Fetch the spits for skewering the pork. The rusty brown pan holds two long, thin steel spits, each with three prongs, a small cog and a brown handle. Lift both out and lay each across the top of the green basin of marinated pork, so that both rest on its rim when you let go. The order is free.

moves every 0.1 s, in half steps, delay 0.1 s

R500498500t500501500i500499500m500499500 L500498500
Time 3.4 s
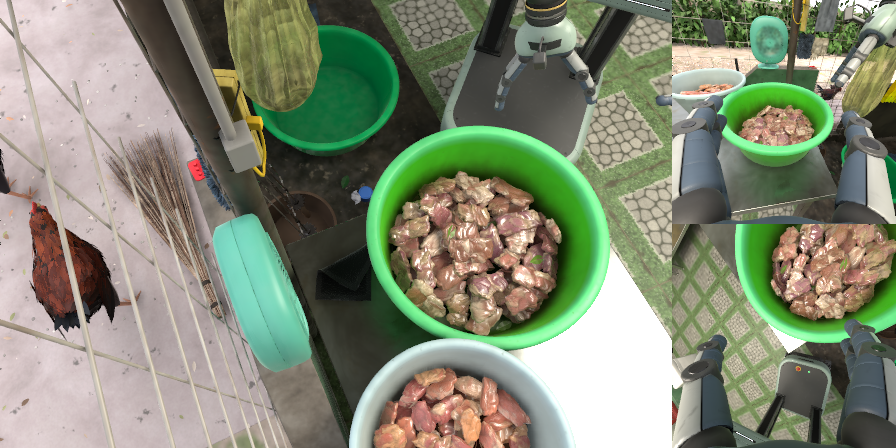C569 R584701385521590463407530520126t500425646i512574647m488574647e578656429 L636697361404517480479497598126t500575645i512426647m488426647e694690398

R491506505501496504500t500512500i500488500m500488500 L513498497500498500500
R475516511499488511500 L533498489500494500500
R459526520500480518500t500511499i500489499m500489499 L556498485500488500500
R448534525501474526500t500507499i500490499m500490499 L572498479500486500500
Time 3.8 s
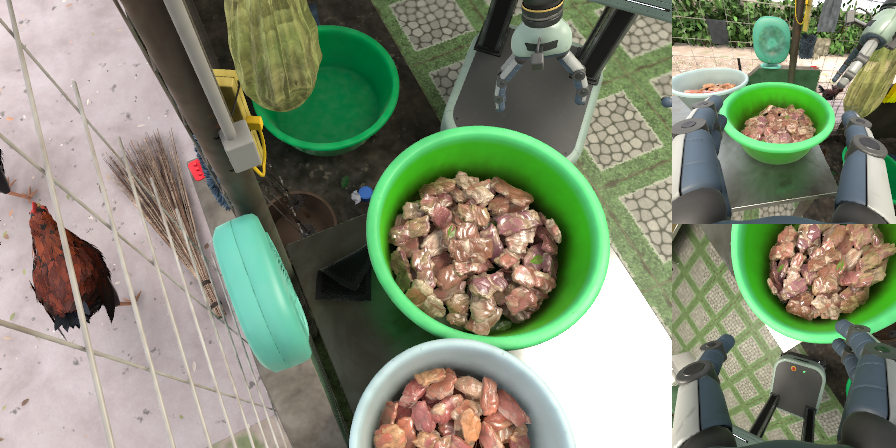C569 R582703386519591463405526516110t500436646i512562647m488562647e577657430 L640697359404517478477497597126t500575645i512426647m488426647e696690398

R443536529502470530500t500506500i500489500m500489500 L578498479500484500500
R443536532504470531500t500506500i500495500m500495500 L576498480500484500500
R443534535504470531500t500506500i500495500m500495500 L572498484500486500500
R441534536504470531500t500502500i500499500m500499500 L566498487500488500500
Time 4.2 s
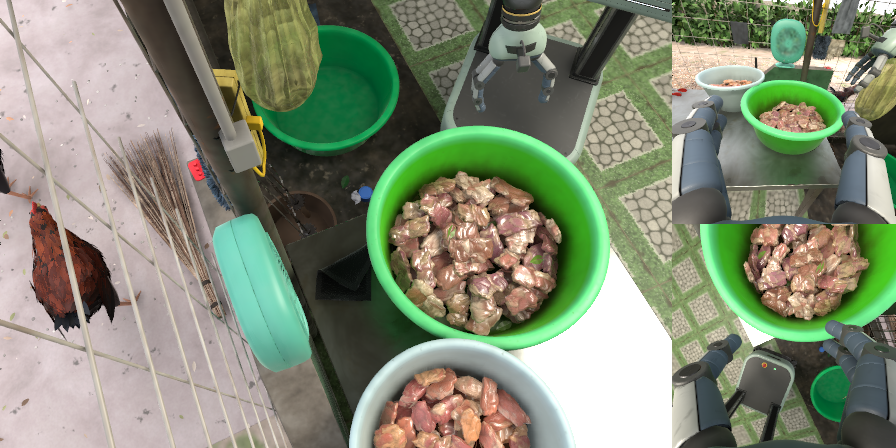C569 R570710392507594468400506496091t500445646i512553647m488553647e574662434 L655696355407517467467497594126t500575645i512426647m488426647e708690399

R443532535505468533500t500504501i500491500m500491500 L557498489500488500500
R443532535505468533500t500502500i500498500m500498500 L550498490500490500500
R441532533507470532500i500498500m500498500 L537498494500492500500
R441536533507470532500t500513499i500492500m500492500
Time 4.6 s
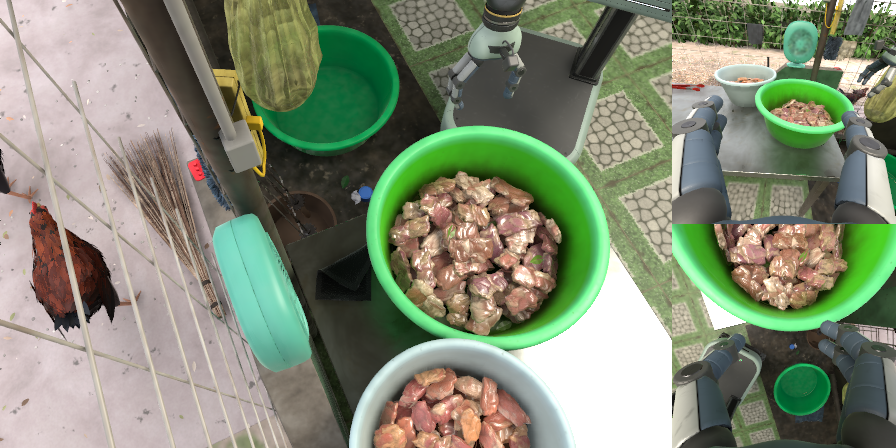C569 R560715398495595470403488479083t500447646i512548647m488548647e572666437 L664696353409517462461497592126t500575645i512426647m488426647e713690400

R439540530508470530500t500501500i500502500m500502500
R437544529508470530500
R436548527509470532500t500495500
R438552526511470530500
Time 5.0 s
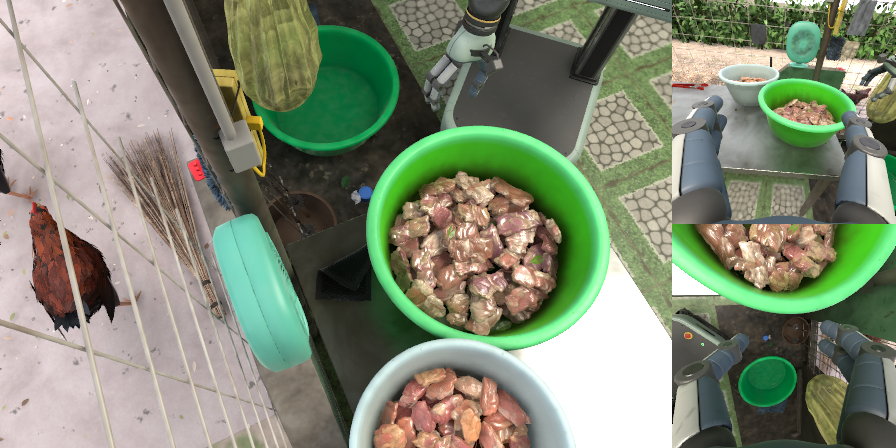C569 R549723403482595473413472460081t500450646i512548647m488548647e569672441 L666696353409517461460497592126t500575645i512426647m488426647e715690401

R438550523511468530500
R438550523511468530500
R439548525511468530500
R443546526512470529500
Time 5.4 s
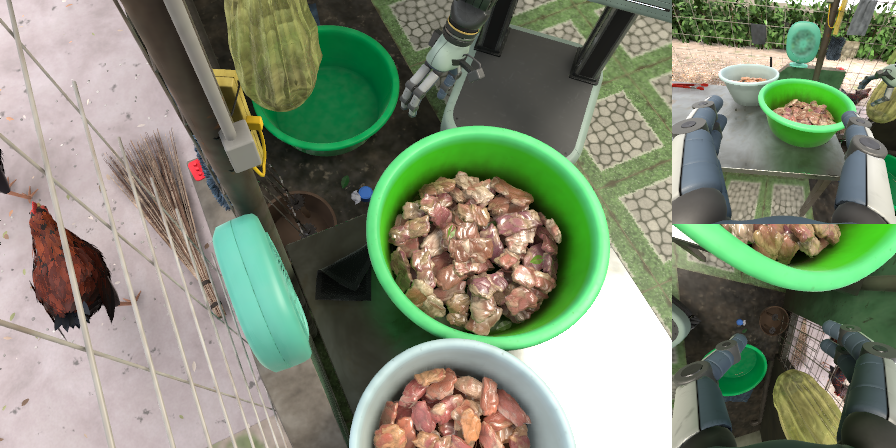C569 R536734408468591475432459439084t500449646i512550647m488550647e566684446 L666696353409517461460497592126t500575645i512426647m488426647e715690401

R446546527514470528500
R446550524515468526500
R445558519515468526500
R443568514517468525500
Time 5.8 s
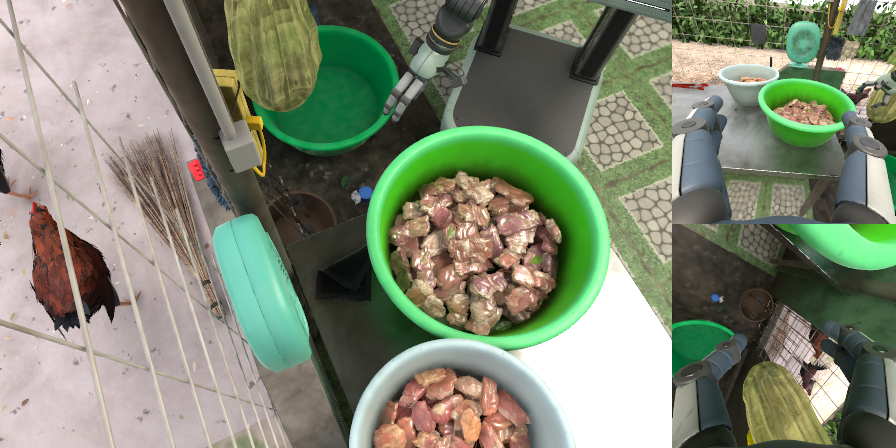C569 R526743413458587475453456424084t500449646i512550647m488550647e563694449 L666696353409517461460497592126t500575645i512426647m488426647e715690401

R439576509517468525500
R436580506518468524500
R434580507518468524500
R433576509518468524500
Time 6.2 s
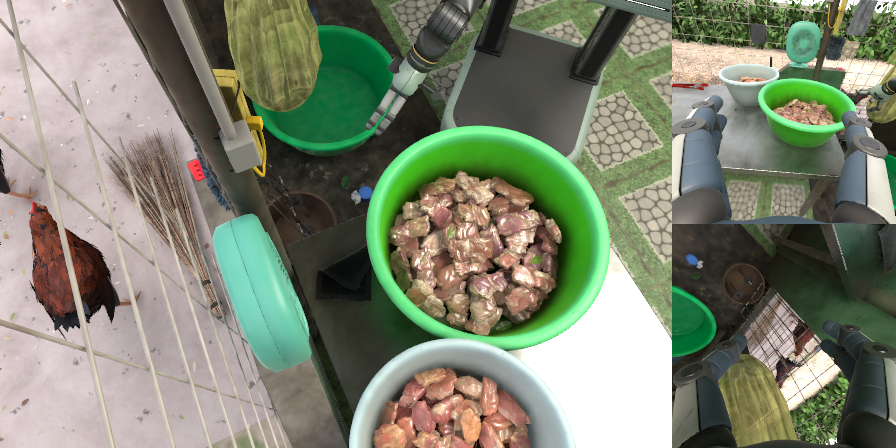C569 R514757414450583476476460412084t500449646i512550647m488550647e558707450 L666696353409517461460497592126t500575645i512426647m488426647e715690401

R436572512520466522500
R437568513520466522500
R443568514520468522500
R443568514520468520500
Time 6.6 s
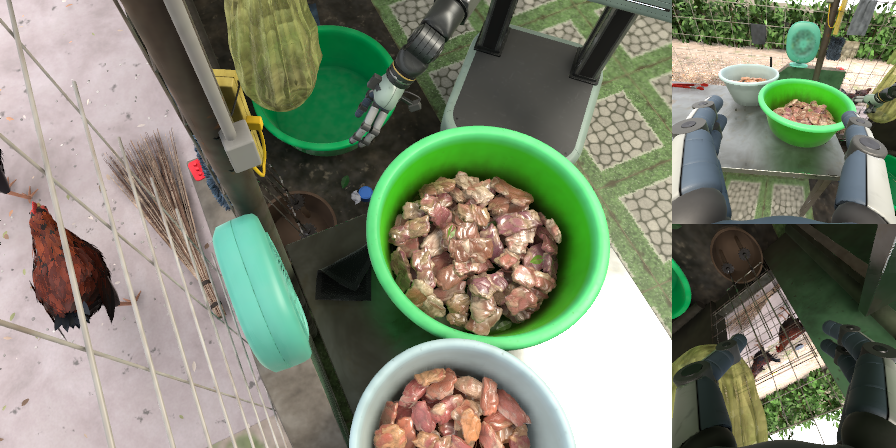C569 R504769416444579475498469405084t500449646i512550647m488550647e552717451 L666696353409517461460497592126t500575645i512426647m488426647e715690401

R441570512520468520500
R434572510521468521500
R433572512521470521500
R434570510522470518500
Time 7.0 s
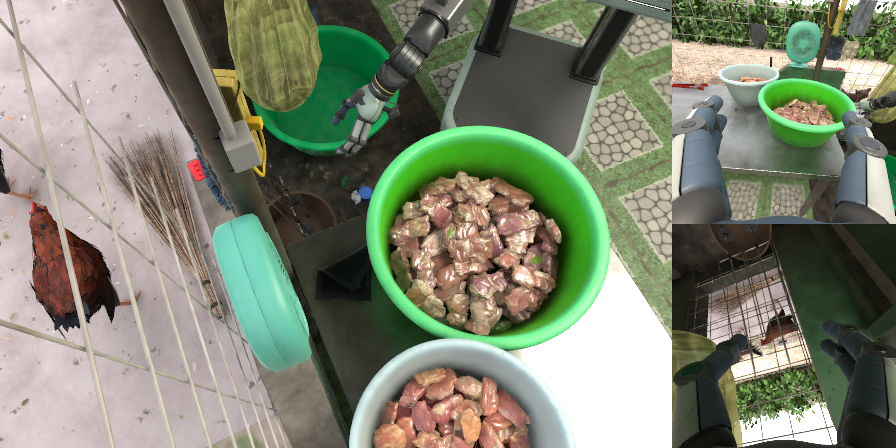C569 R491784418439575473523485404084t500449646i512550647m488550647e543733453 L666696353409517461460497592126t500575645i512426647m488426647e715690401

R441564509519472515500
R450558507518476514500
R464542505512482511500
R483522502
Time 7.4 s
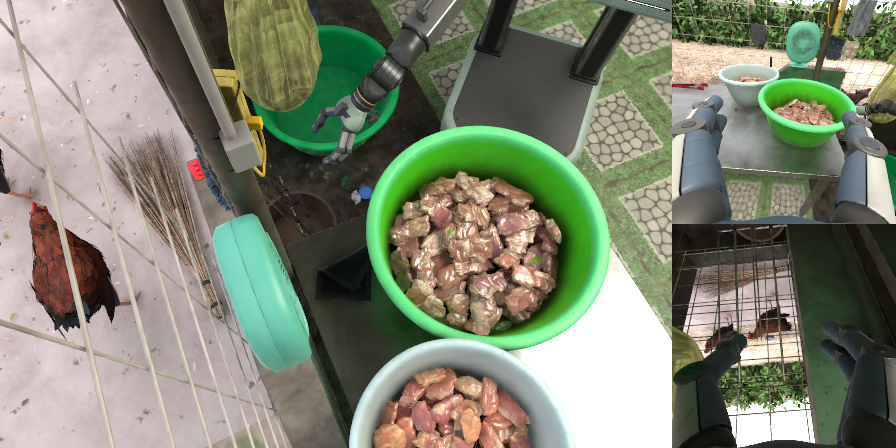C569 R481794419437572472539498408084t500449646i512550647m488550647e536743454 L665696353409517461460497592126t500575645i512426647m488426647e715690401

hold
hold
R500498500
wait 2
R500496500
hold
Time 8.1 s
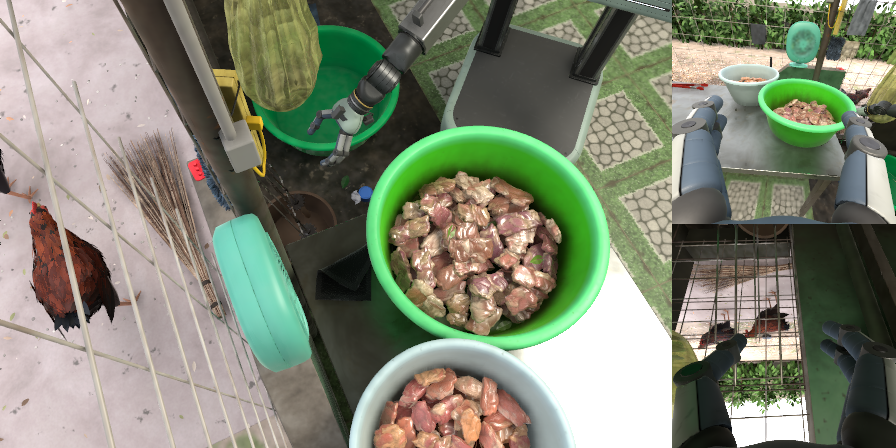C569 R481795419437572471540499408084t500449646i512550647m488550647e535744455 L666696353409517461460497592126t500575645i512426647m488426647e715690401

hold
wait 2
R499504499 L500502500
R500510500e499512499 L500510500e500510500
R500520500e499522499 L500520500e500520500
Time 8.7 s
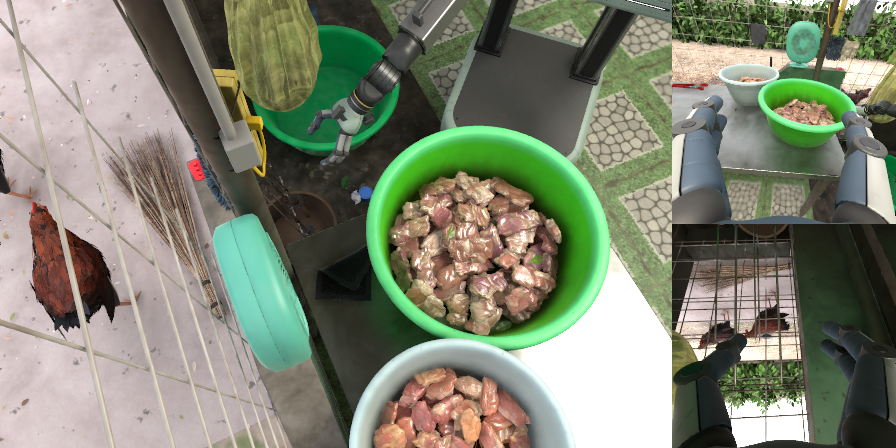C569 R480796419437572471540499408084t500449646i512550647m488550647e535744454 L666697353409517461460497592126t500575645i512426647m488426647e715690401

R500528500e500530500 L500528500e500530500
R500536500e499538499 L500536500e500536500
R500546500e499548499 L500546500e500546500
R500556500e500556500 L500556500e500556503
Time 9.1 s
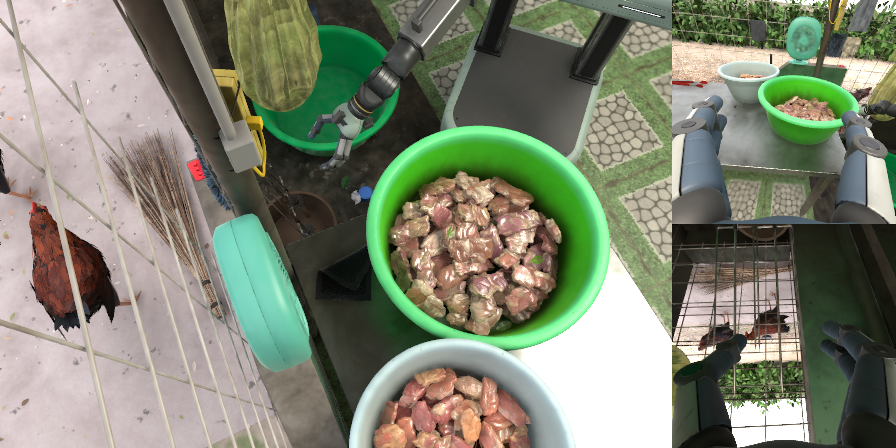C569 R480802419437572471540499408084t500449646i512550647m488550647e535749454 L666703353409517461460497592126t500575645i512426647m488426647e715696401

R500562500e499562499 L500560500e500560500
R499566501e499564499 L500564500e500564500
R500562500e499562499 L500562500e500560500
R500554500e500556500 L500556500e500556500
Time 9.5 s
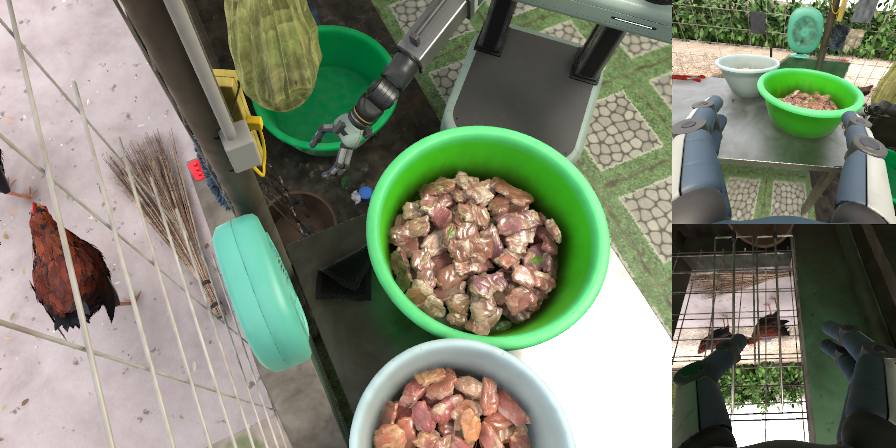C569 R480813419437572471540499408084t500449646i512550647m488550647e535760454 L666714353409517461460497592126t500575645i512426647m488426647e715706401

R500550500e501552499 L501550501e500552500
R500550500e500550500 L501550501e500552503
R500548500e500548500 L500546500e500548500
R500542500e500544500 L500542500e500542500
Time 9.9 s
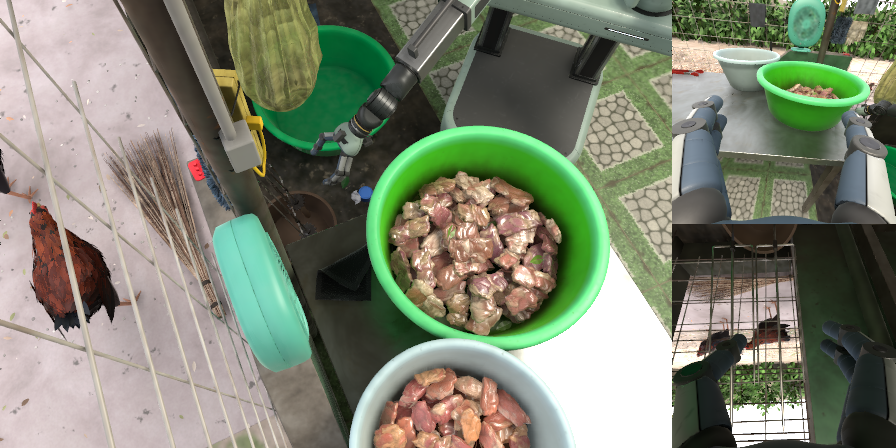C569 R480823419437572471540499408084t500449646i512550647m488550647e535770454 L666724353409517461460497592126t500575645i512426647m488426647e715716401

R500540500e500542500 L499540501e499542501
R499546501e500548500 L499546501e499548501
R499550501e500552500 L500550500e500552500
R500552500e500554500 L500552500e500554500
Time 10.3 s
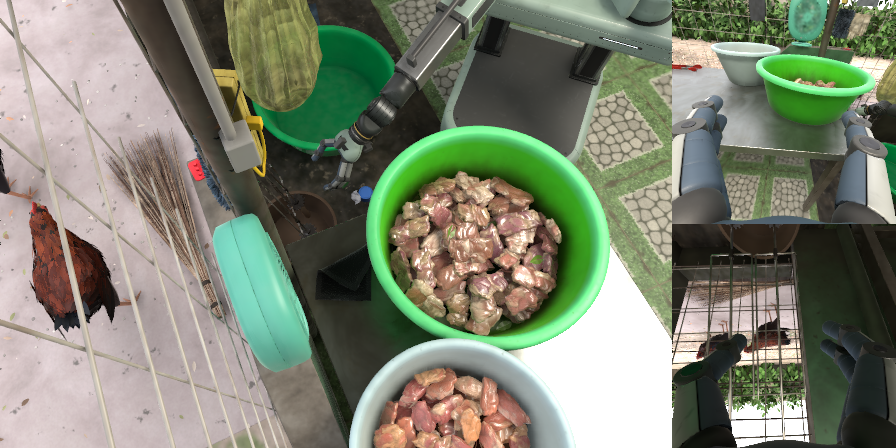C569 R480832419437572471540499408084t500449646i512550647m488550647e535781454 L666734353409517461460497592126t500575645i512426647m488426647e715727401

R500554500e501554499 L500554500e501556501
R500550500e501552499 L500550500e500552500
R500550500e501552499 L500550500e500552500
R501550501e501552499 L500550500e500552500
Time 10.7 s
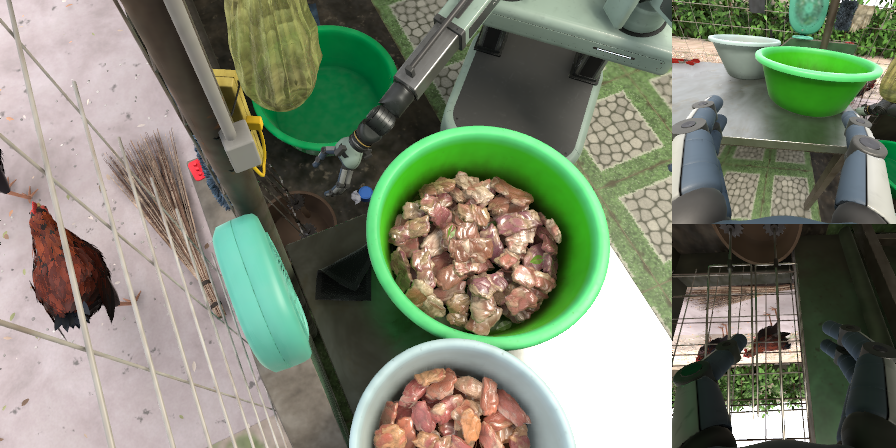C569 R480841419437572471540499408084t500449646i512550647m488550647e535788454 L666742353409517461460497592126t500575645i512426647m488426647e715735401

R501552501e501552499 L500552500e500552500
R500550500e500552500 L500550500e500552500
R500550500e499552499 L500550500e500550500
R500552500e499552499 L500552500e500552500
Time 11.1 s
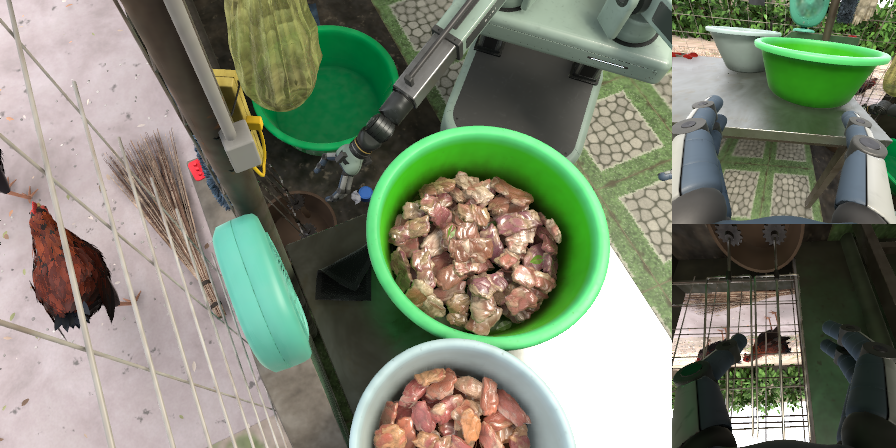C569 R480852419437572471540499408084t500449646i512550647m488550647e535800454 L666753353409517461460497592126t500575645i512426647m488426647e715747401

R500550500e499550499 L500550500e500550500
R500548500e499550499 L500548500e500550500
R500548500e500550500 L500548500e500548500
R500546500e500548500 L500546500e500546500
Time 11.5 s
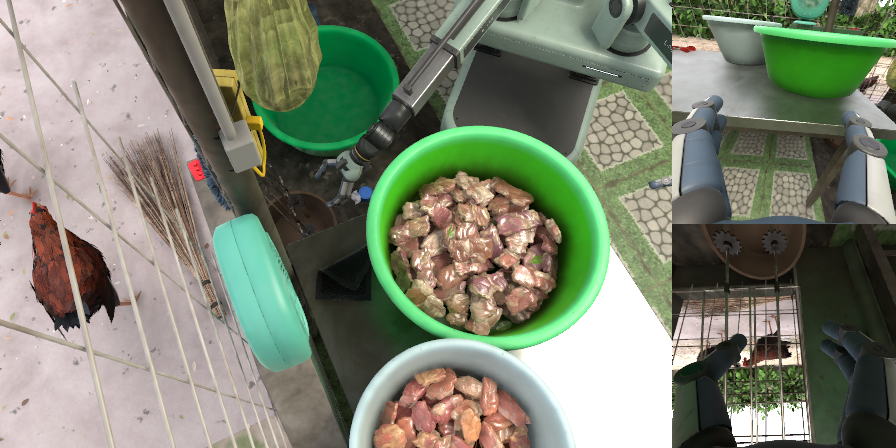C569 R480860419437572471540499408084t500449646i512550647m488550647e535807454 L666761353409517461460497592126t500575645i512426647m488426647e715753401

R500542500e499544499 L500542500e500544500
R500546500e500546500 L500544500e499546501
R500544500e500546500 L500544500e499544501
R500540500e500542500 L499540501e499542501
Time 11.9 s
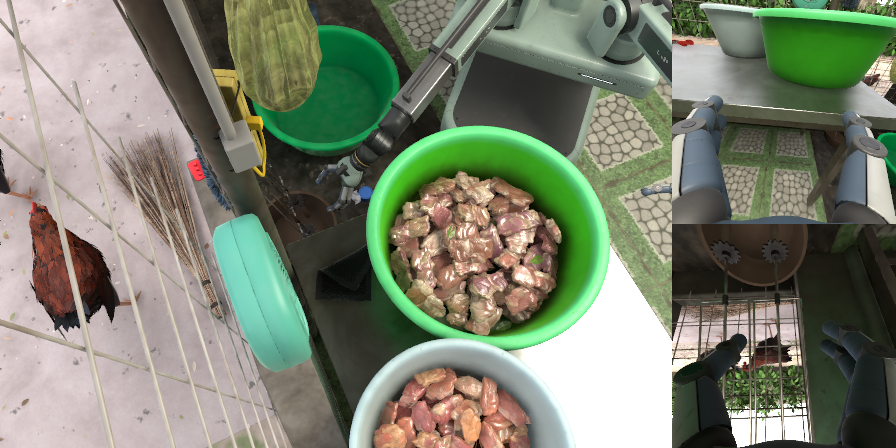C569 R480869419437572471540499408084t500449646i512550647m488550647e535818454 L666770353409517461460497592126t500575645i512426647m488426647e715764401

R500532500e500536500 L499532501e500536500
R500524500e500526500 L500522500e500526500
R500514500 L500514500
hold
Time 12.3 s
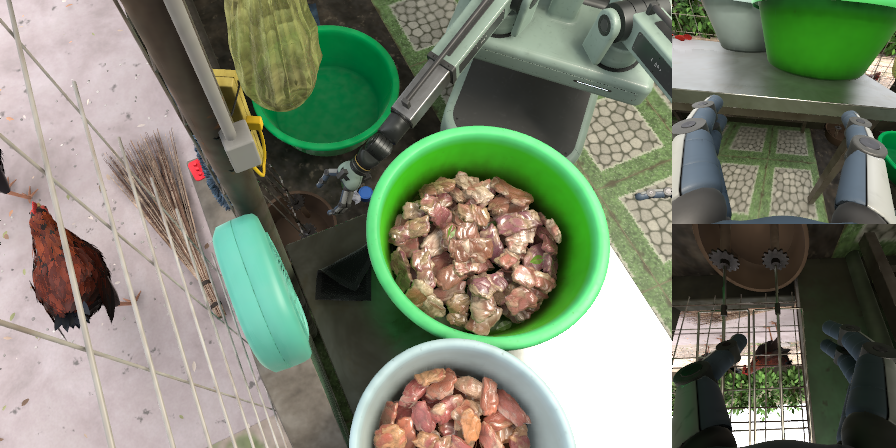C569 R480874419437572471540499408084t500449646i512550647m488550647e535822454 L665775353409517461460497592126t500575645i512426647m488426647e715769401

hold
hold
hold
R476500524
R452500548501500501500
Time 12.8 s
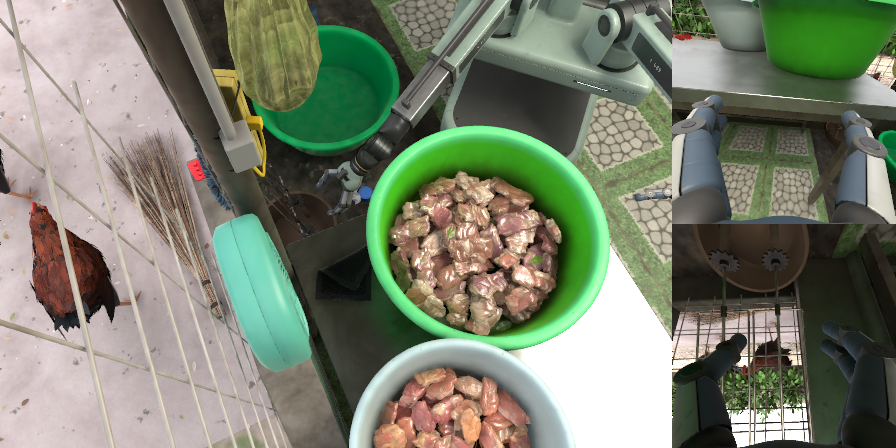C569 R480874419437572471540499408084t500449646i512550647m488550647e535823454 L665776353409517461460497592126t500575645i512426647m488426647e715769401

R432500571
R423500579
R420500582
R420500582
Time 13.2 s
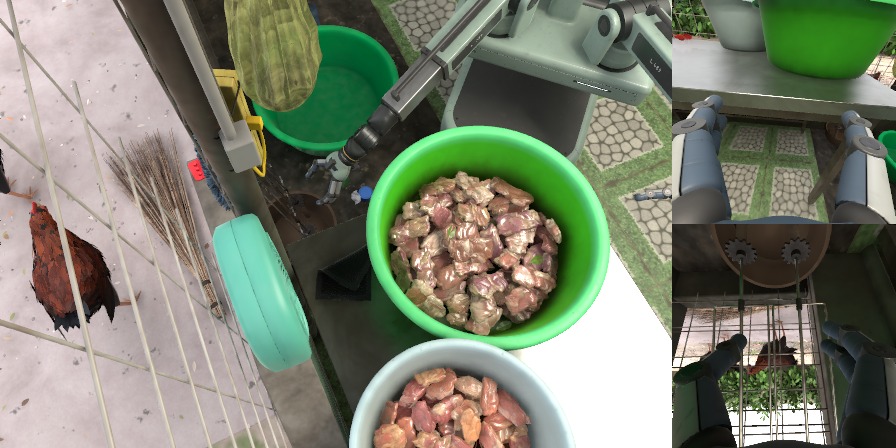C569 R468875432436572472540499408084t500449646i512550647m488550647e524823466 L665776353409517461460497592126t500575645i512426647m488426647e715770401

R426500576
R432500568
R439508554
R441516539
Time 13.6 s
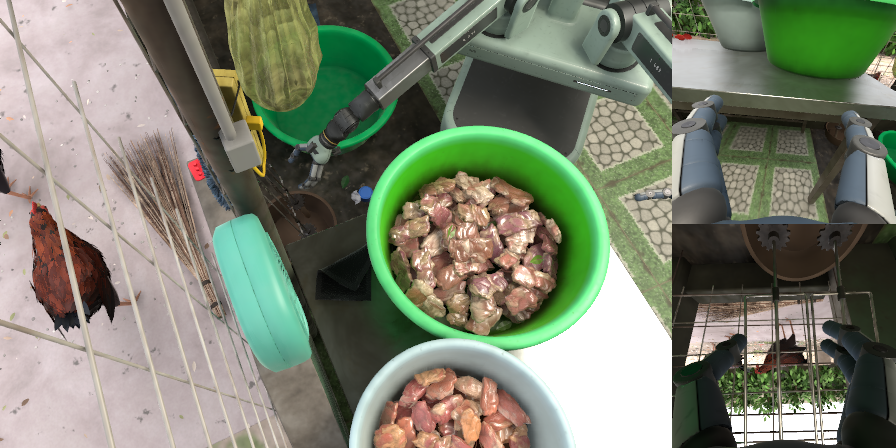C569 R456875444436572472540499408084t500449646i512550647m488550647e515824474 L665776353409517461460497592126t500575645i512426647m488426647e715770401

R449526518
R456530502
R464536489
R464538487
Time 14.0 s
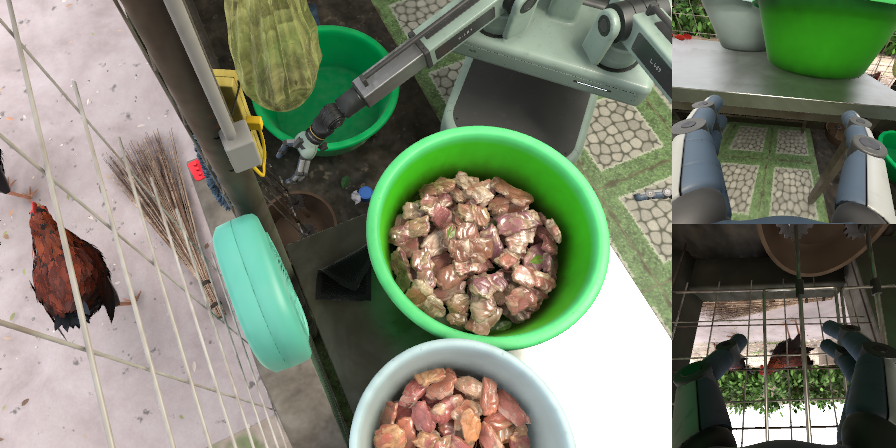C569 R446880448436572472540500408084t500449646i512550647m488550647e505829477 L665776353409517461460497592126t500575645i512426647m488426647e715770401

R464540484
R464540484
R465538485
R467536487
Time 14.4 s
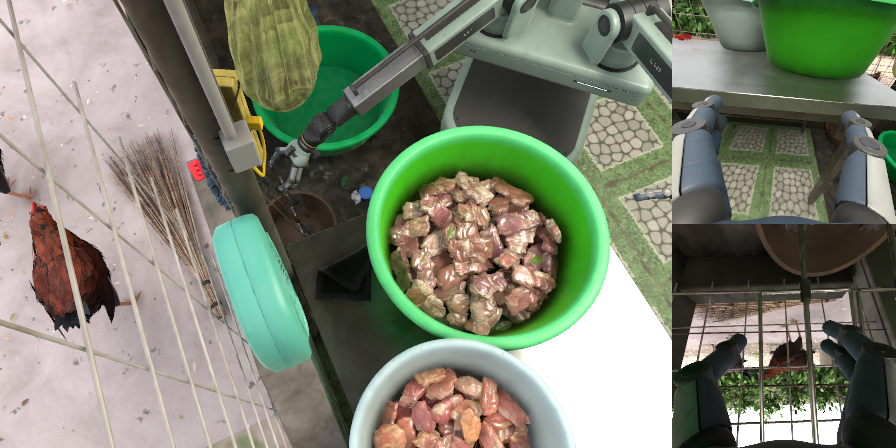C569 R439887445436572472540500408084t500449646i512550647m488550647e498836474 L665776353409517461460497592126t500575645i512426647m488426647e715770401

R471532488
R474528489
R478524490
R481520490
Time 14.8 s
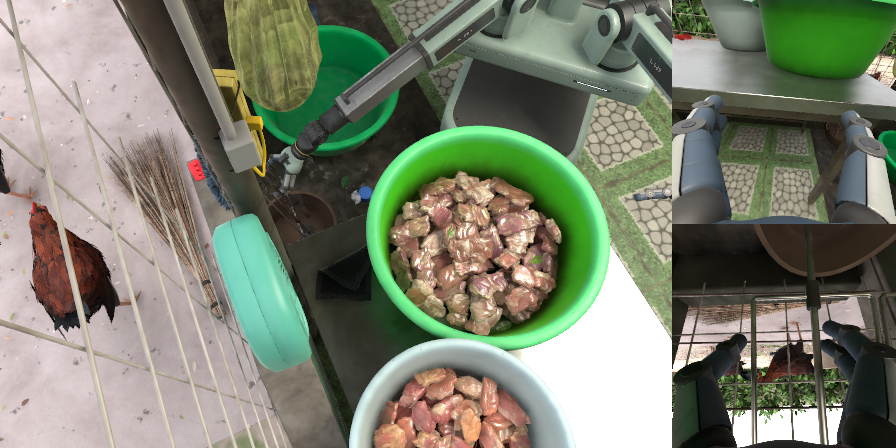C569 R434893443436572472540500408084t500449646i512550647m488550647e494840472 L665776353409517461460497592126t500575645i512426647m488426647e715770401

R489512494
R495504497
hold
hold
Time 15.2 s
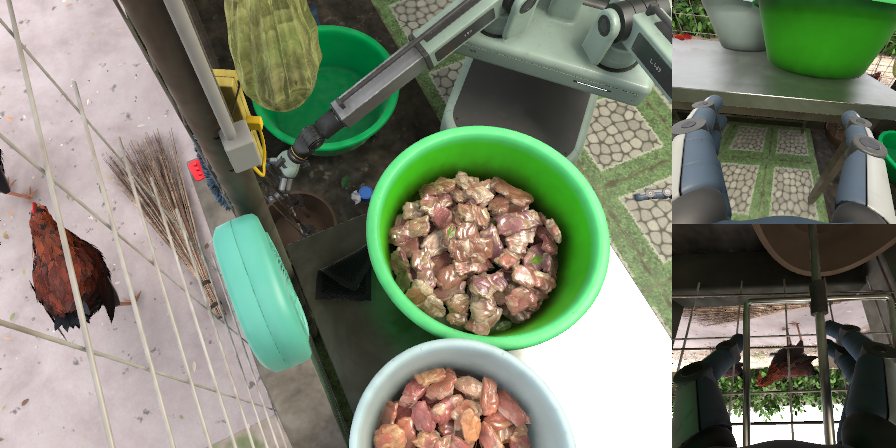C569 R432895442436572472540500408084t500449646i512550647m488550647e491842471 L665776353409517461460497592126t500575645i512426647m488426647e715770401

R503498500t500507500i500494500m500494500
R504496502t500513500i500488500m500488500
Ri500488500m500488500
R503496500i500488500m500488500
Rt500507500i500488500m500488500
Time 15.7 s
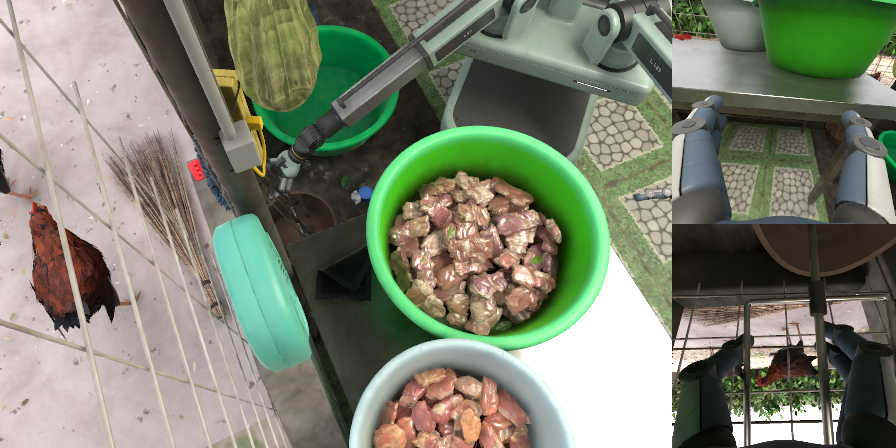C569 R432895442436572472540500408062t500460646i512539647m488539647e492842471 L665776353409517461460497592126t500575645i512426647m488426647e715770401

Rt500511500i500488500m500488500
Rt500512500i500488500m500488500
Rt500512500i500488500m500488500
Rt500513500i500488500m500488500
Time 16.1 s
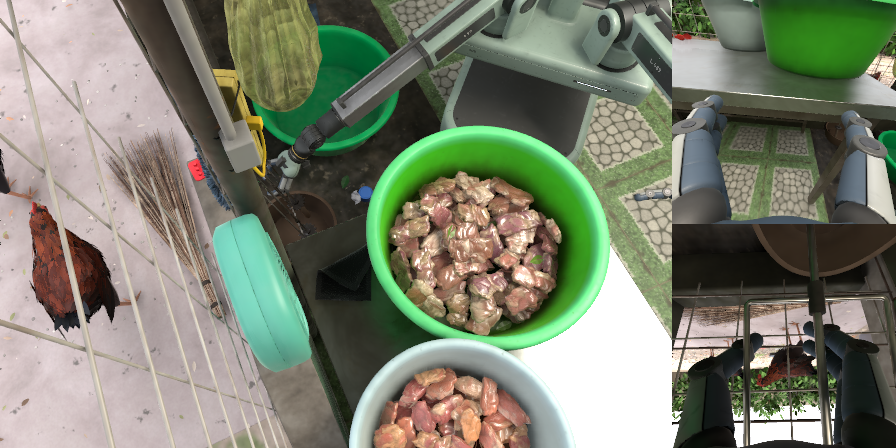C569 R433895442436572472540500408041t500470646i512527647m488527647e492842471 L665776353409517461460497592126t500575645i512426647m488426647e715770401

Rt500504499i500497499m500497499
Rt500514496i500490497m500490497
Rt500505498i500496499m500496499
Rt500514495i500489497m500489497
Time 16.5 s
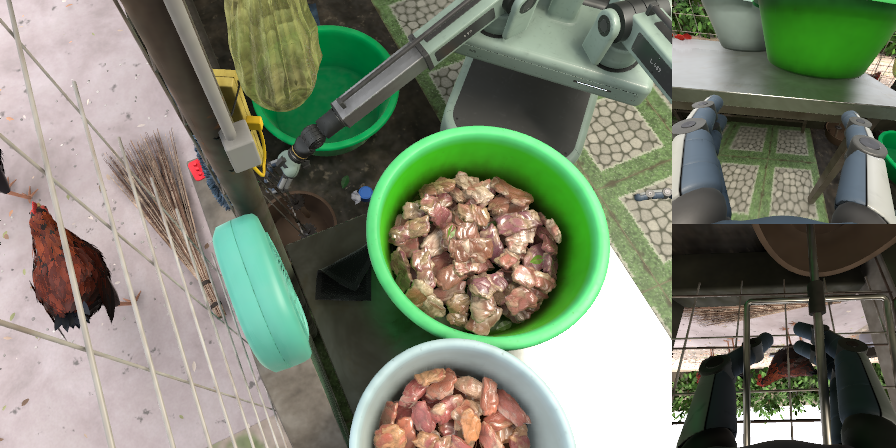C569 R433895442436572472540500408015t500484644i512516645m488516645e492842471 L665776353409517461460497592126t500575645i512426647m488426647e715770401

Rt500497501i500502501m500502501
Rt500506499i500496499m500496499
Rt500496503i500503502m500503502
Rt500504499i500496499m500496499
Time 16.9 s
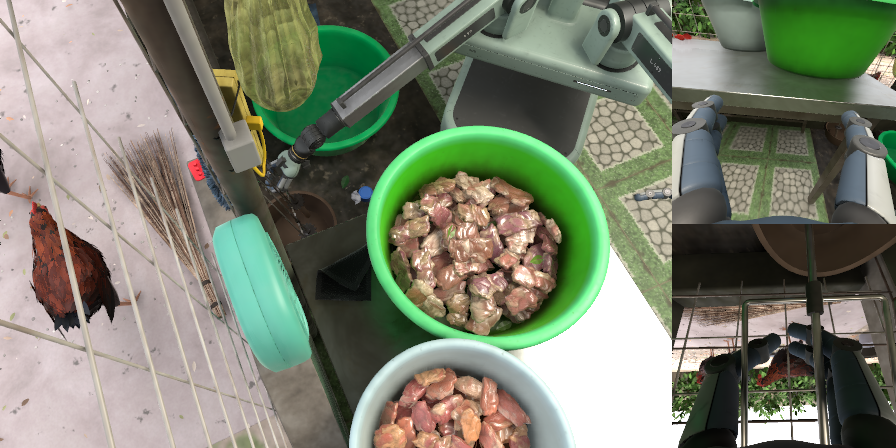C569 R433895442436572472540500408006t500489643i512512645m488512645e492842471 L665776353409517461460497592126t500575645i512426647m488426647e715770401

Rt500495503i500503502m500503502
Rt500496502
Rt500499502i500500501m500500501
Rt500504500i500496500m500496500
Rt500505500i500495500m500495500
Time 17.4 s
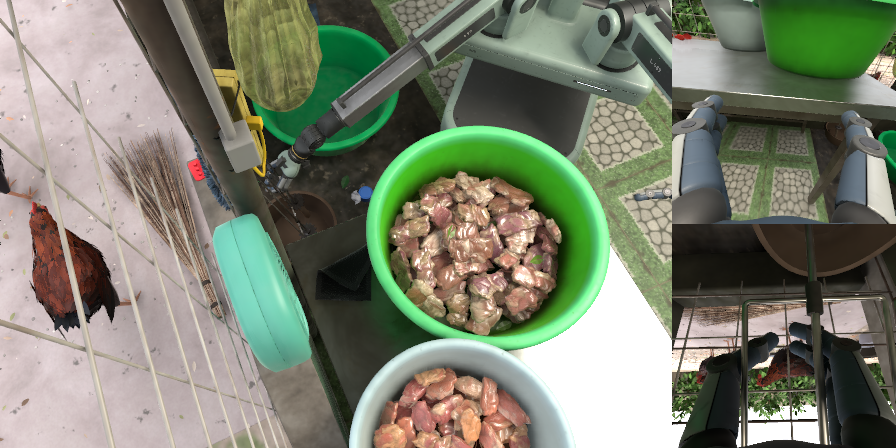C569 R433895442436572472540500408008t500487645i512512646m488512646e492842471 L665776353409517461460497592126t500575645i512426647m488426647e715770401

Rt500501500i500495500m500495500
Rt500507497i500495498m500495498
Rt500518491i500487494m500488494
Rt500527484i500480489m500482490
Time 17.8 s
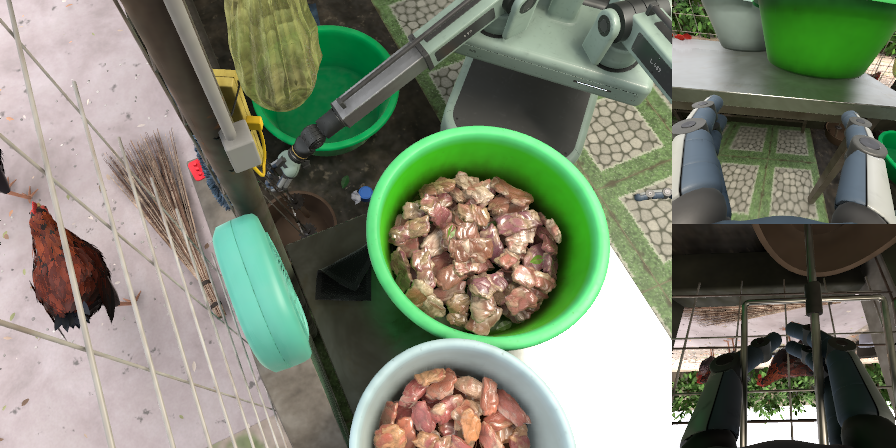C569 R432895442436572472540500408000t500493643i512508645m488507645e492842471 L665776353409517461460497592126t500575645i512426647m488426647e715770401

Rt500522487i500481490
R500498500t500516491i500482491m500485493
Rt500514493
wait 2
R510490505500500503500
R518484511498500504500
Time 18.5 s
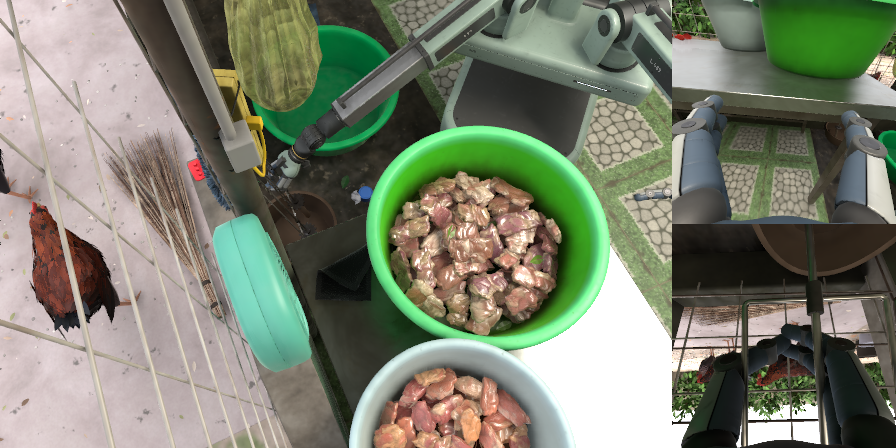C569 R432895442436571472540500408000t500498640i512505643m488504643e492842471 L665776353409517461460497592126t500575645i512426647m488426647e715770401

R526476514497500505500
R526470511498500507500
R536464495500500506500
R544458474505500506500
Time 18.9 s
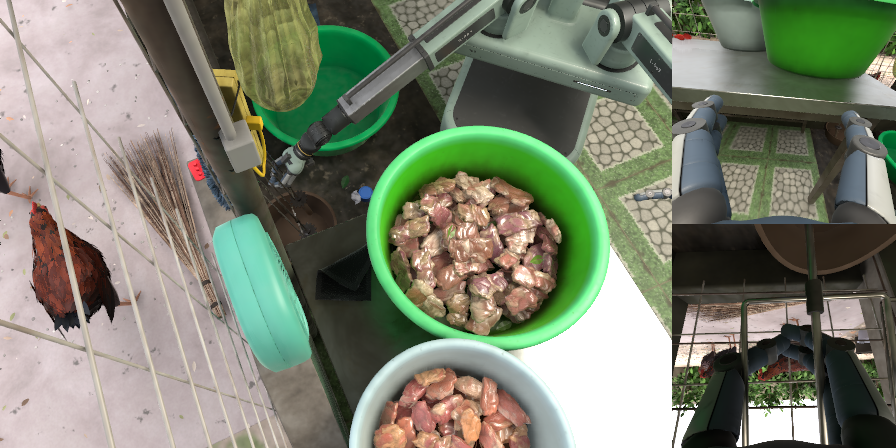C569 R436892444433568471540500408000t500498640i512505643m488504643e497841473 L665776353409517461460497592126t500575645i512426647m488426647e715770401

R555450454507500507500
R564446443508500509500
R569442439509498510500
R572438439509498510500
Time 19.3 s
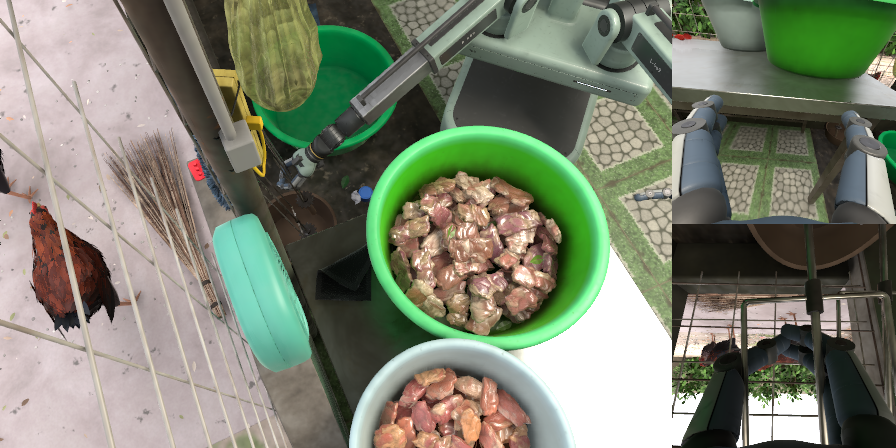C569 R445885438429565473540506409000t500498640i512505643m488504643e508836467 L665776353409517461460497592126t500575645i512426647m488426647e715770401

R566432442508500512500
R560424447508500512500
R551414455509500510500
R545406460508500509500t500514494i500483492
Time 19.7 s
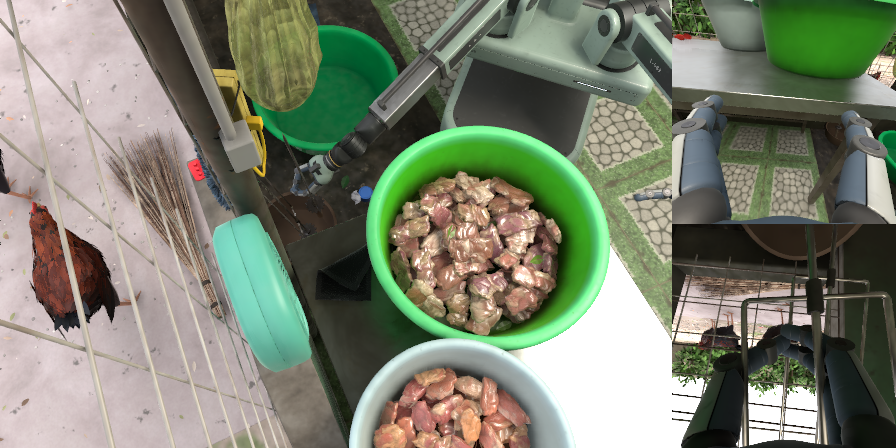C569 R458871426424560476540515409000t500498640i512505643m488504643e523825456 L665776353409517461460497592126t500575645i512426647m488426647e715770401

R539408463508500509500
R538414464507502507500 L501498501
R538424464507502507500
R535434467505500506500
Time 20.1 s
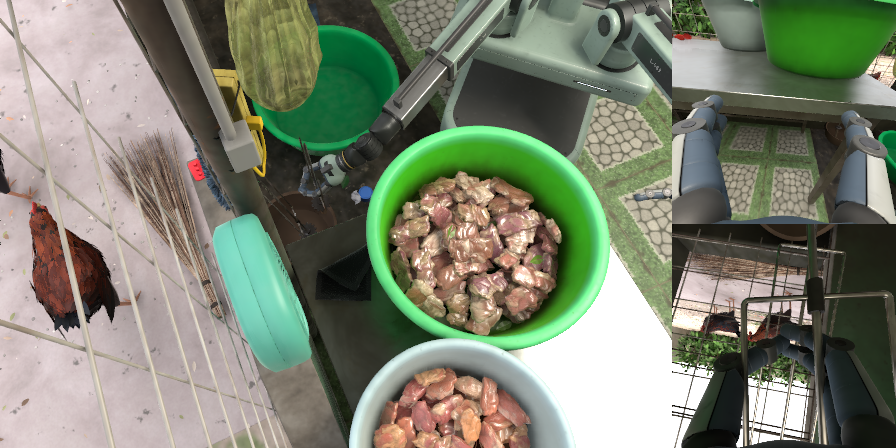C569 R465856419420557480538521410000t500498641i512504643m488503643e531814449 L665776353409517461460497592126t500575645i512426647m488426647e715770401

R524458479504500504500
hold
R503492497
hold
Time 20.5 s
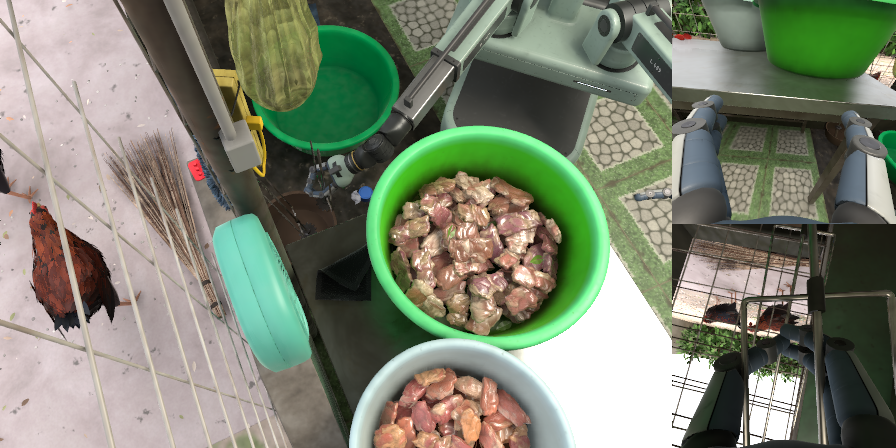C569 R469849416418554481537524410000t500498641i512504643m488503643e535811446 L665776353409517461460497592126t500575645i512426647m488426647e715770401

hold
hold
R501492501 L500494500
R501484501e500486500 L500486500e500488500
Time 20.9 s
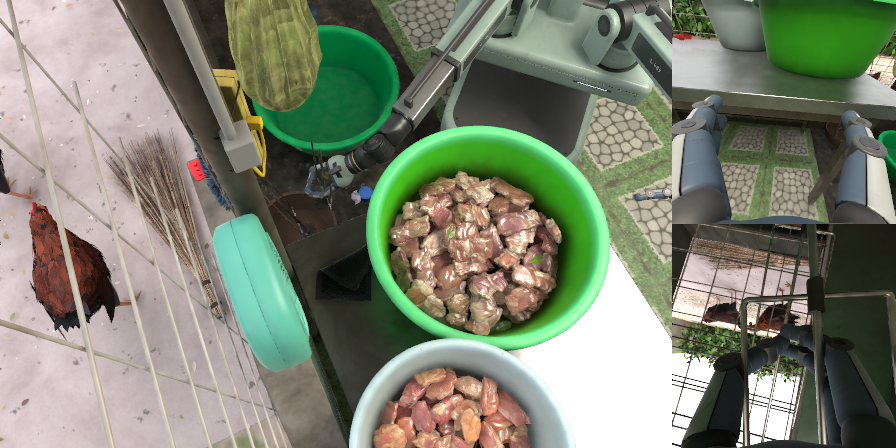C569 R469849415418554481537524410000t500498641i512504643m488503643e535811446 L665776353409517461460497592126t500575645i512426647m488426647e715769401

R501474501e500474500 L500474500e500476500
R500462500e499462499 L501464501e500466500
R500452500e499452499 L501454501e500456500
R501444501e499446499 L501448501e500448500
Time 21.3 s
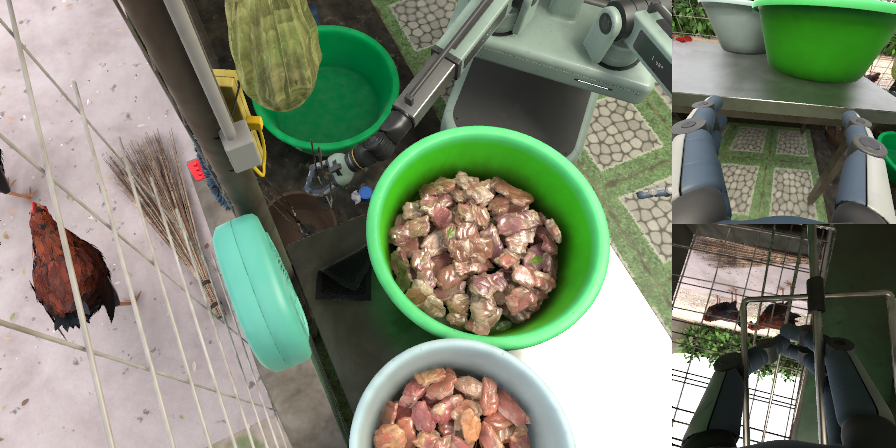C569 R469844416418554481537524410000t500498641i512504643m488503643e535805446 L665771353409517461460497592126t500575645i512426647m488426647e715764401

R501436501e500438500 L500438500e500440500
R501434501e500436500 L500436500e500438500
R500436500e499438499 L500438500e500440500
R500440500e499442499 L501444501e500446500
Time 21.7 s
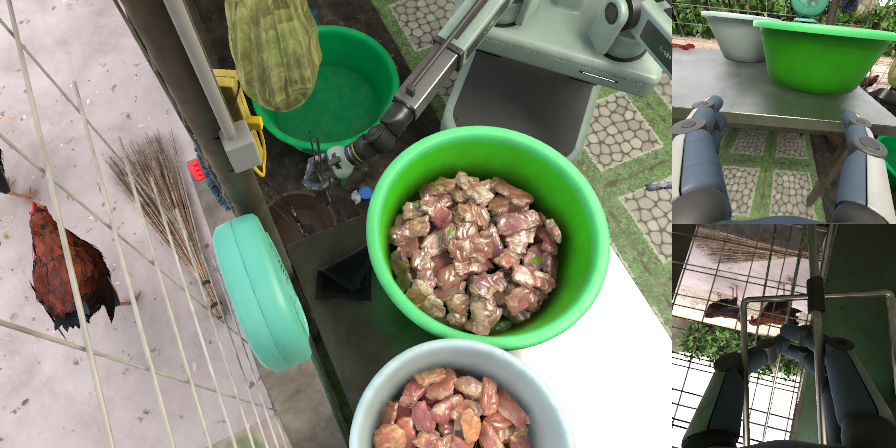C569 R469833416418554481537524410000t500498641i512504643m488503643e535794446 L665760353409517461460497592126t500575645i512426647m488426647e715753401

R500444500t500514494m500485493e499444499 L501446501e500448500
R501444501e500446500 L501446501e500448500
R503448500e500448500 L500450500e500450500
R503446500e500446500 L500450500e500450500
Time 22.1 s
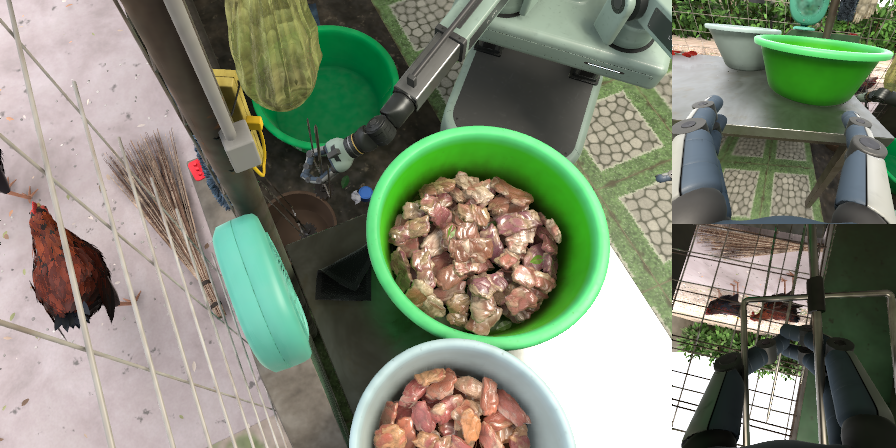C569 R469825416418554481537524410000t500497641i512504643m488503643e535787446 L666752353409517461460497592126t500575645i512426647m488426647e715746401

R501444499e499444499 L500448500e500448500
R500442500e499442499 L500444500e500446500
R500442500e499444499 L500444500e500446500
R501446501e500448500 L501448501e500450500
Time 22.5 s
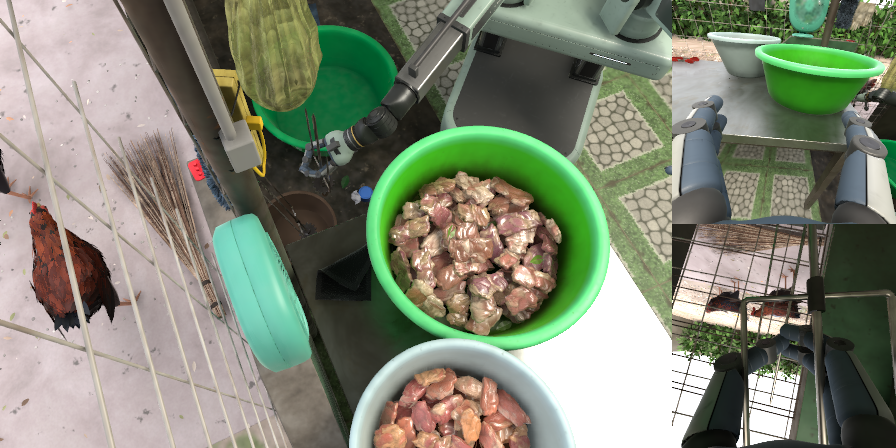C569 R469814416418554481537524410000t500497641i512504643m488503643e535775446 L665741353409517461460497592126t500575645i512426647m488426647e715734401

R501448501e500450500 L501452501e500452500
R501444501e500446500 L501446501e500448500
R500446500e499448499 L500448500e500450500
R500454500e499454499 L500454500e500456500
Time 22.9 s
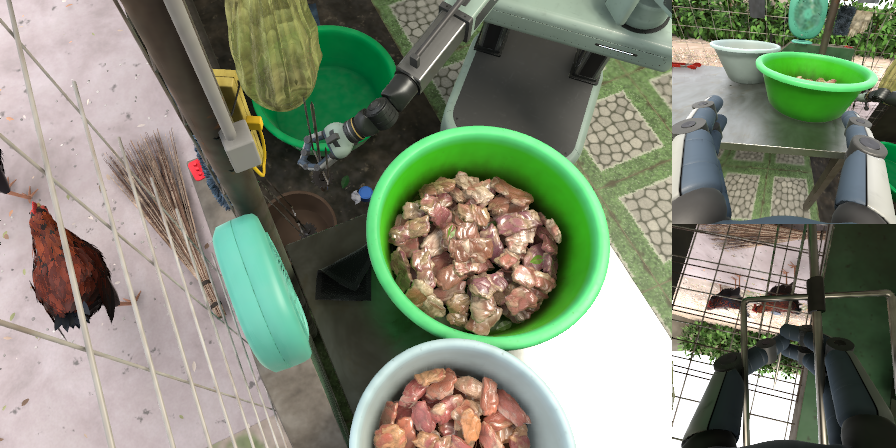C569 R469806416418554481537524410000t500497641i512504643m488503643e535768446 L666733353409517461460497592126t500575645i512426647m488426647e715727401

R500454500e499454499 L500456500e500458500
R501456501e500456500 L501458501e500458500
R501448501e500448500 L501452501e500452500
R501444501e500444500 L501446501e500448500
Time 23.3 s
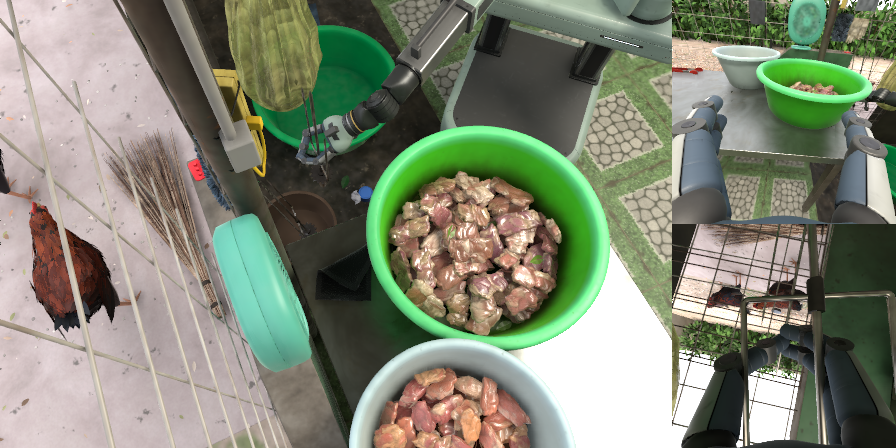C569 R469797416418554481537524410000t500497641i512504643m488503643e535758446 L665724353409517461460497592126t500575645i512426647m488426647e715717401

R503442500i500483491e499442499 L500444500e500446500
R503448500e499448499 L500450500e500452500
R501456499e499456499 L500458500e500460500
R500458500501500499500e499458499 L501460501e500462500
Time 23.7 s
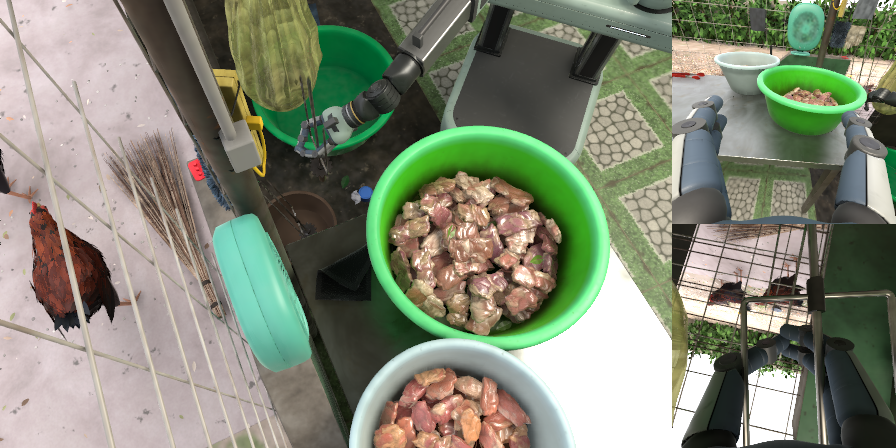C569 R469788416418554481537524410000t500497641i512504643m488503643e535750446 L665715353409517461460497592126t500575645i512426647m488426647e715708401

R500462500e499460499 L501464501e500464500
R501470501e500468500 L501472501e500472500
R501480501500500497500 L500484500
L500492500
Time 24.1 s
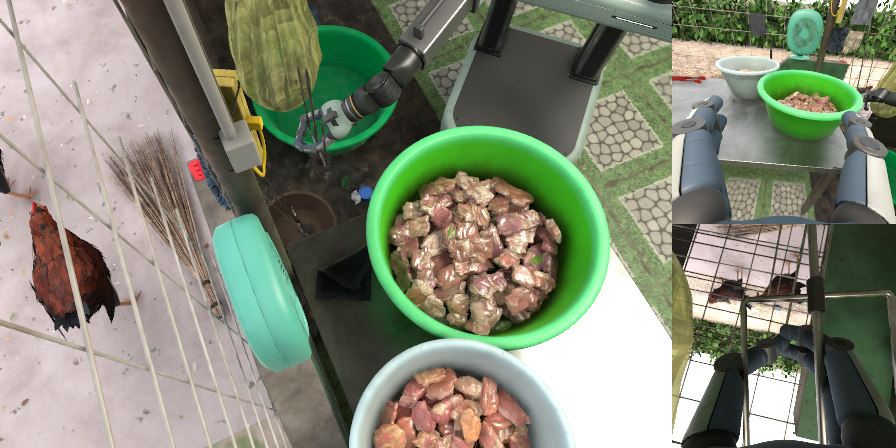C569 R469783416418554481537525411000t500497641i512504643m488503643e535745446 L666710353409517461460497592126t500575645i512426647m488426647e715704401

hold
hold
hold
hold
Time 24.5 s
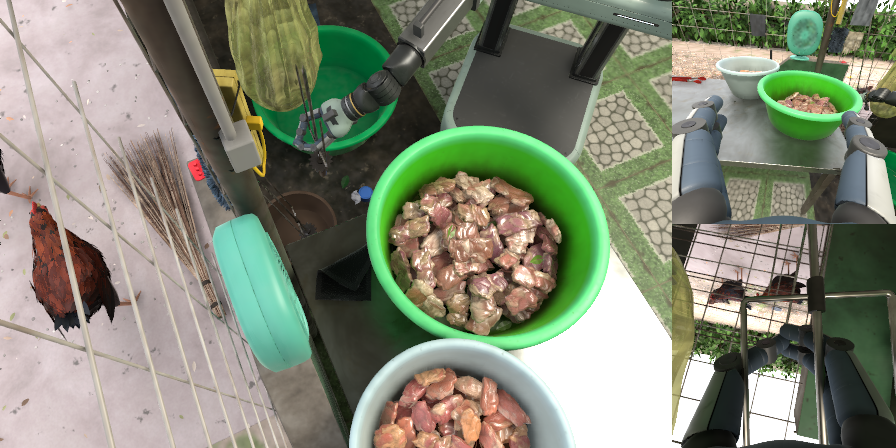C569 R469782416419555481537524411000t500497641i512504643m488503643e534744446 L665709353409517461460497592126t500575645i512426647m488426647e715703401

R523474501498502491500
R544450504495506483500
R569426505492508473500
R585416508491510465500
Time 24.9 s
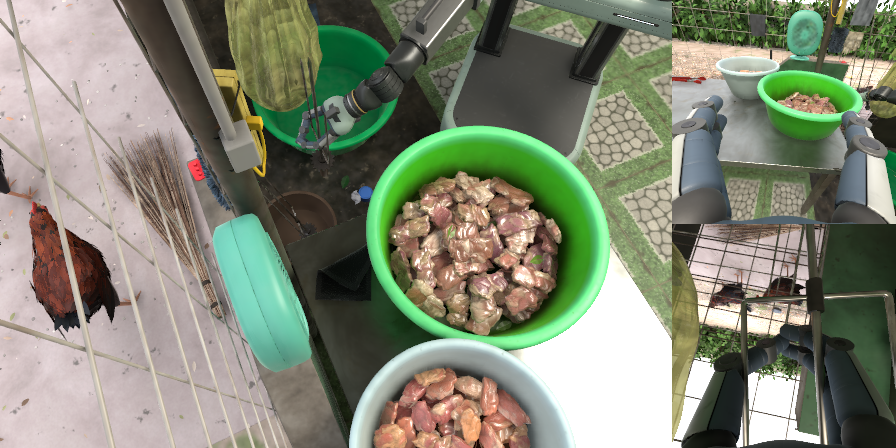C569 R474777416422559481537520409000t500497641i512504643m488503643e538735447 L665709353409517461460497592126t500575645i512426647m488426647e715703401

R596412511490510461500
R601412514490508458500
R602410519491506457500
R601408523493506456500
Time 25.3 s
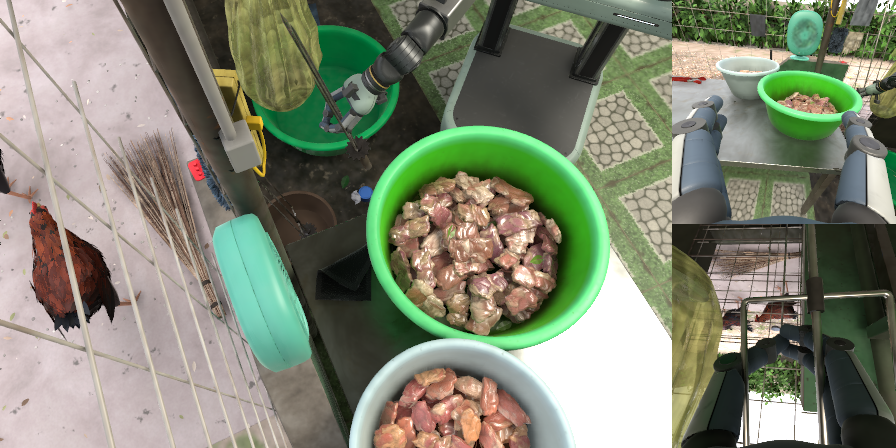C569 R489765418433572481535508407000t500497641i512504643m488503643e544721449 L665709353409517461460497592126t500575645i512426647m488426647e715703401

R594402524496506456500
R589398522497506454500
R588396518497506454500
R590396514496508453500
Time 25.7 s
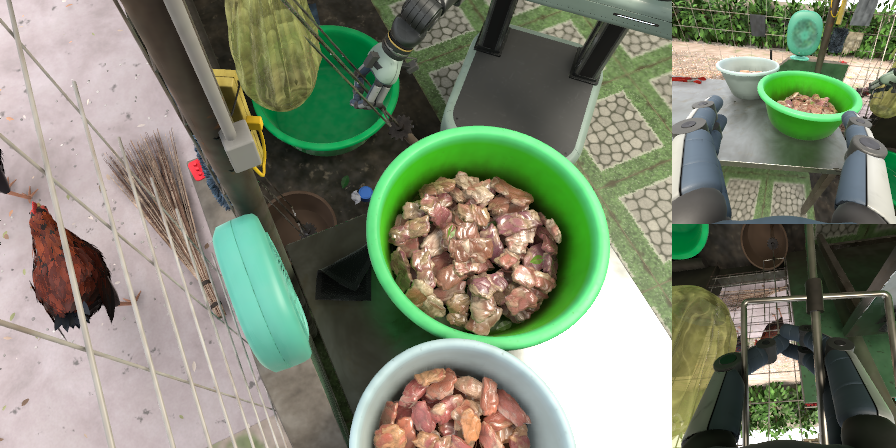C569 R508746422456588480531494405000t500497641i512504643m488503643e550696454 L665709353409517461460497592126t500575645i512426647m488426647e715703401

R593400508494510452500
R596404503493510450500
R595406499493510450500t500513494m500485492
R593406493494510452500
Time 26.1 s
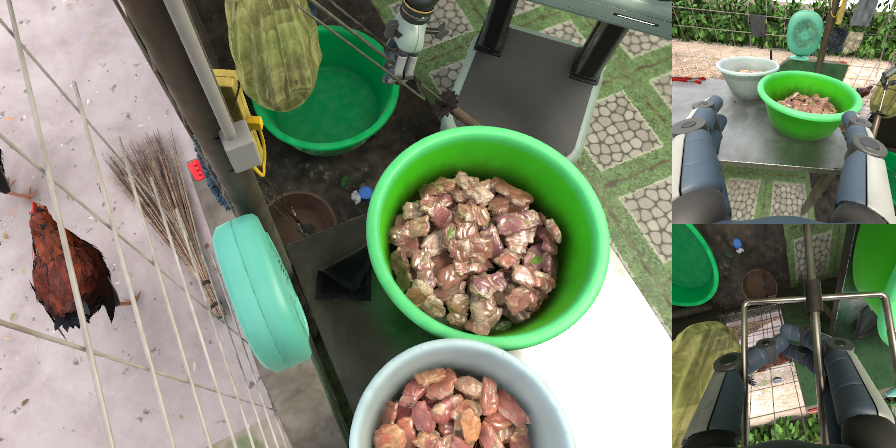C569 R526730423480596478523483404000t500497641i512504643m488503643e552679456 L666709353409517461460497592126t500575645i512426647m488426647e715703401

R585408484494512452500
R580412472497514452500
R571420456497516452500
R566428439499520453500
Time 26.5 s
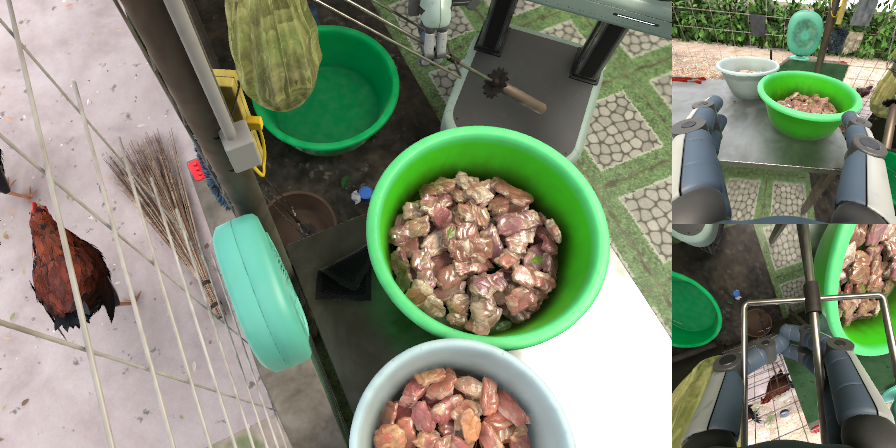C569 R542714420505597476510476404000t500497641i512504642m488503642e552665452 L666709353409517461460497592126t500575645i512426647m488426647e715703401

R557442417496524456500
R551456401495528459500
R545476388495534464500
R543492379493536468500
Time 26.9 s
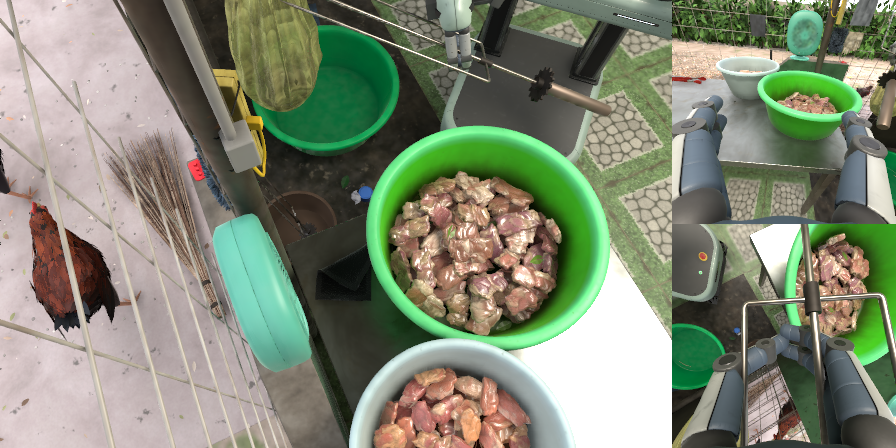C569 R552705407522594473492474404000t500497641i512504642m488503642e550660442 L666709353409517461460497592126t500575645i512426647m488426647e715703401

R543506376493538474500
R545518379494540476500
R552528384496542477500
R556534389494544478500
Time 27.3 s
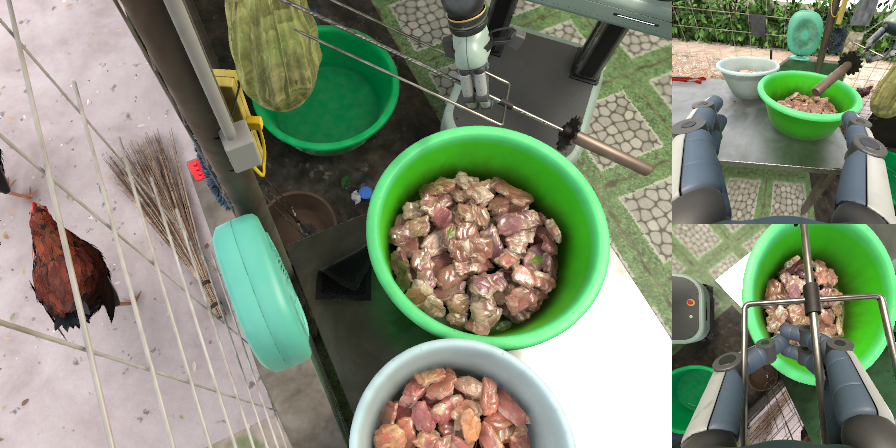C569 R561707382530588464463476410000t500497641i512504642m488503642e554664423 L666709353409517461460497592126t500575645i512426647m488426647e715703401

R563538399494544478500
R566542406494544478500
R569540415496542477500
R570538419496542477500
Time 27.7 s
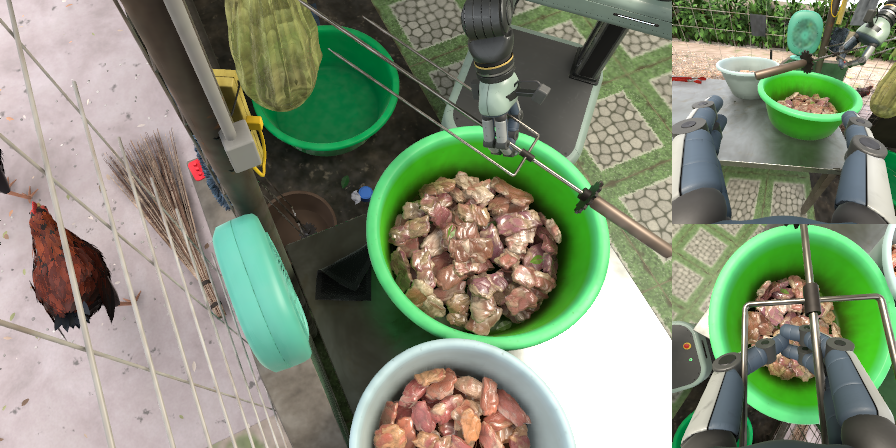C569 R571714366529585456441480422000t500497641i512504642m488503642e562670414 L666709353409517461460497592126t500575645i512426647m488426647e715703401

R567534425496542477500
R564532427494542478500
R559528431493538477500
R553526437493536480500
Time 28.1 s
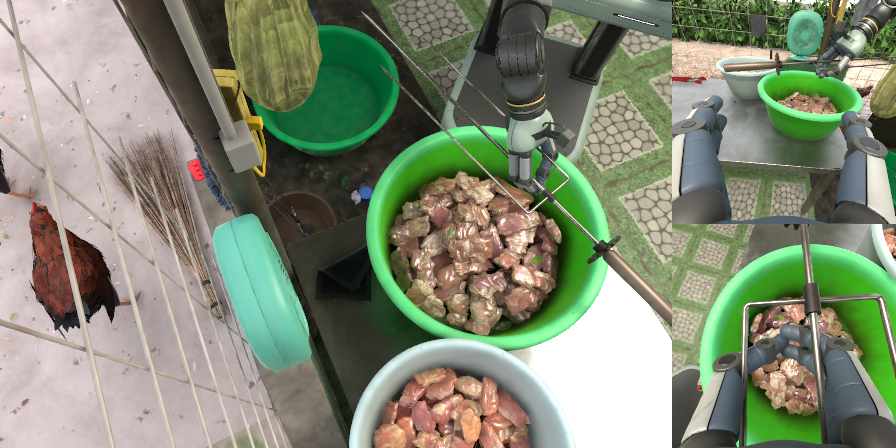C569 R584721351527581448420489440000t500497641i512504642m488503642e574679406 L666709353409517461460497592126t500575645i512426647m488426647e715703401

R546520443491532481500
R540518449493528483500
R534514454492524485500
R528512462492520488500
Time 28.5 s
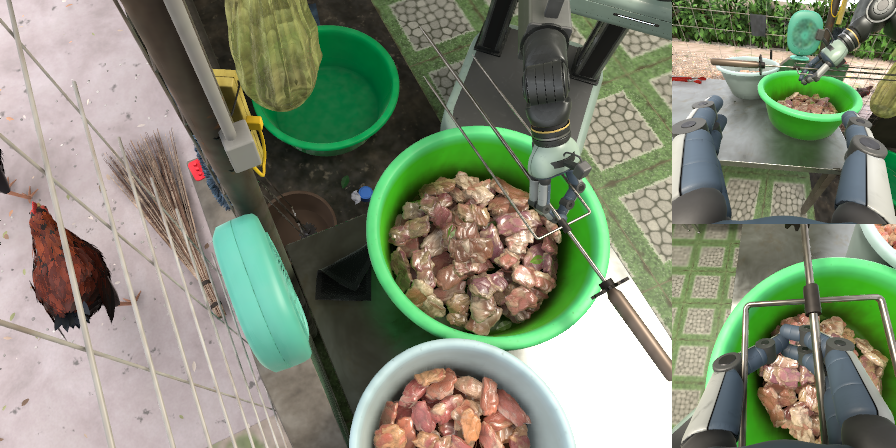C569 R593726339525577441409498458000t500497641i512504642m488503642e582685399 L666709353409517461460497592126t500575645i512426647m488426647e715703401

R518504476493514493500
R508498491i500482490m500487493
hold
hold
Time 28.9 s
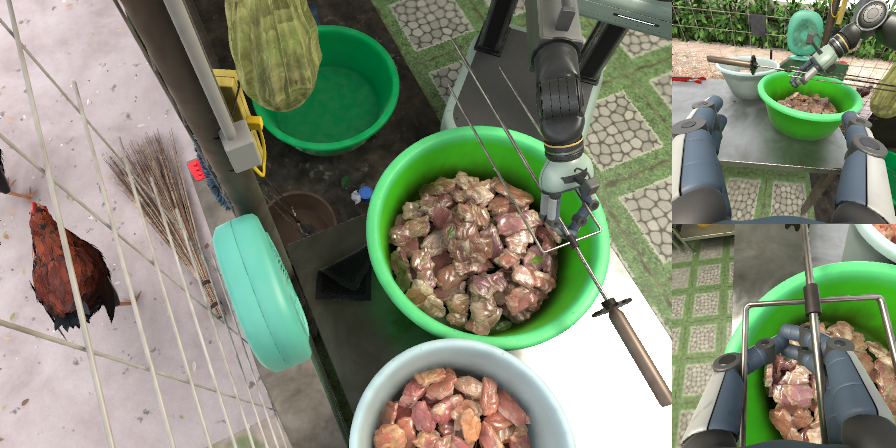C569 R597728334523575437405502467000t500497641i512504642m488503642e587688396 L666709353409517461460497592126t500575645i512426647m488426647e715703401

R500494503494500500500
hold
R499504499496500501500
R500522492497498503500
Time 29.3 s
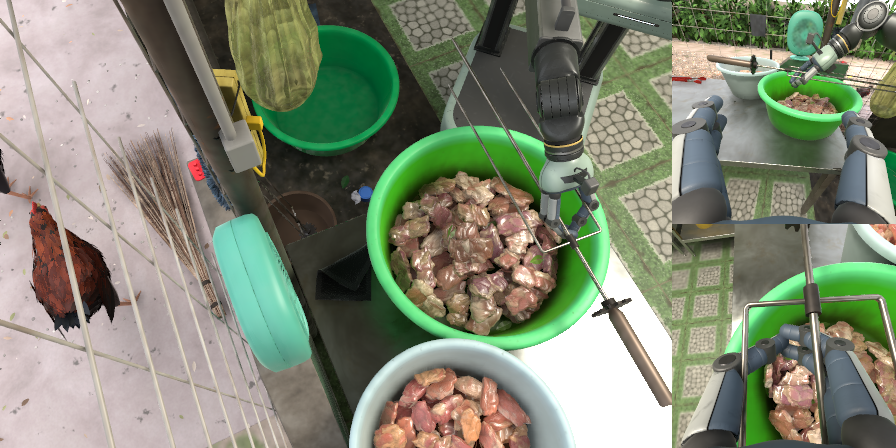C569 R597728334523574437405502468000t500497641i512504642m488502642e587688396 L666709353409517461460497592126t500575645i512426647m488426647e715703401

R501540486498498504500
R501548486500498506500
R499548487498498504500
R500544492498498504500
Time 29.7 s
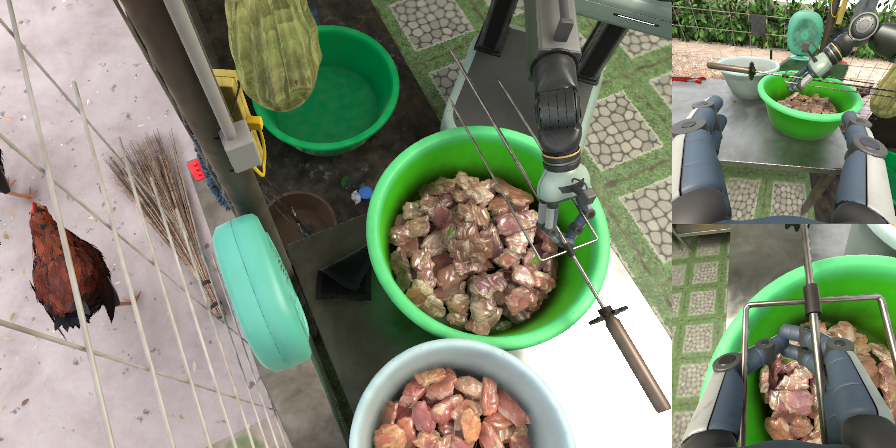C569 R597736331522575438406500467000t500497641i512504642m488502642e588695393 L666709353409517461460497592126t500575645i512426647m488426647e715703401

R500540494
R500534497
R500530500
R500526500
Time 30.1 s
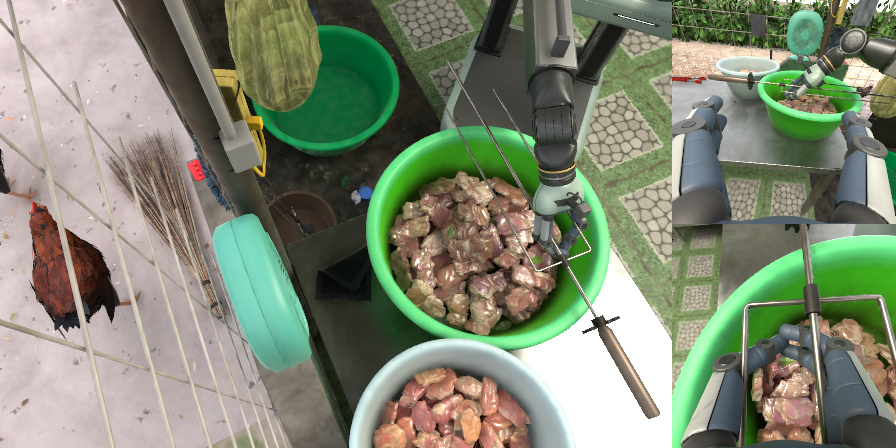C569 R597744330521576439406498466000t500497641i512504642m488502642e588701392 L666709353409517461460497592126t500575645i512426647m488426647e715703401

R500520503
R499516501
R499510501
hold
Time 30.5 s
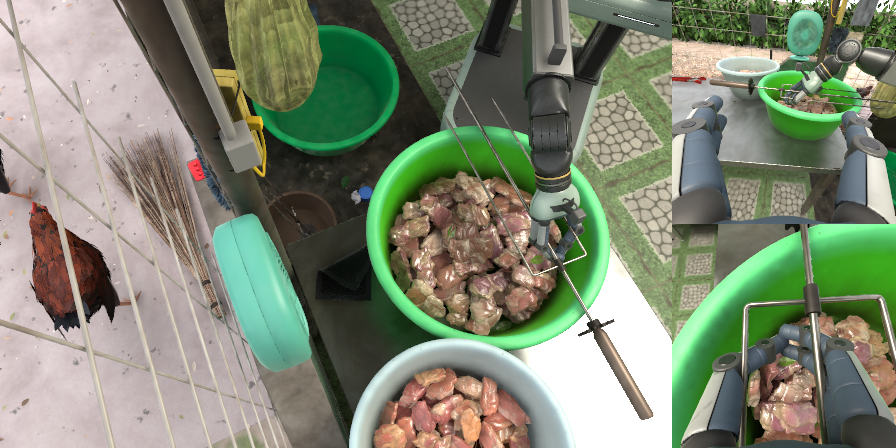C569 R597748330521576439406498466000t500496641i512504642m488502642e588705392 L666709353409517461460497592126t500575645i512426647m488426647e715703401

hold
R500500503500500500500t500510496i500486493m500490496
Rt500503499i500495498m500497499
Rt500499500i500501500m500501500
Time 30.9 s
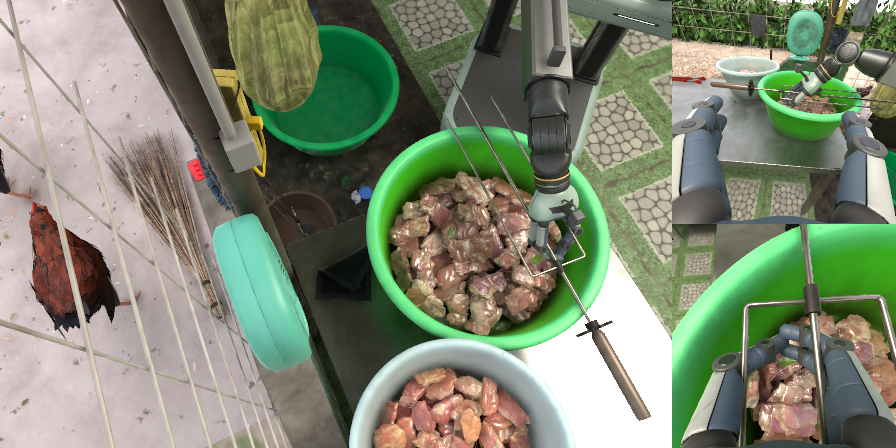C569 R597749330521577439406499466000t500496641i512504642m488503642e588705391 L666709353409517461460497592126t500575645i512426647m488426647e715703401

Rt500497500i500503500m500503500
Rt500496500i500504500m500504500
Rt500480502i500520502m500521502
Rt500464503i500532503m500539503
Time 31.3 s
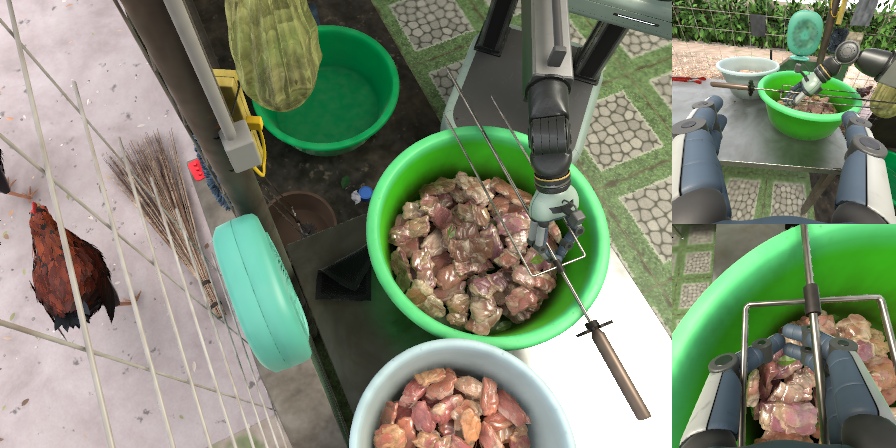C569 R597749330521576439406499466000t500491641i512508643m488507643e588705391 L666709353409517461460497592126t500575645i512426647m488426647e715703401

Rt500459502i500540502m500543502
Rt500475501i500526501m500526501
Rt500490500i500512500m500509500
Rt500499501
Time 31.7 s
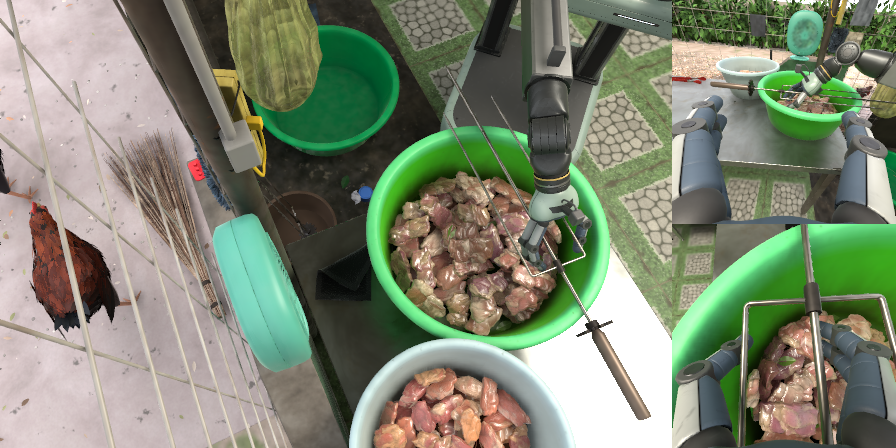C569 R597749330521576439406498466075t500453645i512544646m488547646e588705392 L666709353409517461460497592126t500575645i512426647m488426647e715703401

Rm500499501
hold
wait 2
R493474519
R486448542
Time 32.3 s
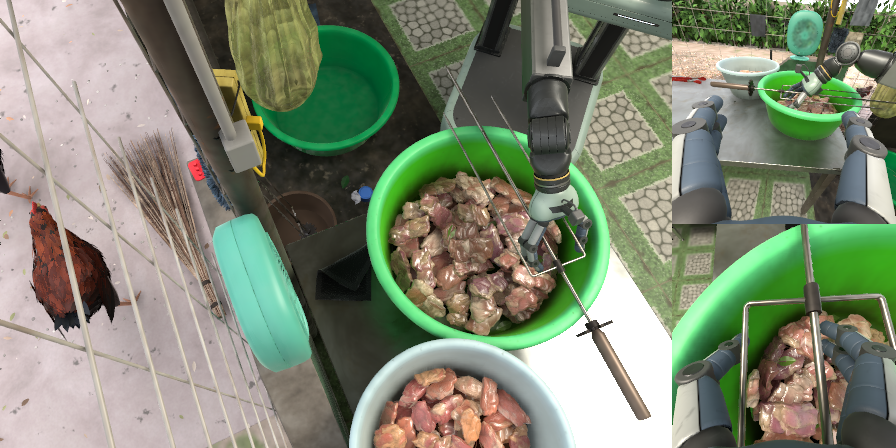C569 R597749330521576439406498466077t500452646i512546646m488547647e588705392 L666709353409517461460497592126t500575645i512426647m488426647e715703401

R476422564
R469414576500498503500
R451416584501492510500
R437426588502486517500
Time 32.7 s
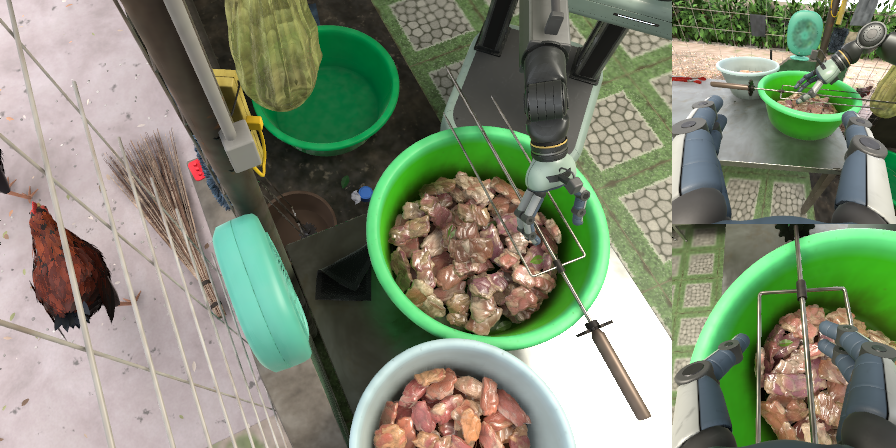C569 R591734343520576439407496464077t500452646i512546646m488547647e584692405 L666709353409517461460497592126t500575645i512426647m488426647e715703401

R422440590501482523500
R414450590503480527500
R408458590504480529500
R407462588505480527500
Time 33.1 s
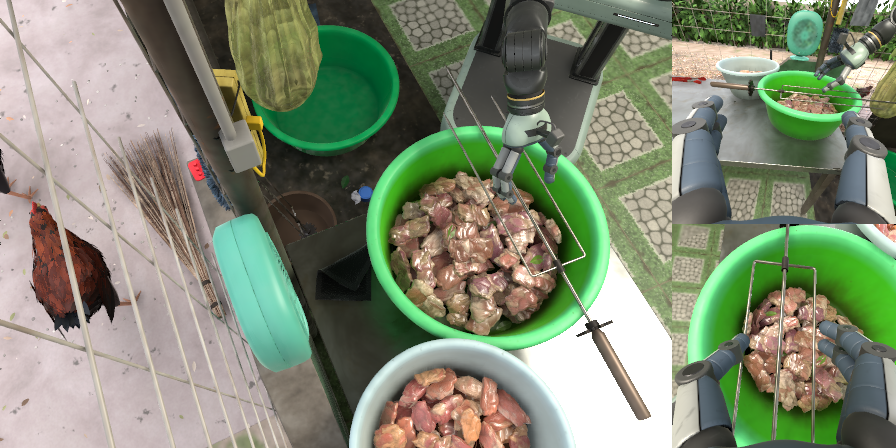C569 R579725358516579441412484455077t500452646i512546646m488547647e577685415 L666709353409517461460497592126t500575645i512426647m488426647e715703401

R404466588507480529500
R402472585507480532500
R398478580506480534500
R395486577506478534500
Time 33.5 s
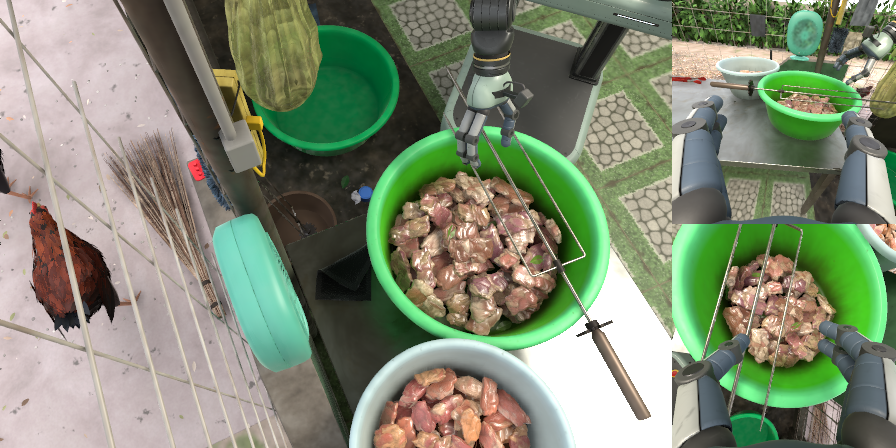C569 R558719375506584446425469442077t500452646i512546646m488547647e564677429 L666709353409517461460497592126t500575645i512426647m488426647e715703401

R394496573508476536500
R395508569509476537500
R400522562509476537500
R403534557510476539500
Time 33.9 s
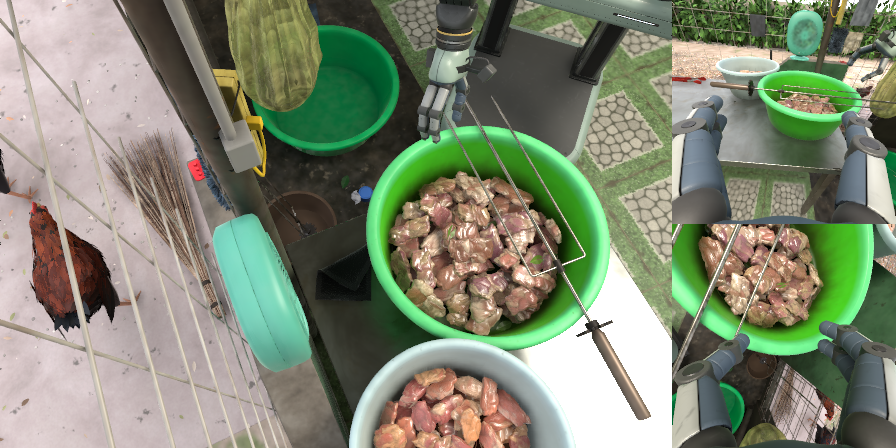C569 R541720387496586450440458432077t500452646i512546646m488547647e556676437 L666709353409517461460497592126t500575645i512426647m488426647e715703401

R406546554512476538500
R409556554513478539500
R410564553513478539500
R411572547515478538500
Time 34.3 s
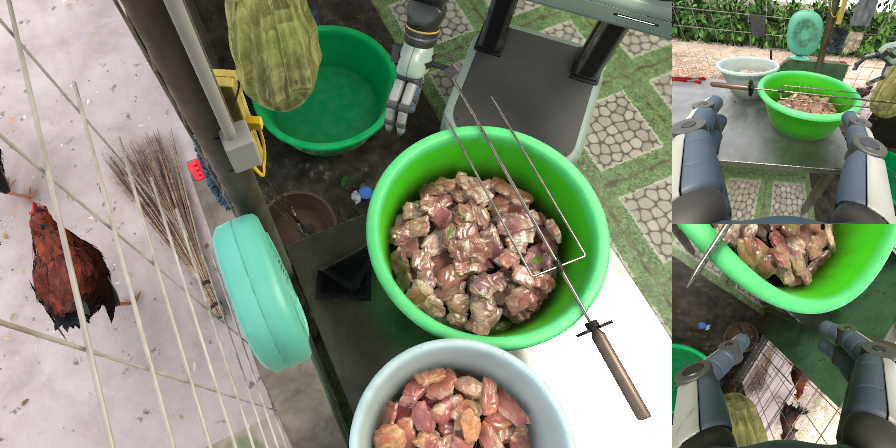C569 R522730398481587455465451420077t500452646i512546646m488547647e547685445 L666709353409517461460497592126t500575645i512426647m488426647e715703401

R412580533515478538500
R412586522516478539500
R414590515518478538500
R415590516518478535500
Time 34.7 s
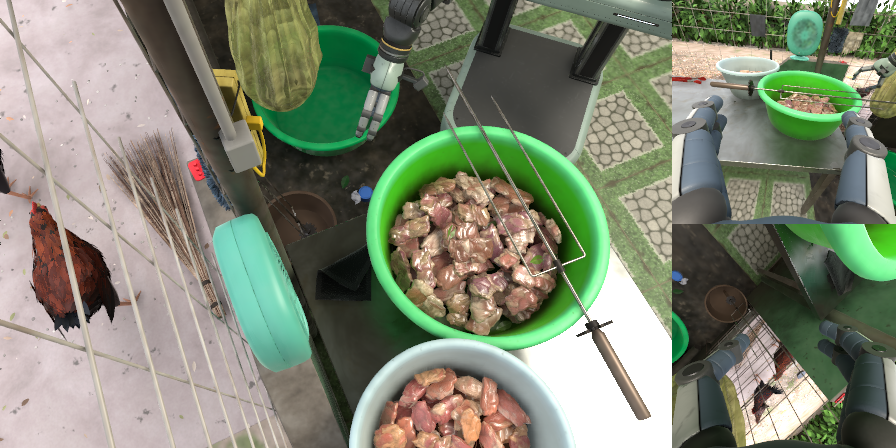C569 R506745403466585460489454412077t500452646i512546646m488547647e541698447 L666709353409517461460497592126t500575645i512426647m488426647e715703401

R418586519518476535500
R422582524519474534500
R421580522519476534500
R418582516521476532500
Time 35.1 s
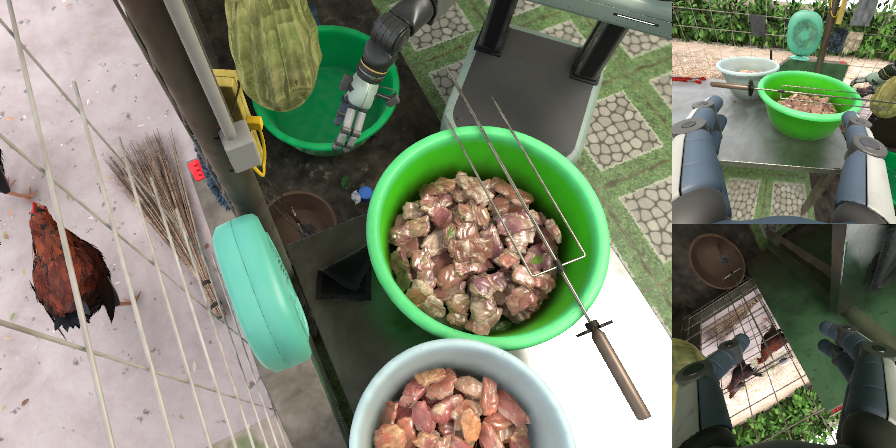C569 R492759406456582463509463407077t500452646i512546646m488547647e536709447 L666709353409517461460497592126t500575645i512426647m488426647e715703401

R413586508522480531500
R411590502524482530500
R421588498524482530500
R432582499522482528500
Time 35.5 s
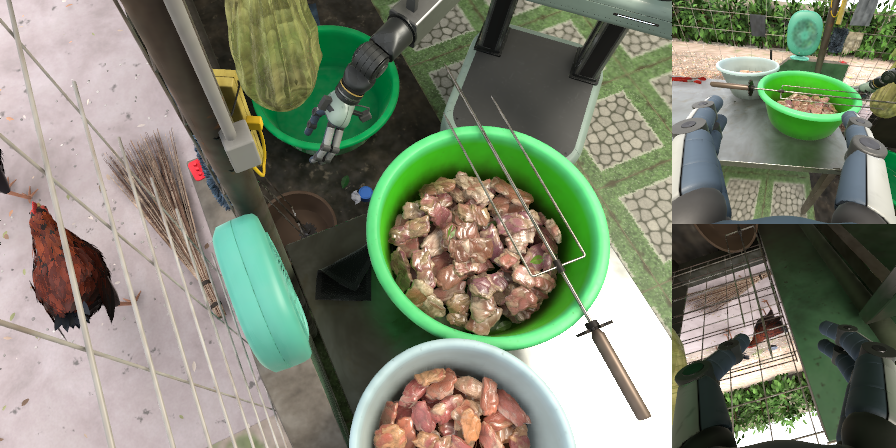C569 R476775408445577468527480406077t500452646i512546646m488547647e528725446 L666709353409517461460497592126t500575645i512426647m488426647e715703401

R446572500520482525500
R460560500517484522500
R476538500510490515500
hold
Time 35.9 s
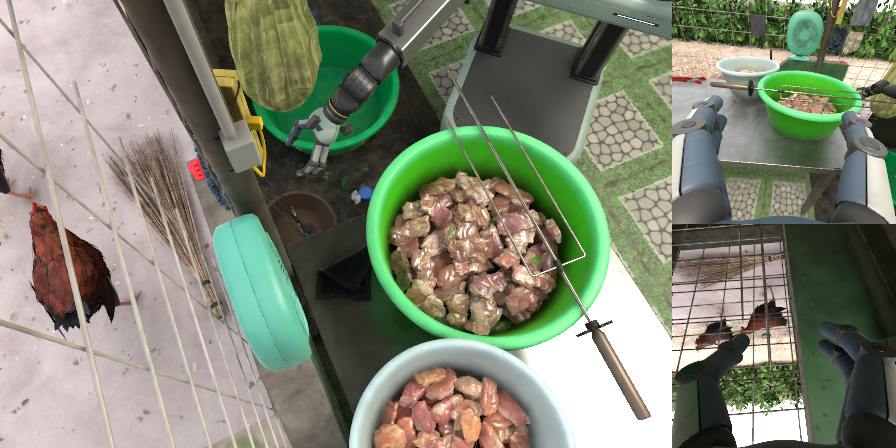C569 R467788408437572471539497408077t500452646i512546646m488547647e522739443 L665709353409517461460497592126t500575645i512426647m488426647e715703401

hold
R501498501500500500500
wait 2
R500502500 L500502500
R500510500e499510499 L500508500e500510500
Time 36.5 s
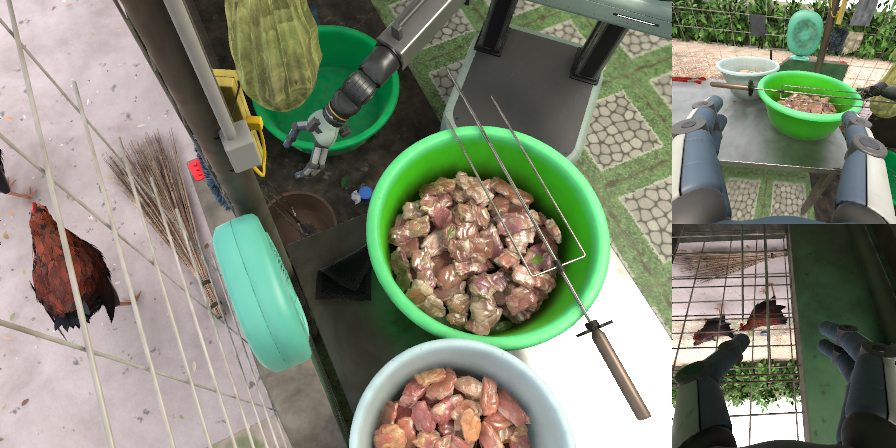C569 R466789408436571471540499408077t500452646i512546646m488547647e522742443 L666709353409517461460497592126t500575645i512426647m488426647e715703401

R500518500e499520499 L500518500e500520500
R500526500e499528499 L500526500e500528500
R500532500e499534499 L501534501e500534500
R500542500e499542499 L501542501e501542501
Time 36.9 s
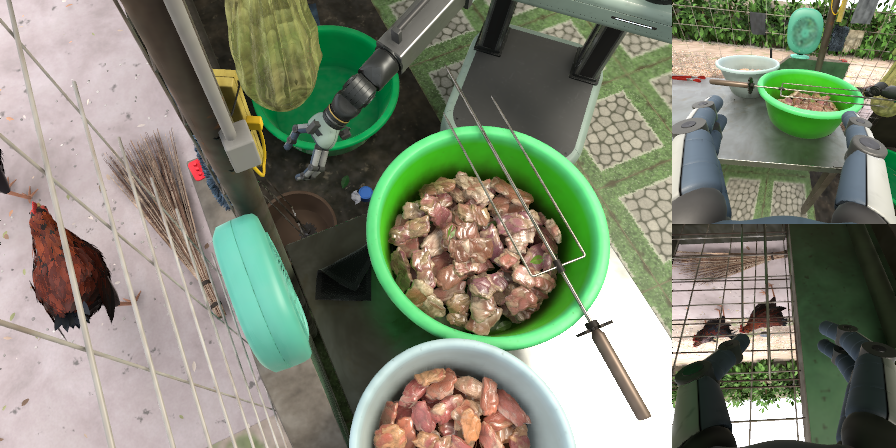C569 R466792408436571471540499408077t500452646i512546646m488547647e522745443 L666712353409517461460497592126t500575645i512426647m488426647e715706401

R500550500e499550499 L500550500e500550500
R500558500e499558499 L500558500e500558500
R500558500e499558499 L500558500e500558500
R500556500e500556500 L500556500e500556500
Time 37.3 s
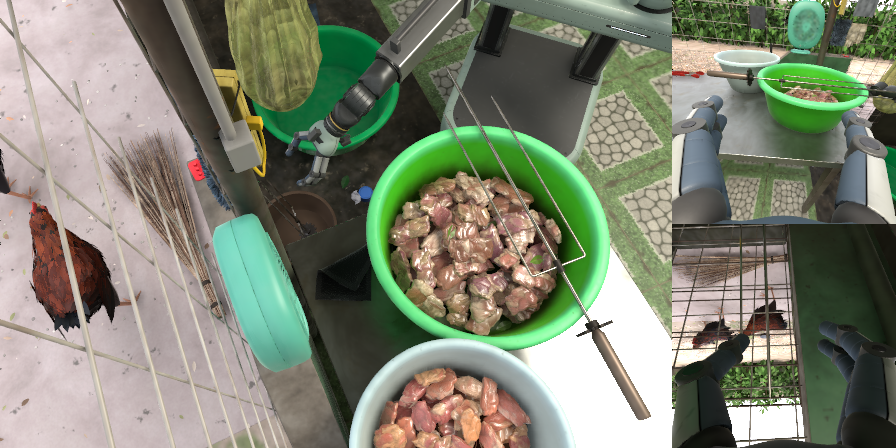C569 R466803408436571471540499408077t500452646i512546646m488547647e522756443 L666723353409517461460497592126t500575645i512426647m488426647e715718401

R500544500e500546500 L500544500e500544500
R500538500e500540500 L500538500e500540500
R500540500e500542500 L500540500e500542500
R500544500e500544500 L500542500e500546500
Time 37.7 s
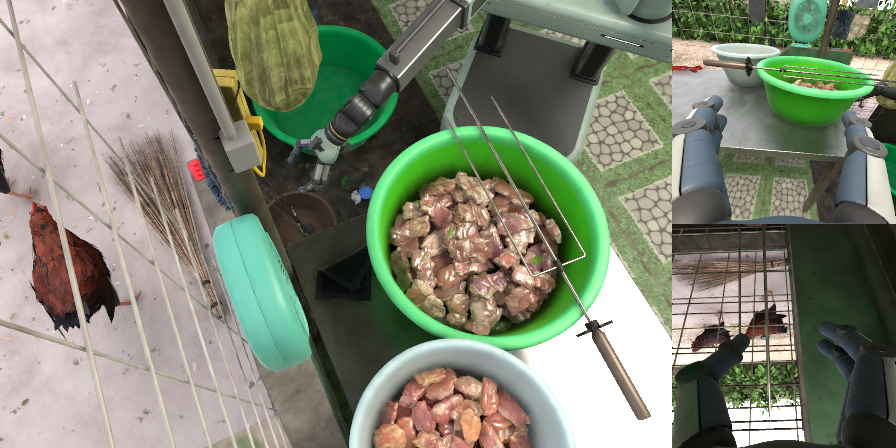C569 R466811408436571471540499408077t500452646i512546646m488547647e522765443 L666731353409517461460497592126t500575645i512426647m488426647e715726401

R500546500e500548500 L499546501e499548501
R500548500e500550500 L499548501e499550501
R500550500e500552500 L500552500e500552500
R500550500e500550500 L500548500e500550500
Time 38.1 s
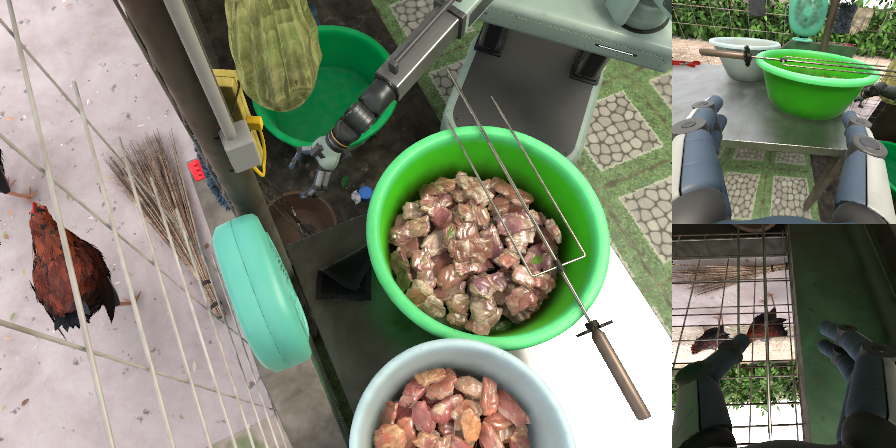C569 R466819407436571471540499408077t500452646i512546646m488547647e522771443 L665739353409517461460497592126t500575645i512426647m488426647e715733401

R500548500e500548500 L501546501e500548500
R501538501e500540500 L501538501e500540500
R501540501e500542500 L500542500e500544500
R500546500e500548500 L500548500e500550500
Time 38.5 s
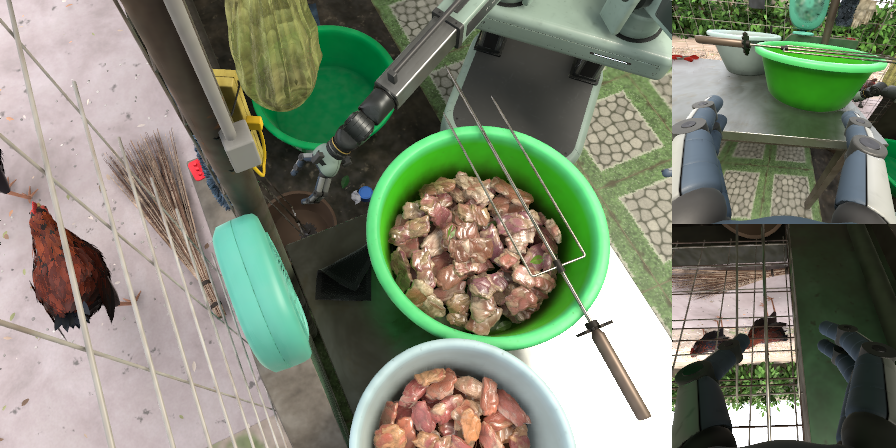C569 R466828407436571471540499408077t500452646i512546646m488547647e522780443 L666747353409517461460497592126t500575645i512426647m488426647e715741401

R500550500e499552499 L500550500e500550500
R500552500e499552499 L500550500e500552500
R500552500e500554500 L500552500e500552500
R500546500e500548500 L500546500e500548500
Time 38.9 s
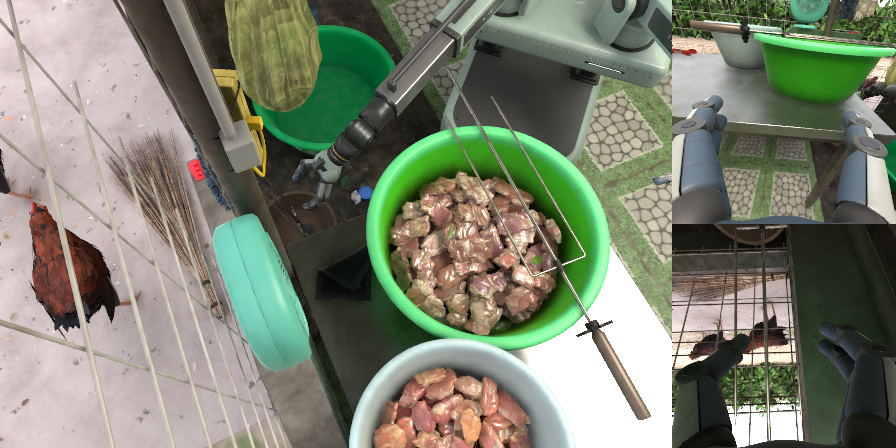C569 R466837408436571471540499408077t500452646i512546646m488547647e522789443 L666757353409517461460497592126t500575645i512426647m488426647e715750401

R500546500e500548500 L500546500e500548500
R500548500e500550500 L500548500e500550500
R500552500e500552500 L500552500e500552503
R500550500e500552500 L500550500e500552500
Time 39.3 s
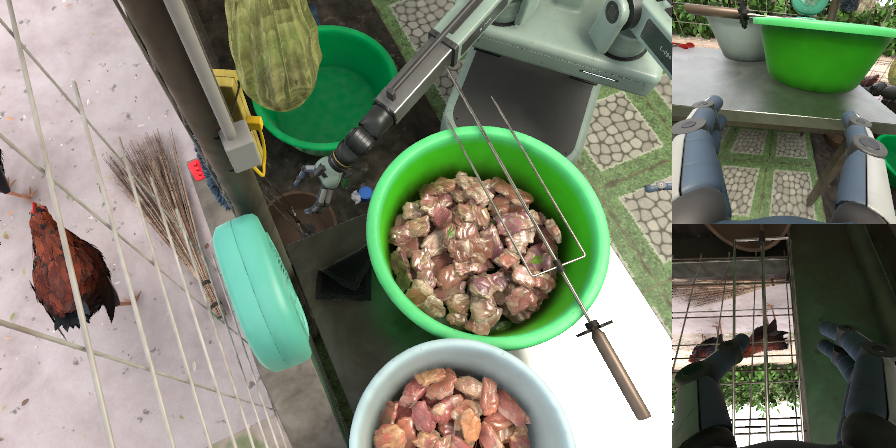C569 R466847407436571471540499408077t500452646i512546646m488547647e522801443 L666767353409517461460497592126t500575645i512426647m488426647e715762401

R500550500e500550500 L500550500e499552501
R500550500e500552500 L500550500e500552500
R500550500e500552500 L501550501e500552500
R500550500e500552500 L501550501e499550501
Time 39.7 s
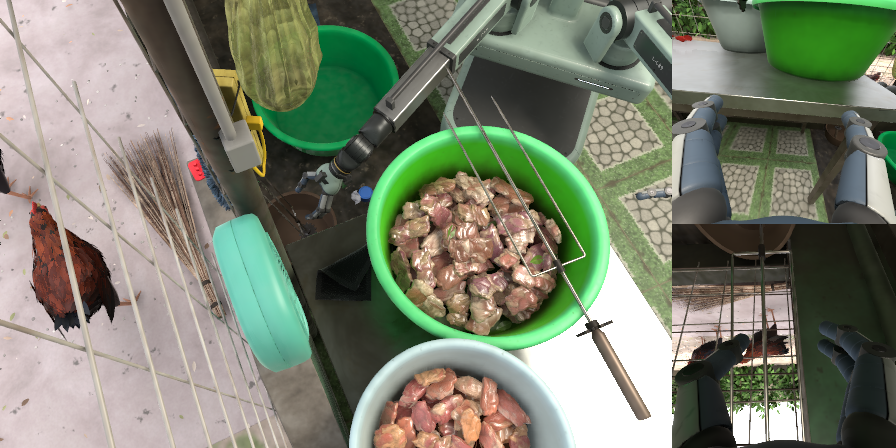C569 R466856407436571471540499408077t500452646i512546646m488547647e522808443 L666775353409517461460497592126t500575645i512426647m488426647e715769401

R500548500e500550500 L500548500e499548501
R500548500e500550500 L500548500e500550500
R500550500e500552500 L500550500e500552500
R500550500e500550500 L500550500e499552501
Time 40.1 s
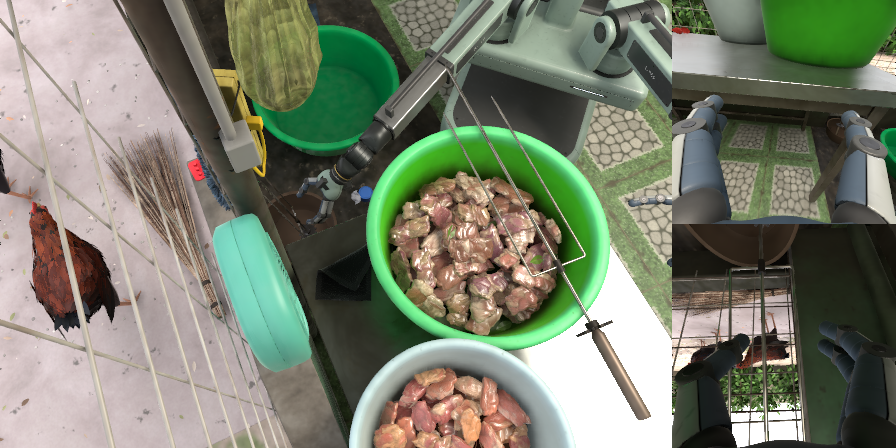C569 R466865407436571471540499408077t500452646i512546646m488547647e522817443 L666784353409517461460497592126t500575645i512426647m488426647e715778401

R500546500e500546500 L500546500e500548503
R500538500e500540500 L500538500e500542500
R500528500e500532500 L499528501e499532501
R500520500 L499520501
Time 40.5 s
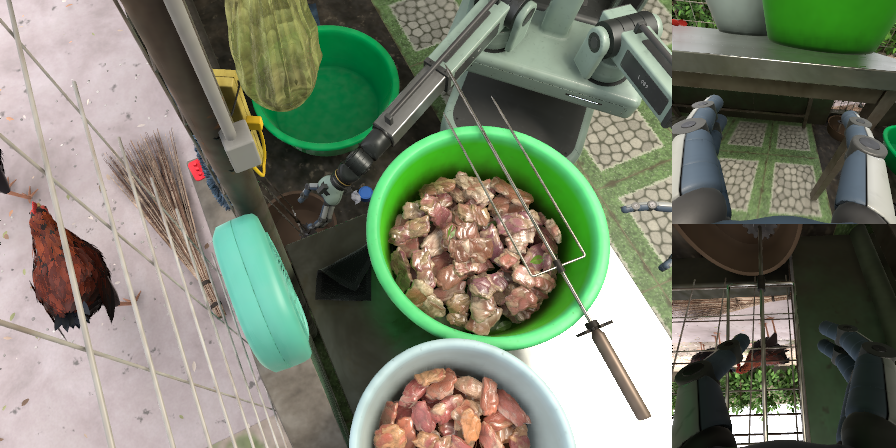C569 R466873407436571471540499408077t500452646i512546646m488547647e522826443 L666793353409517461460497592126t500575645i512426647m488426647e715787401

R500512500
L500504500
hold
hold
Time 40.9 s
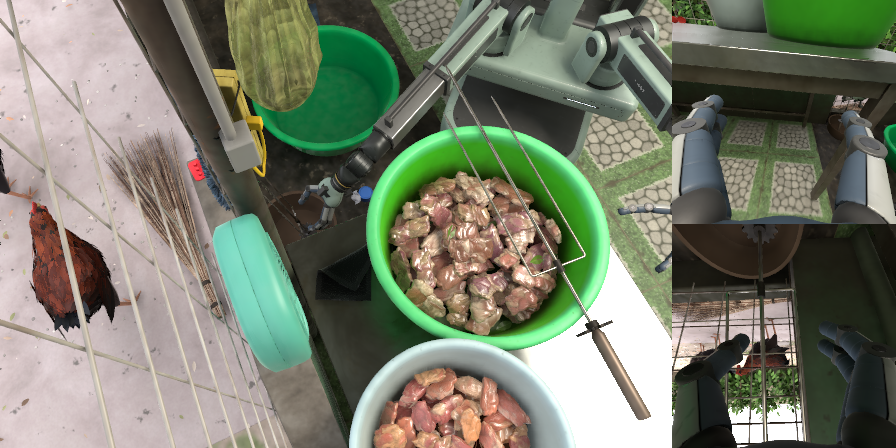C569 R466876407436571471540499408077t500452646i512546646m488547647e522829443 L665796353409517461460497592126t500575645i512426647m488426647e715790401

hold
R494492524t500497500i500504501m500503500
R485486546
R479484561
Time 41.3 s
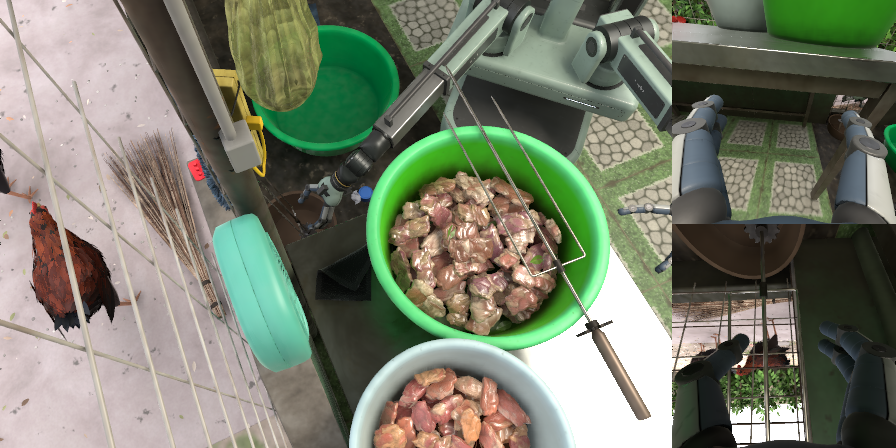C569 R466876410436571471540499408080t500451646i512548647m488548647e522829444 L665796353409517461460497592126t500575645i512426647m488426647e715790401

R477486561501498501500i500501500
R473496548
R467508535
R468518515
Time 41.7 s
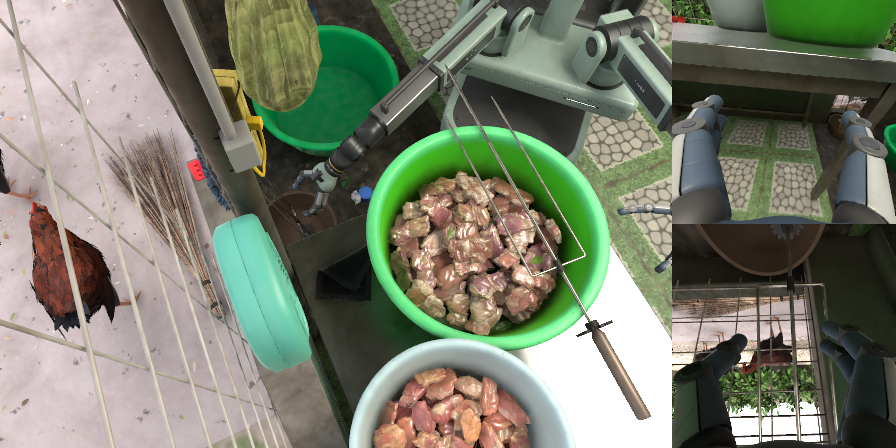C569 R461874419436571471541499409083t500449646i512550647m488549647e519827453 L666796353409517461460497592126t500575645i512426647m488426647e715790401

R469524501
R469532490
R467538487
R464540484
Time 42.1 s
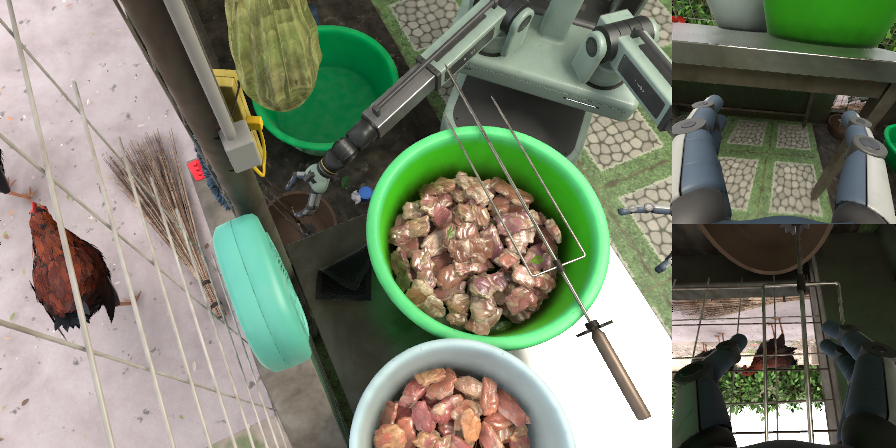C569 R455879420436571471541499409083t500449646i512550647m488549647e514830454 L665796353409517461460497592126t500575645i512426647m488426647e715790401

R464540484
R465538485
R467536487
R470530487
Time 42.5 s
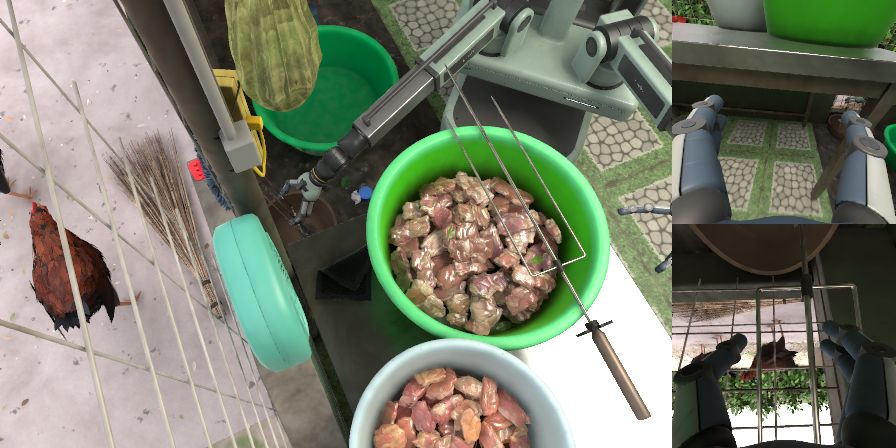C569 R449887417436571471541499409083t500449646i512550647m488549647e507837450 L665796353409517461460497592126t500575645i512426647m488426647e715790401

R474528489
R478524490
R481520490
R489512494
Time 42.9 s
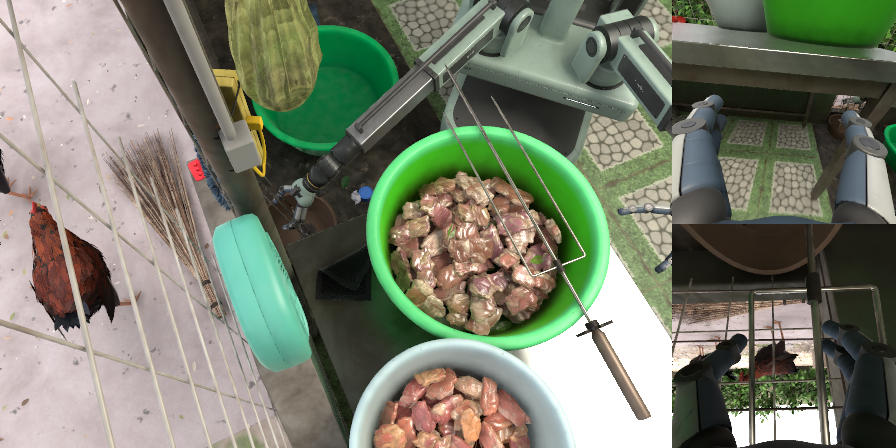C569 R444892415436571471541499409083t500449646i512550647m488549647e501843448 L665796353409517461460497592126t500575645i512426647m488426647e715790401

R495504497
hold
hold
R499500499t500506500i500495500m500494500
R499502496t500513500i500489500m500488500
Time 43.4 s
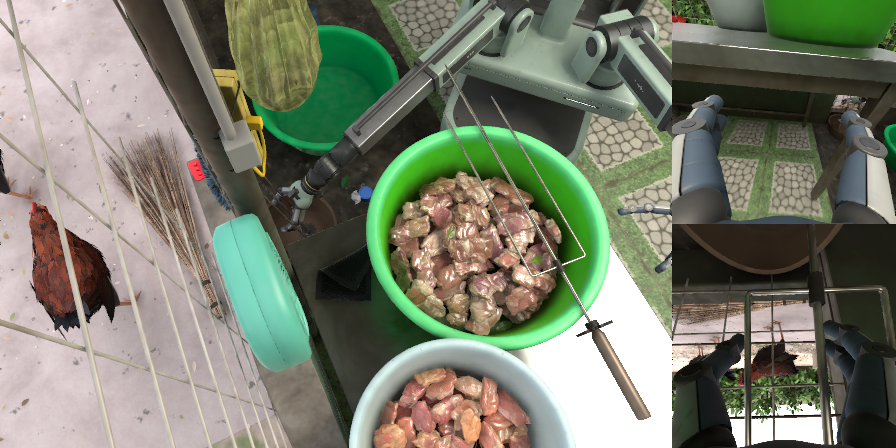C569 R443893414436571471541499409082t500450646i512549647m488549647e501843447 L665796353409517461460497592126t500575645i512426647m488426647e715790401

Ri500489500
Ri500488500m500488500
Rt500508500i500488500m500488500
Rt500511500i500488500m500488500
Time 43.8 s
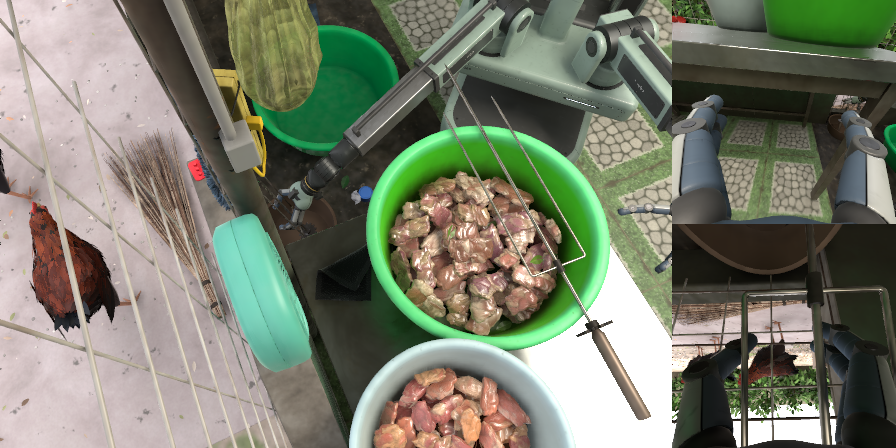C569 R443893414436571471541499409058t500462646i512537647m488536647e500844447 L665796353409517461460497592126t500575645i512426647m488426647e715790401

Rt500512500i500488500m500488500
Rt500512500i500487500m500487500
Rt500513500i500487500m500488500
Rt500505499i500496499m500496499
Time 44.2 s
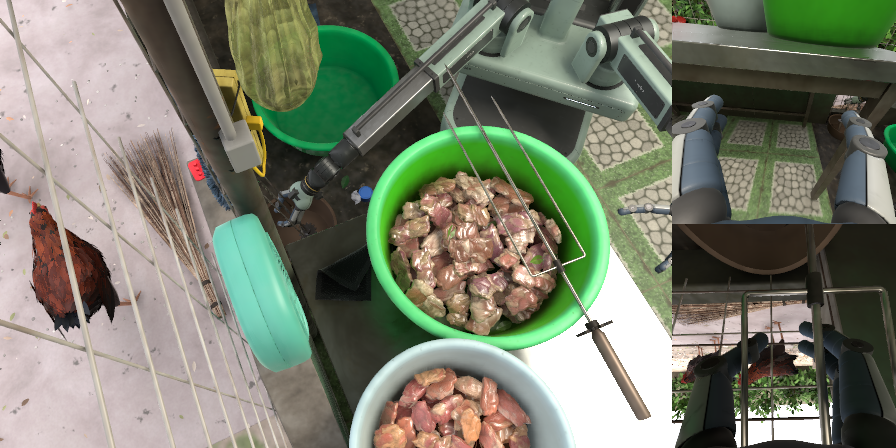C569 R443893414436571471541499409029t500476646i512522647m488522647e500844447 L665796353409517461460497592126t500575645i512426647m488426647e715790401

Rt500515495i500489496m500489496
Rt500505499i500495499m500496499
Rt500502501i500498501m500499501
Rt500502500i500498500m500498500
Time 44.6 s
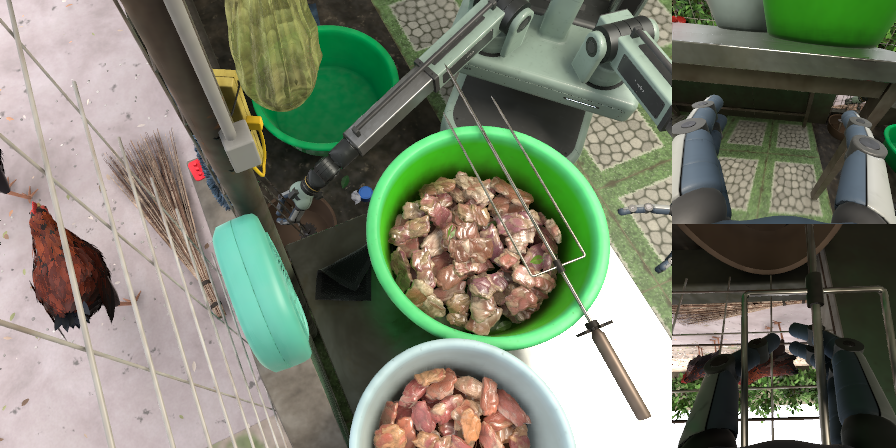C569 R443893414436571471541499409011t500486644i512514646m488514646e500844447 L665796353409517461460497592126t500575645i512426647m488426647e715790401

Rt500512495i500491497m500491497
Rt500498501i500501501m500501501
hold
Rt500491504m500507503
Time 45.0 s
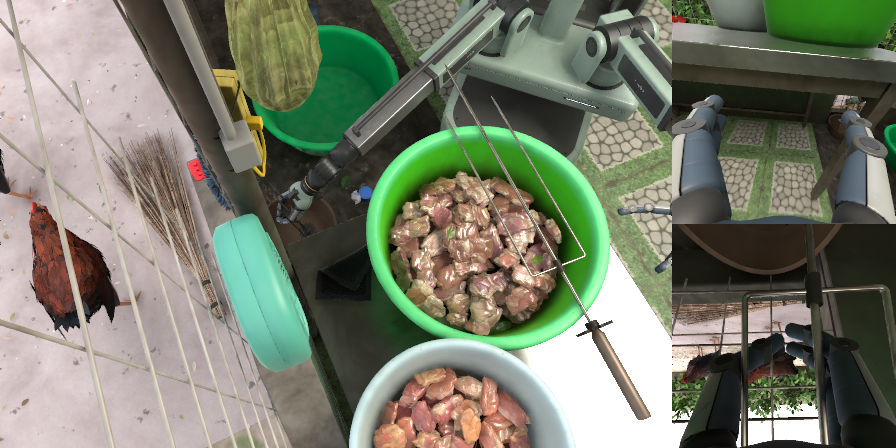C569 R443893414436571471541499409008t500487644i512512646m488513646e500844447 L665796353409517461460497592126t500575645i512426647m488426647e715790401

hold
Rt500499500i500501500m500501500
Rt500506500i500494500m500494500
hold
Rt500506500m500494500
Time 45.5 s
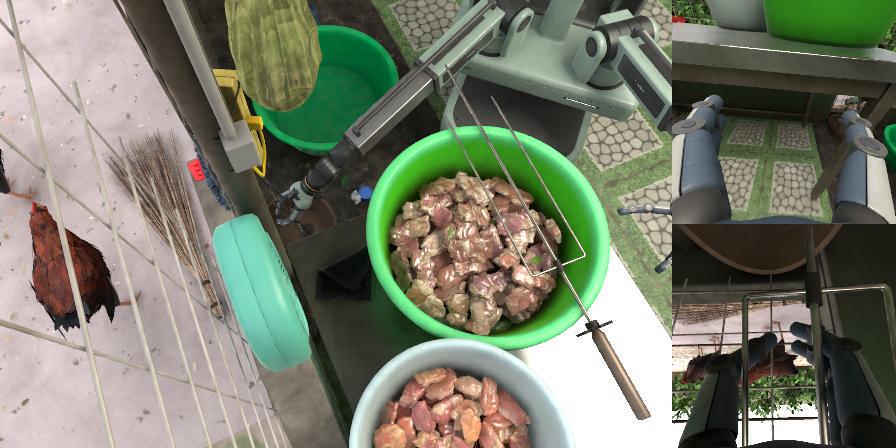C569 R443893414436571471541499409013t500485646i512514647m488515647e500844447 L665796353409517461460497592126t500575645i512426647m488426647e715790401

Rt500500499m500499499
Rt500511495i500492496m500491496
Rt500521489i500484492m500483492
Rt500528483i500479488m500478489
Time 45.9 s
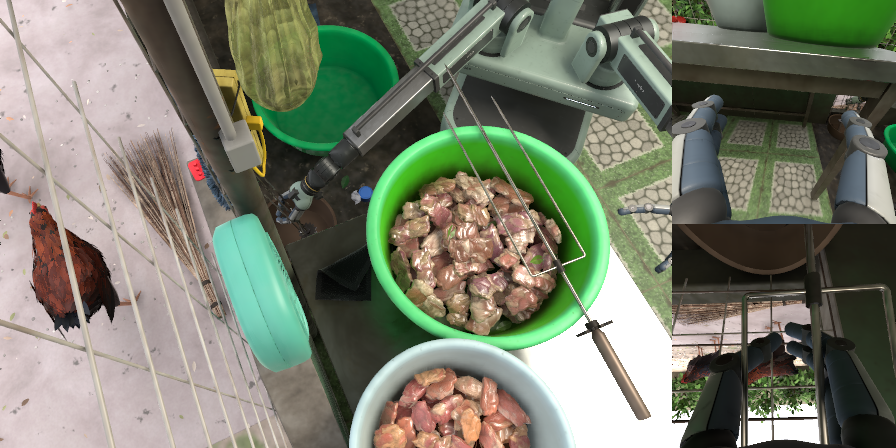C569 R443893414436571471541499409000t500491644i512508646m488508645e500844447 L665796353409517461460497592126t500575645i512426647m488426647e715790401

Rt500521488m500483492
Rt500517490i500484492m500486493
Rt500516492i500485493
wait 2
R510490505500500500500
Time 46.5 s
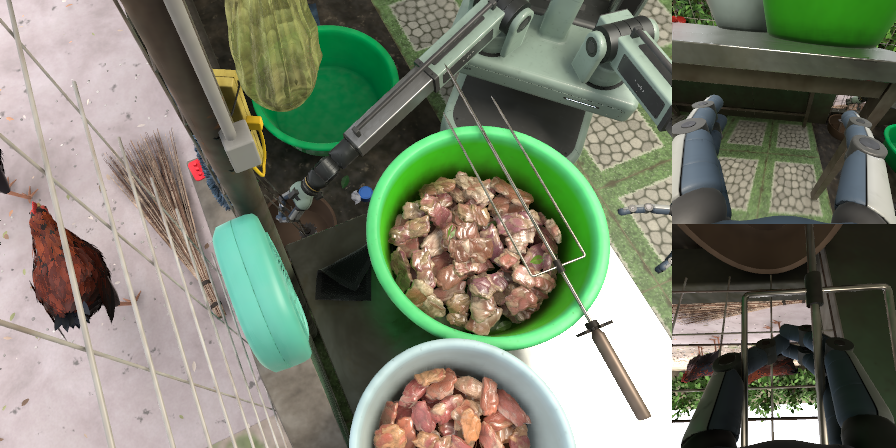C569 R443893414436571471541500409000t500497640i512503643m488503643e501844447 L665796353409517461460497592126t500575645i512426647m488426647e715790401

R519482510499500501500
R526476511498500504500
R526470509497500505500
R522456504
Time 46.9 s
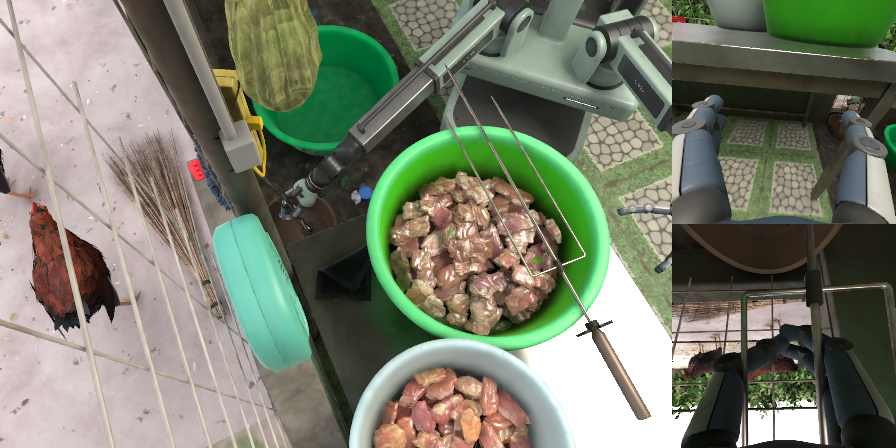C569 R446891415434569470541500409000t500497640i512503643m488503643e504843448 L665796353409517461460497592126t500575645i512426647m488426647e715790401

R514442501
R509428495500500500500
R507420493
R508410491503500500500
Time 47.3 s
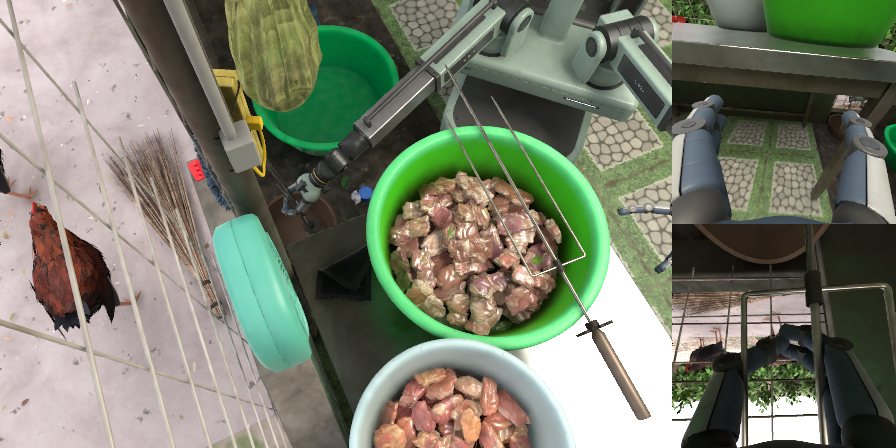C569 R449880415433567470541500409000t500497640i512503643m488503643e508834449 L665796353409517461460497592126t500575645i512426647m488426647e715790401

R508406491
R505404488501500501500
R504408486
R505412485503500500500
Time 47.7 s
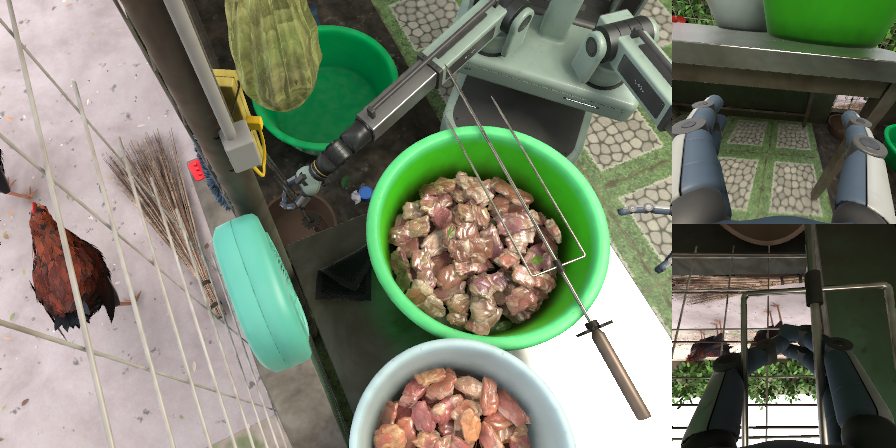C569 R449865413432567471541502409000t500497640i512503643m488503643e509823448 L665796353409517461460497592126t500575645i512426647m488426647e715790401

R505420482
R507426481503500500500
R505436482503502500500
R505456488
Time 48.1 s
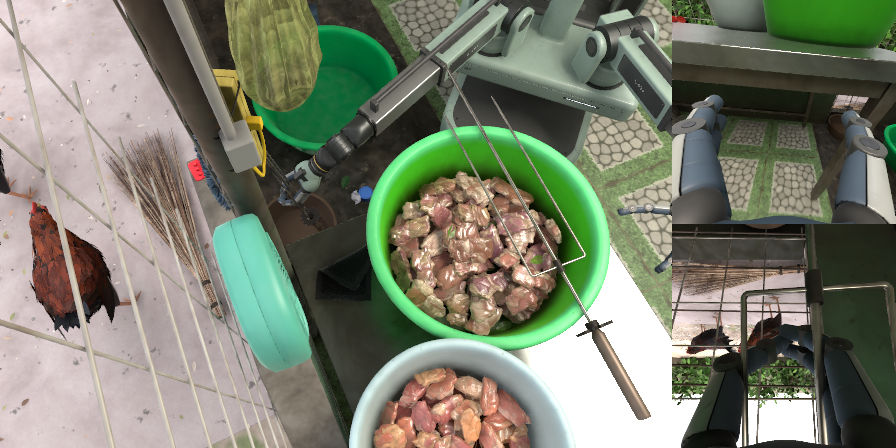C569 R450852410431567472541504409000t500497640i512503643m488503643e510812444 L665796353409517461460497592126t500575645i512426647m488426647e715790401

hold
hold
Rt500516492i500484492
hold
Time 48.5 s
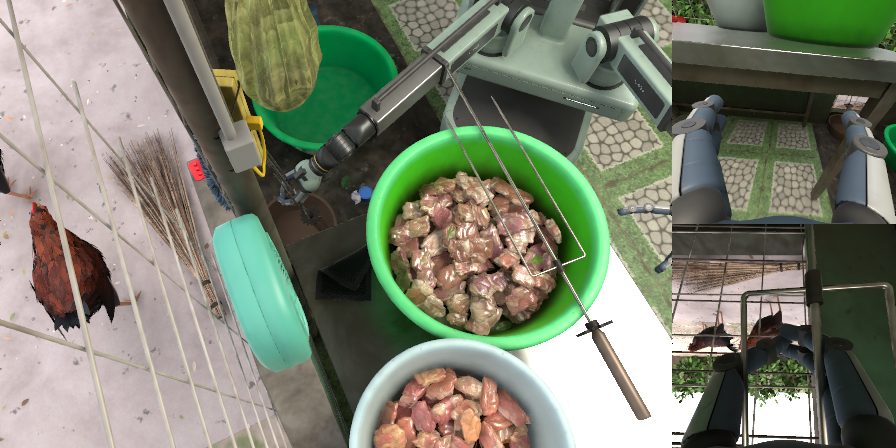C569 R451848409431567473540505409000t500497640i512503643m488503643e511807442 L665796353409517461460497592126t500575645i512426647m488426647e715790401

hold
R500492500 L501494501
R500486500e500490500 L501488501e500490500
R501478501e500480500 L501482501e500482500
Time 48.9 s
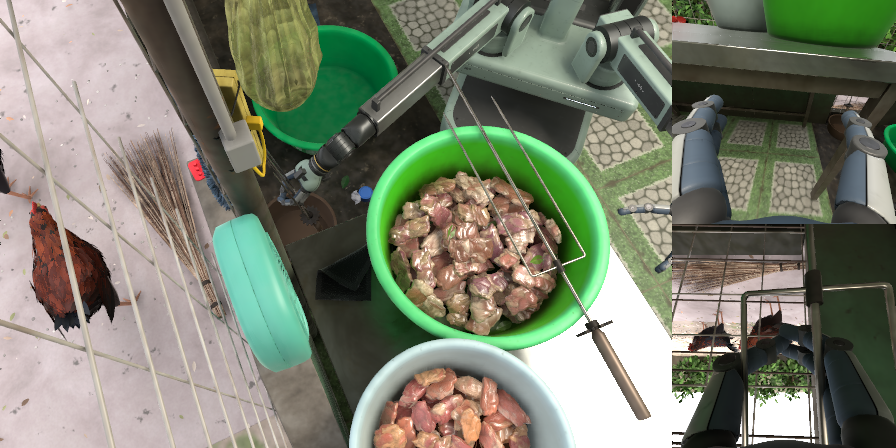C569 R450848408431567473540505409000t500497640i512503643m488503643e511807442 L665795353409517461460497592126t500575645i512426647m488426647e715789401

R503470500e501472501 L500474500e500474500
R501462501e500464500 L500466500e500466500
R500458500e500460500 L500460500e500460500
R500448500e499450501 L501450501e500452500
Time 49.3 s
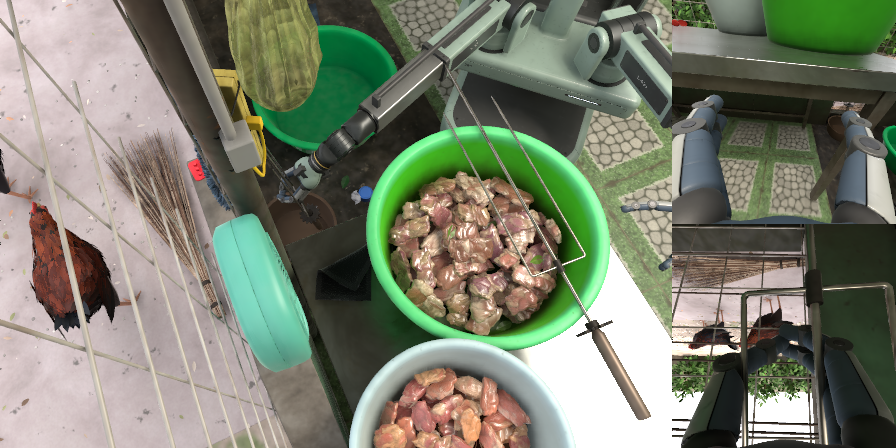C569 R451843409431567473540505409000t500497640i512503643m488503643e511803442 L665791353409517461460497592126t500575645i512426647m488426647e715786401

R501442501e500444500 L501444501e500448500
R501440501e501444501 L501444501e500446500
R501440501e500442500 L500444500e500446500
R500442500e500444500 L500444500e500446500
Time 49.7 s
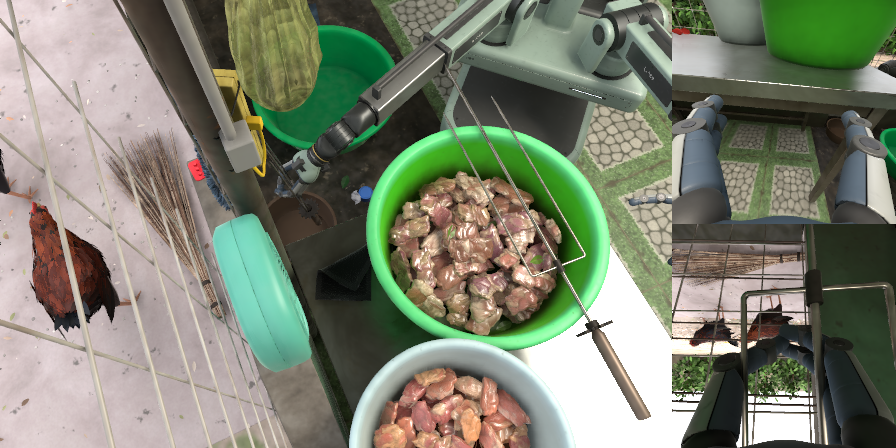C569 R450833409431567473540505409000t500497640i512503643m488503643e511794442 L665781353409517461460497592126t500575645i512426647m488426647e715777401

R503448500t500515493e500450500 L500450500e500452500
R503452500e500454500 L501456501e500458500
R503454500e500456500 L501458501e500460500
R500458500e499460501 L503462500e501462499
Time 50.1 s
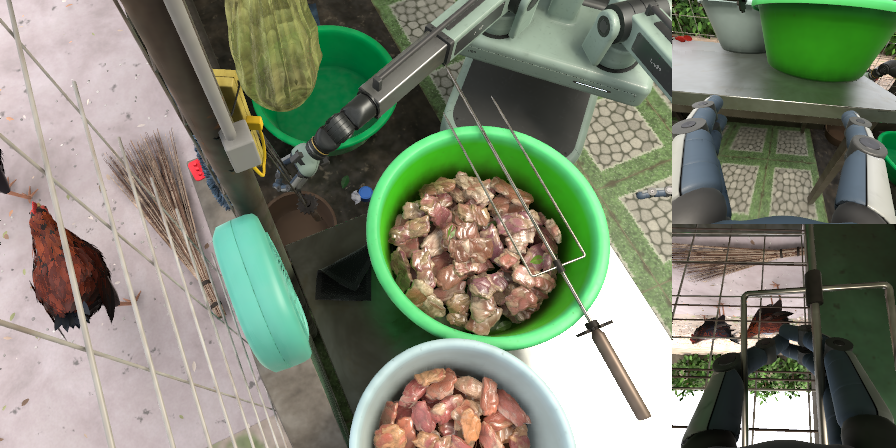C569 R451824408431567473540505409000t500497641i512503643m488503643e511783442 L665771353409517461460497592126t500575645i512426647m488426647e715766401

R500454500e499456501 L501458499e500458497
R501452501e499454501 L500454500e499454499
R501446501e500448503 L500450500e500450500
R501446501e499448501 L501448501e500448500
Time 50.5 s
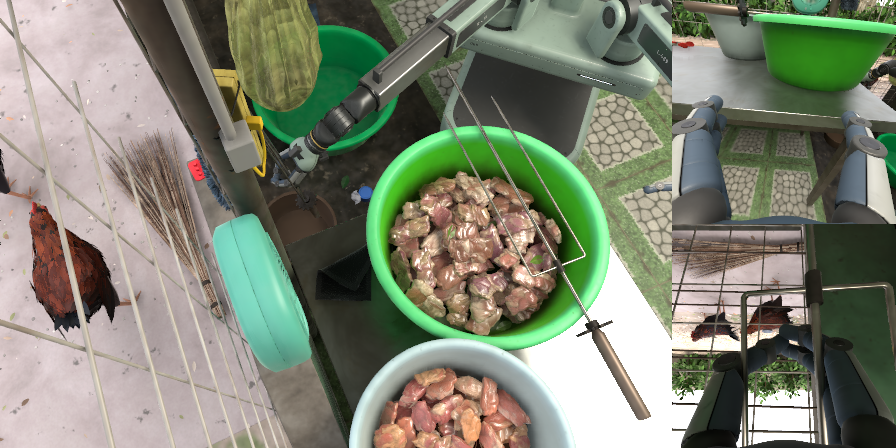C569 R451816408431567473540505409000t500497641i512503643m488503643e511775442 L665764353409517461460497592126t500575645i512426647m488426647e715758401

R501442501e499444501 L501446501e500446500
R501440501e499442501 L501442501e500444500
R500442500e500444500 L500446500e497446500
R500446500e500448500 L500448500e499450499
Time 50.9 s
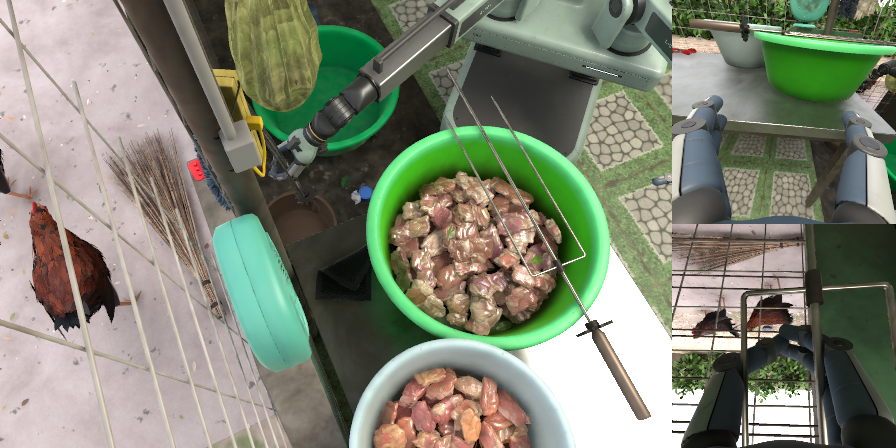C569 R451806409431567473540505409000t500497641i512503643m488503643e511766442 L666754353409517461460497592126t500575645i512426647m488426647e715748401

R501448501e500450500 L500452500e500454500
R501456501e501458501 L501458501e500460500
R501458501e500460500 L501460501e500462500
R501460501e500460500 L501462501e500462500
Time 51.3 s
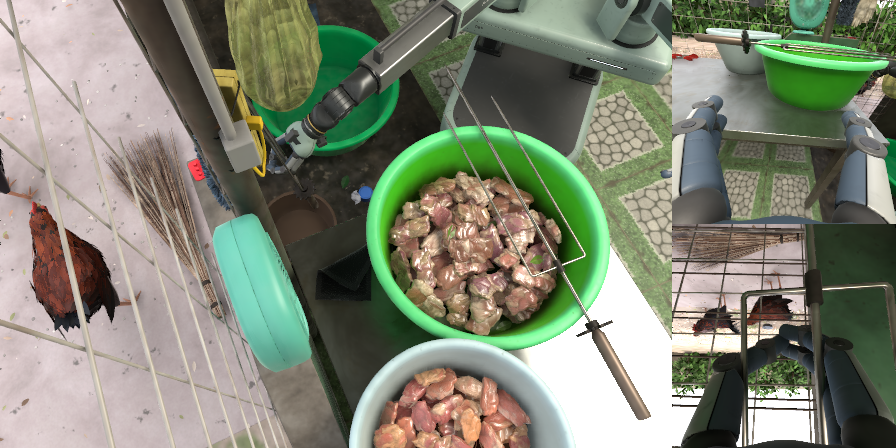C569 R450798409431567473540505409000t500497641i512503643m488503643e511758442 L665746353409517461460497592126t500575645i512426647m488426647e715740401

R503450500e500452500 L500454500e500454500
R503446500e500448500 L500450500e497450500
R501446499e500448500 L500450500e500450500
R500446500e499448501 L501448501e500450500
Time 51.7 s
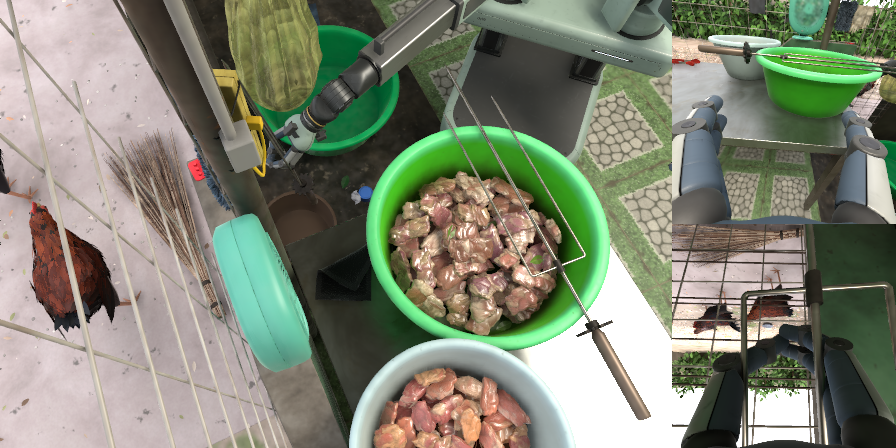C569 R451790408431567473540505409000t500497641i512503643m488503643e511750442 L665738353409517461460497592126t500575645i512426647m488426647e715732401

R500450500e499452501 L501452501e500454500
R501454501e499456501 L501456501e500458500
R501454501i500483491e500456503 L501458501e500458500
R501450501e500452503 L500454500e500454500
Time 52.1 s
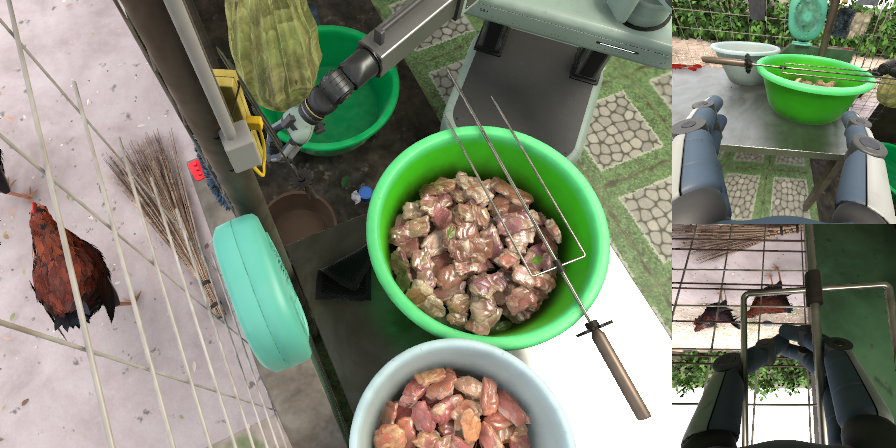C569 R451783408431567473540505409000t500497641i512503643m488503643e511744442 L665731353409517461460497592126t500575645i512426647m488426647e715726401

R501448501e499450501 L500452500e501454499
R501450501e499452501 L500454500e500454500
R501450501e500452500 L501452501e500454500
R501452501e500454500 L501454501e500456500
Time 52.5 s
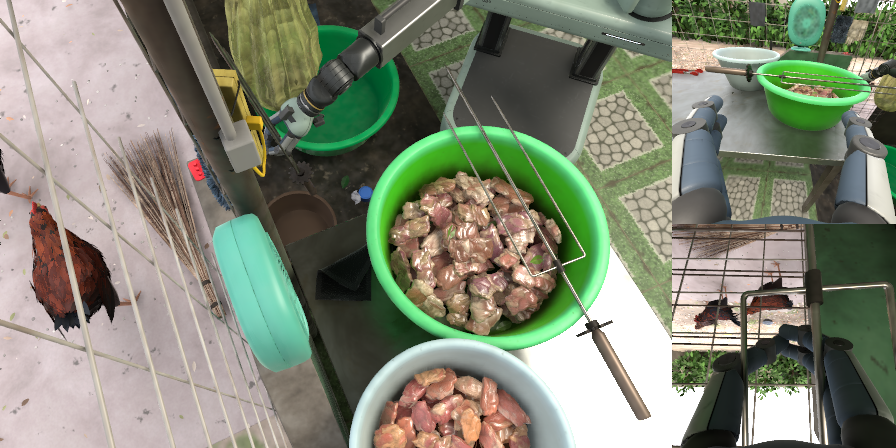C569 R450775408431567473540505409000t500497641i512503642m488503643e511735442 L665723353409517461460497592126t500575645i512426647m488426647e715718401

R501454501e500456500 L501456501e500458500
R501456501e500458500 L501460501e500460500
R500450500e500452500 L501454501e500454500
R501448499e500448500 L501450499e499450499
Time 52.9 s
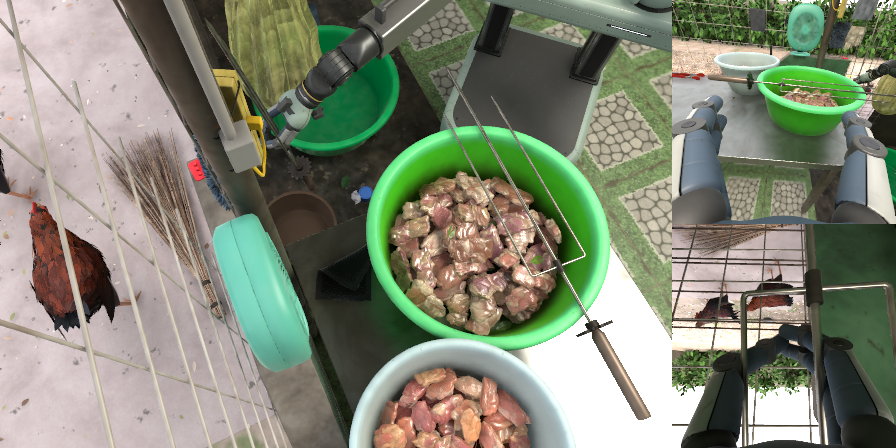C569 R450767409431567473540505409000t500497641i512503642m488503643e511728442 L665715353409517461460497592126t500575645i512426647m488426647e715710401

R503442500e500444500 L501446499e500446500
R503448500e501450501 L500450500e500450500
R501446501e500448503 L501450501e499450501
R501448501e499450501 L501452501e499452501
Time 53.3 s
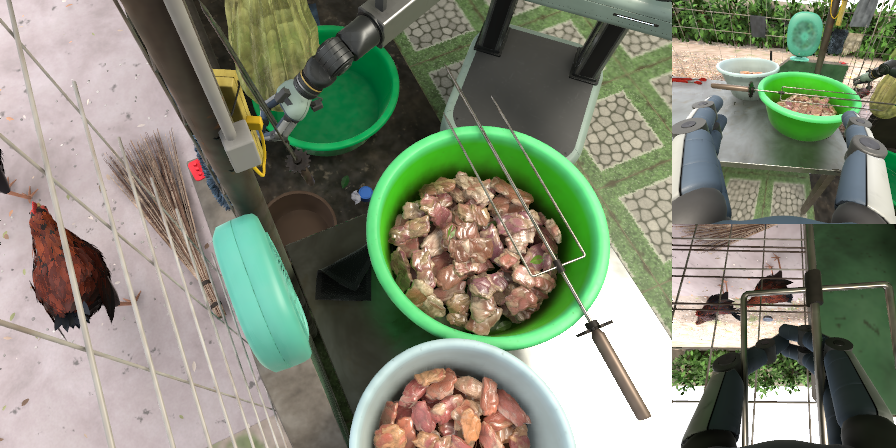C569 R451758408431567473540505409000t500497641i512503642m488503643e511719442 L665706353409517461460497592126t500575645i512426647m488426647e715701400

R501452501e499454501 L501456501e500456500
R501458501e499460501 L501462501e500460500
R501466501e499468501 L501468501e500468500
R501474501e499476501 L501478501e500478500
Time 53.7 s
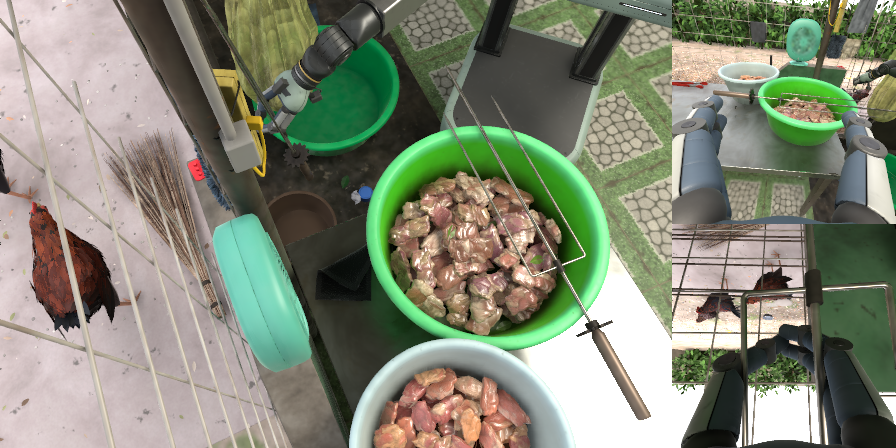C569 R451750408431567473540505409000t500497641i512503642m488503643e511709442 L665698353409517461460497592126t500575645i512426647m488426647e715692401

L500486500
hold
hold
L501496501
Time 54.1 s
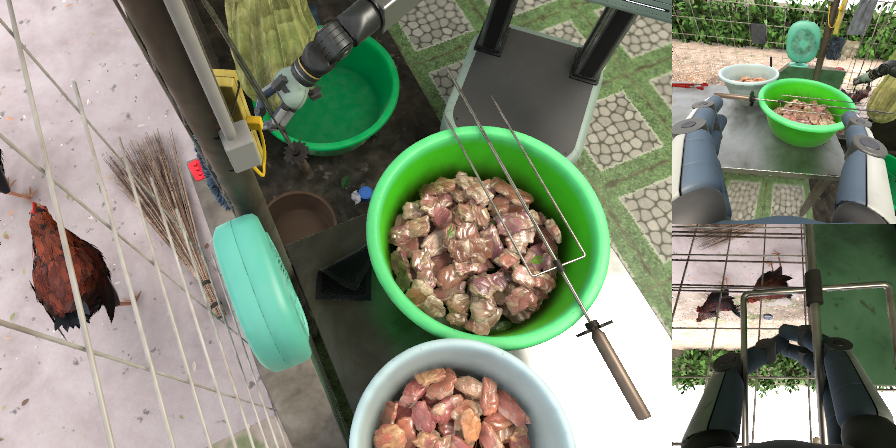C569 R451749409431567473540505409000t500497641i512503642m488503643e511708442 L665697353409517461460497592126t500575645i512426647m488426647e715691401

hold
hold
R521476505496508496500
R545458511492518494500
R567438515486528494500
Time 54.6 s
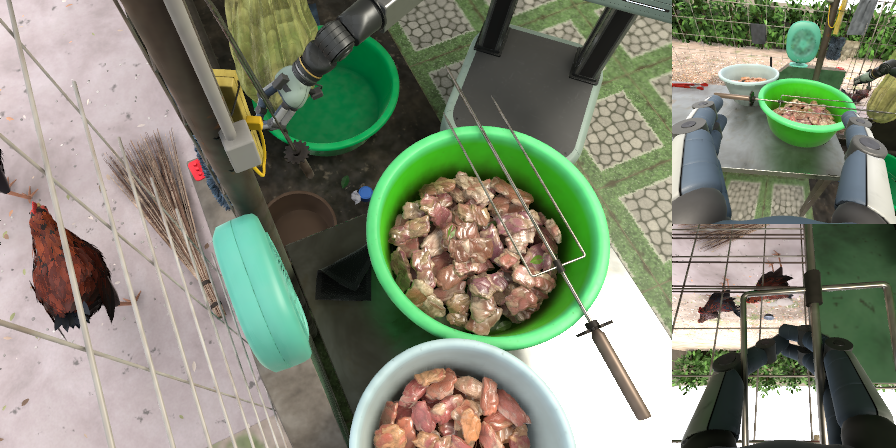C569 R452747409430567474538503407000t500497641i512503642m488503643e512708442 L665697353409517461460497592126t500575645i512426647m488426647e715691401

R578428519483536496500
R588418521480540499500
R592412522479540500500
R594410524477540499500
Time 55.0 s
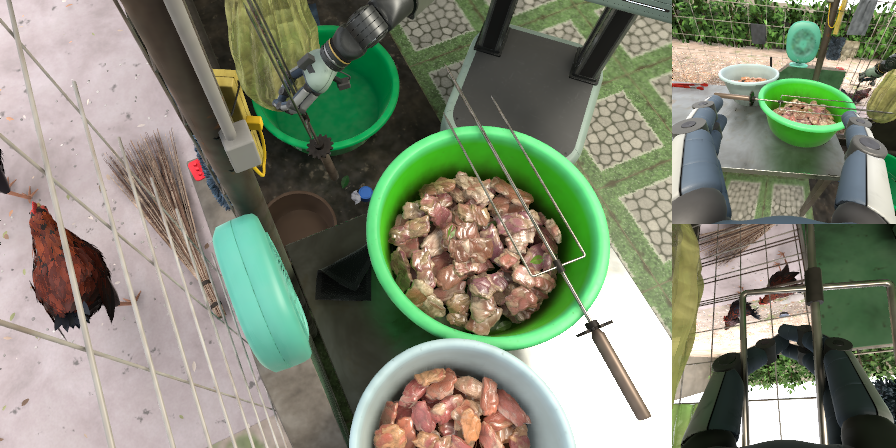C569 R466735413426565482517492402000t500497641i512502642m488503643e526699442 L665697353409517461460497592126t500575645i512426647m488426647e715691401

R589412522476538497500
R573418518475538496500
R553424512472538496500
R535426509472538496500t500514494m500486494
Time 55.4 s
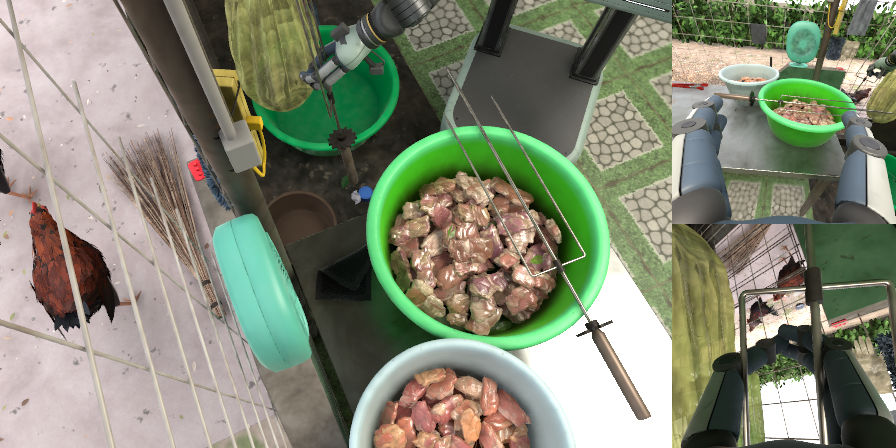C569 R482718417423563491491476404000t500497641i512502642m488503643e543685442 L666697353409517461460497592126t500575645i512426647m488426647e715691401

R525426507469536495500
R524422508468534494500
R525420510466532492500
R523418511464530492500
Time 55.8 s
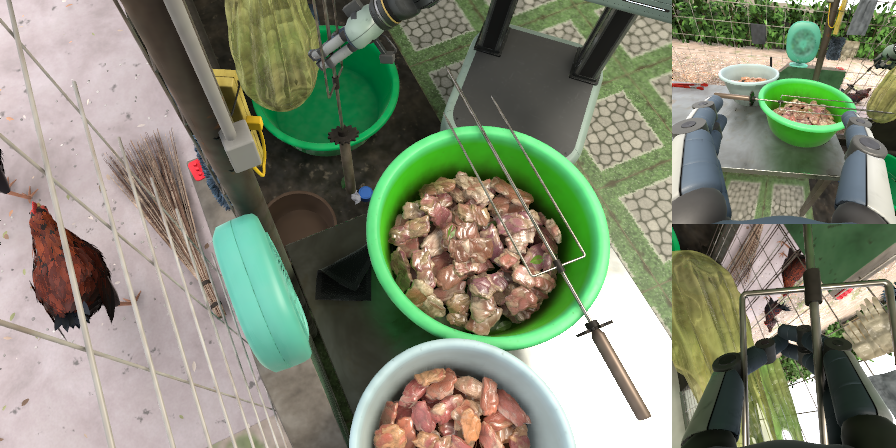C569 R487705418424564496469459414000t500496641i512502642m488503643e547673440 L666697353409517461460497592126t500575645i512426647m488426647e715691401

R522420513461528489500
R521424508460526488500
R522432504461524484500
R527444492461520481500
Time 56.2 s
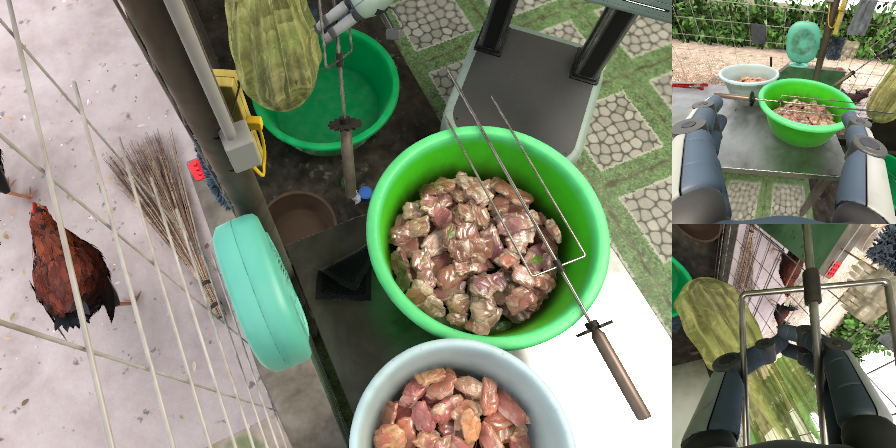C569 R490694420427568494455445430000t500496641i512501642m488503643e548663442 L666697353409517461460497592126t500575645i512426647m488426647e715691401

R532456479462518478500
R545470463462514475500
R554484449463510471500
R566500439465506467500
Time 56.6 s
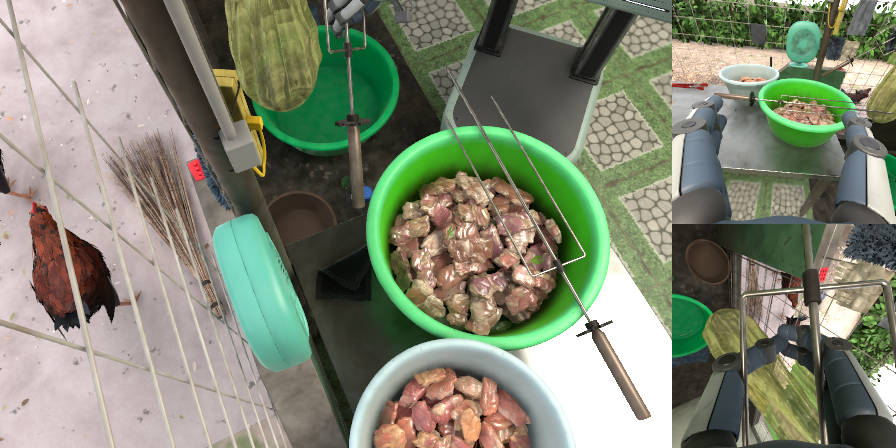C569 R498687414437576485438439450000t500496641i512502642m488503643e549652442 L666697353409517461460497592126t500575645i512426647m488426647e715691401

R575512431467504463500
R587524426470500460500
R591532425473498460500
R594540425474496459500
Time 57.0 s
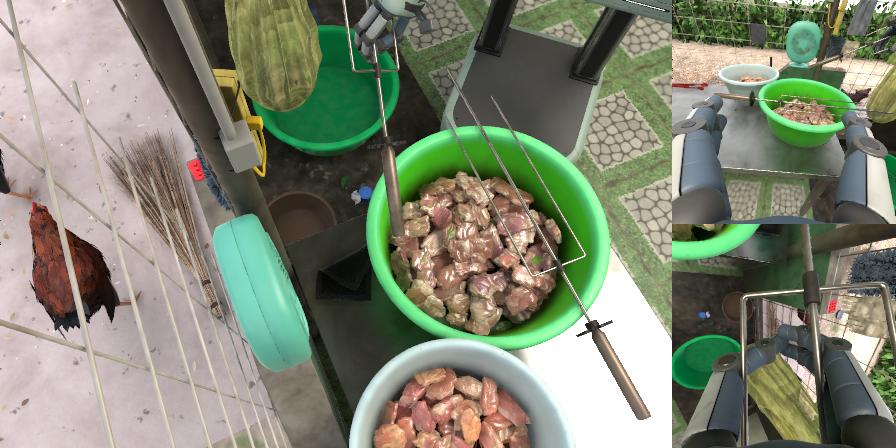C569 R513692400455585472424447461000t500496641i512502642m488503643e552651437 L666697353409517461460497592126t500575645i512426647m488426647e715691401

R594544425477494459500
R592548426477492459500
R589554426478492458500
R582558427478490458500
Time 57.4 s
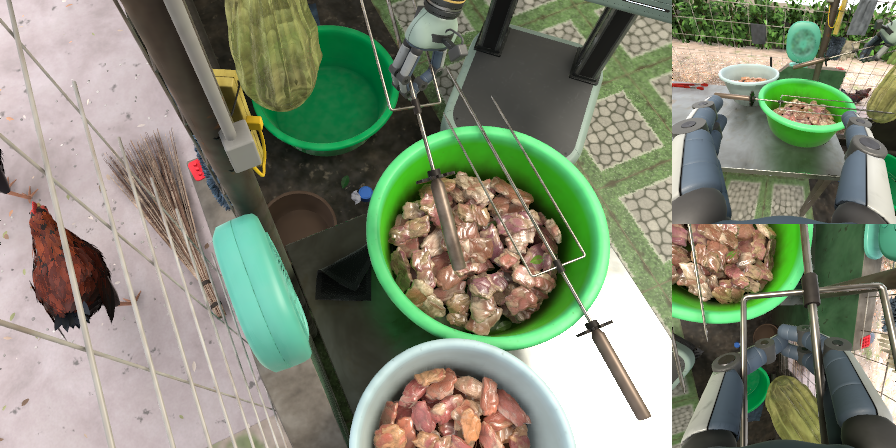C569 R531701386479589460414463464000t500496641i512502642m488503643e554657430 L666697353409517461460497592126t500575645i512426647m488426647e715691401

R575560425480488456500
R565562423480486456500
R555562424478486458500
R545558428478486460500
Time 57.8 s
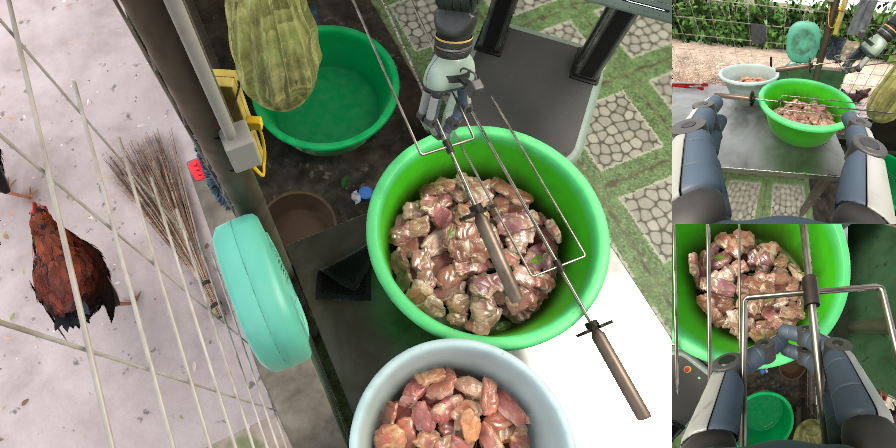C569 R544713371505587451410483460000t500496641i512502642m488503643e552668423 L666697353409517461460497592126t500575645i512426647m488426647e715691401

R535554431481486463500
R526548436482486468500
R519542443485486471500
R516534451486488475500
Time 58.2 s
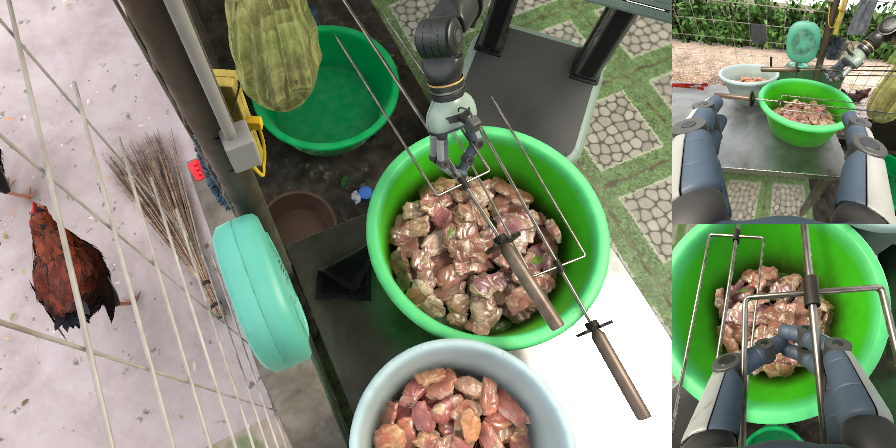C569 R550723359527579445412498453000t500496641i512502642m488503643e545680414 L666697353409517461460497592126t500575645i512426647m488426647e715691401

R511528458487490479500
R507516475490494485500
hold
R500496500
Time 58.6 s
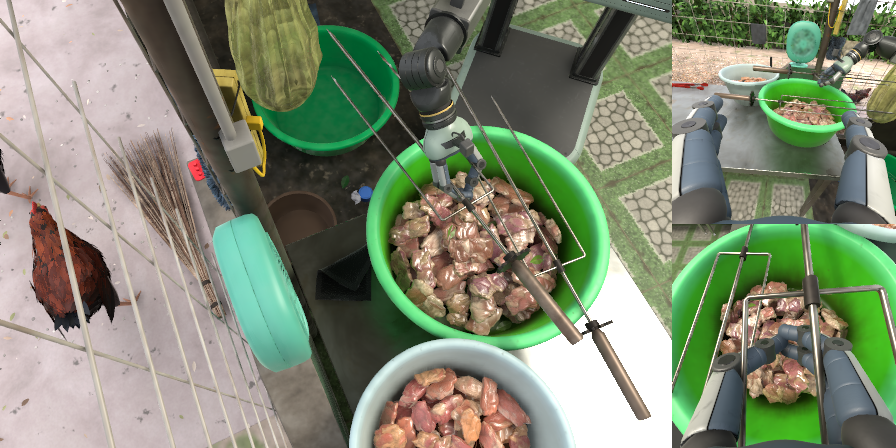C569 R552727353537574444414505449000t500496641i512502642m488503643e541686409 L666697353409517461460497592126t500575645i512426647m488426647e715691401

R501494501494500500500
hold
hold
R496514496496500501500
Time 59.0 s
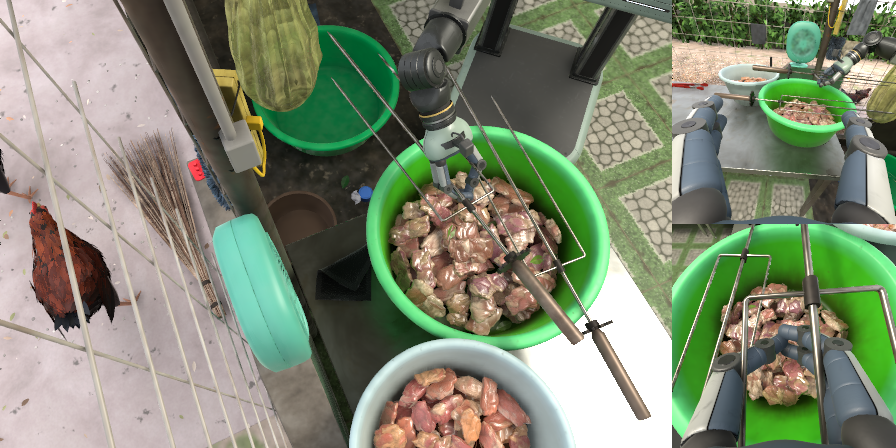C569 R552727353537573443414504449000t500496641i512502642m488503643e542686410 L666697353409517461460497592126t500575645i512426647m488426647e715691401

R494532490494502502500
R492546485496502504500
R492546485497502503500
R495542488497502503500
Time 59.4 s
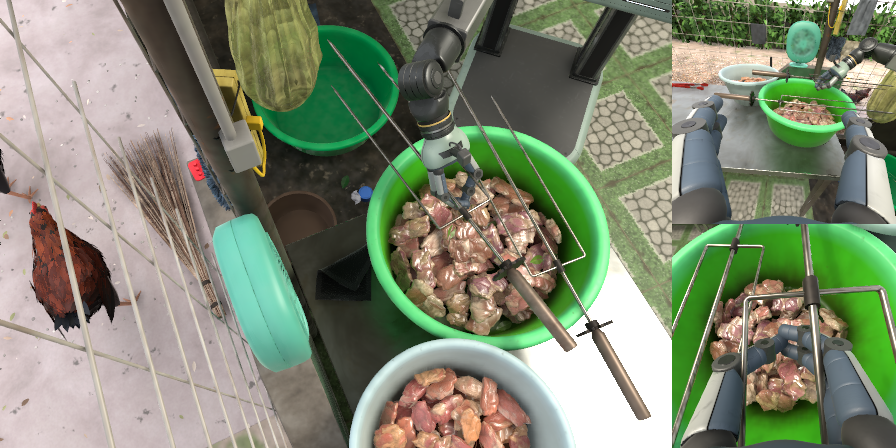C569 R551734351535574442413502450000t500496641i512502642m488503643e542691409 L666697353409517461460497592126t500575645i512426647m488426647e715691401

R496540493
R497536497
R497534500497502500500
R499528501
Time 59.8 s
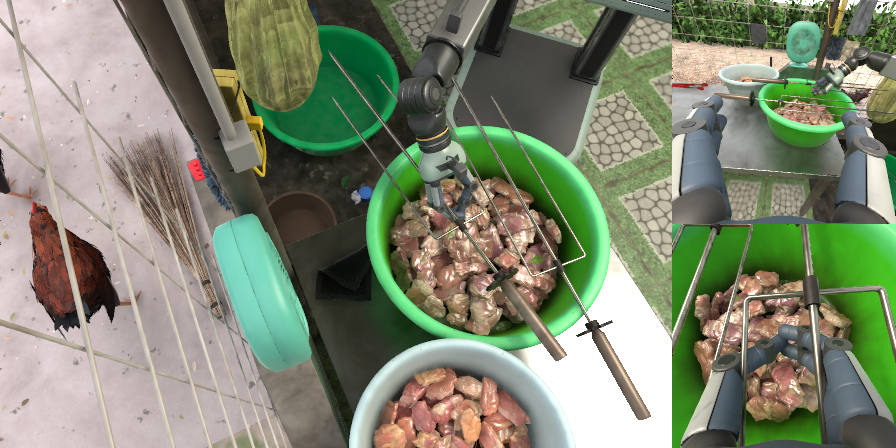C569 R551742349534574442413501451000t500496641i512502642m488503643e542698407 L666697353409517461460497592126t500575645i512426647m488426647e715691401

R499522501t500516493
R500518500
R500514500
R500506503
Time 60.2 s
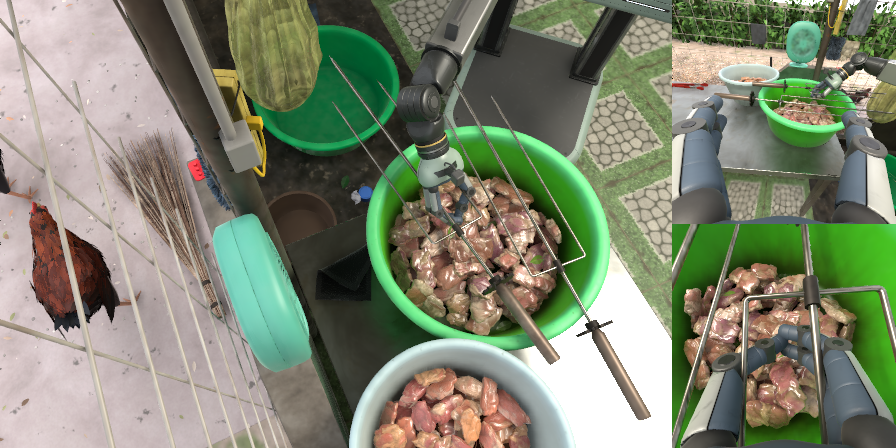C569 R551747349533574442413501451000t500496641i512502642m488503643e542702407 L666697353409517461460497592126t500575645i512426647m488426647e715691401

R500500503
hold
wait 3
R500494503
hold
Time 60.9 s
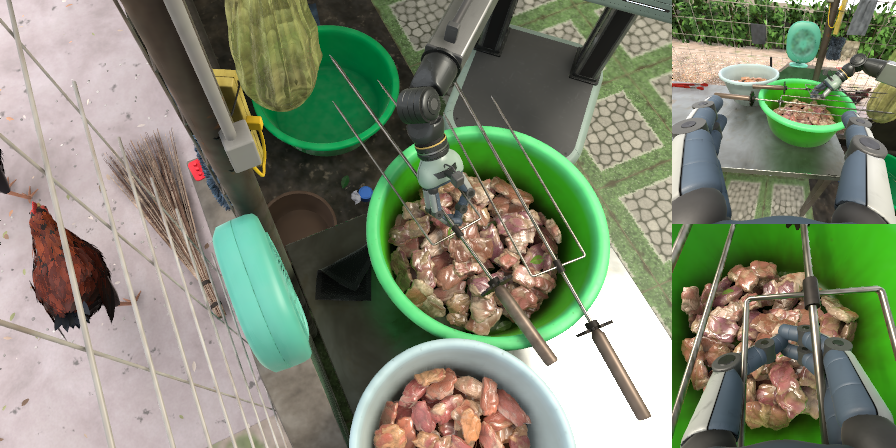C569 R551748349533575442413501451000t500496641i512502642m488503643e542703406 L666697353409517461460497592126t500575645i512426647m488426647e715691401

hold
R501498501499500501500t500508497i500492496m500493497
R501502501t500499500i500499500m500499500
Rt500498500i500502500m500502500
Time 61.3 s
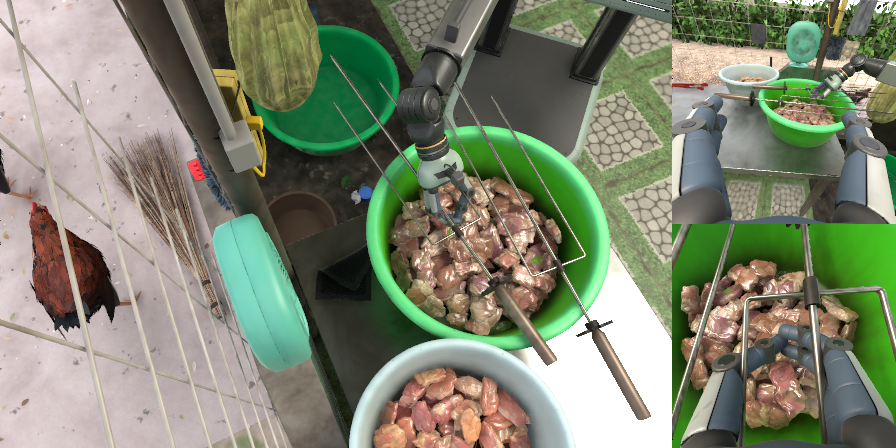C569 R551748349533575443413501451000t500495641i512503643m488503643e542703406 L666697353409517461460497592126t500575645i512426647m488426647e715691401

Rt500497500i500504500m500504500
Rt500489501i500512501m500512501
Rt500472502i500528502m500528502
R499500501499500499500t500459502i500540502m500542502
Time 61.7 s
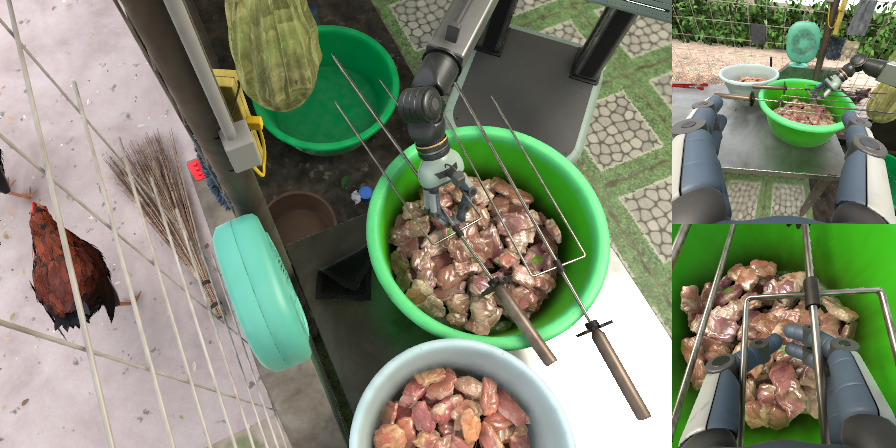C569 R551748349533575442413500451017t500482643i512515644m488516644e542704407 L666697353409517461460497592126t500575645i512426647m488426647e715691401

Rt500469502i500532502
Rt500484501i500518501m500519501
Rm500505500
hold
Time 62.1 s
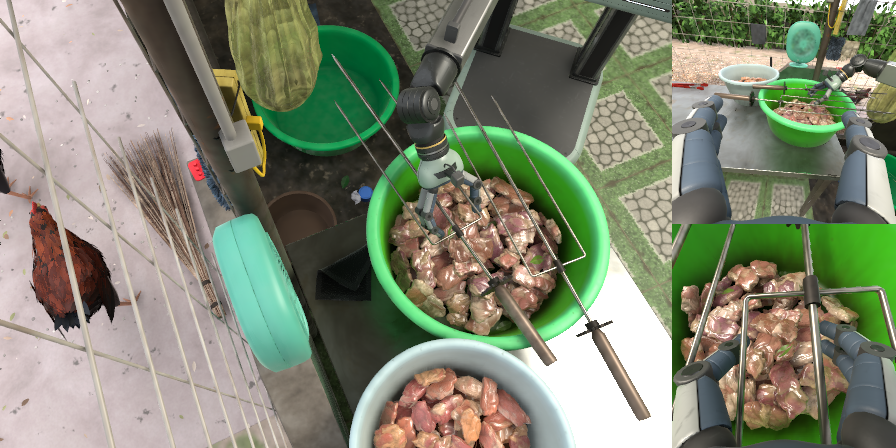C569 R551748349533574442413501451077t500452645i512545646m488548646e542704407 L666697353409517461460497592126t500575645i512426647m488426647e715691401

hold
R500500500
hold
hold
R499498501
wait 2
R492478515
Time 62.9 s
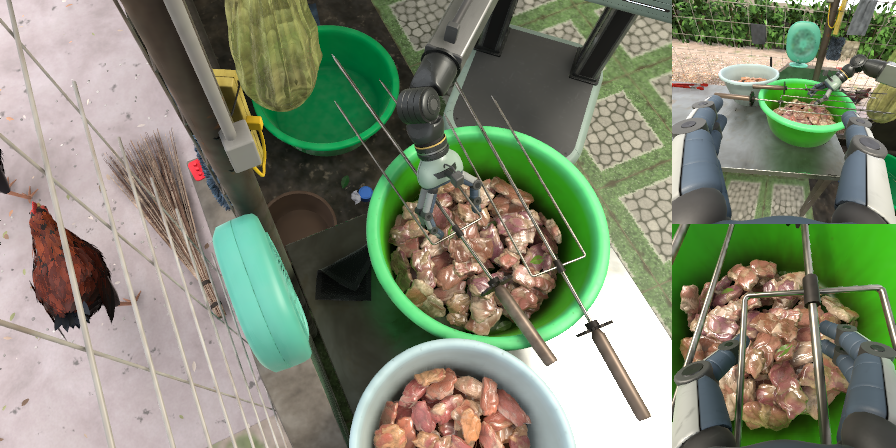C569 R551749349533574442413501451077t500452645i512546647m488547646e542704407 L666697353409517461460497592126t500575645i512426647m488426647e715691401

R483458532
R473438548
R470428556
R477420561
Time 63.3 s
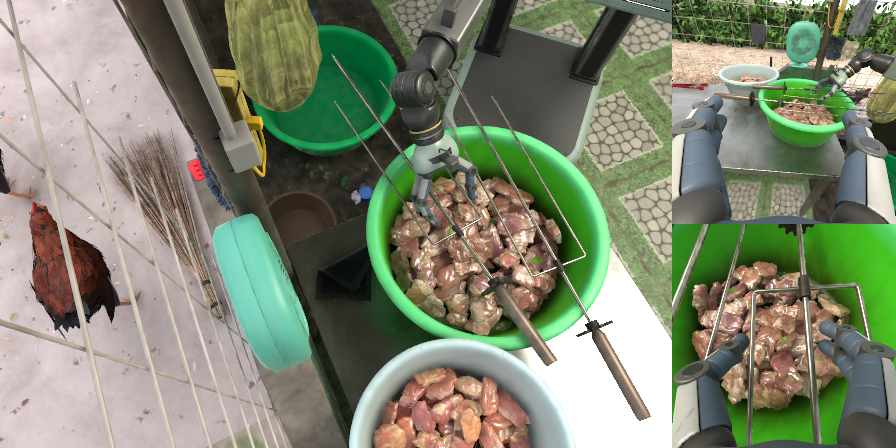C569 R547741355533574442413501451077t500452645i512546647m488547646e540699411 L666697353409517461460497592126t500575645i512426647m488426647e715691401

R484414563
R497414559
R505416557
R514424552
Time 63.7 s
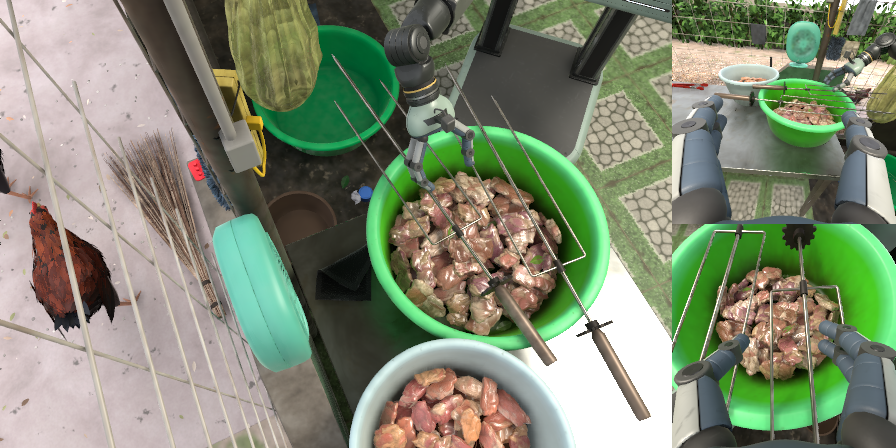C569 R545724367533574442413501451077t500452645i512546647m488547646e538683424 L666697353409517461460497592126t500575645i512426647m488426647e715691401

R517430546
R515436541
R512444535
R507464523
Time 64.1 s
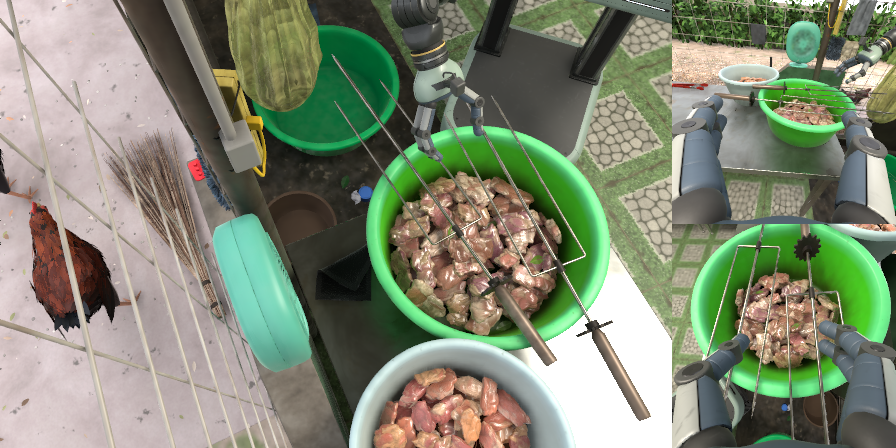C569 R548713375533574442413501451077t500452645i512546647m488547646e541674431 L666697353409517461460497592126t500575645i512426647m488426647e715691401

hold
hold
hold
hold
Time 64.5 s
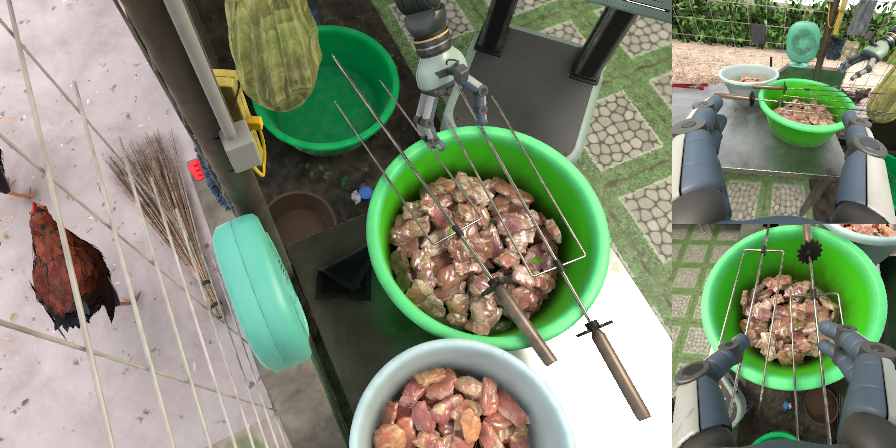C569 R548711376533574442413501451077t500452645i512546647m488547646e541672432 L666697353409517461460497592126t500575645i512426647m488426647e715691401

R501498501
hold
hold
hold
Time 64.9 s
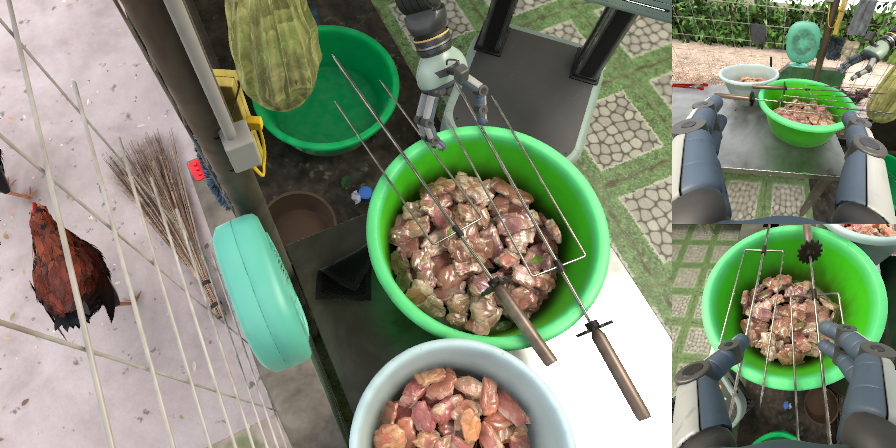C569 R549711376533574442413501451077t500452645i512546647m488547646e541672432 L666696353409517461460497592126t500575645i512426647m488426647e715691401

hold
hold
hold
hold
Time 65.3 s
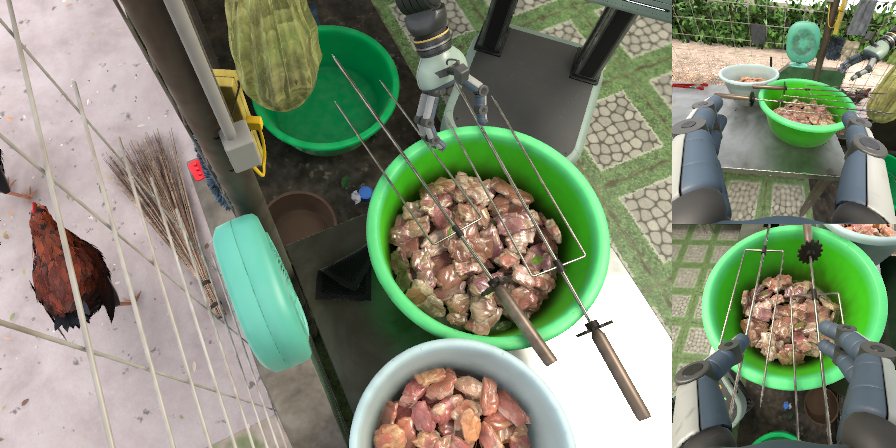C569 R549711376533574442413501451077t500452645i512546647m488547646e541672432 L666696353409517461460497592126t500575645i512426647m488426647e715691401

done
